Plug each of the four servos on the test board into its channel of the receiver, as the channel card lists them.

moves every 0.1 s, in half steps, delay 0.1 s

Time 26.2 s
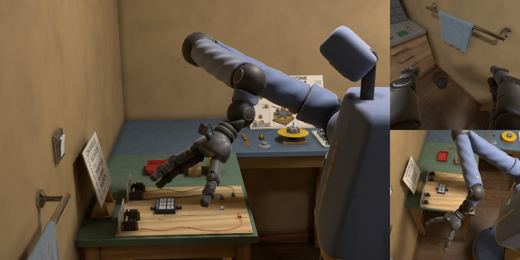C517 R491623545440558445433501574152t500408677i515590678m485590678e504555690

R503498498
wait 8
Rt500501500i500499500m500499500
R500496497t500509500i500491500m500491500
R500492497t500512500i500488500m500488500
Rt500511500i500489500m500489500
R503496498t500509499i500490499m500490499
Rt500507499i500489499m500489499
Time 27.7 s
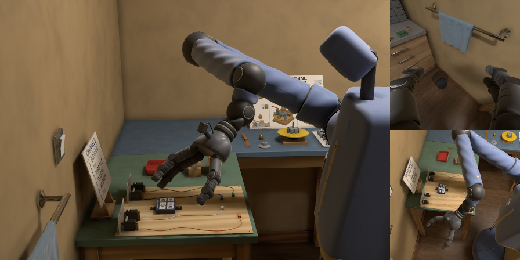C517 R491622545440558445433501574134t500421677i515577679m485577679e504555691

Rt500506500i500489500m500489500
Rt500506500i500488500m500488500
Rt500507500i500488500m500488500
R503498495t500508500i500488500m500488500
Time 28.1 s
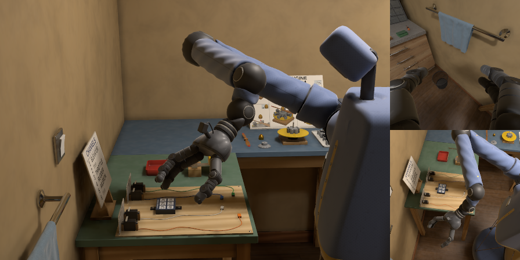C517 R491622545440558445433501574116t500427677i515566678m485566678e504555691

Rt500508500i500488500m500488500
Rt500509500i500488499m500488499
R503498498t500509500i500488495m500488495
Rt500509500i500488489m500488489
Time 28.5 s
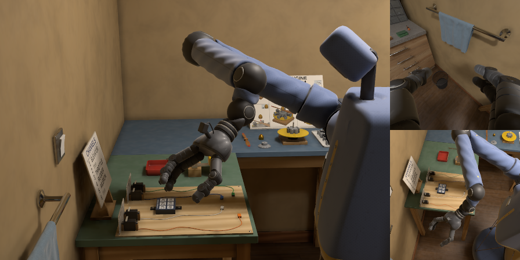C517 R491622545440558445433501574091t500437677i515551678m485551678e504555690

Rt500509500i500487484m500487484
Rt500510500i500489487m500489487
Rt500512493i500490492m500490492
R502498496t500512488i500490497m500490497
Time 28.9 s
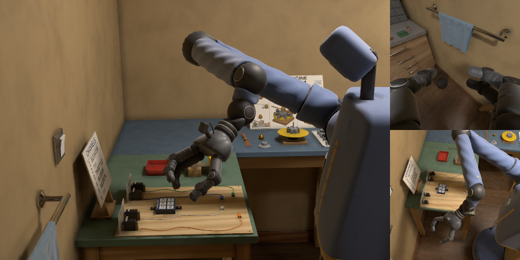C517 R491622545440558445433501574064t500448677i515534663m485534663e505555690

R502492496t500512483i500489499m500489499e498500504
R503484498t500512488i500495500m500495500e498492504
R502478499t500509493i500495500m500495500e498484504
R502472499t500507498e497478505
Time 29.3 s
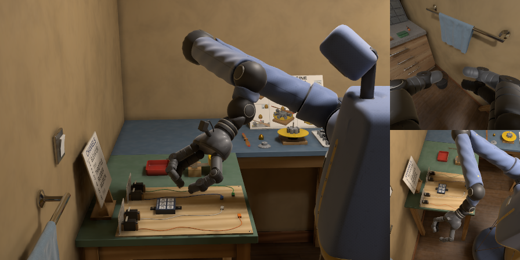C517 R491620545440558445433501574036t500464661i515523660m485523660e505553690

R502464496t500505499e498472504
R502458496t500505500e498468504
R503452498e499462506
R503446498t500508497i500495498m500495498e501458507
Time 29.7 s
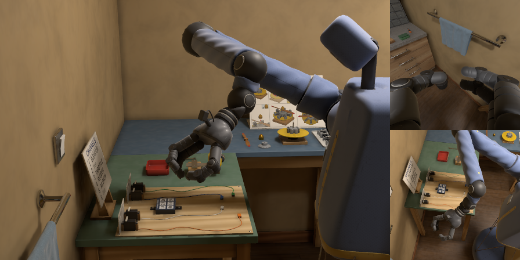C517 R491611545440558445433501574026t500473658i515521660m485521660e505543690

R503450498t500501500i500499500m500499500e499462506
R500454497t500507497i500495498m500495498e499464506
R500458497t500511495i500492496m500492496e499464506
R503462498t500501501i500502501m500502501e498468504
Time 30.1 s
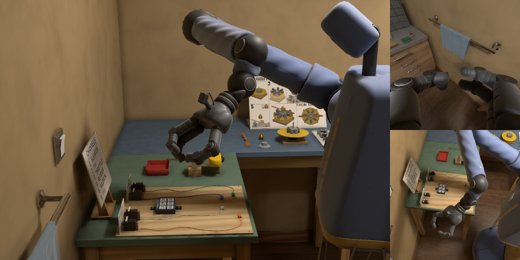C517 R491602545440558445433501574019t500477657i515518659m485518659e505535690

R503460498i500505502m500505502e498468504
R502460496e497468505
R502458496t500497502e497466505
R503456498e498464504
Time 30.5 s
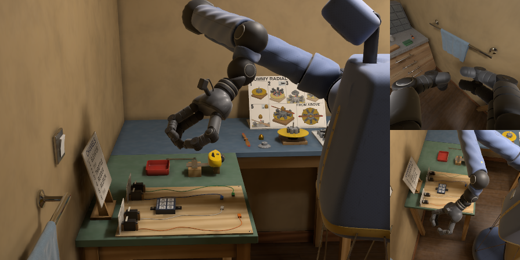C517 R491593545440558445433501574018t500479658i515520660m485520660e505526690

R503458498e498466504
R503458498e498466504
R502458496e497466505
R502456496e497464505
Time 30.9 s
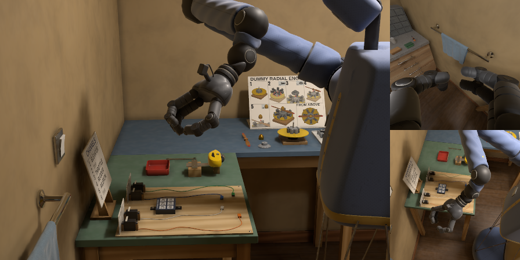C517 R491584545440558445433501574020t500478659i515521660m485521660e505517690

R503456498e498464504
R503456498e499464506
R502460496e497468505
R502458496e497466505
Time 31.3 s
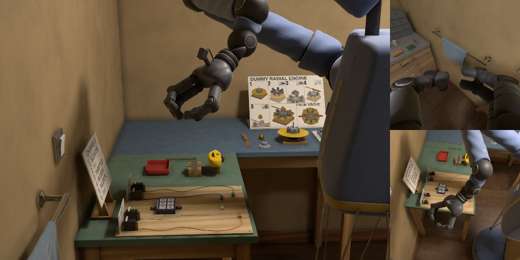C517 R491574545440558445433501574020t500478659i515521660m485521660e505508690

R503454498e498464507
R503454498e499464506
R502460496e497466505
R502458496e497466505
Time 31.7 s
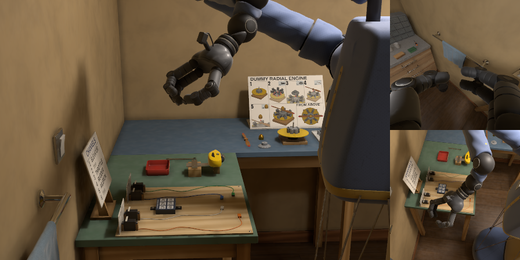C517 R491565545440558445433501574020t500478659i515521660m485521660e505498690

R503456498e498464507
R503458498e498466507
R502458496e498466507
R502456496e497466505
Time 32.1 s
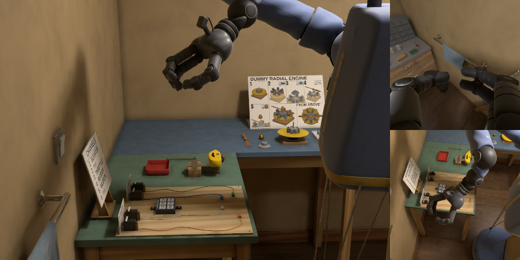C517 R491555545440558445433501574020t500478659i515521660m485521660e505487690

R503456498e497464505
R503454498e498464507
R502456496e498466507
R502458496e497466505
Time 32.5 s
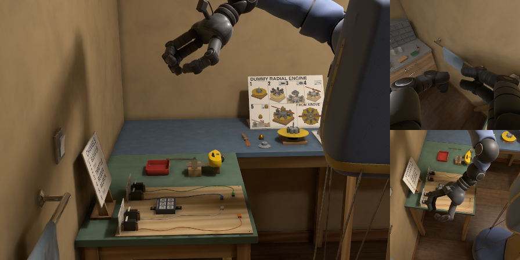C517 R491546545440558445433501574020t500478659i515521660m485521660e505480690

R503464498e495468504
R503470498e494472505
R502478496e495482504
R502484496
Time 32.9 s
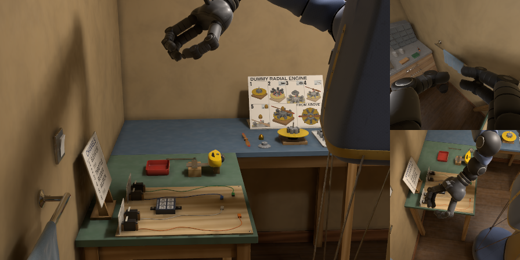C517 R491538545440558445433501574020t500478659i515521660m485521660e505471690

hold
hold
hold
hold
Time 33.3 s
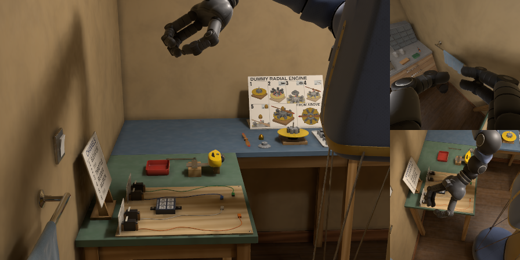C517 R491537545440558445433501574020t500478659i515521660m485521660e505469690

hold
R502498499
R497504505499502498500
R490510513499506496500
R484516522497508492500
R479524529495512491500
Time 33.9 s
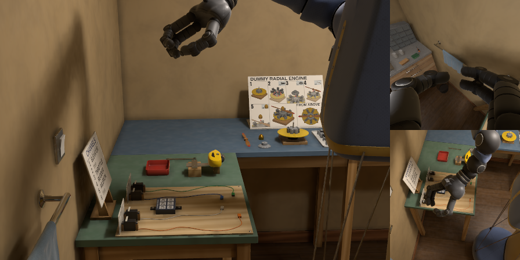C517 R490538547440559446435502576020t500478659i515521660m485521660e504470692

R476530537494514489500
R473536544494516487500
R472544552494518487500e497534551
R469552560493520485500e499540557
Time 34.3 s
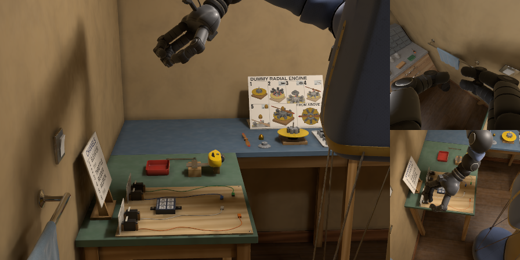C517 R483546557440563451445512583020t500478659i515521660m485521660e503478702

R469560568492524483500e498550562
R470566575492526481500e502552564
R472572581491528479500
R476580585490530477500
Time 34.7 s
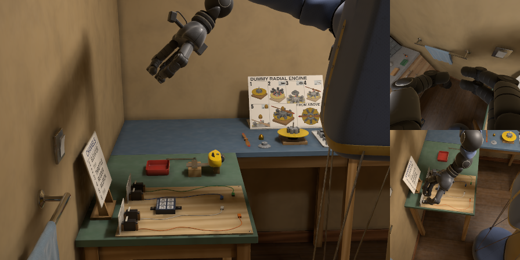C517 R476559571440567456460523589020t500478659i515521660m485521660e503486711

R482588590491530476500
R489594595493532475500e517562573
R497600599493534475500e521564572
R503604602491536476500e527568576
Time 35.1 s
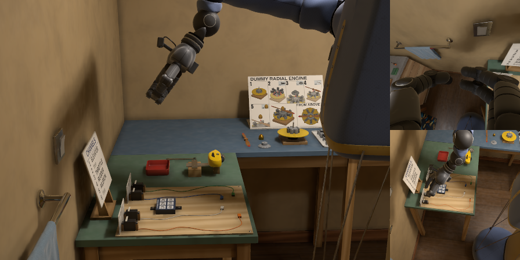C517 R471579592444575465487534593021t500478659i515521660m485521660e505500727

R510608604493536475500e531570575
R519610605493538475500e535570574
R529610605493538475500e542572576
R539610604495538474500e544570572
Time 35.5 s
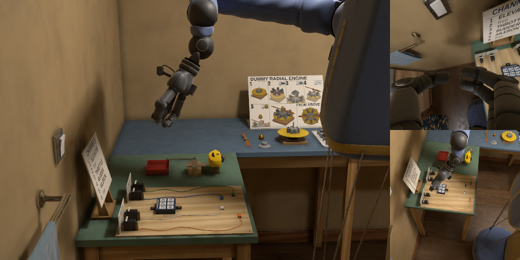C517 R473604616451583475521539590021t500478659i515521660m485521660e511515743

R549608601496538472500e548562567
R558606600497538474500e550560567
R564604597497538477500e558558567
R570598592497536477500
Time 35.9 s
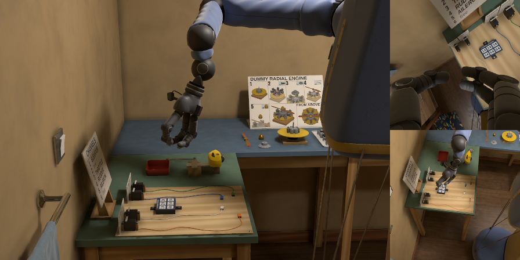C517 R483629640463591484553535577021t500478659i515521660m485521660e522529759

R576594588499534476500
R576582580501534479500
R581578574501532479500
R582570568502530480500
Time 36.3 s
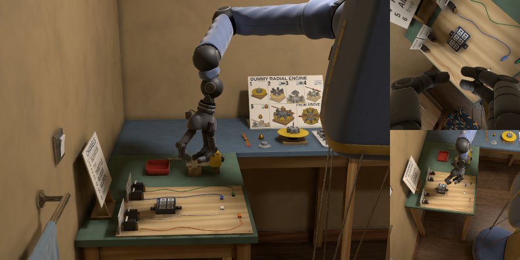C517 R499650661475596491577525559021t500478659i515521660m485521660e534541771

R579562562504528482500e551530536
R576556555502526483500e551520536
R574550549502524483500e552524533
R567540544504520486500e546524530
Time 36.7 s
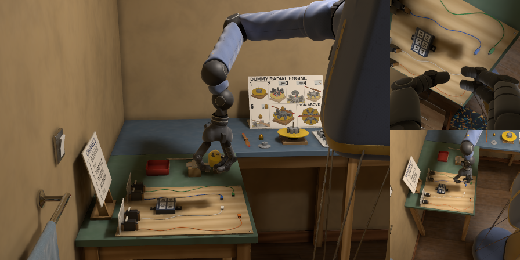C517 R517665676488599496591513540021t500478659i515521660m485521660e546548780

R560534537503518488500e543518525
R551526529503516490500e537510524
R543520522502512493500
R534514517502510493500
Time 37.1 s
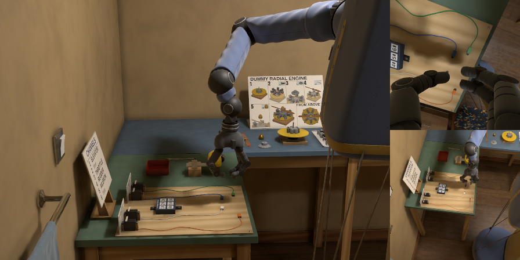C517 R530673685496600499596504527021t500478659i515521660m485521660e554552785

R524510511
R514504504500504497500
R506498498502502499500
hold
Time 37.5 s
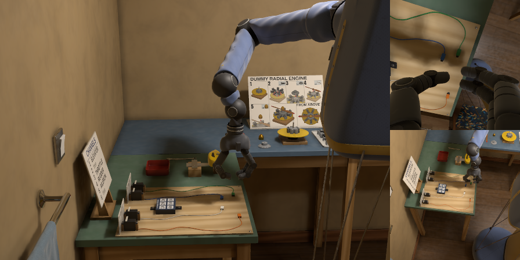C517 R535676688500600499598500522021t500478659i515521660m485521660e557553787

R500498497
hold
hold
hold
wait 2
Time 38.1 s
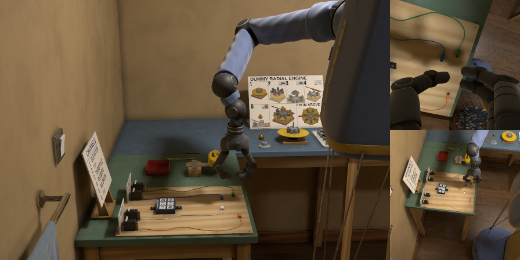C517 R535676688500600500598500522021t500478659i515521660m485521660e557553786

hold
R501508517
R501522537
R503532549
R501536547
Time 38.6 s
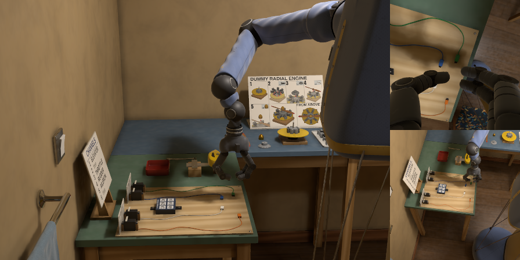C517 R535681695500600500598500522021t500478659i515521660m485521660e564554790

R499536534500500500500
R501532517
R501516504
R502502499
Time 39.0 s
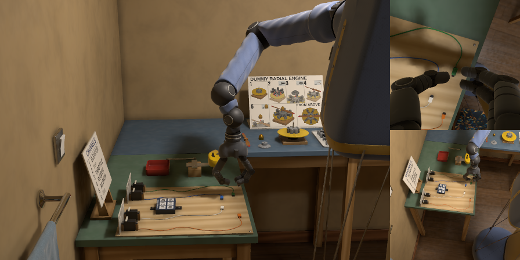C517 R535687701501600500598499522021t500478659i515521660m485521660e568556792

hold
hold
hold
hold
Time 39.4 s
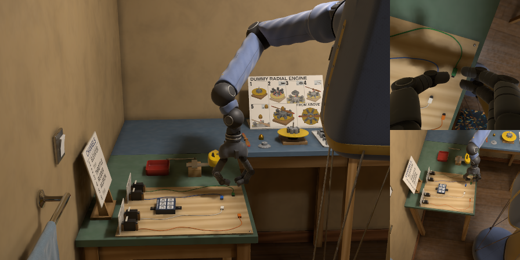C517 R535688701500600500598500522021t500478659i515521660m485521660e569557793

hold
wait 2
R500496497e501492502
hold
hold
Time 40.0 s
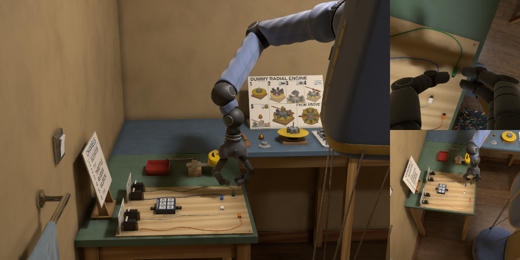C517 R535687701500600500598500522021t500478659i515521660m485521660e569556792

hold
hold
R500512500500502500500
R500526503
R501528502500502500500
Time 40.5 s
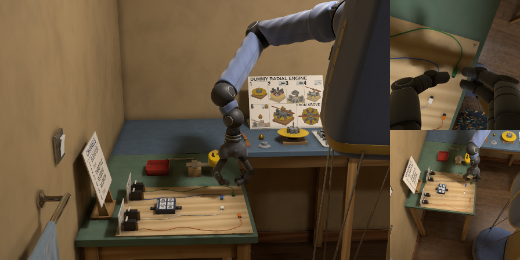C517 R535689701500600500598500521021t500478659i515521660m485521660e568556792

R503524500
R502518499
R502512496
R502506496
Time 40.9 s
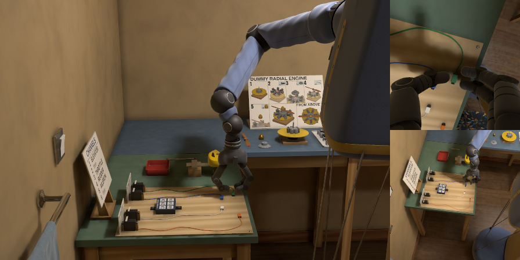C517 R534695702501600500598500520021t500478659i515521660m485521660e569560792

hold
hold
hold
R502500496
R502502496
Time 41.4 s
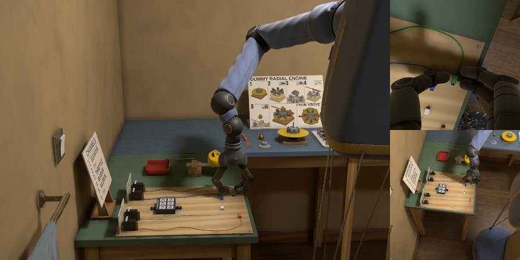C517 R535696701500600500598500520021t500478659i515521660m485521660e569561791

R502502496
R502502496
R503502495
R503504495
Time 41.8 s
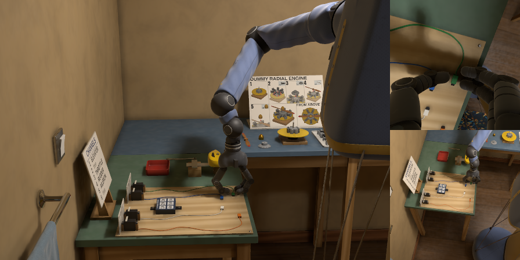C517 R535697701500600500598500520021t500478659i515521660m485521660e568561791

R502504496
R502502496
R502496499
R502496499
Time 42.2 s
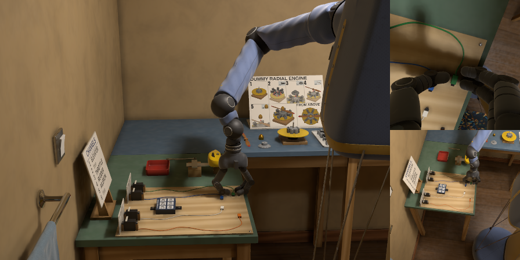C517 R535698700500600500598500520020t500478658i515521660m485521660e568562791

hold
hold
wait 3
R502500496501500502500
R502504496
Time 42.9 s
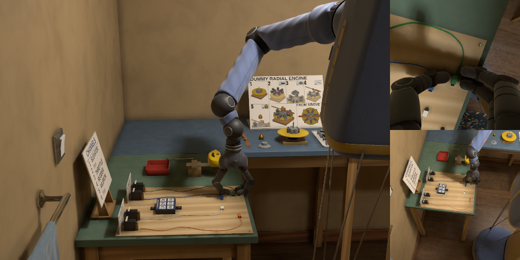C517 R535698700500600500598500520020t500478658i515521660m485521660e568562791

R502496499
R502496499
hold
hold
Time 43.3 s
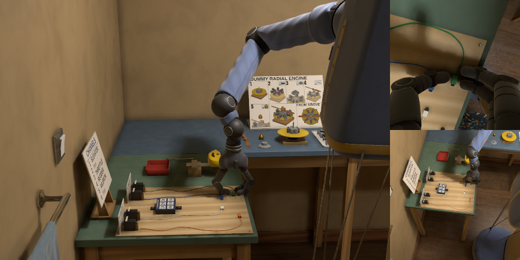C517 R535698700500600500598500520021t500478659i515521660m485521660e568562791

hold
hold
hold
R502500496
R502502496
R502496499
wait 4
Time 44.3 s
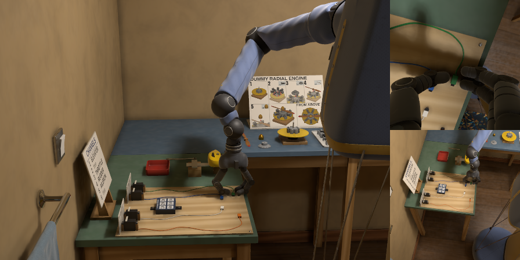C517 R535698700500600500598500520021t500478659i515521660m485521660e568562791

hold
hold
R502500496
R502502496
R502496499
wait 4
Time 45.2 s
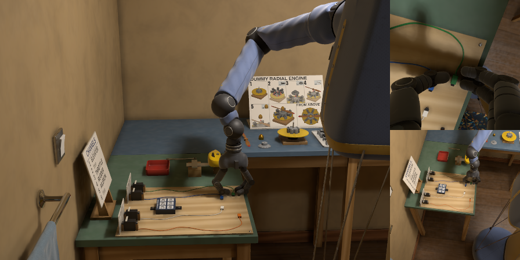C517 R535698700500600500598500520021t500478659i515521660m485521660e568562791

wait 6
R500500497
hold
hold
hold
hold
Rm500500501
hold
Rt500499500
hold
hold
R502500496
Rt500504500i500496500m500496500
Rt500505500m500495500
Ri500495500
Rt500504500i500495500m500496500
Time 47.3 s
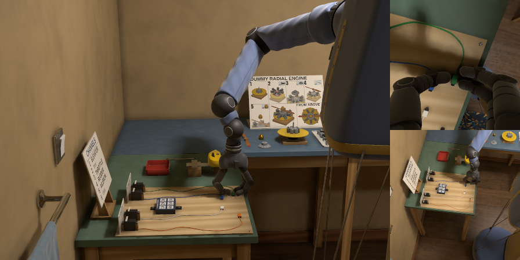C517 R535698700500600500598500520013t500481658i515517660m485517659e568562791

Rm500496500
Rt500503500i500496500m500496500
Rt500503500i500496500m500496500
Rt500504501i500496501m500496501
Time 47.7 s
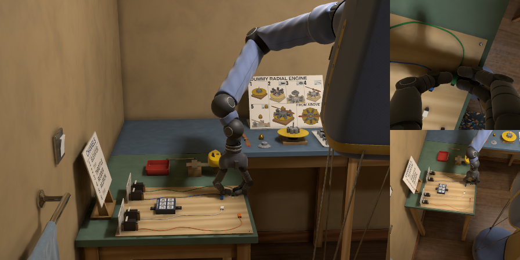C517 R535698700500600500598500520007t500484658i515513660m485513659e568562791

Rt500499500i500496500m500501500
R503500498i500495500m500501500
Ri500495500
Ri500495500
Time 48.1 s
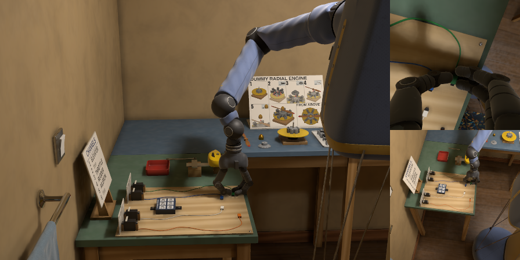C517 R535698700500600500598500520004t500484658i515509660m485513659e568562791

Ri500495500
Rt500502500i500500499
Rt500504499i500499499m500498500
hold
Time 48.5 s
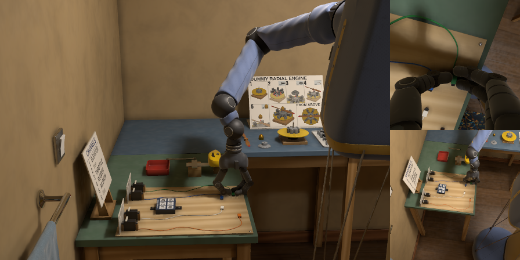C517 R535698700500600500598500520003t500484658i515506660m485513660e568562791

hold
Rt500503499i500498499
R500502497m500497499
hold
hold
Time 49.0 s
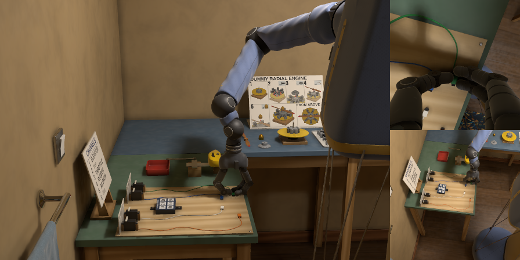C517 R535698700500600500598500520002t500485658i515506660m485513659e568562791

R503502498
Rt500504498i500497499m500496499
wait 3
Rt500506497i500496498m500494498
R502498499t500507497
R502494499i500495497
R502490496t500508496m500493497
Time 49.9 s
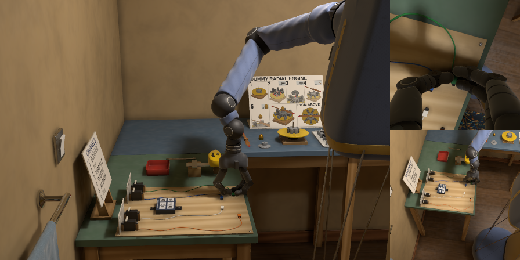C517 R535698700500600500598500520000t500486658i515505659m485513660e568562791

R502484496t500508495i500495497m500492496
R502482499t500509495i500494497m500491496
hold
R502494496t500510495m500490496
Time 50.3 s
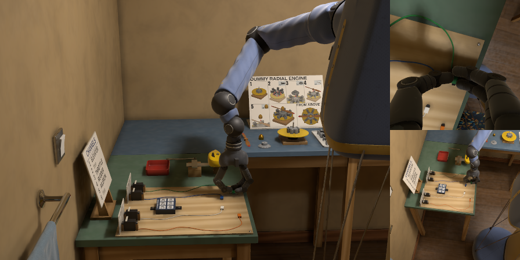C517 R535695700500600500598500520000t500486659i515503659m485513660e569561791

Rt500510494i500494496m500489495
R500498497t500511493i500493496
hold
Rt500512493i500493496m500488494
hold
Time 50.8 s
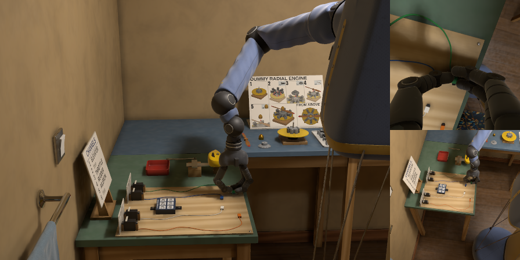C517 R535695700500600500598500520000t500487659i515502659m485513661e568561791

hold
R496474495499508498500
R489452493496518498500t500512492i500494496m500486493
R481448489492536499500
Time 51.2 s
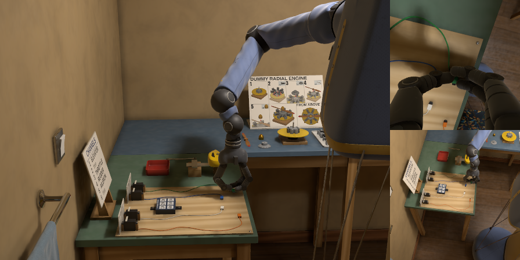C517 R534692700500600499599500516000t500487659i515500658m485514661e568560791

R475454484483552498500
R472462481478562494500e541478523
R471470482475566491500
R468476482474566490500
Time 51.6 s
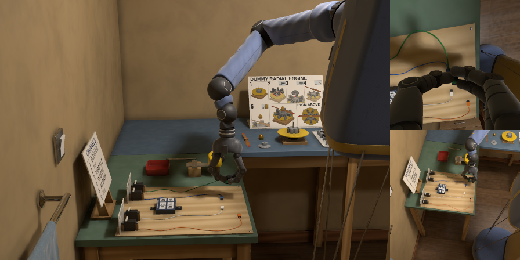C517 R529683696501599486597496476000t500487659i515500658m485514661e574555795

R471478482473564485500
R470480481472562481500
R470484481472562481500e530500509
R470486481473562478500
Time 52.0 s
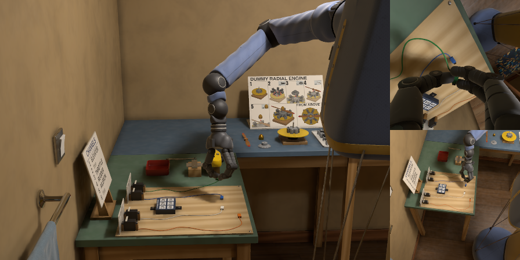C517 R521678692502594467572475435000t500487659i515500658m485514661e581555798

R468484482472560474500
R468486479471558469500
R468488479471556467500
R466490479470554465500
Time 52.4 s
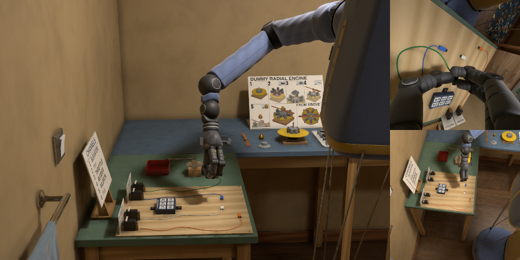C517 R514675687503585447529449419000t500487659i515500658m485514661e585557799

R464490480470552462500
R466490479471550459500e499520496
R463490478471548457500
R463492478471544454500
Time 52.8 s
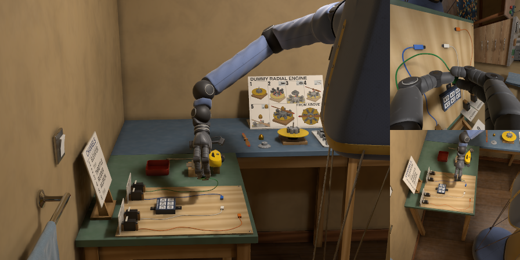C517 R505673682503569428473431433000t500487659i515500658m485514661e585563798

R461492480470542452500
R460496478468538449500
R457496478466536448500
R454498477468532446500
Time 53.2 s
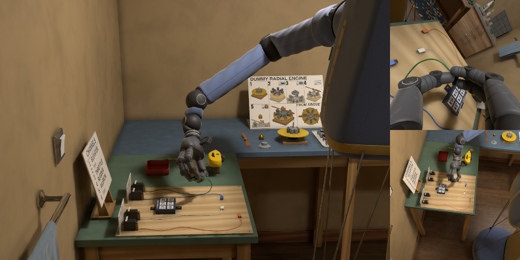C517 R497672678504552415435436459000t500487659i515500658m485514661e583570795

R454500477467528445500e475558469
R450504476466524443500
R446508474464520444500
R441518470465514452500
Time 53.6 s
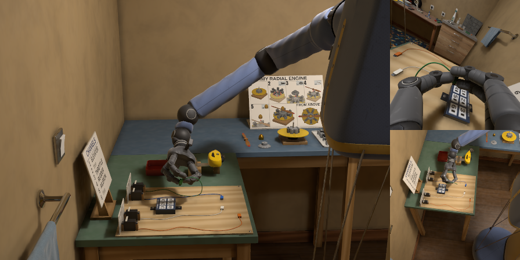C517 R485672673503528404407466487000t500487659i515500658m485514661e577582788

R438524470466508463500
R447532471475504481500
R457540475486502496500
R476538483
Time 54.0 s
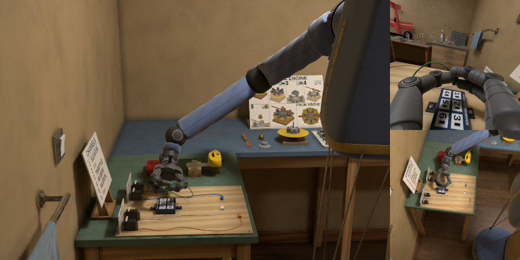C517 R473678667503506400401487496000t500487659i515500658m485514661e567599774

R493530491
R500514497
R500502497500502500500
hold
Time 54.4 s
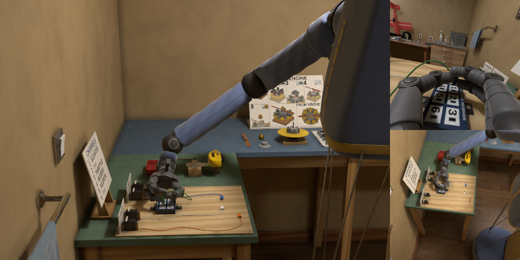C517 R470683665503504400401487497000t500487659i515500658m485514661e563603768

hold
hold
hold
hold
R502500503501502502500
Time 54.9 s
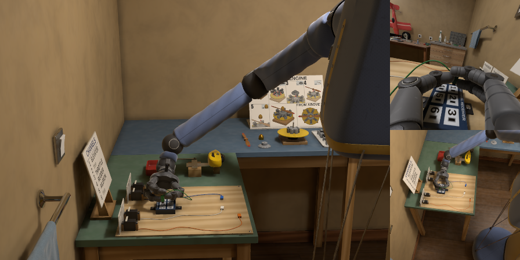C517 R470684665502504400401487497000t500487659i515500658m485514661e563604768

R502502509501504502500
R503504510500504503500
R503504508500504503500
hold
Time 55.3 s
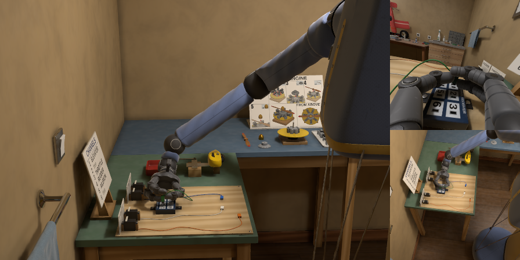C517 R470685667500504400401485500000t500487659i515500658m485514661e565605769

R502500499
hold
hold
hold
hold
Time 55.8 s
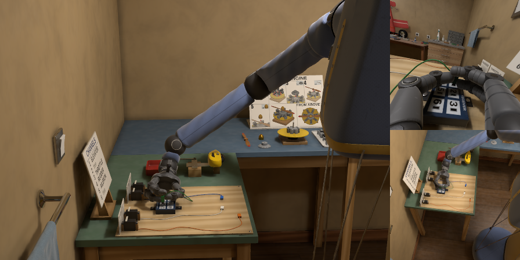C517 R470685668499504400401485500000t500487659i515500658m485514661e566605769

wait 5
R502498496
R503498495
R503498495
R501498494
hold
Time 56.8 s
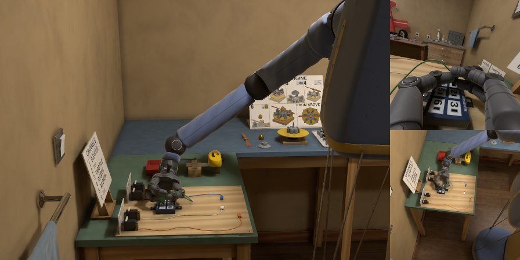C517 R470686667499504400401485500000t500487659i515500658m485514661e566605769

hold
R502498499
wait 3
R502498496
hold
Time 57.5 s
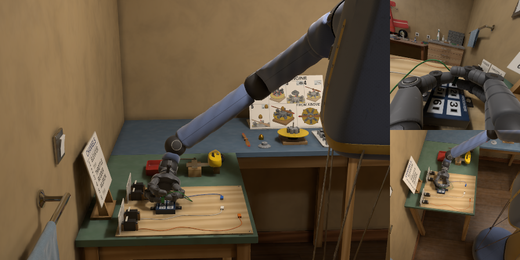C517 R470686667499504400401485500000t500487659i515500658m485514661e565605768

R502498496
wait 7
R502498496
hold
hold
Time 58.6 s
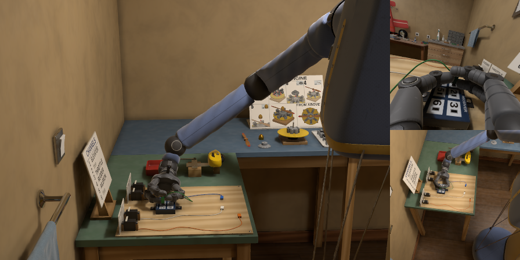C517 R470686667499504400401485500000t500487659i515500658m485514661e565606768

hold
hold
hold
hold
hold
R502498496
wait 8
R502498496
R502500496
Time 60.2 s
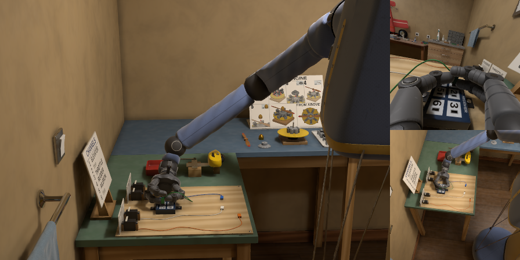C517 R470686666499504400401485500000t500487659i515500658m485514661e565606768

hold
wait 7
R502498496
hold
hold
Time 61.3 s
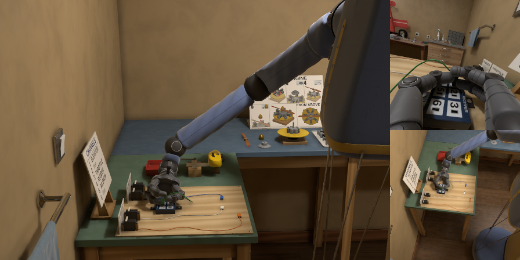C517 R470687666499504400401485500000t500487659i515500658m485514661e565606768

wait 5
R500498497
hold
R502498496
hold
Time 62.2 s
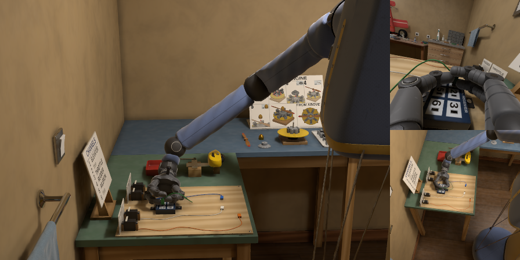C517 R470687666499504400401485500000t500487659i515500658m485514661e565606768

hold
hold
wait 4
R502498496
hold
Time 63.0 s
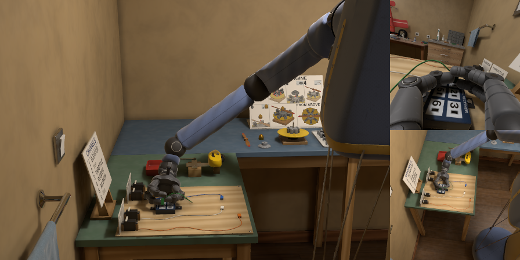C517 R470687666499504400401485500000t500488659i515500657m485514662e565606768

hold
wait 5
R500498497
hold
R502498496
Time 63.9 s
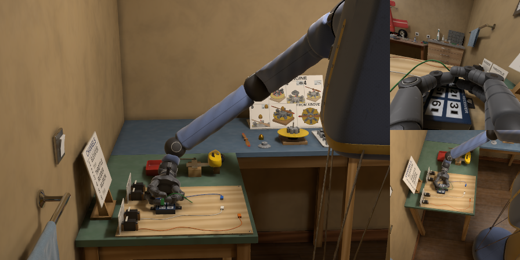C517 R470687666499504400401485500000t500488659i515500657m485514662e565606767

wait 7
R502498496
hold
hold
hold
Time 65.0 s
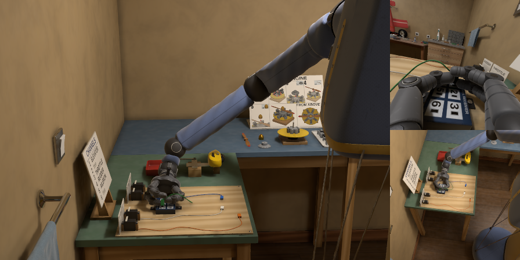C517 R470687665499504400401485500000t500488659i515500657m485514662e565607767

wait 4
R502492499504502499500
R502486499510504497500
R503486500513506494500
R503490500517508492500e519482524
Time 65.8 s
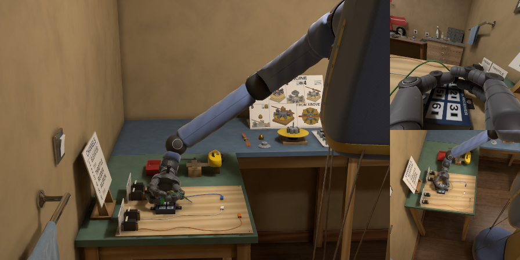C517 R470686665497509400401487502000t500488659i515500657m485514662e567606769

R501492502517508492500e519482524
R500494500517508492500e515486519
R500500500515508493500
R503502500512506496500
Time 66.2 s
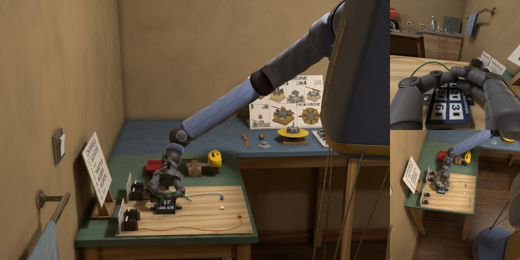C517 R470686666492522403401492507000t500488659i515500657m485514662e571602774

R503502500
R502498499502500499500
hold
hold
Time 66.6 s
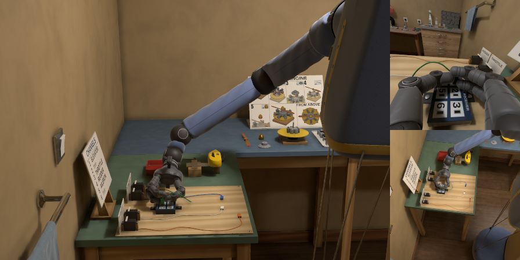C517 R470686666491526404401494508000t500488659i515499657m485514662e573601776

hold
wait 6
R502500496
R501502494
hold
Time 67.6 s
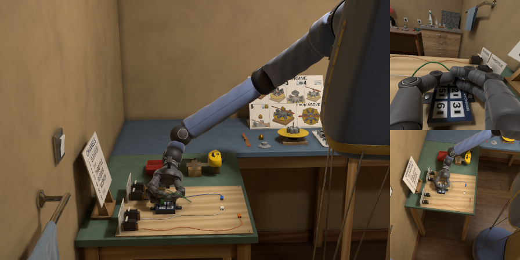C517 R470687666491526404400494508000t500488659i515499657m485514662e573601776

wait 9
R503498498
hold
hold
hold
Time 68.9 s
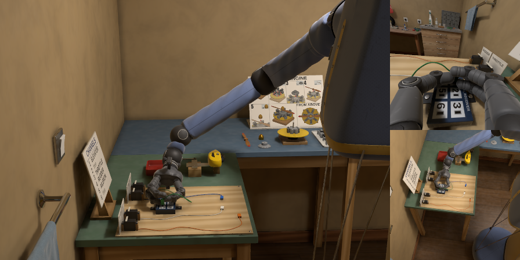C517 R470687666491526404400494508000t500488659i515499657m485514662e573602775

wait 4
R500498497
R499500496
hold
R502498496
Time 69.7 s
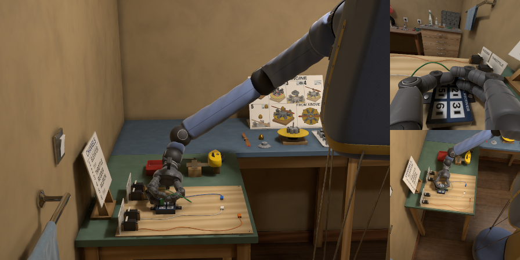C517 R469687666491526404400494508000t500488658i515499657m485514662e572602775

hold
hold
hold
hold
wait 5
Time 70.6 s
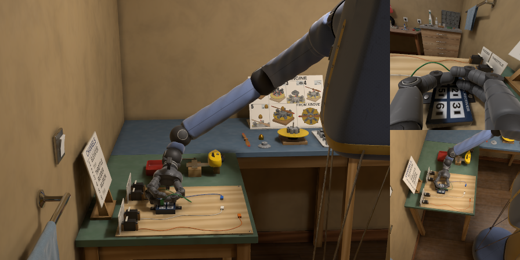C517 R470687666491526404401494508000t500488658i515499657m485514662e572602775

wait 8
R502500496
hold
hold
R502498496
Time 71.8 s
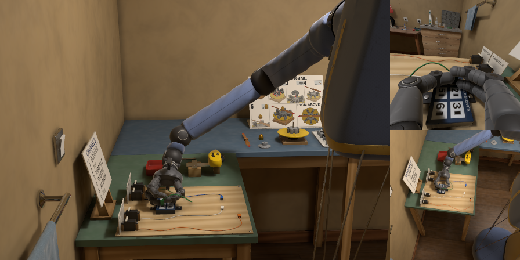C517 R470688665491526404400494508000t500488658i515499657m485514662e572602775

hold
hold
hold
hold
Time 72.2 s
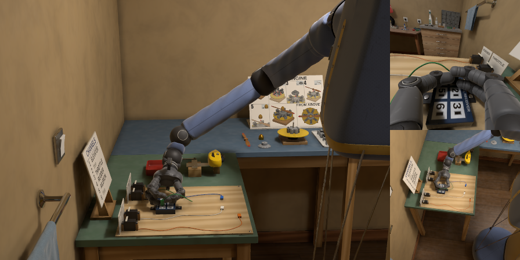C517 R470688665491526404401494508000t500488658i515499657m485514662e572602775

hold
hold
hold
hold
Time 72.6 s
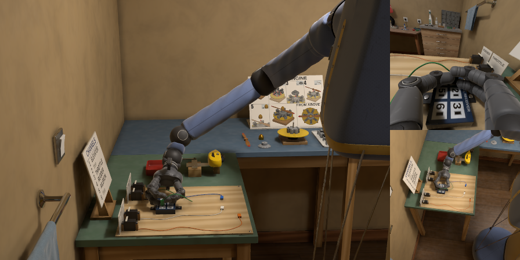C517 R470688665491526404401494508000t500488658i515499657m485514662e572602775

hold
hold
hold
hold
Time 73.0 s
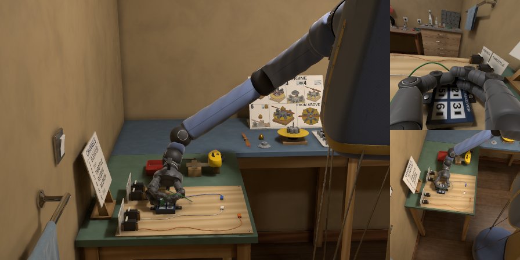C517 R470688665491526404401494508000t500488658i515499657m485515663e572602775

hold
hold
hold
hold
hold
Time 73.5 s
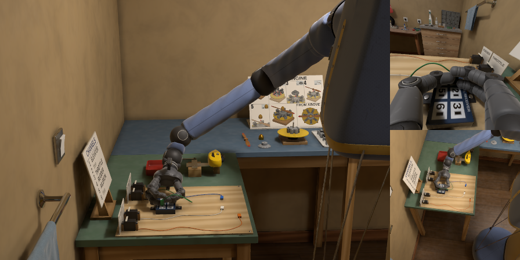C517 R470688665491526404401494508000t500489657i515500657m485515663e572602775

hold
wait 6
R499500496
hold
hold
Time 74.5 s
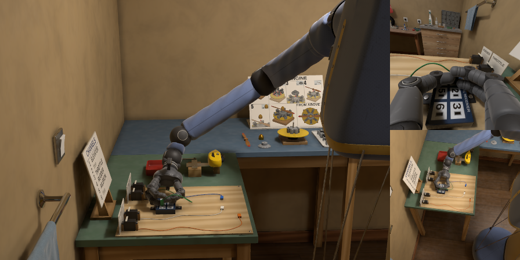C517 R470688665491526404400494508000t500489657i515500657m485515663e572602775

hold
hold
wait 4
R502500499
R502500503
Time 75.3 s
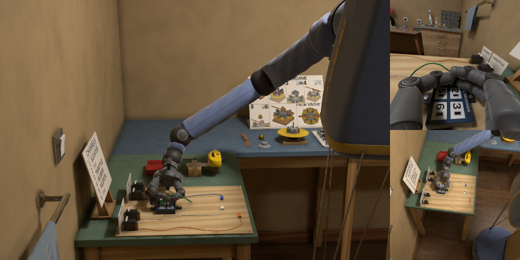C517 R470688665491526404400494508000t500489657i515500657m485515663e572602775

R502502503
hold
hold
hold
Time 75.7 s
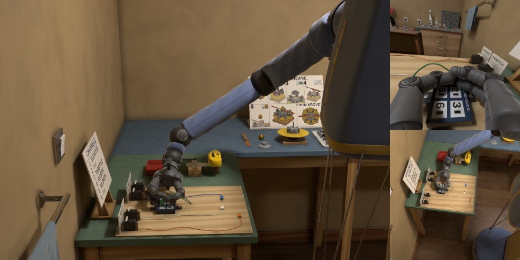C517 R470688666491526404400494508000t500489657i515500657m485515663e572602775

hold
hold
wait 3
R503500500507508499500t500509495i500496498m500486492
R504500499512514499500t500507497i500498499m500488493
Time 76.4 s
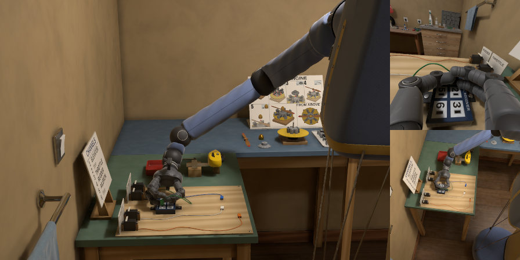C517 R470688666490526404401494508000t500489657i515500657m485515663e572602775

R504500499507512499500t500506497
Rt500505498i500499500m500489494
hold
Rt500504498m500490494
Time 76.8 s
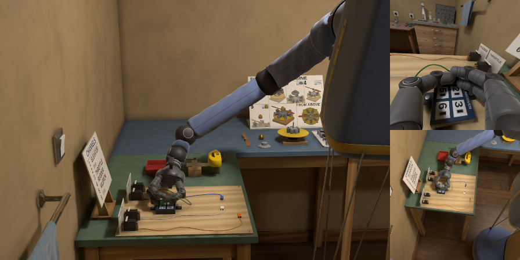C517 R470688666484530406401494515000t500489658i515500658m485515663e577603777

Ri500499500
hold
Rm500491495
Rt500504498
hold
Ri500500499
R502500499503500500500
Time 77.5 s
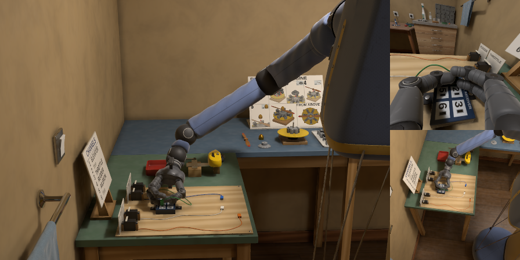C517 R470688666484530406401494515000t500489658i515500658m485515663e578603777

R503500498516500500500
R503500498527500499500i500499500
R503502500530500499500t500503499i500500501
R503504500528500501500
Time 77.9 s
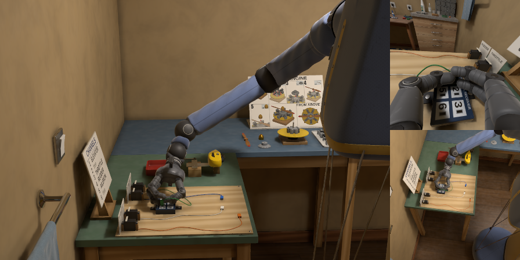C517 R470688665484540410401492514000t500489658i515501658m485515663e577599779

R502506503527498499500t500504498i500499500e475468507
R502506503527494499500
R504508505517496499500
hold
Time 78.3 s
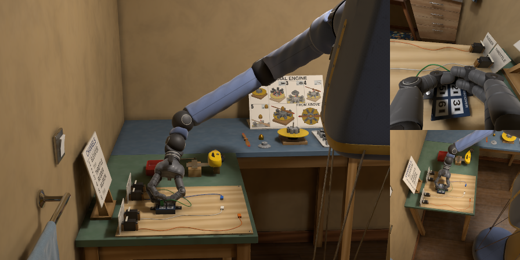C517 R470689666485557419401489510000t500489659i515500658m485510660e572592781

R502504499502500499500
hold
hold
R502504499513498500500
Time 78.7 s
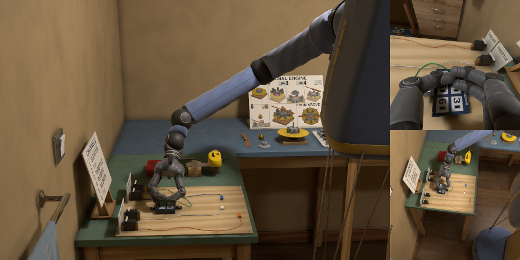C517 R470689666486559421401489509000t500489658i515500658m485507658e572592781

R503506500524494501500
R501506502528494501500
R502506499526496500500
R502506499517496499500
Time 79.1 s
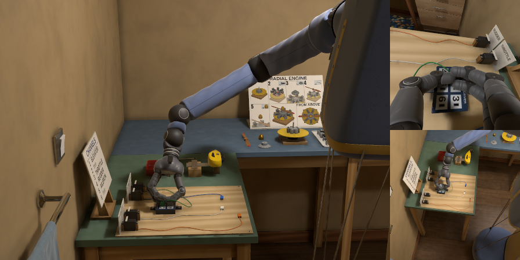C517 R470690667487569429401487504000t500489658i515500657m485506658e568589781

R503508500507498499500
hold
R503508500
hold
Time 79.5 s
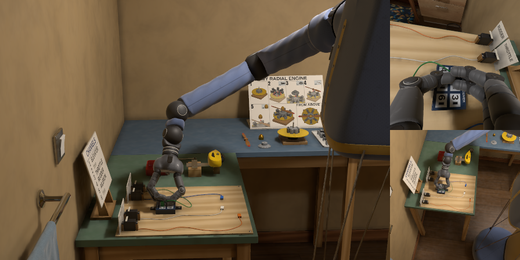C517 R470690667488574434401486502000t500489658i515500657m485506658e566587780

hold
R502510499
R502512499
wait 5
R503500500
R503486500
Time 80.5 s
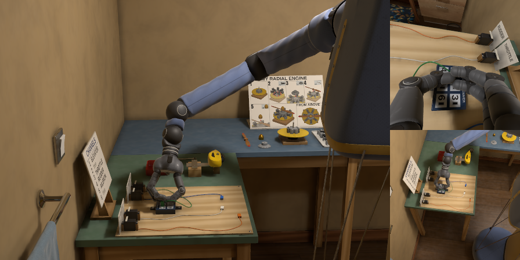C517 R470690667488574434401486502000t500490658i515501657m485506658e565587780

R506466501503500500500t500500499i500504502m500503501
R514446499507498499500t500493501i500513502m500510502
R541434488520494500500t500488501i500519502m500514502
R570434476534490498500t500489501i500517501m500512501e476448509
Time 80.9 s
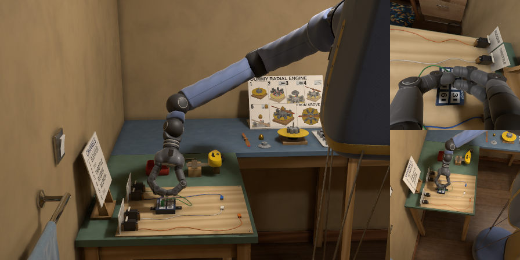C517 R472682668489577437401486501000t500487658i515507659m485511659e566584782

R592446468543486497500e460452498
R606462463545484495500e448464485
R613480462542484495500e441478473
R616490463541486493500
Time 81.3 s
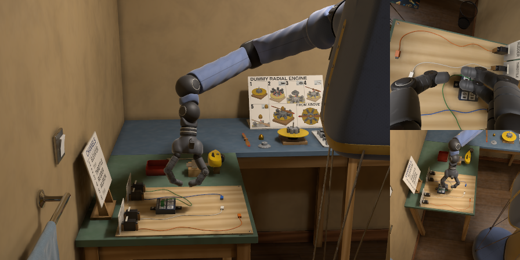C517 R493672662494593463401489487020t500478659i515521660m485520660e560575782

R617502464536488494500
R614510464535488496500e424506445
R613520462529490495500e408482435
R604528464526492495500e395460428
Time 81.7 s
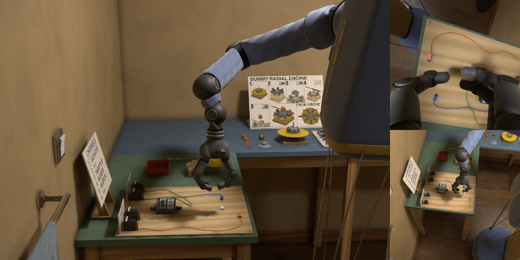C517 R519673656498599486403495477021t500478659i515521660m485521660e545574772

R587538472520494497500e405460425
R571542477515494496500e425472434
R550544486e454482455
R528540493e486502478
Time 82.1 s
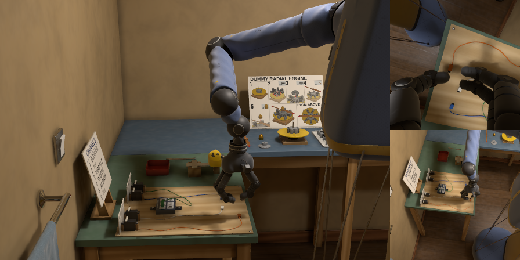C517 R536682651500600499404499472021t500478659i515521660m485521660e526568756

R513524497502500499500
hold
hold
R502498496
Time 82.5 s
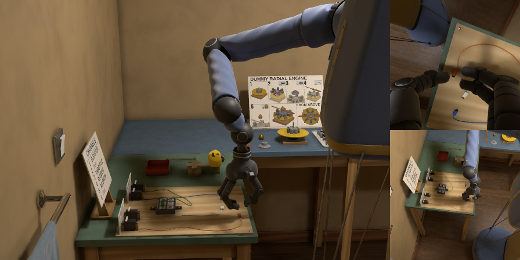C517 R539687651500600500404500472021t500478659i515521660m485521660e523568752

hold
hold
hold
R500516500500502500500
R498536501
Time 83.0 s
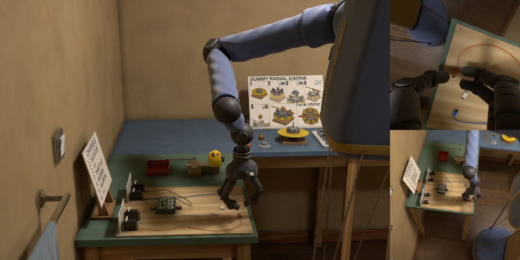C517 R539687651500600500404500472021t500478659i515521660m485521660e523568752

R498540501501502502500
R499534498
R500528497498502501500
R502520499
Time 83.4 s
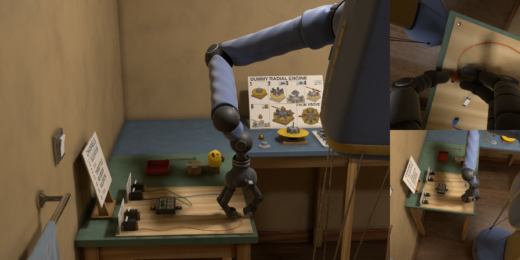C517 R538695652500600500404500473021t500478659i515521660m485521660e525574752

R502508499
hold
hold
hold
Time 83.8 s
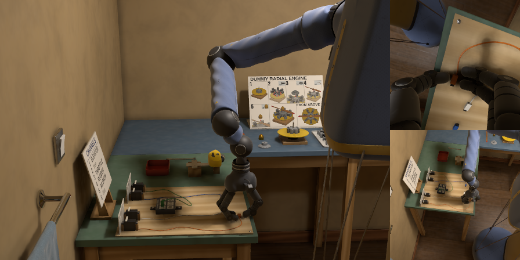C517 R538698652500600500403500474020t500478658i515521660m485521660e527576753

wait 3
R502500499
Rt500505500i500496500m500496500
Rt500506500i500495500m500495500
hold
Rt500503500i500495500m500495500
Rt500502500i500496500m500495500
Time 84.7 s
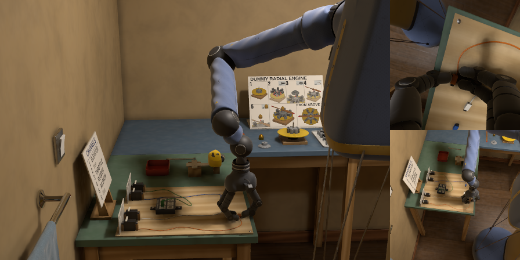C517 R538698652500600499403500474011t500483658i515517660m485516660e527576753

Rt500502500i500496500
Rt500503501i500496501m500495501
Rt500498500i500496500m500500501
Rt500498500i500495500m500501500
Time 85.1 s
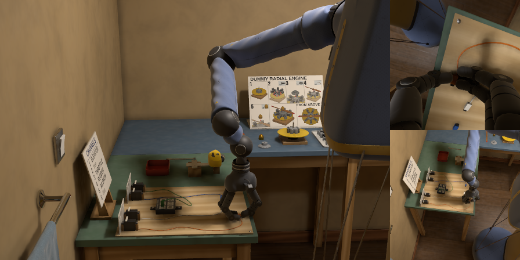C517 R538698652500600499403500474005t500485659i515512660m485512660e527576753

R502500499i500495500
Ri500495500
Ri500495500
Ri500495500
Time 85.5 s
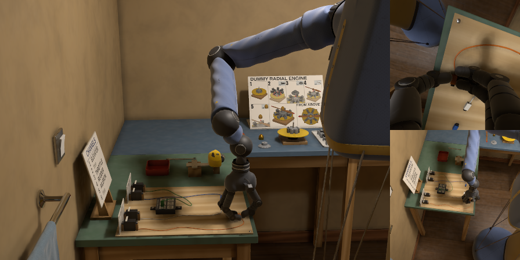C517 R538698652500600499403500474005t500483658i515508660m485513660e527576753

Rt500502500i500500499m500499500
Rt500504499i500499499m500497499
hold
Ri500498499
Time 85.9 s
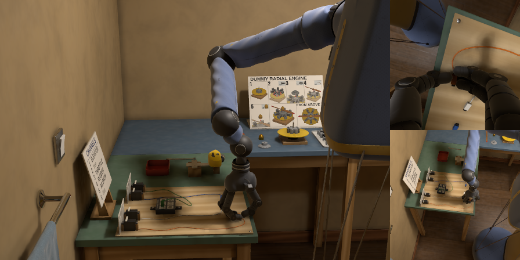C517 R538698652500600499403500474003t500484658i515506660m485513660e527576753

R502500499t500503499
R502502499
Re501496502
hold
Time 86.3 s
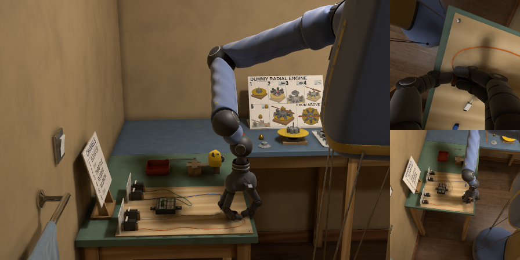C517 R538698652500600499403500474002t500485658i515506660m485513660e527575753

hold
hold
R503498498
R503494498
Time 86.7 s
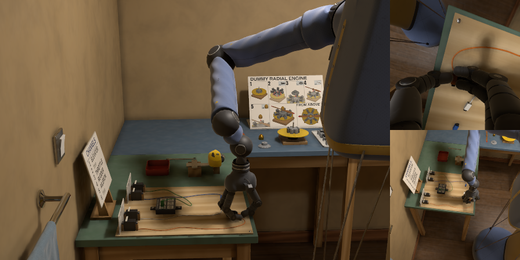C517 R538698652500600500403500474002t500485658i515506660m485513660e526575753

R502490499m500497499
R500484497t500503499
R502482496i500497499
Rt500504499m500496499
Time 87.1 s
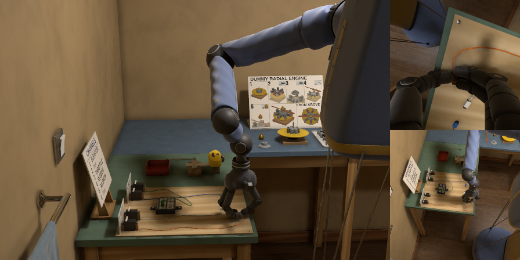C517 R538696652500600499403500474001t500485658i515506660m485513660e526574753

Rt500504498i500497499m500495498
Rt500505498
Rt500505497i500496498m500494497
Rt500506497
Ri500495498m500493497
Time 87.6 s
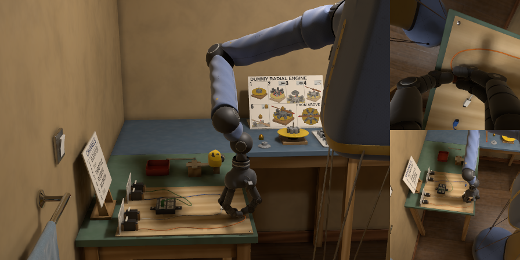C517 R538695652500600499403500474000t500486658i515504660m485513661e526574753

Rt500507496i500495497
Rm500492496
Rt500508496i500495497m500491496
R502494499m500491495
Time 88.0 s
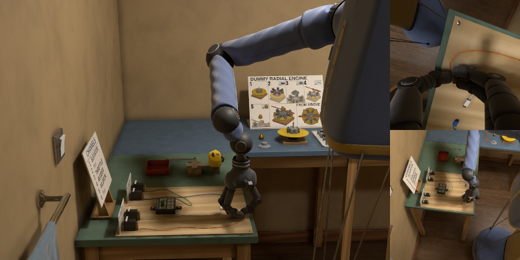C517 R538695652500600500403500474000t500486658i515503659m485513661e526574753

R497476500t500509495i500495497m500490495
R488456501497502500500t500509495i500494497e502462519
R472442507487504500500t500510494m500489494e527438557
R459436512474506500500t500510494i500495497m500488494e571436597
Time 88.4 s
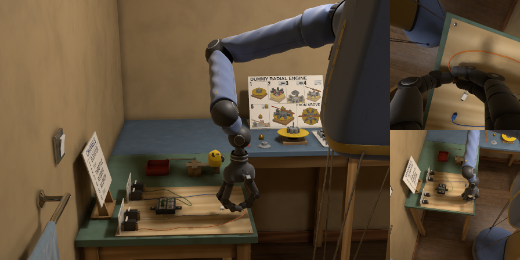C517 R536689652500600497403499475000t500487658i515501658m485513662e525570754

R451446516466508499500
R450462517463510498500t500511494i500495497m500487493
R447470516462510500500
R440472517454510500500t500511493i500494496m500485491
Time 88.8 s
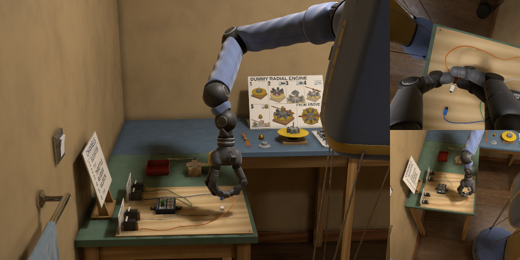C517 R525678655500596474402495482000t500488658i515500658m485514663e543560775

R425474521443512499500e630498578
R414478527435512498500
R407484530431512496500
R407496530431512496500
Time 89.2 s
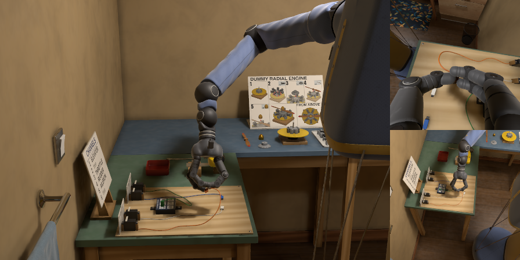C517 R507673658499577437400493493000t500490656i515499657m485515664e566560790

R404506530432510495500
R408516529438508495500e498568478
R417528524448506498500
R434536519463504501500
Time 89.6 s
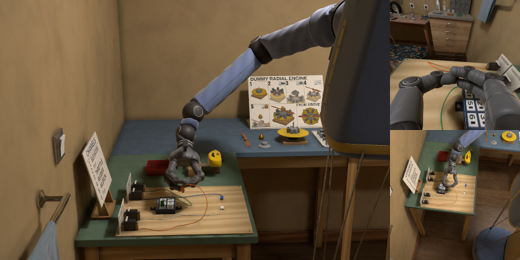C517 R484675665498537407400498501000t500490656i515499657m485515664e570575788

R454542513478504502500
R474542505
R487536500498502501500
R494524499
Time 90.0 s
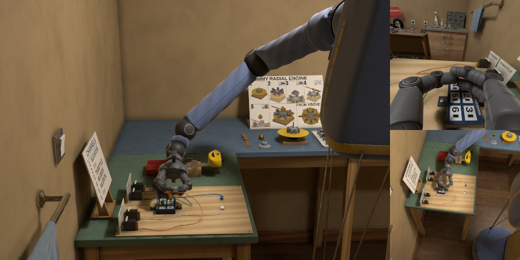C517 R477682666497528404400498502000t500490656i515499657m485515664e567583782

hold
hold
hold
hold
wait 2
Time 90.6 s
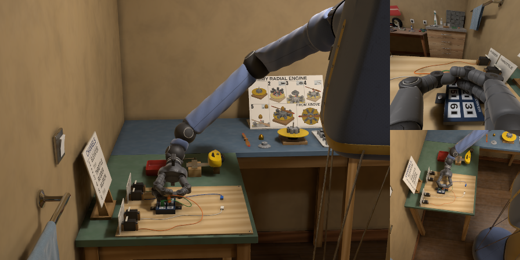C517 R476685667497528404400498503000t500490656i515499657m485515664e566585781

hold
R513478494
R533458490506498501500e519468524
R560454483525496503500e520434538
R583460473547492504500e514414540
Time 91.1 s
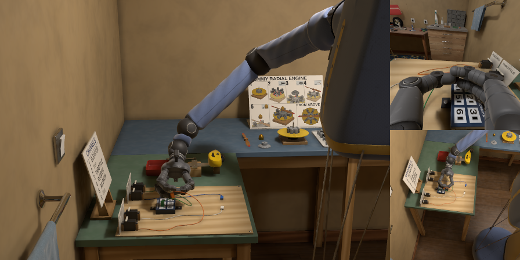C517 R483679665497535406400496502000t500491655i515499657m485515664e569578786

R598474469561488503500e502412532
R599486468569486504500e480426513
R596496467572486504500e454442493
R596504467574484503500e422454472
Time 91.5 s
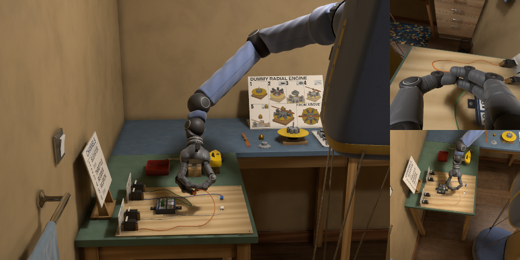C517 R505676659501575434401494491000t500491655i515499657m485514664e566562790

R591510470569486504500e398476448
R585516472567486504500e386506429
R577520475558488503500e393542416
R564522478547490504500e402546411
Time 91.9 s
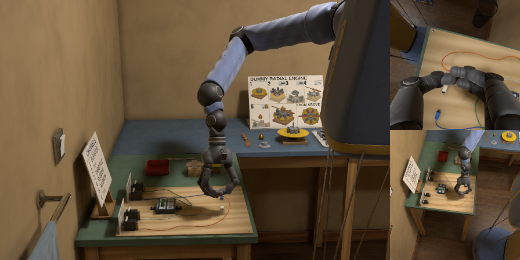C517 R522680655502595470402496480000t500491655i515499657m485514664e551560781

R558526477540492502500
R552532479534494501500
R548540483524496501500e431526419
R537542486513498500500e453508443
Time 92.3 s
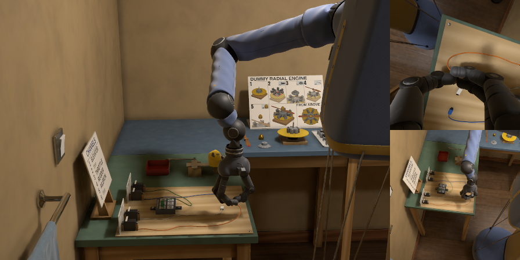C517 R534687653500600496403499475000t500491655i515499657m485514664e531569761

R524538491e474500467
R510524497e493502488
R504510499
hold
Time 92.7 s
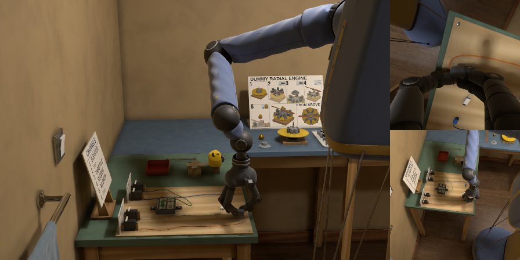C517 R538694652500600500403500474000t500491655i515499657m485514664e524570752

hold
hold
R502500496t500506499i500496499m500486491
R502504496t500505500i500497500m500487492
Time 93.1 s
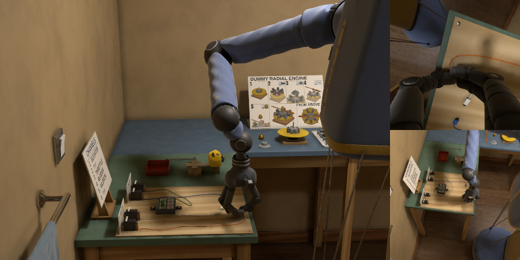C517 R538694652500600499403500474000t500491655i515499657m485514664e524571752

R500506497t500504500i500498500m500488492
R502506499t500504499m500488492
R502504499t500504499
R503502498t500503499i500499500m500489493
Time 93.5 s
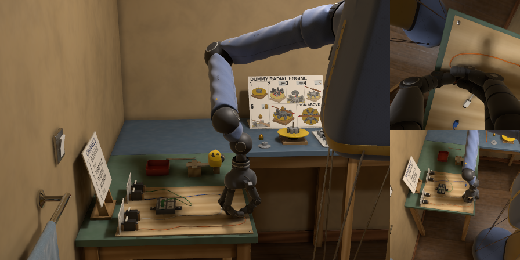C517 R538696652500600499403500474000t500490657i515500658m485515664e524572752

R502502496
R500504497
hold
R503504498m500490494
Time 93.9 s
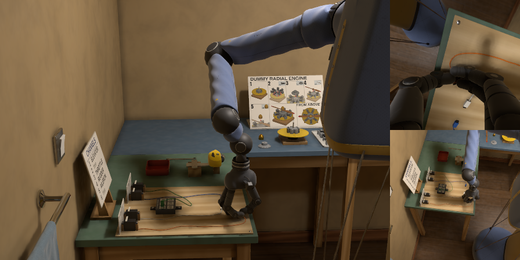C517 R538696652500600500403500474000t500490656i515500658m485514664e524572752

hold
hold
R502498499500500500500
hold
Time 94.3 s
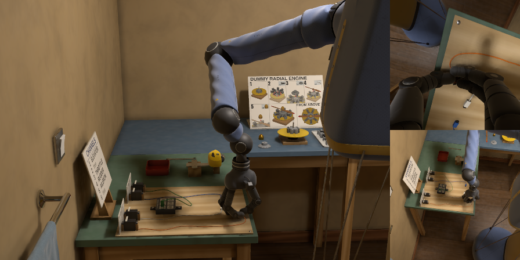C517 R538696652500600500403500474000t500490656i515500658m485514664e524572752

hold
hold
Rt500503499m500491495
Rt500501500i500499500m500496498
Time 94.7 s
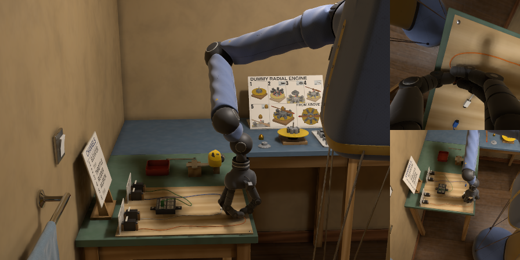C517 R538696652500600500403500474000t500489657i515500658m485514664e524572752

Rt500499500i500501500m500501500
Rt500498500i500502500m500502500
Rt500496500i500504500m500504500
Rt500495500i500506500m500505500
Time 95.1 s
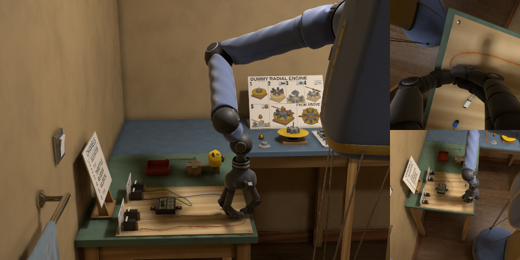C517 R538696652500600500403500474000t500488657i515500658m485515664e524572752

Rt500488502i500518501m500508498
Rt500492501i500517501m500505497
Rm500502497
Ri500507501
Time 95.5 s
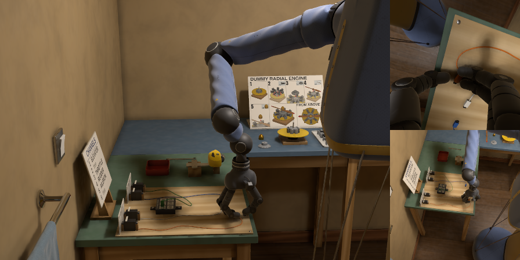C517 R538696652500600499403500474018t500478658i515516659m485522662e524572752

hold
hold
hold
hold
hold
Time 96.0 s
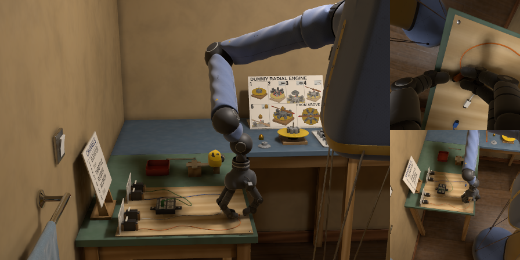C517 R538696652500600499403500474021t500478658i515520660m485522661e525572752

hold
hold
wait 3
R499492496500510497500
R495486497498520494500
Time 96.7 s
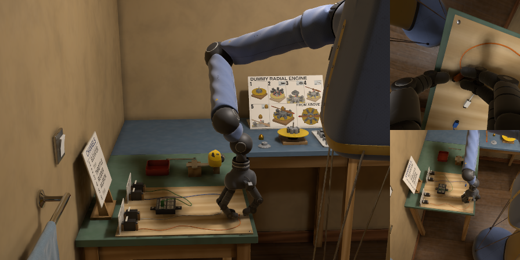C517 R538696652500600499403500475021t500478658i515520660m485522661e525572752

R493486498497528490500
R493490498494534487500
R493494498494536487500
R492500499496534488500e522498528
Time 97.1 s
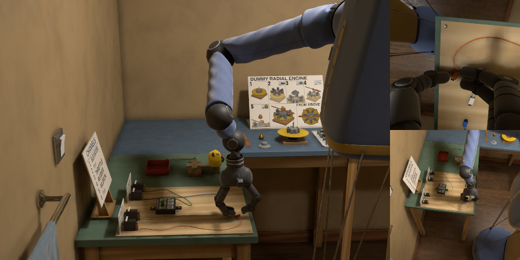C517 R536693651508600496400508498021t500478658i515521660m485522661e526571755

R493508495495526491500
R496514495496516495500
R499514498499508498500
R500510497
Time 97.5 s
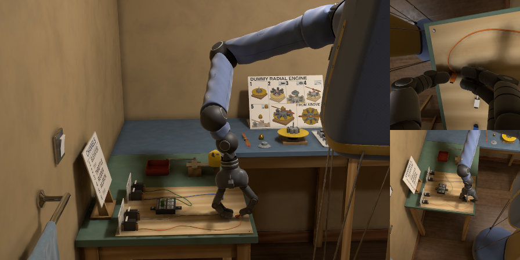C517 R535696651513599491402514515021t500478658i515521660m485522661e530573758

R502506496
R502504496
R503504498
hold
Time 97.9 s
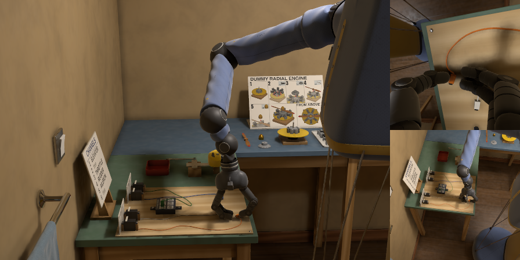C517 R535697651513599492402514515020t500478658i515521660m485520659e530573758

hold
Rm500501502
hold
hold
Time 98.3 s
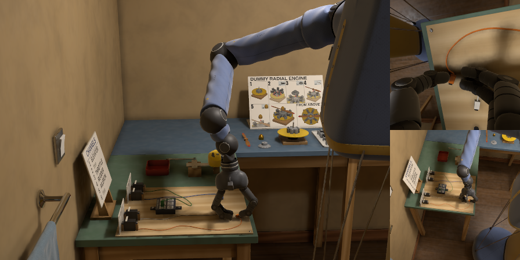C517 R535697651513599492402514515020t500478658i515521660m485520659e530573758

Rm500501503
hold
Rm500502503
hold
Rm500502503
R505498496497500500500
R506494498494500502500
R506496498487502510500m500502502
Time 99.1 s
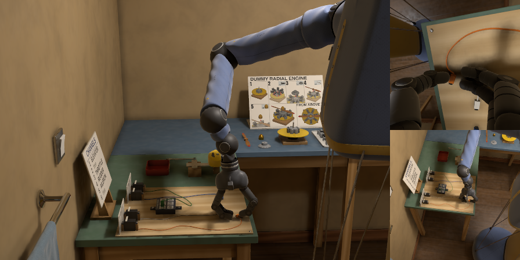C517 R535697651512599491402514515020t500478658i515521660m485521660e530573759

R509496498483504514500
R510498500483504514500
R504498499486502511500
R503500498m500501500e531498527
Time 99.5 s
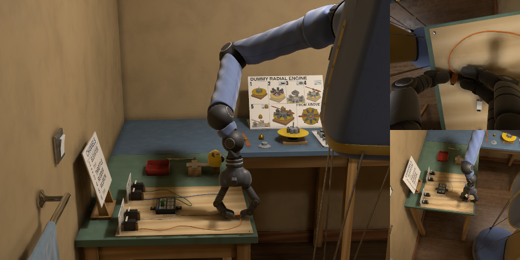C517 R536696651504598481402507516021t500478658i515521660m485522661e541575769

R500502497
hold
Rm500501500
R503500498m500501501
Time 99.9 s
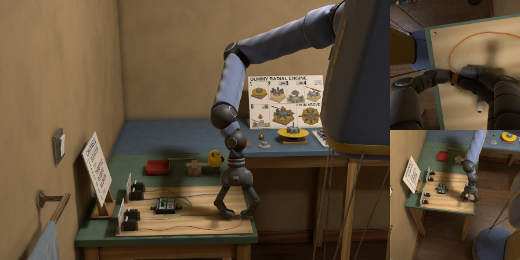C517 R536696651502597478401506516021t500478658i515521660m485521660e544575771

hold
Rm500500501
hold
hold
R500500497504500499500
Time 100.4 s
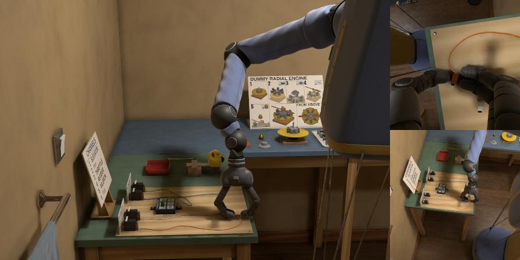C517 R536696651502597477401506516021t500478658i515521660m485522660e544575771

R500500497508500497500t500504500i500496500m500496500
R499500496508500497500m500495500
Rt500504500i500495500m500495500
R503498498t500503500i500495500m500495500
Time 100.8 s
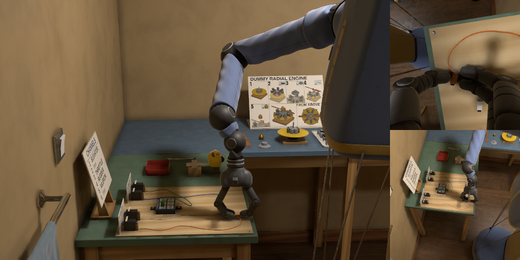C517 R535697651503598481402506516016t500480658i515518660m485519660e540575768

Rt500503500i500496500m500495500
Rt500503500i500495500m500495500
Rt500503500i500495500m500495500
Rt500504500m500495500
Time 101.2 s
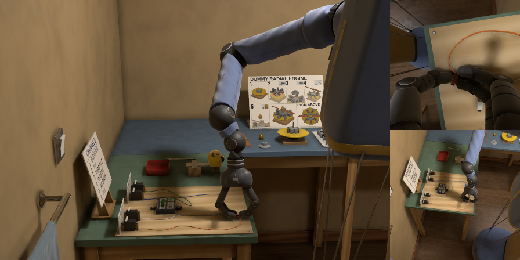C517 R536697651503598482402506516007t500484658i515513660m485513660e540575768

Rt500499500i500495500m500501500
Rt500501499i500500499m500499499
Rt500503498i500500499m500497498
Rt500504498i500499499m500496498
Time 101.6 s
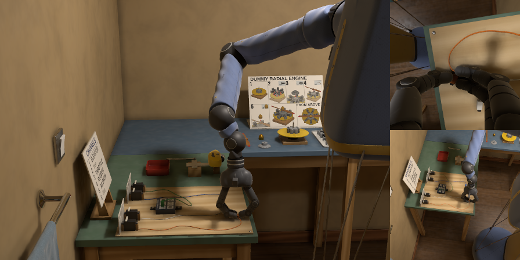C517 R536697651503598482402506516004t500484659i515508660m485512660e540575768

Rt500504498
Rt500505497i500498499m500494497
Ri500498499
R502500499
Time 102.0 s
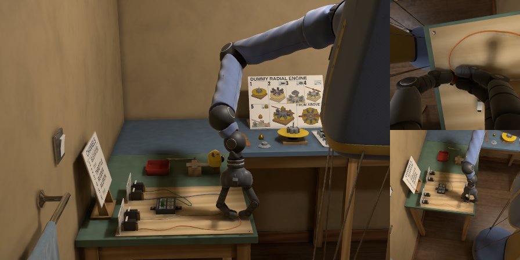C517 R536697651503598482402506516003t500485659i515508659m485512660e540575768

Rm500494498
hold
hold
Rt500508496i500497499m500492497
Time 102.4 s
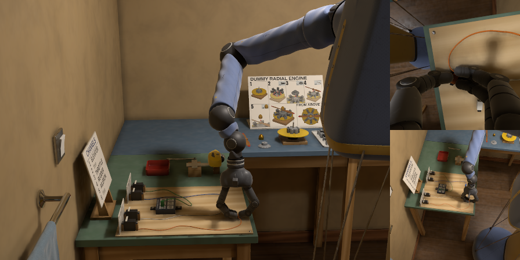C517 R536697651503598482402506516002t500485659i515507658m485512660e540575768

Rt500510494i500495497m500490495
Rt500511494
R500498497i500495498m500489495
hold
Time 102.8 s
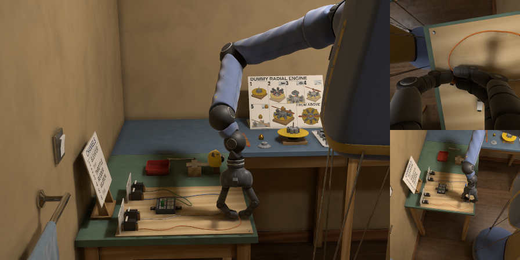C517 R536697651503598482402506516000t500485659i515504657m485512661e540575768

Ri500499500
hold
hold
R503496498
R503492498
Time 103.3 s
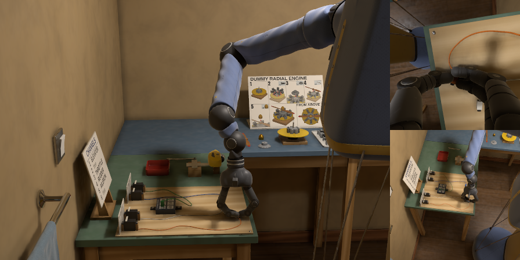C517 R536696651503598482402506516000t500486659i515502656m485513661e540575767

R500486497t500511494i500499500m500487493
R500484497
hold
hold
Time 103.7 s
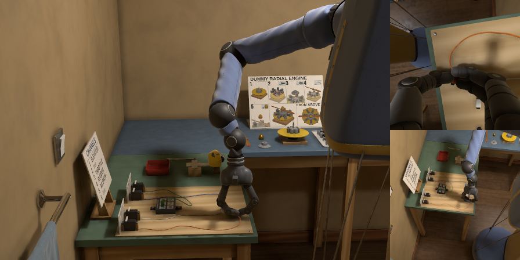C517 R536694651503598482402506516000t500487659i515502656m485514662e540573768

R502496499
hold
hold
hold
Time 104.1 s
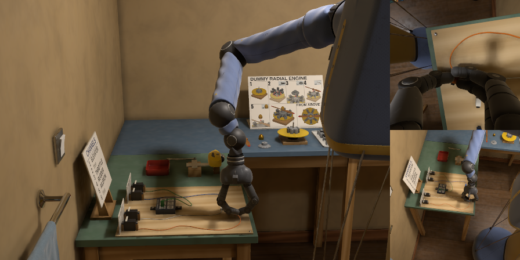C517 R536694651503598482402506516000t500487659i515502656m485514662e540573768

hold
R496476498500498500500
R488452501496496501500e505460519
R471438508482492504500e539440553
R453436514468488505500e584444584
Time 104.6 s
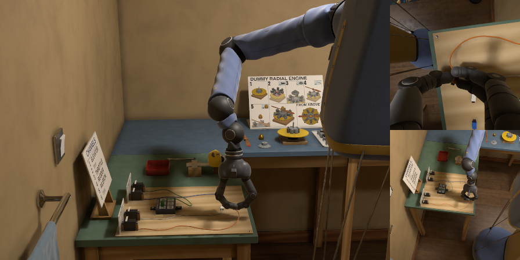C517 R534687651503598479401506514000t500487659i515502656m485514662e540569769

R442444520456486509500e619464593
R439458523450486511500e627484584
R432466523444486516500e622496567
R423474525439486520500
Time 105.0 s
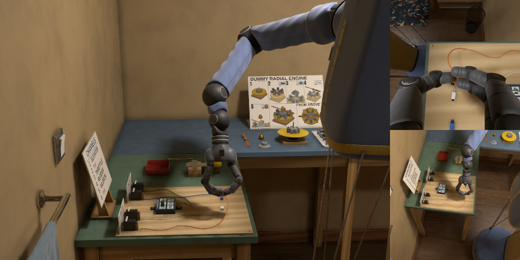C517 R518675655501583444400501500000t500487659i515502656m485514662e565561790

R420482527435488523500
R417488530433490528500m500485492
R415498531434494529500e534552498
R414508530437498529500e508572481
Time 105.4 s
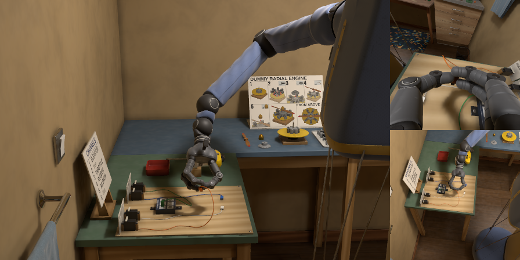C517 R502672659496553415401485495000t500487659i515502656m485514662e576565794

R417520527440502527500e496594465
R423530525446504522500
R435538521460506517500
R453546514476506509500
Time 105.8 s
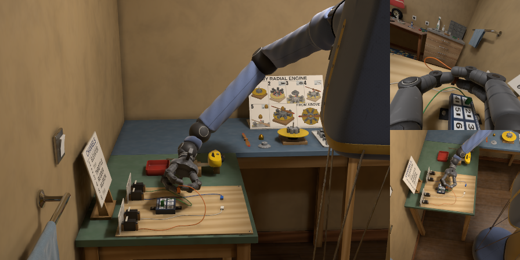C517 R483676665491513401405469505000t500487659i515502656m485514662e575582787

R471544508490504503500
R487538503
R497526500
R500510497
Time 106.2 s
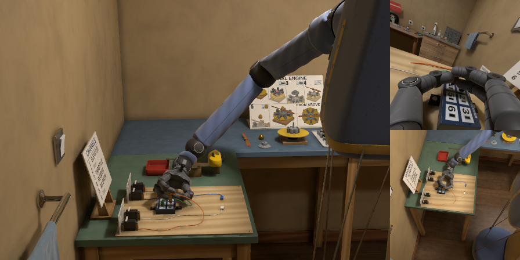C517 R477685667489505401406467509000t500487659i515502656m485514662e572595779

hold
hold
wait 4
R503500500
R504500502498500501500
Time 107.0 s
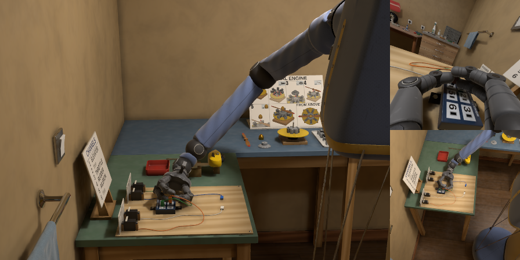C517 R477685666488505401406467509000t500487659i515502656m485514662e572596778

R504500502
hold
hold
hold
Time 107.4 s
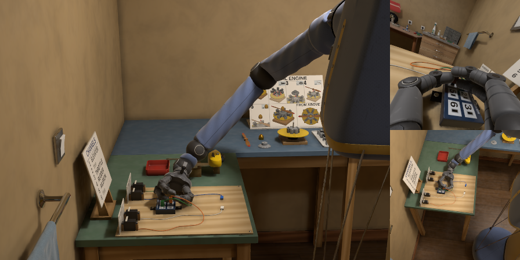C517 R478686667488505401406467509000t500487659i515502656m485514662e572597778

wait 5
R499498496
hold
hold
hold
hold
R502498496
hold
hold
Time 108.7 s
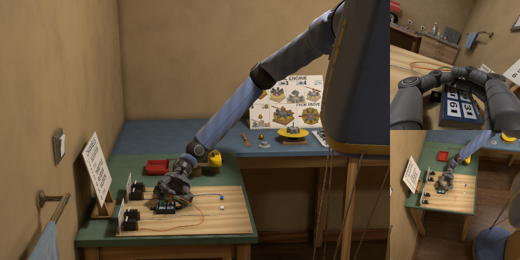C517 R477686667488505401406467509000t500487659i515502656m485514662e572597778

R502496499
hold
Rt500509495m500485491
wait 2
R502498496
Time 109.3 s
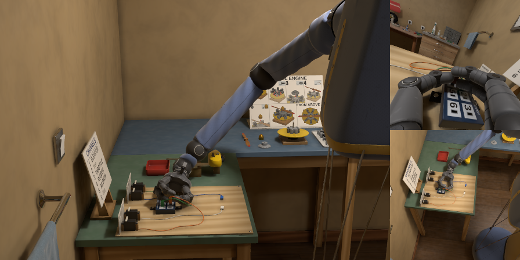C517 R477686667488505401406467509000t500487659i515502656m485513662e572597778

hold
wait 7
R500498497
R501500494
hold
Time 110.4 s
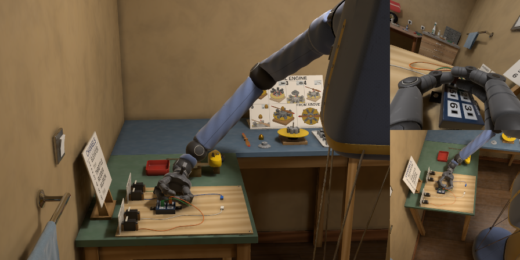C517 R477686667488505401406467509000t500487660i515502656m485513662e572597778

hold
hold
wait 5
R500498497
hold
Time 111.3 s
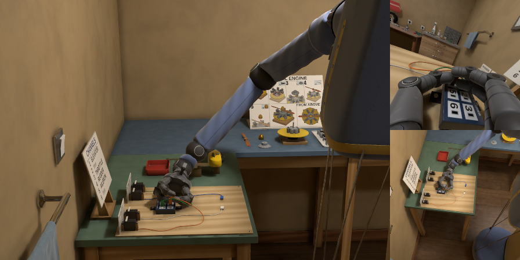C517 R477687666488505401406467509000t500487660i515502656m485513662e572597778

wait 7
R502498499
R502500499
hold
hold
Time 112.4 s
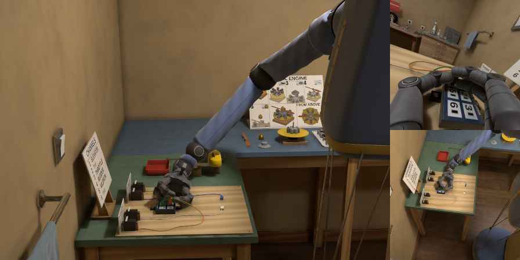C517 R477687666488505401406467509000t500487660i515502656m485513662e572597778

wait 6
R500496497
R500492497500502500500
R502494496500506500500
R505496496500508500500
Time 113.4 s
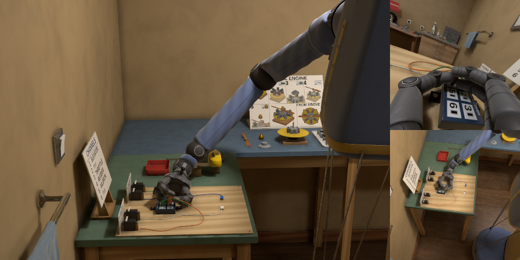C517 R477686666486505401406467511000t500487660i515502656m485513662e573598778

hold
hold
R499498498
hold
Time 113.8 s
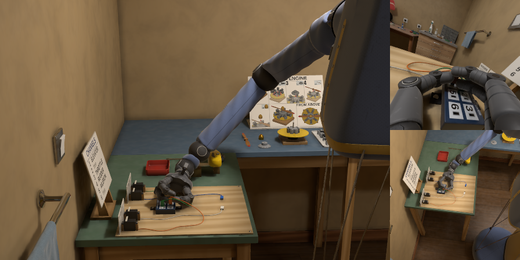C517 R477686666484505401407467513000t500487660i515502656m485513662e575598779

hold
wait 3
R502498496
hold
R502498496
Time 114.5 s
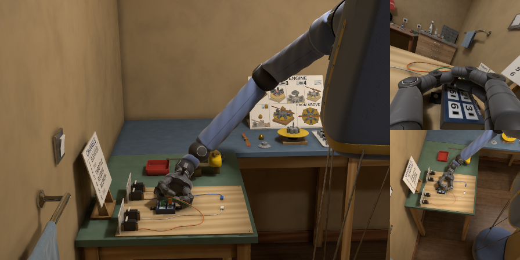C517 R477686666484505401407467513000t500487660i515502656m485513662e574598778

hold
hold
Rt500511492i500498499m500486493
hold
hold
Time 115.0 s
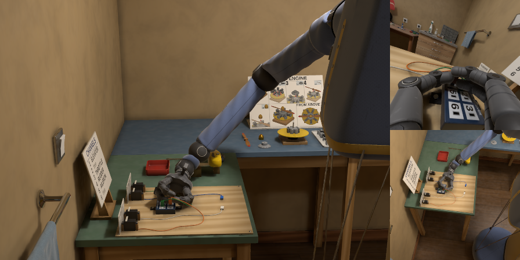C517 R477687666484505401407467513000t500487660i515501656m485513662e575598778

hold
R500498497
hold
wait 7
R500500497
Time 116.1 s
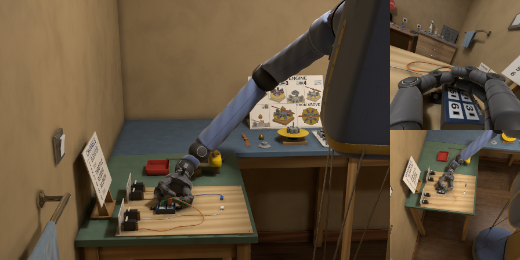C517 R477687666484505401407467513000t500487659i515501656m485513662e574599778

hold
hold
R503498498
hold
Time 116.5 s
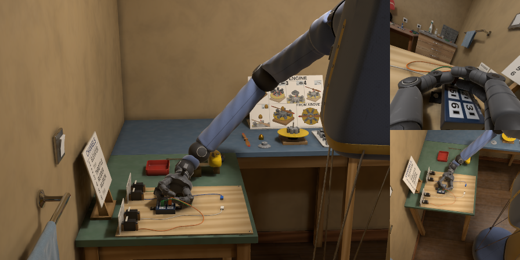C517 R477687666484505401407467513000t500487659i515501656m485514662e574599778

hold
hold
hold
hold
R500500497504496499500t500509494i500500501m500487493
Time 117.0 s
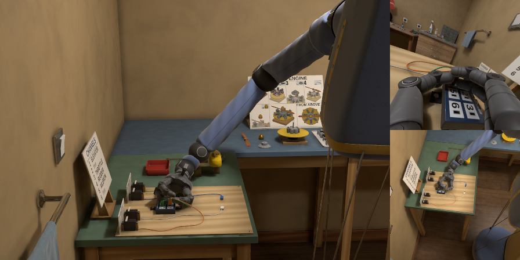C517 R477687666484505401407467513000t500487659i515501656m485514663e574599778

R500500497512492499500t500508495i500501501m500487494
R499500498520488497500t500507496m500488495e454452506
R499500498526486495500i500501501m500489495
R499498498529488492500t500506496i500501501
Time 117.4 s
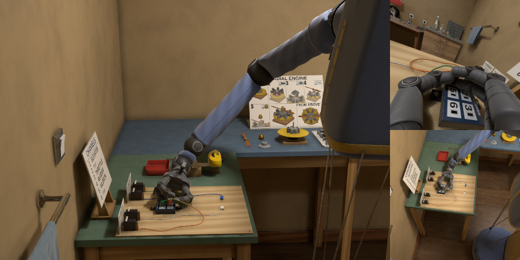C517 R477688666492518402405468502000t500487659i515502657m485513663e567589780

R500496497534492491500
R502496496534494491500t500506497i500501501m500490495e459432507
R502496496535494493500
R502496499533496497500t500505497
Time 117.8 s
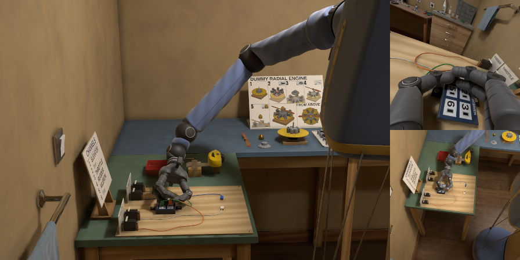C517 R477688666497538408404473492000t500488659i515502657m485514663e561579781

R502498499530496499500
R503502500528496501500
R502502503527496502500
R504502502517496502500
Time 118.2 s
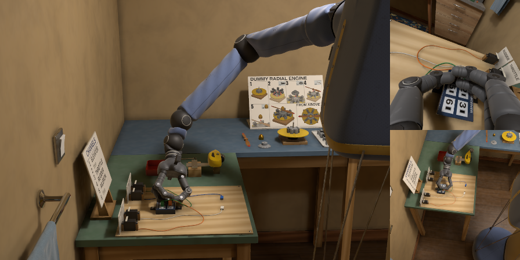C517 R477689666499557418404476484000t500489658i515502657m485513663e555568782

hold
Rt500502499i500502502m500498499
Ri500501502m500499500
Rt500503499
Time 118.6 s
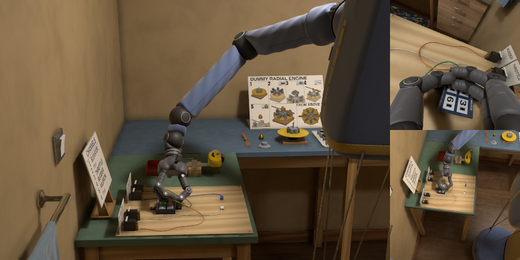C517 R478689667500561421405476481000t500490658i515503657m485505659e554565782

hold
Rm500498499
Ri500500501
R500502497502500499500
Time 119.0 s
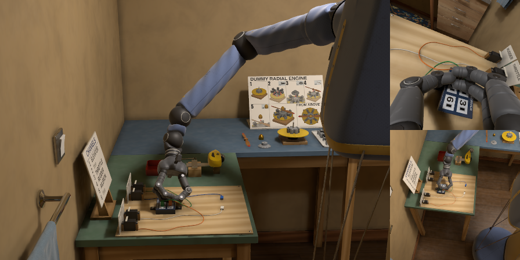C517 R478689667500561421405476481000t500490658i515503657m485504659e553565781

R500502497511500501500
R499504498522498503500
R499504498527496502500
R499506498525498503500e469472486
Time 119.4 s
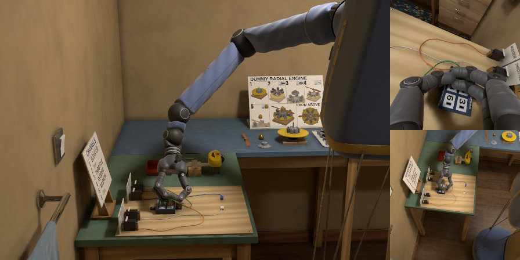C517 R477689668500571430405477477000t500490658i515502656m485504659e550561780

R499506496517498502500
hold
hold
hold
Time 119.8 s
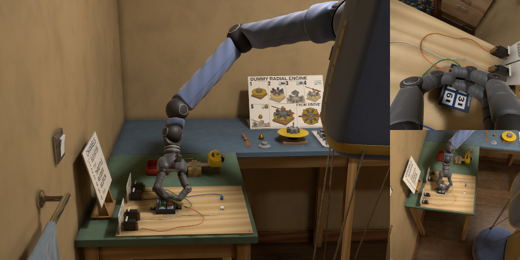C517 R477690668500576435406478474000t500490658i515502656m485504659e548558779

hold
hold
R501506494
hold
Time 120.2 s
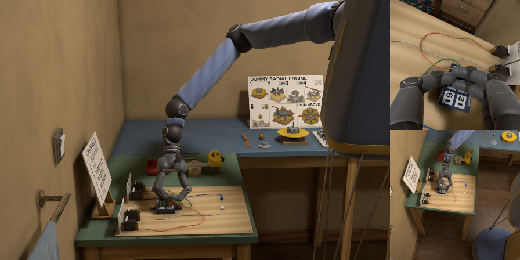C517 R477690668500576435406478474000t500490658i515503656m485504659e547558779

R502506496
hold
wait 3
R501498494
R502488496
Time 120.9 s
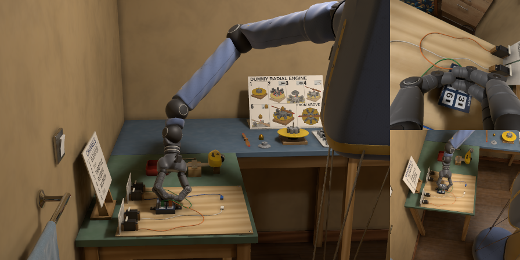C517 R477690668500576435406478474000t500490658i515503656m485504659e547558779

R504468499t500499499i500504503m500503500
R507450502502498503500t500492501i500512503m500511501
R518446506511482514500t500487502i500517502m500516501
R528452506517462528500t500489501m500514501e495446507
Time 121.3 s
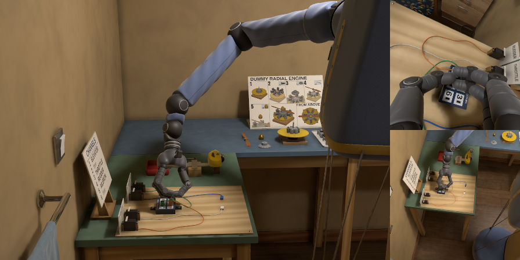C517 R478684669499577436406477474000t500489658i515507659m485507659e550555782

R529464508519452534500e492444503
R527474509520446535500e489452499
R529480511519442534500e492456499
R530484509519442534500e489462496
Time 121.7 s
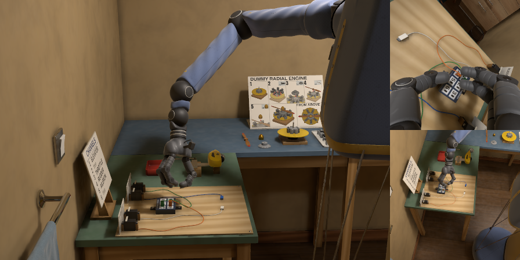C517 R484676671499584446429462441020t500478659i515520660m485521660e549543783

R530486509519442531500e488462494
R531488511518440529500e491462495
R533490512518440526500e500484500
R533488512517438525500e505498503
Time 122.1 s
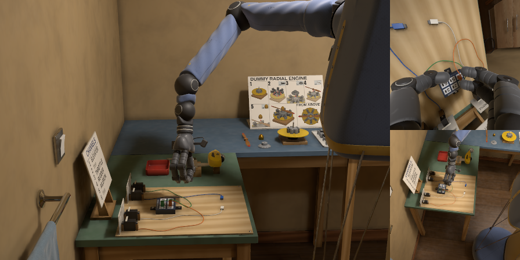C517 R490674675499590457473459413020t500478658i515521660m485521660e547534782

R533494512517438522500e500496500
R531496514517436522500e504506502
R533496512518436519500
R534496514516436518500
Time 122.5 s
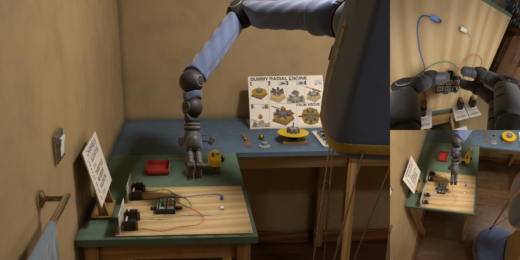C517 R497673679499595468524469408020t500478659i515521660m485521660e548534783

R534496514518434516500
R537500514518436514500
R537502514517436512500
R537504514516434510500
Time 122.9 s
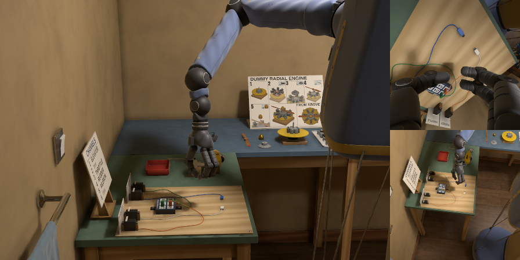C517 R504673683499598479569486429020t500478659i515521660m485521660e547530782

R538506516516434508500
R541508516517434505500e513542510
R544514517515436503500e516552508
R545522518515438503500
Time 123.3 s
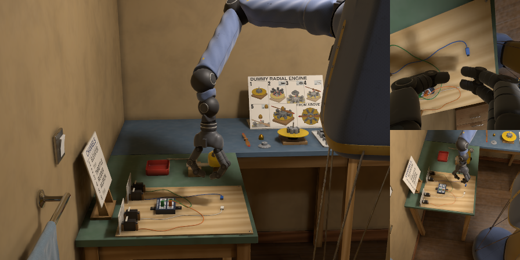C517 R512674687499600490596498472020t500478659i515521660m485521660e546532782

R542528515514446502500e495522497
R540536512510456500500e512544506
R530542509507474499500e517552509
R521542507e510538503
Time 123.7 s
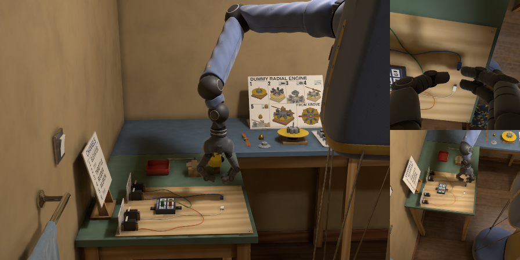C517 R521681692500600499599500513020t500478659i515521660m485521660e547539782

R510524503e508520504
R503504498500500500500e507508502
Re505500503
hold
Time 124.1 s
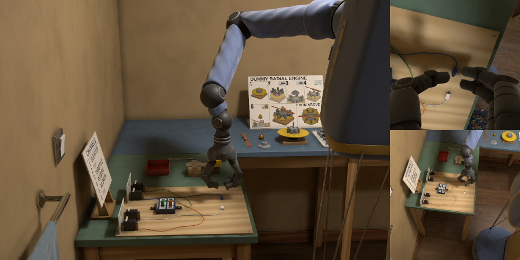C517 R524687693500600500599500517020t500478659i515521660m485521660e548545782

hold
hold
hold
R502516499
R501534502500502500500
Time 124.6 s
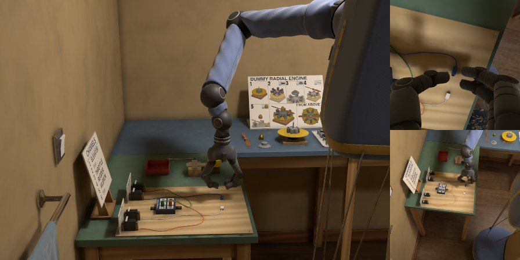C517 R524688693500600500599500517020t500478659i515521660m485521660e547546782

R501538502
R500532500
R503526498
R502518499
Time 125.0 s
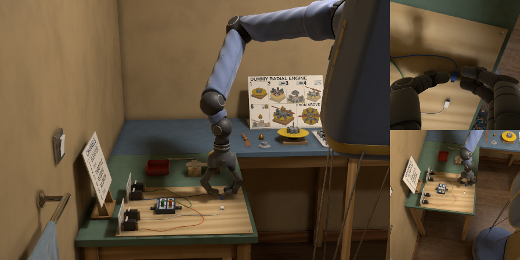C517 R524695693500600500599499516020t500478659i515521660m485521660e547550781

R503508498
hold
hold
hold
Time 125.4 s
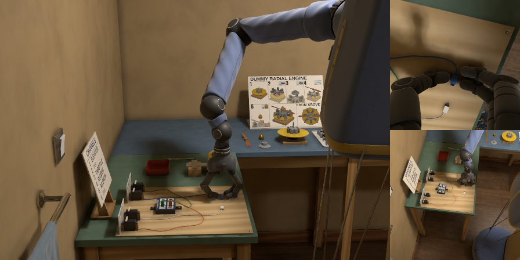C517 R524698693500600500599500516020t500478658i515521660m485521660e547552780

hold
hold
Rt500499500
Rm500501501
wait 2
Rt500505500i500496500m500497500
Ri500495500m500496500
Rm500495500
Rt500504500i500495500m500496500
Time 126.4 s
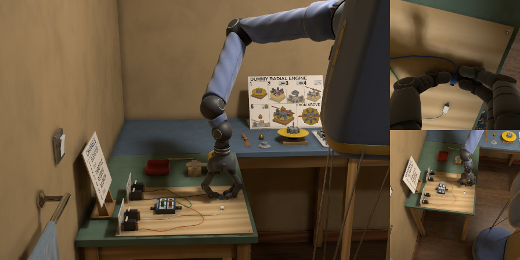C517 R524698693500600500599500516013t500482658i515517660m485517660e547552781

Ri500495500m500496500
Rt500503500m500496500
Rt500503500i500495500m500496500
Rt500504500i500495500m500496500
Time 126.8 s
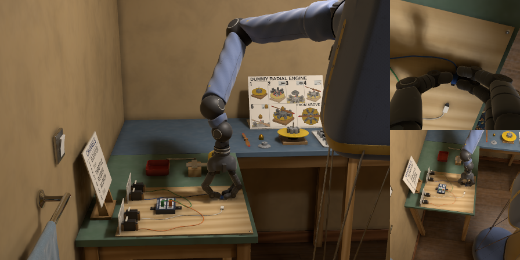C517 R524698693500600500599500516006t500484658i515512660m485513660e547552781

Rt500499500m500501500
Ri500495500m500501500
Ri500495500
Ri500495500
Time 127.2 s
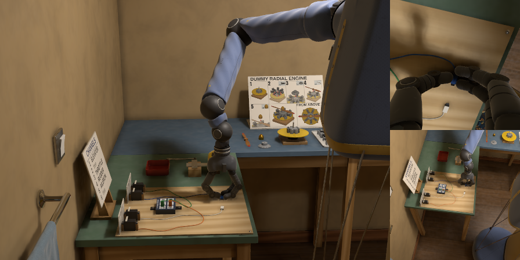C517 R524698693500600500599500516004t500484658i515508660m485513660e547552781

Rt500501500i500500499
Rt500503499i500499499m500498500
Rt500504498m500497499
R500500497i500498499
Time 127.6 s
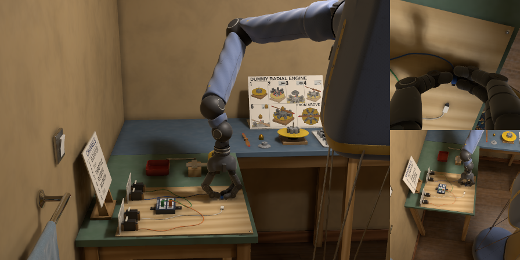C517 R524698693500600500599500516003t500484658i515507660m485513660e547552781

Rt500503499
R502500499
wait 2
Rt500503499
hold
Ri500498499
R500498497i500497499m500497499
Rt500504498
hold
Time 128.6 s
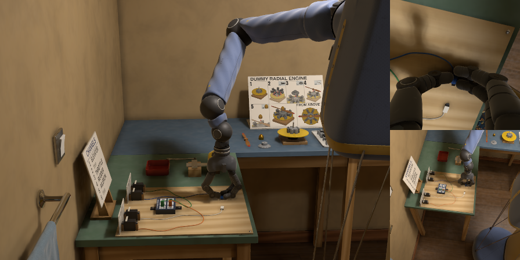C517 R524698693500600500599500516001t500486658i515506660m485513660e547552780

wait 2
Rt500505498i500496498m500496499
R502498499
R502494499t500506497m500495498
R502490499i500495498m500494498
R503484498t500507496i500495497m500493497
R503484498t500507496i500495497e504490505
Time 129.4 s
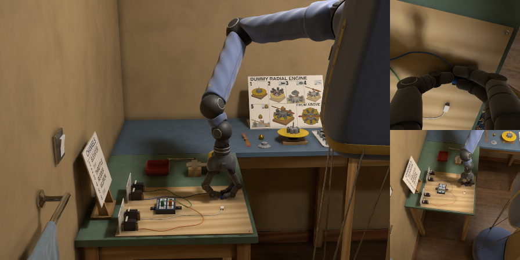C517 R524697693500600500599500516000t500486658i515505660m485513660e548551781

R500488497t500508496i500495497m500492496e501492502
R500494497e502496503
Rt500509495m500491495e504496505
Ri500494496m500490495
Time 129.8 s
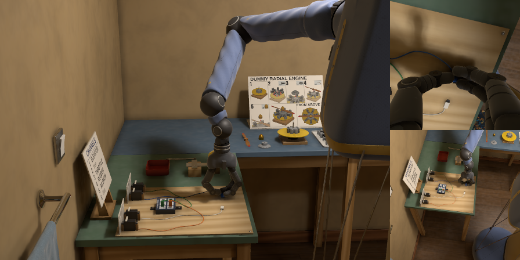C517 R524695693500600500599500516000t500487658i515504659m485514661e547549781

Ri500493496
Rt500510494m500489494
hold
Rt500511494i500493496m500488494
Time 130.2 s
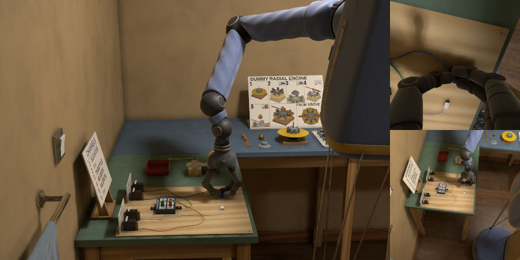C517 R524695693500600500599500516000t500487658i515503659m485514661e547549781

hold
hold
Rm500487493
R499484496500504500500
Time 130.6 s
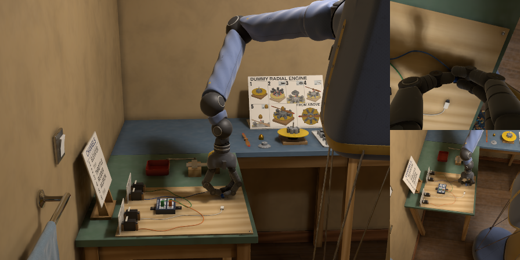C517 R524695693500600500599500516000t500488658i515502659m485514662e547549781

R496462495498512501500t500509495i500495497m500489494
R491450495494528499500t500508495
R485452491489548499500t500508496i500496498
R483460491483560498500t500507496m500490495e550486534
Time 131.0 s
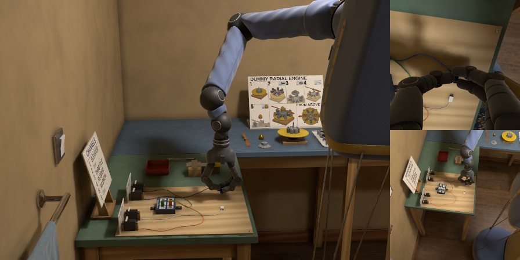C517 R523689693500600498600500505000t500488658i515502659m485514662e550546783

R481468492479566496500e557494534
R480474490477566493500e560500534
R481478489476566489500e558504531
R481480489476566486500e555508528
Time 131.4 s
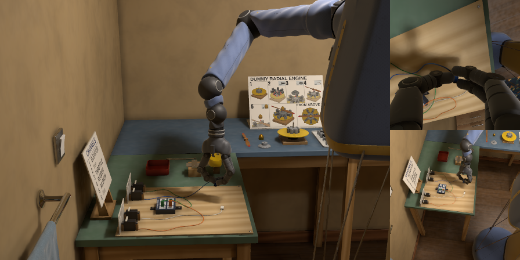C517 R518682691500599484590493458000t500488659i515502659m485514662e560544790

R479482489476564486500e553510525
R479484489476562483500e547510521
R480486488474562480500e541510516
R477486487474562477500
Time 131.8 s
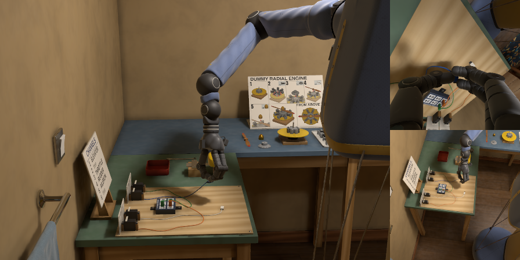C517 R513678688500594467557473423000t500488659i515502659m485514662e569546794

R477488487475560474500
R477488487473558473500
R479490489472558468500
R476490489473556465500
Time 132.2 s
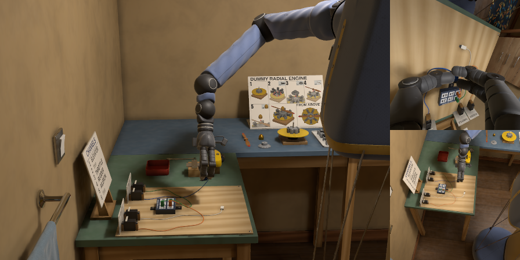C517 R508675685499587450510450414000t500488659i515502659m485514662e576549797

R473490488473552465500e515518503
R473492488473550463500e511518501
R473492488471550459500e513524500
R473494488471548457500
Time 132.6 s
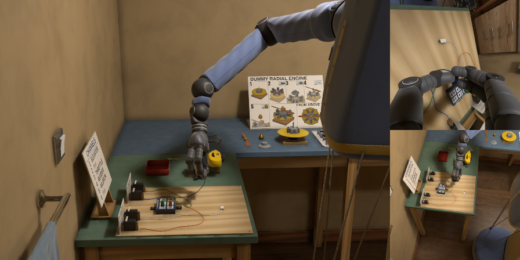C517 R502673683499576434461439431000t500488658i515502659m485514662e579554797

R469494489470544455500
R469496489470542452500
R469498489469540451500
R466500489468536449500
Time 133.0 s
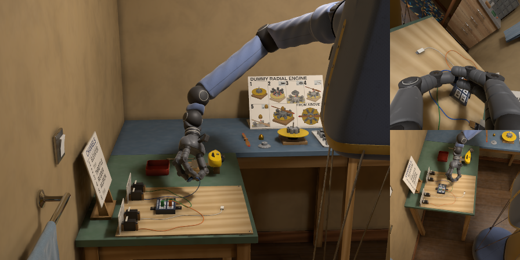C517 R495672680498560420421450464000t500488658i515501659m485514662e579561796

R463504488468532449500e487554480
R459512487466528450500e482560474
R452518484463524453500e477574465
R452530484468516466500
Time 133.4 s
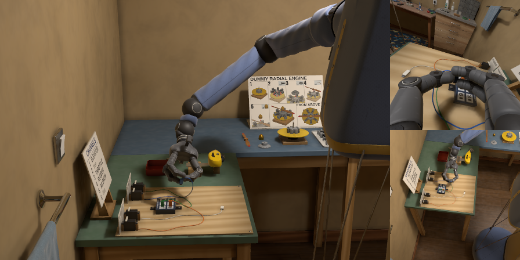C517 R486673678498540408402482494000t500488658i515501659m485514662e577572792

R460542485479508486500
R473542488489504499500
R487536493496502501500
R496524495
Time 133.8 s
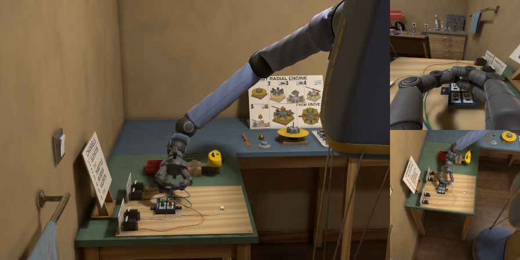C517 R477681675497524403400498503000t500488658i515501659m485514662e571586783

hold
hold
hold
hold
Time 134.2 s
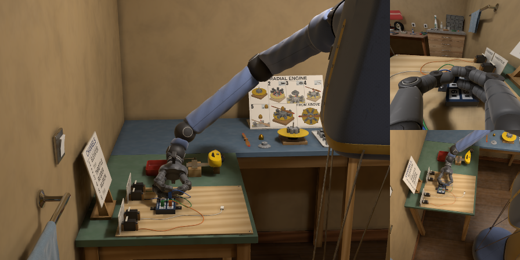C517 R476685675496524403400498503000t500488658i515501659m485514662e570588782

hold
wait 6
R505504496503502500500
R506510495503504500500
R506508495
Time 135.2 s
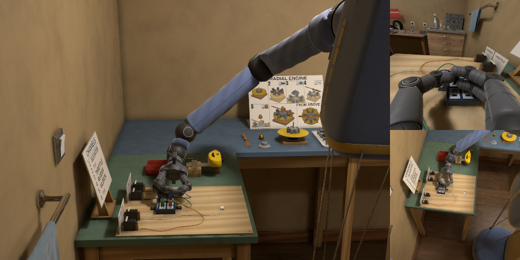C517 R476686674495525403400498504000t500488658i515501659m485514662e570589782

R503502498501502502500
hold
hold
hold
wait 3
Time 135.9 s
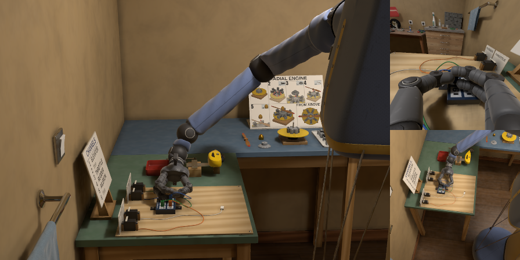C517 R477687674494525403400497506000t500488658i515501659m485514662e572589782

hold
R501496494
R501498492
hold
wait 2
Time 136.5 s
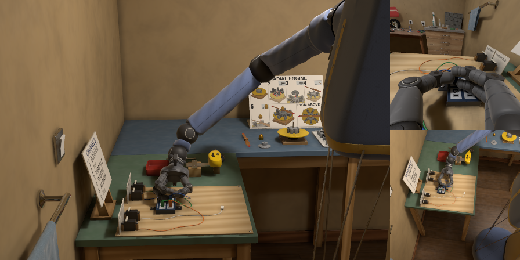C517 R477687673494525403400497506000t500488658i515501659m485514662e571590782

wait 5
R500498497
hold
hold
R502498499
hold
hold
hold
hold
R502498496
R502500496
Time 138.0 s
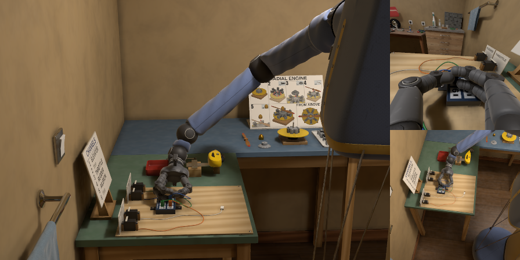C517 R477687673494525403400497506000t500488658i515501659m485514662e571590782

hold
hold
hold
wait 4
R503498498507500499500t500506497i500498499
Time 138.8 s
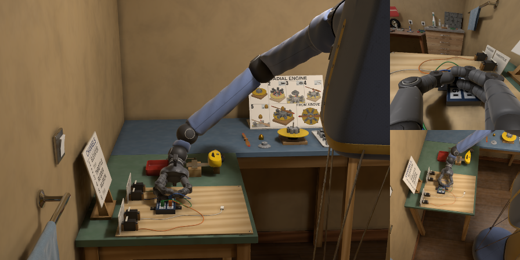C517 R477687673494525403400497506000t500488658i515501659m485515662e571590782

R503500498513500500500i500499499m500491495
R503500498516500500500t500505497
R504500499517500499500e491476507
R503498498517500499500
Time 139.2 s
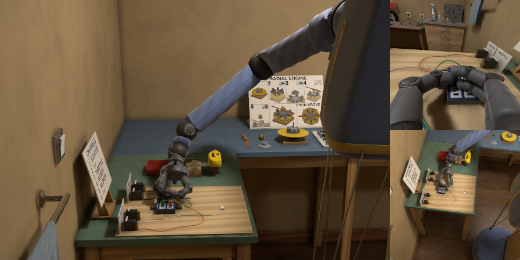C517 R477688673494534406400496505000t500488658i515501659m485515662e571587783

R502500499517500499500m500491496
R503502500520500500500
R503502500526500500500
R503504500528498501500t500504498
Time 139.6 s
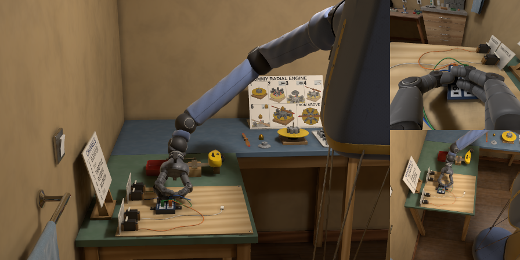C517 R477688673493547412400495505000t500488658i515501658m485515663e569582785

R502506503527496499500m500492495e474468500
R502506503517498499500
hold
R503504500502500499500t500504498
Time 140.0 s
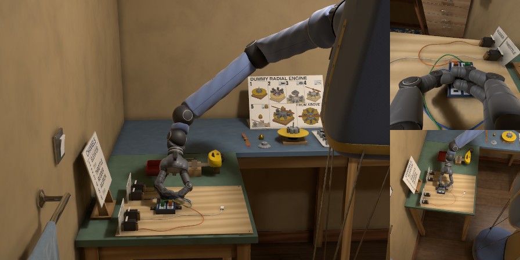C517 R477689674494560420400494503000t500488658i515501657m485507658e566575785

Rm500499500
Ri500499501
hold
hold
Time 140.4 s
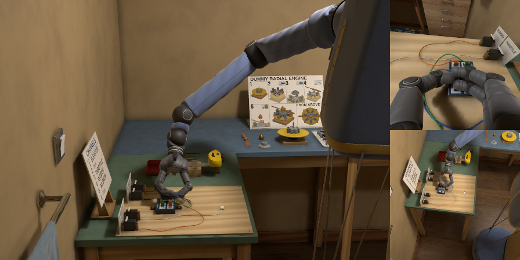C517 R477689674495560420400494502000t500489658i515501657m485506658e566575785

R502506499513498500500
R502508499523496500500
R502508499527498499500
R503510500527500499500
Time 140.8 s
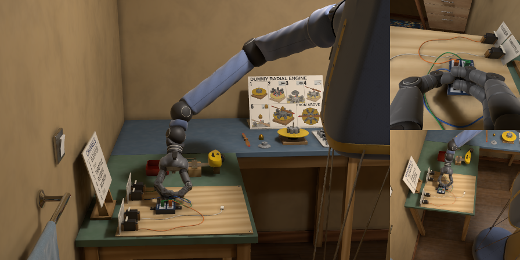C517 R477689675496568427400494500000t500489659i515501657m485506658e564573785

R502510499518500501500
hold
hold
hold
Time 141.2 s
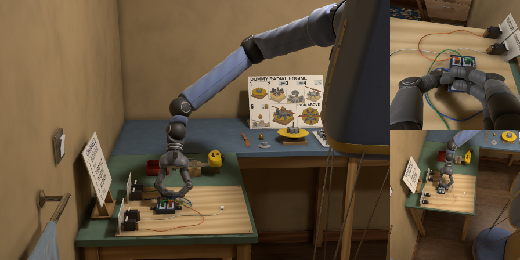C517 R477689675495575434400493500000t500488659i515500656m485506658e562570785

hold
R501510494
R502512493
R502514493
R501514494
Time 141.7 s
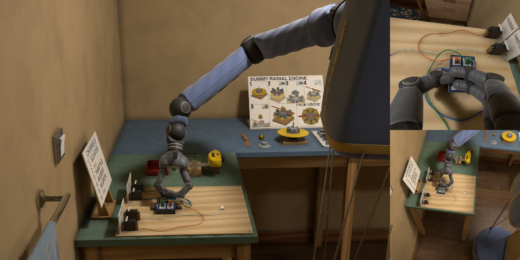C517 R477690675495575434400493499000t500488659i515500656m485506658e561570785

hold
hold
hold
hold
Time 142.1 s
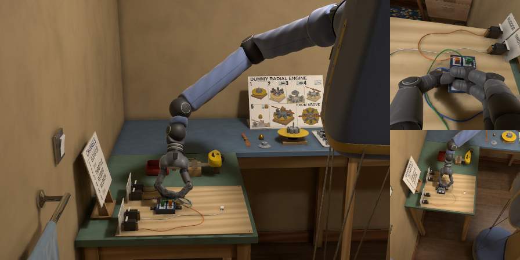C517 R477690675495575434400493499000t500488659i515499655m485506658e561570785

hold
R502514496
R502516496
hold
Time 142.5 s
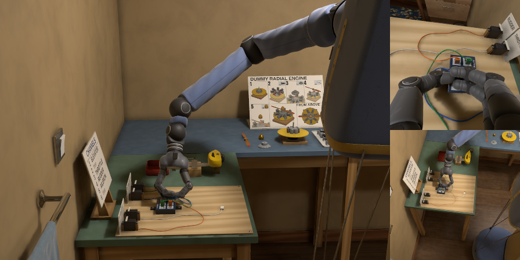C517 R477690675495575434400493499000t500488659i515500655m485506658e561570785

R502516496
hold
hold
hold
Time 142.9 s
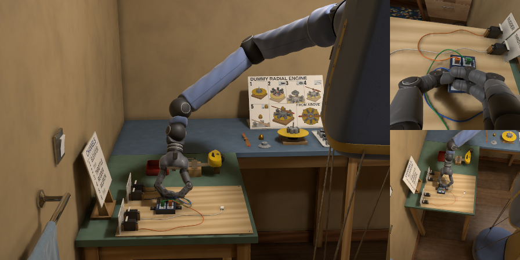C517 R477690675495575434400493499000t500488659i515500655m485506658e561571785

R502502496
R502486496i500501503
R505468496t500501498i500505503m500504501e502480509
R510450497504500499500t500494500i500514503m500510502
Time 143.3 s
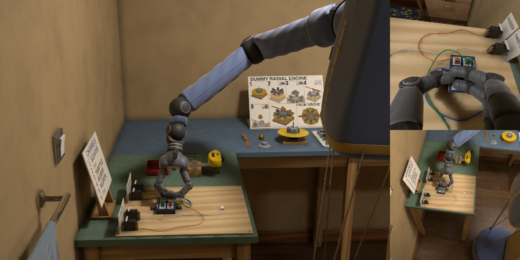C517 R477689675495575434400494500000t500489659i515501657m485506658e562570785

R529434492520496500500t500489500i500519503m500514502
R552428485536492497500t500489501i500516502
R575440476548492496500
R595460471555492495500i500504500e440452476
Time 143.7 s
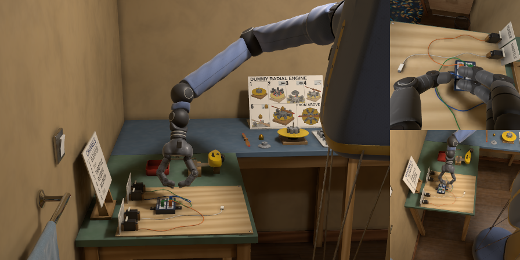C517 R483677675497584445400494496015t500480659i515517660m485518660e561560787

R605482471554492498500e425464460
R605500471549492497500e418486447
R601518474542494498500e417502440
R591530477534494498500
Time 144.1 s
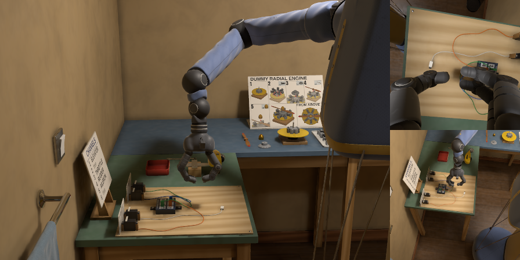C517 R505672670499598480401497490021t500477659i515521660m485520660e547553780

R574540480524496499500
R556546484516498498500
R537548489
R521542494504500499500
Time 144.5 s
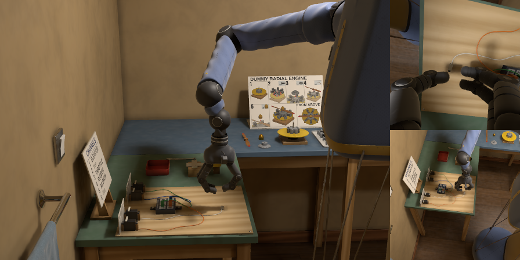C517 R522682667499600499401499487021t500477659i515521660m485521660e535561768

R510524497
hold
hold
hold
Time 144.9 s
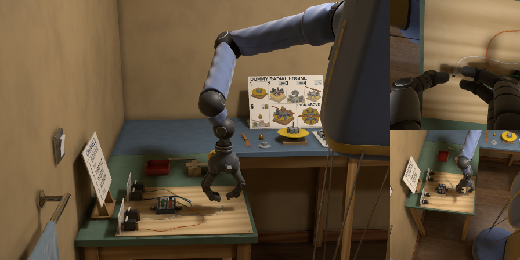C517 R524687667500600500401500487021t500477659i515521660m485521660e535564767

hold
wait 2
R502512499
R500526500
R500532500500502500500
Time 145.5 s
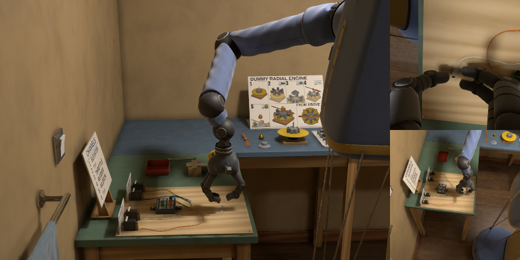C517 R524690667500600500401500487021t500477659i515521660m485521660e535565767

R500530500500504500500e508516501
R500526497e507510505
R500522497
R502518499
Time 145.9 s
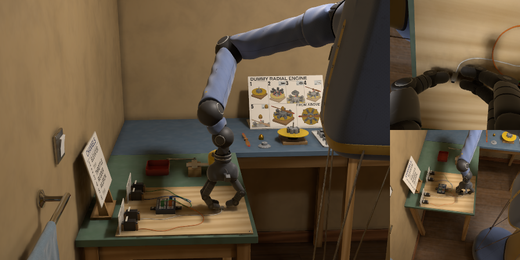C517 R523696667500600500401500488021t500477659i515521660m485521660e536568766

R503512498
R503504498
hold
hold
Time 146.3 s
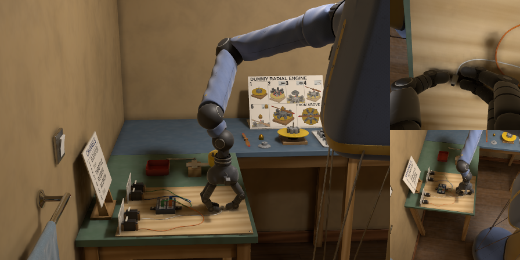C517 R523698667500600500401500489021t500477658i515521660m485521660e536570766

Ri500501500m500501500
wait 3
Rt500504501i500497501m500496501
Rt500505500i500496500m500495500
Ri500495500
Rt500504500i500495500m500495500
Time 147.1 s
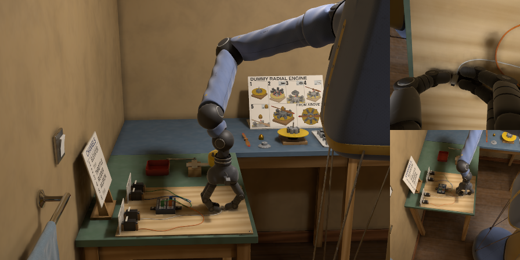C517 R523698667500600500401500489014t500481658i515518660m485518660e536570766

Ri500495500m500495500
Ri500496500
Rt500503500i500496500m500495500
Rt500503500i500496500m500495500
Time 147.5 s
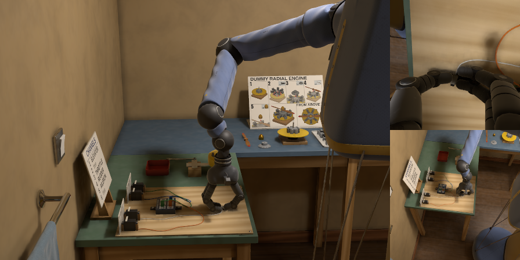C517 R523698667500600500401500489007t500484658i515513660m485513660e536570766

Rt500499500i500496500m500501500
Rt500498500i500495500m500501500
Ri500495500
Ri500495500
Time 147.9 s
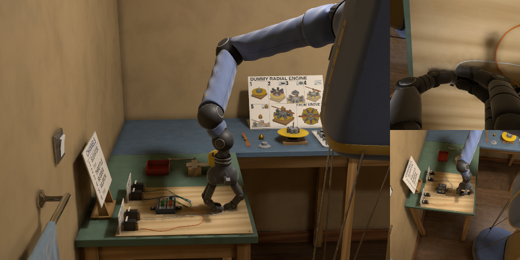C517 R523698667500600500401500489005t500483658i515509660m485512660e536570766

Ri500495500
Ri500495500
R503498498t500503500i500499500m500499500
Rt500504499i500499499m500497499
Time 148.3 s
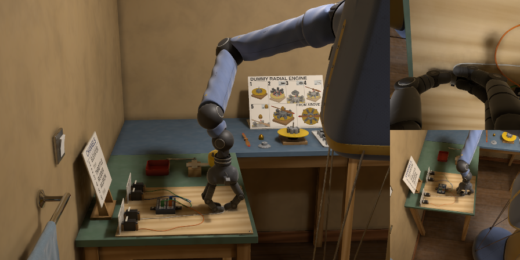C517 R523698667500600500401500489004t500483658i515505660m485513660e536570766

Rt500505499
hold
Ri500498499m500497499
hold
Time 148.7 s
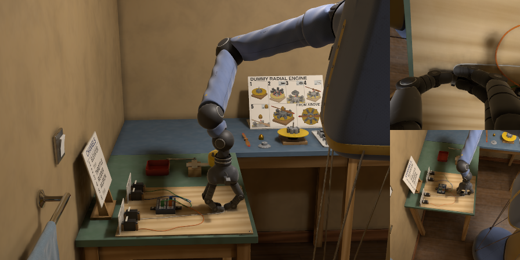C517 R524698667500600500401500489002t500485658i515506660m485512660e536570766

R502498499
R502494499
R502490499
R502484499
R502484496t500504498i500497498m500496498
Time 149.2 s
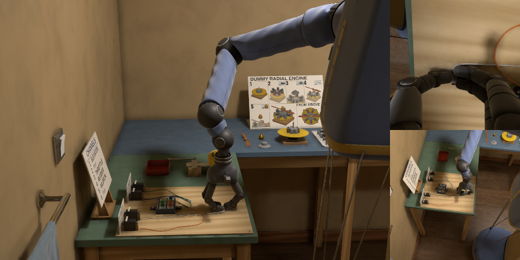C517 R523697668500600500401500489001t500485659i515506660m485512660e536569766

R502488496m500495498
Rt500505497i500496498
Rm500494497
Rt500506497i500496498
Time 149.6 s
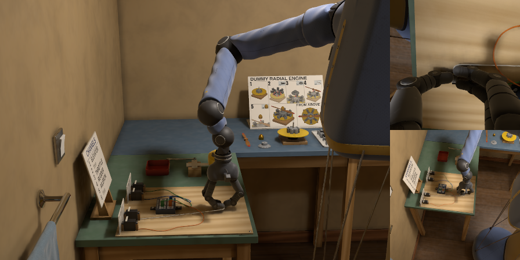C517 R523695667500600500401500489001t500486658i515505660m485513661e536568766

Ri500495498m500493497
Ri500495497
Rt500507496m500492496
Rt500508496i500494497m500491496
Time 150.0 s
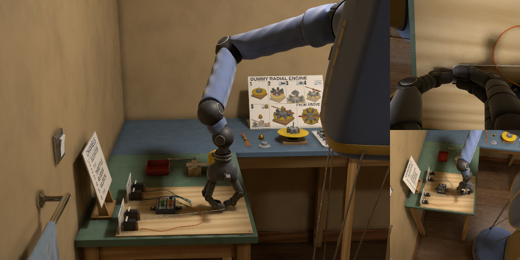C517 R523695667500600500401500489000t500486658i515505660m485513661e536568766

Ri500494496m500491495
Rt500509495m500490495
R502494499i500493496m500489494
R497476500t500509495
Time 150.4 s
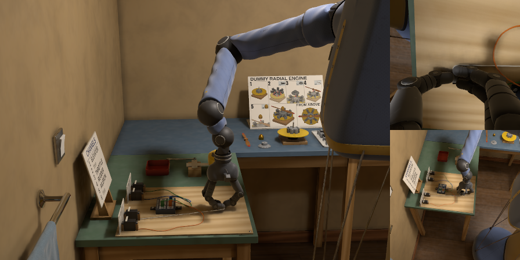C517 R523695667500600500401500489000t500486658i515505660m485513662e536568766

R491456502496500501500
R475438507482502499500t500508496m500490495e550454557
R456432515467504500500i500494497e590450585
R444440519454504500500e615454595
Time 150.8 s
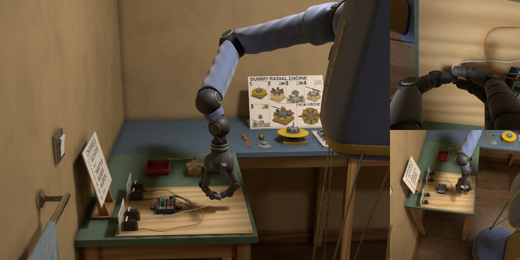C517 R519685668500600491401499490000t500487659i515503659m485513662e540562772

R438454521447506501500e625472588
R432462523440506501500e624490573
R427470524433506502500e613508556
R421476526430506502500e587522536
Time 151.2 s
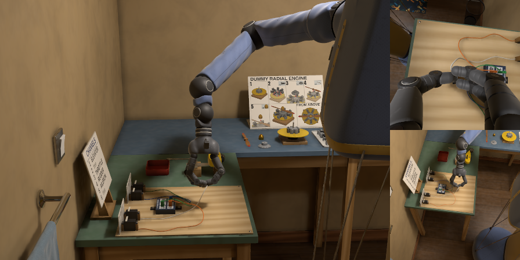C517 R505675672500588453400497495000t500487659i515502659m485513662e563556790

R420486527430506502500e559538517
R420496527430506502500e529560498
R418504529430506502500e506574482
R420516527434506501500e486590466
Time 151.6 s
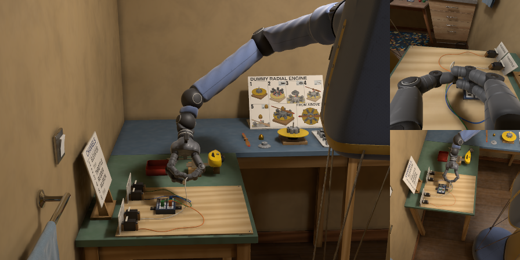C517 R487672676499554416400497500000t500487659i515501659m485513662e574563793

R423530525441506503500e472602451
R440540517458504502500
R459544512478504502500
R475540504491504502500
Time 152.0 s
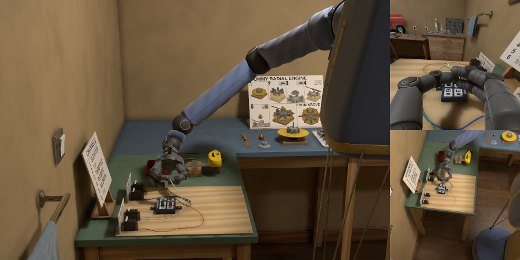C517 R471678681497521402400499503000t500487659i515501659m485513662e568581784

R490534500497502502500
R498522497
hold
hold
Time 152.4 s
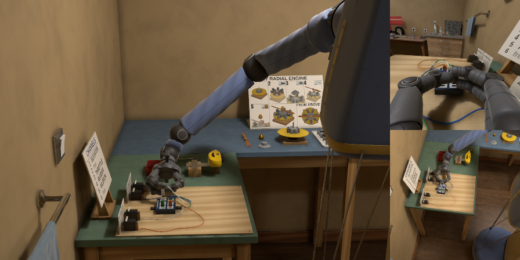C517 R469685682496518402400498504000t500487658i515501659m485514662e565588779

hold
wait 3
R503500498503506500500
R505502496503512500500
R508504497503512500500
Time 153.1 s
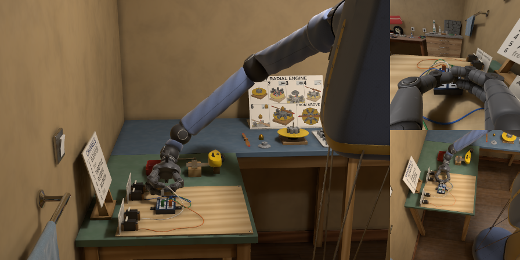C517 R469685682494519402400498506000t500487658i515501659m485514662e566588780

R505502496503510500500
R505502496
hold
hold
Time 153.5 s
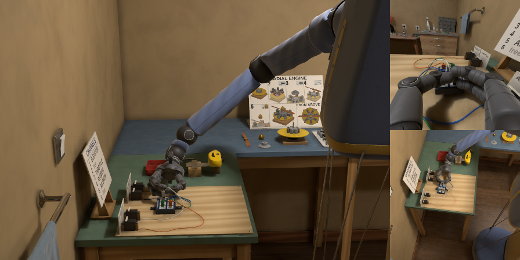C517 R470686681487520403401497512000t500487658i515501659m485514662e571590782

hold
hold
R502496499
hold
hold
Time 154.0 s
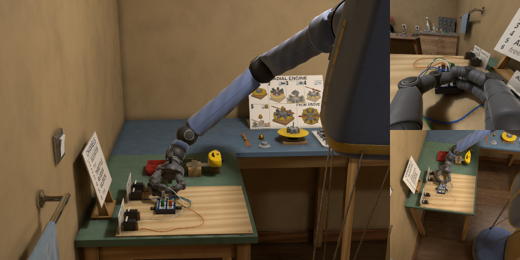C517 R469686682487520403401497513000t500487658i515501659m485514662e572590782

hold
R501498494
hold
hold
R500498497
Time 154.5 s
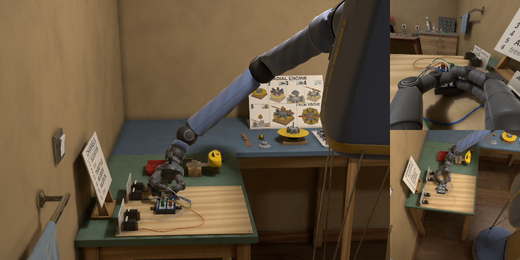C517 R469686681487520403401497512000t500487658i515501659m485514662e571590781

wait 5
R503498498
R502500496
hold
hold
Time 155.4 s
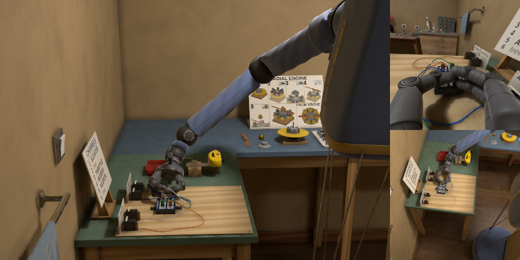C517 R469687681487520403401497512000t500487658i515501659m485514662e571591781

hold
hold
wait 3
R503500498504500502500t500506497i500498499m500490495
R503500498508500501500
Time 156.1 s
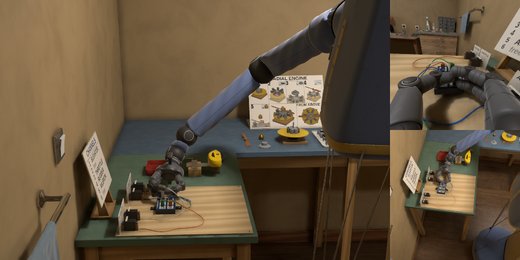C517 R469687681487521403401497512000t500487658i515501659m485514663e571591781

R503500498507500499500t500505497i500499499m500491495
R502500499507500499500
R502500499510500500500
R502500496513500500500m500491495
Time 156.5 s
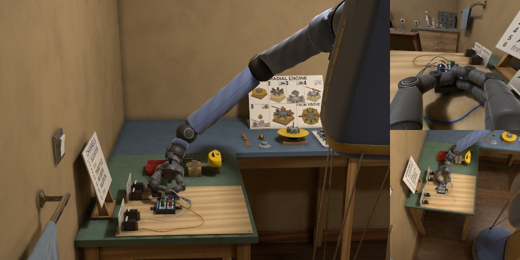C517 R469688681487526404401496512000t500488658i515501659m485514663e571589782

R502500496516500500500
R502498496516500500500
R503498498516500500500t500504498
R503500498517500499500e487472506
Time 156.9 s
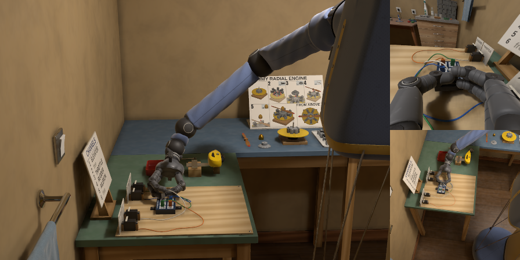C517 R469688681487536408401494512000t500488658i515501658m485514663e570584784

R504502499522500498500
R503504500526500500500
R502506503528498501500
R504506505527496499500
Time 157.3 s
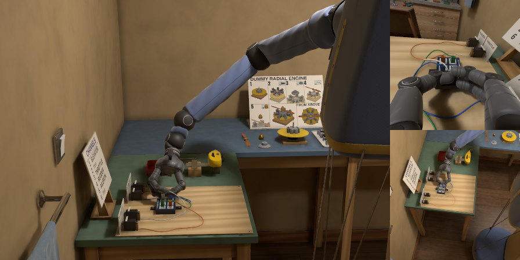C517 R469688680487551415401492511000t500487659i515500658m485514663e568577786

R504506505517498499500
hold
Rt500504498m500499500
hold
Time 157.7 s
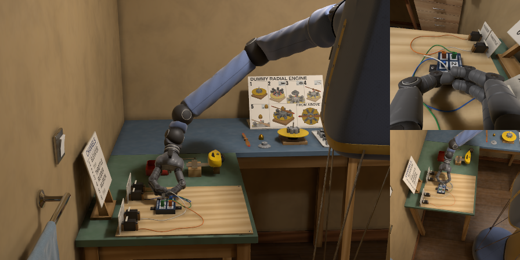C517 R470689682487559421401491509000t500488658i515500657m485505658e566573786

hold
R502506496512498499500
R503508498524496499500
R502508499528496501500
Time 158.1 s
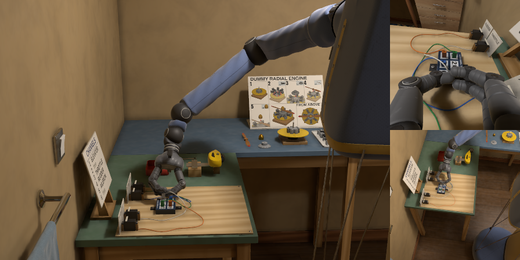C517 R470689682489566426401490506000t500488659i515500656m485505658e564570786

R500508500526498500500
R500508497517500499500
hold
hold
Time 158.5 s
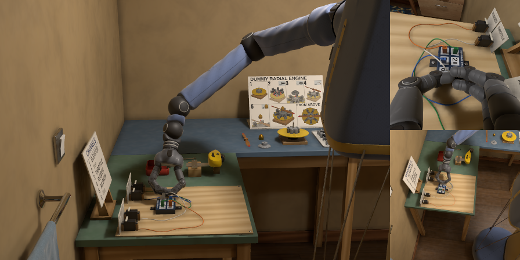C517 R470689683489574434401489504000t500488659i515500655m485505658e562567786

hold
R502510496
hold
hold
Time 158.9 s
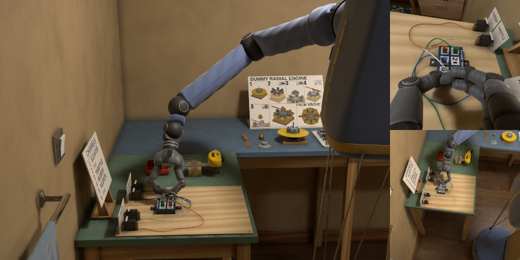C517 R470689683489574434401489504000t500488659i515499655m485505658e562567786

hold
R502514493
hold
R501514494
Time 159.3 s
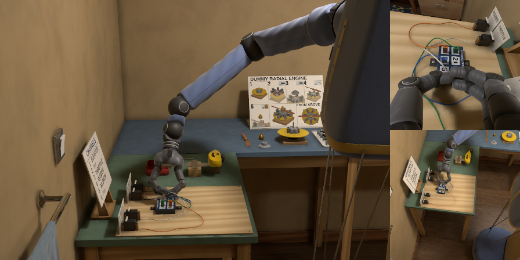C517 R470690682489574434401489504000t500487659i515499655m485505658e562567786

hold
hold
hold
hold
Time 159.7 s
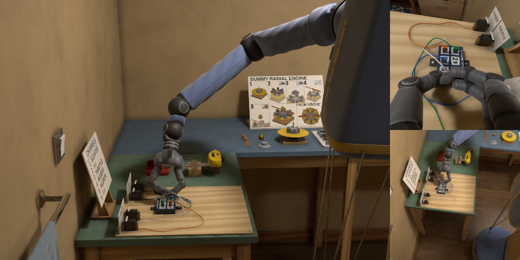C517 R470690682489574434401489504000t500487659i515499655m485505658e561568786

hold
R503514495
R503516495
hold
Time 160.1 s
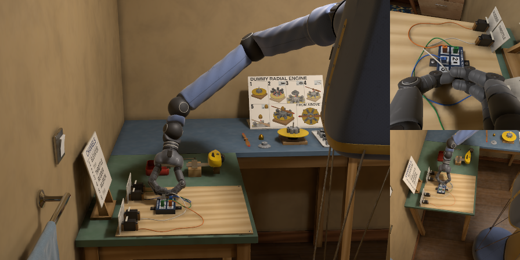C517 R470690682489574434401489504000t500487659i515499655m485505658e561568786

hold
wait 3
R502502496e497496500
R503488498i500501504e501488504
R503468498t500501499i500505504m500503501e506484508
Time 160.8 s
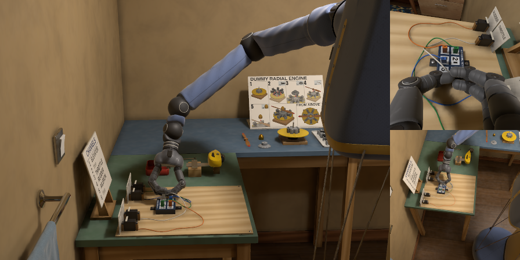C517 R470690683489575434401489504000t500488659i515500655m485505658e561567786

R503450500503498500500t500494499i500514503m500510501e509476511
R508432504508492501500t500489500i500519503m500515502e501458512
R513422507514486502500t500498501i500508502m500505501e492446509
R520422512520480502500t500494501i500510501m500508501e491438507
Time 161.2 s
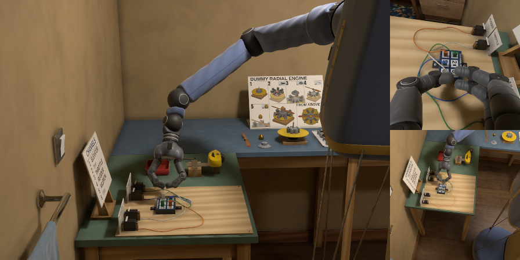C517 R471681684490576436401489502006t500484658i515511659m485513659e562561788

R528426519523478500500t500488501i500514500m500513500
R534432524520480500500t500481501i500519500m500519500
R538440529517484499500
R539448530512488499500t500492500
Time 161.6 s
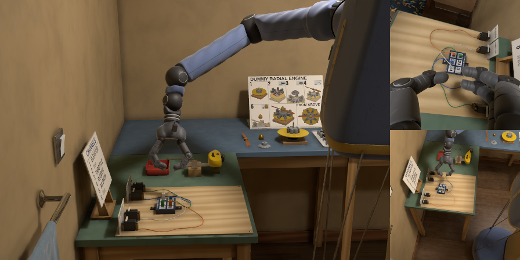C517 R476665689496585447402487486032t500472659i515526660m485526660e563548791

R535458528507492499500m500503500
R529470521t500500499
R522478516502498499500e515482509
R513488507e502488503
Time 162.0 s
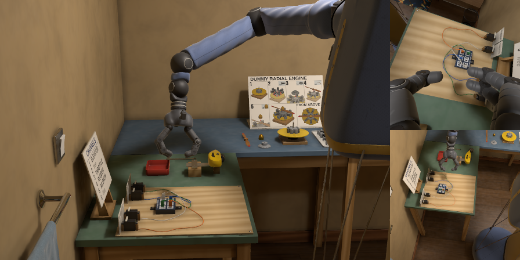C517 R484656695499588452403488480048t500464659i515534661m485534660e569542795

Re501496502
hold
hold
hold
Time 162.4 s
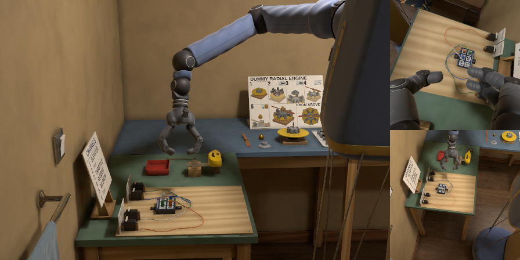C517 R485655697500588453403488479047t500464659i515534661m485534660e570540795

hold
hold
hold
hold
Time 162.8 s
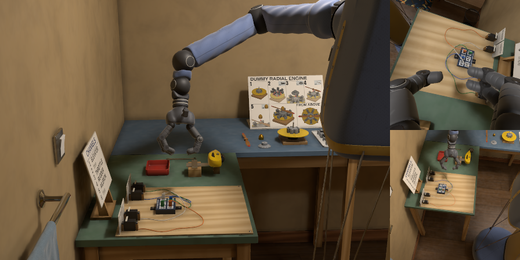C517 R485655697500588453403488479047t500464659i515534661m485534660e570540795

hold
hold
hold
hold
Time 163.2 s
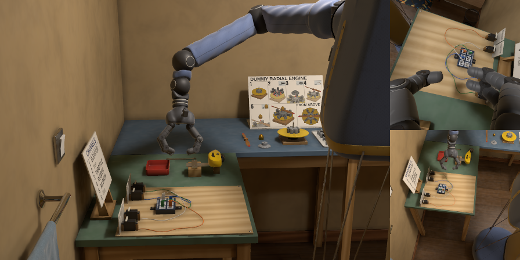C517 R485655697500588453403488479047t500464659i515534661m485534660e570540795

done
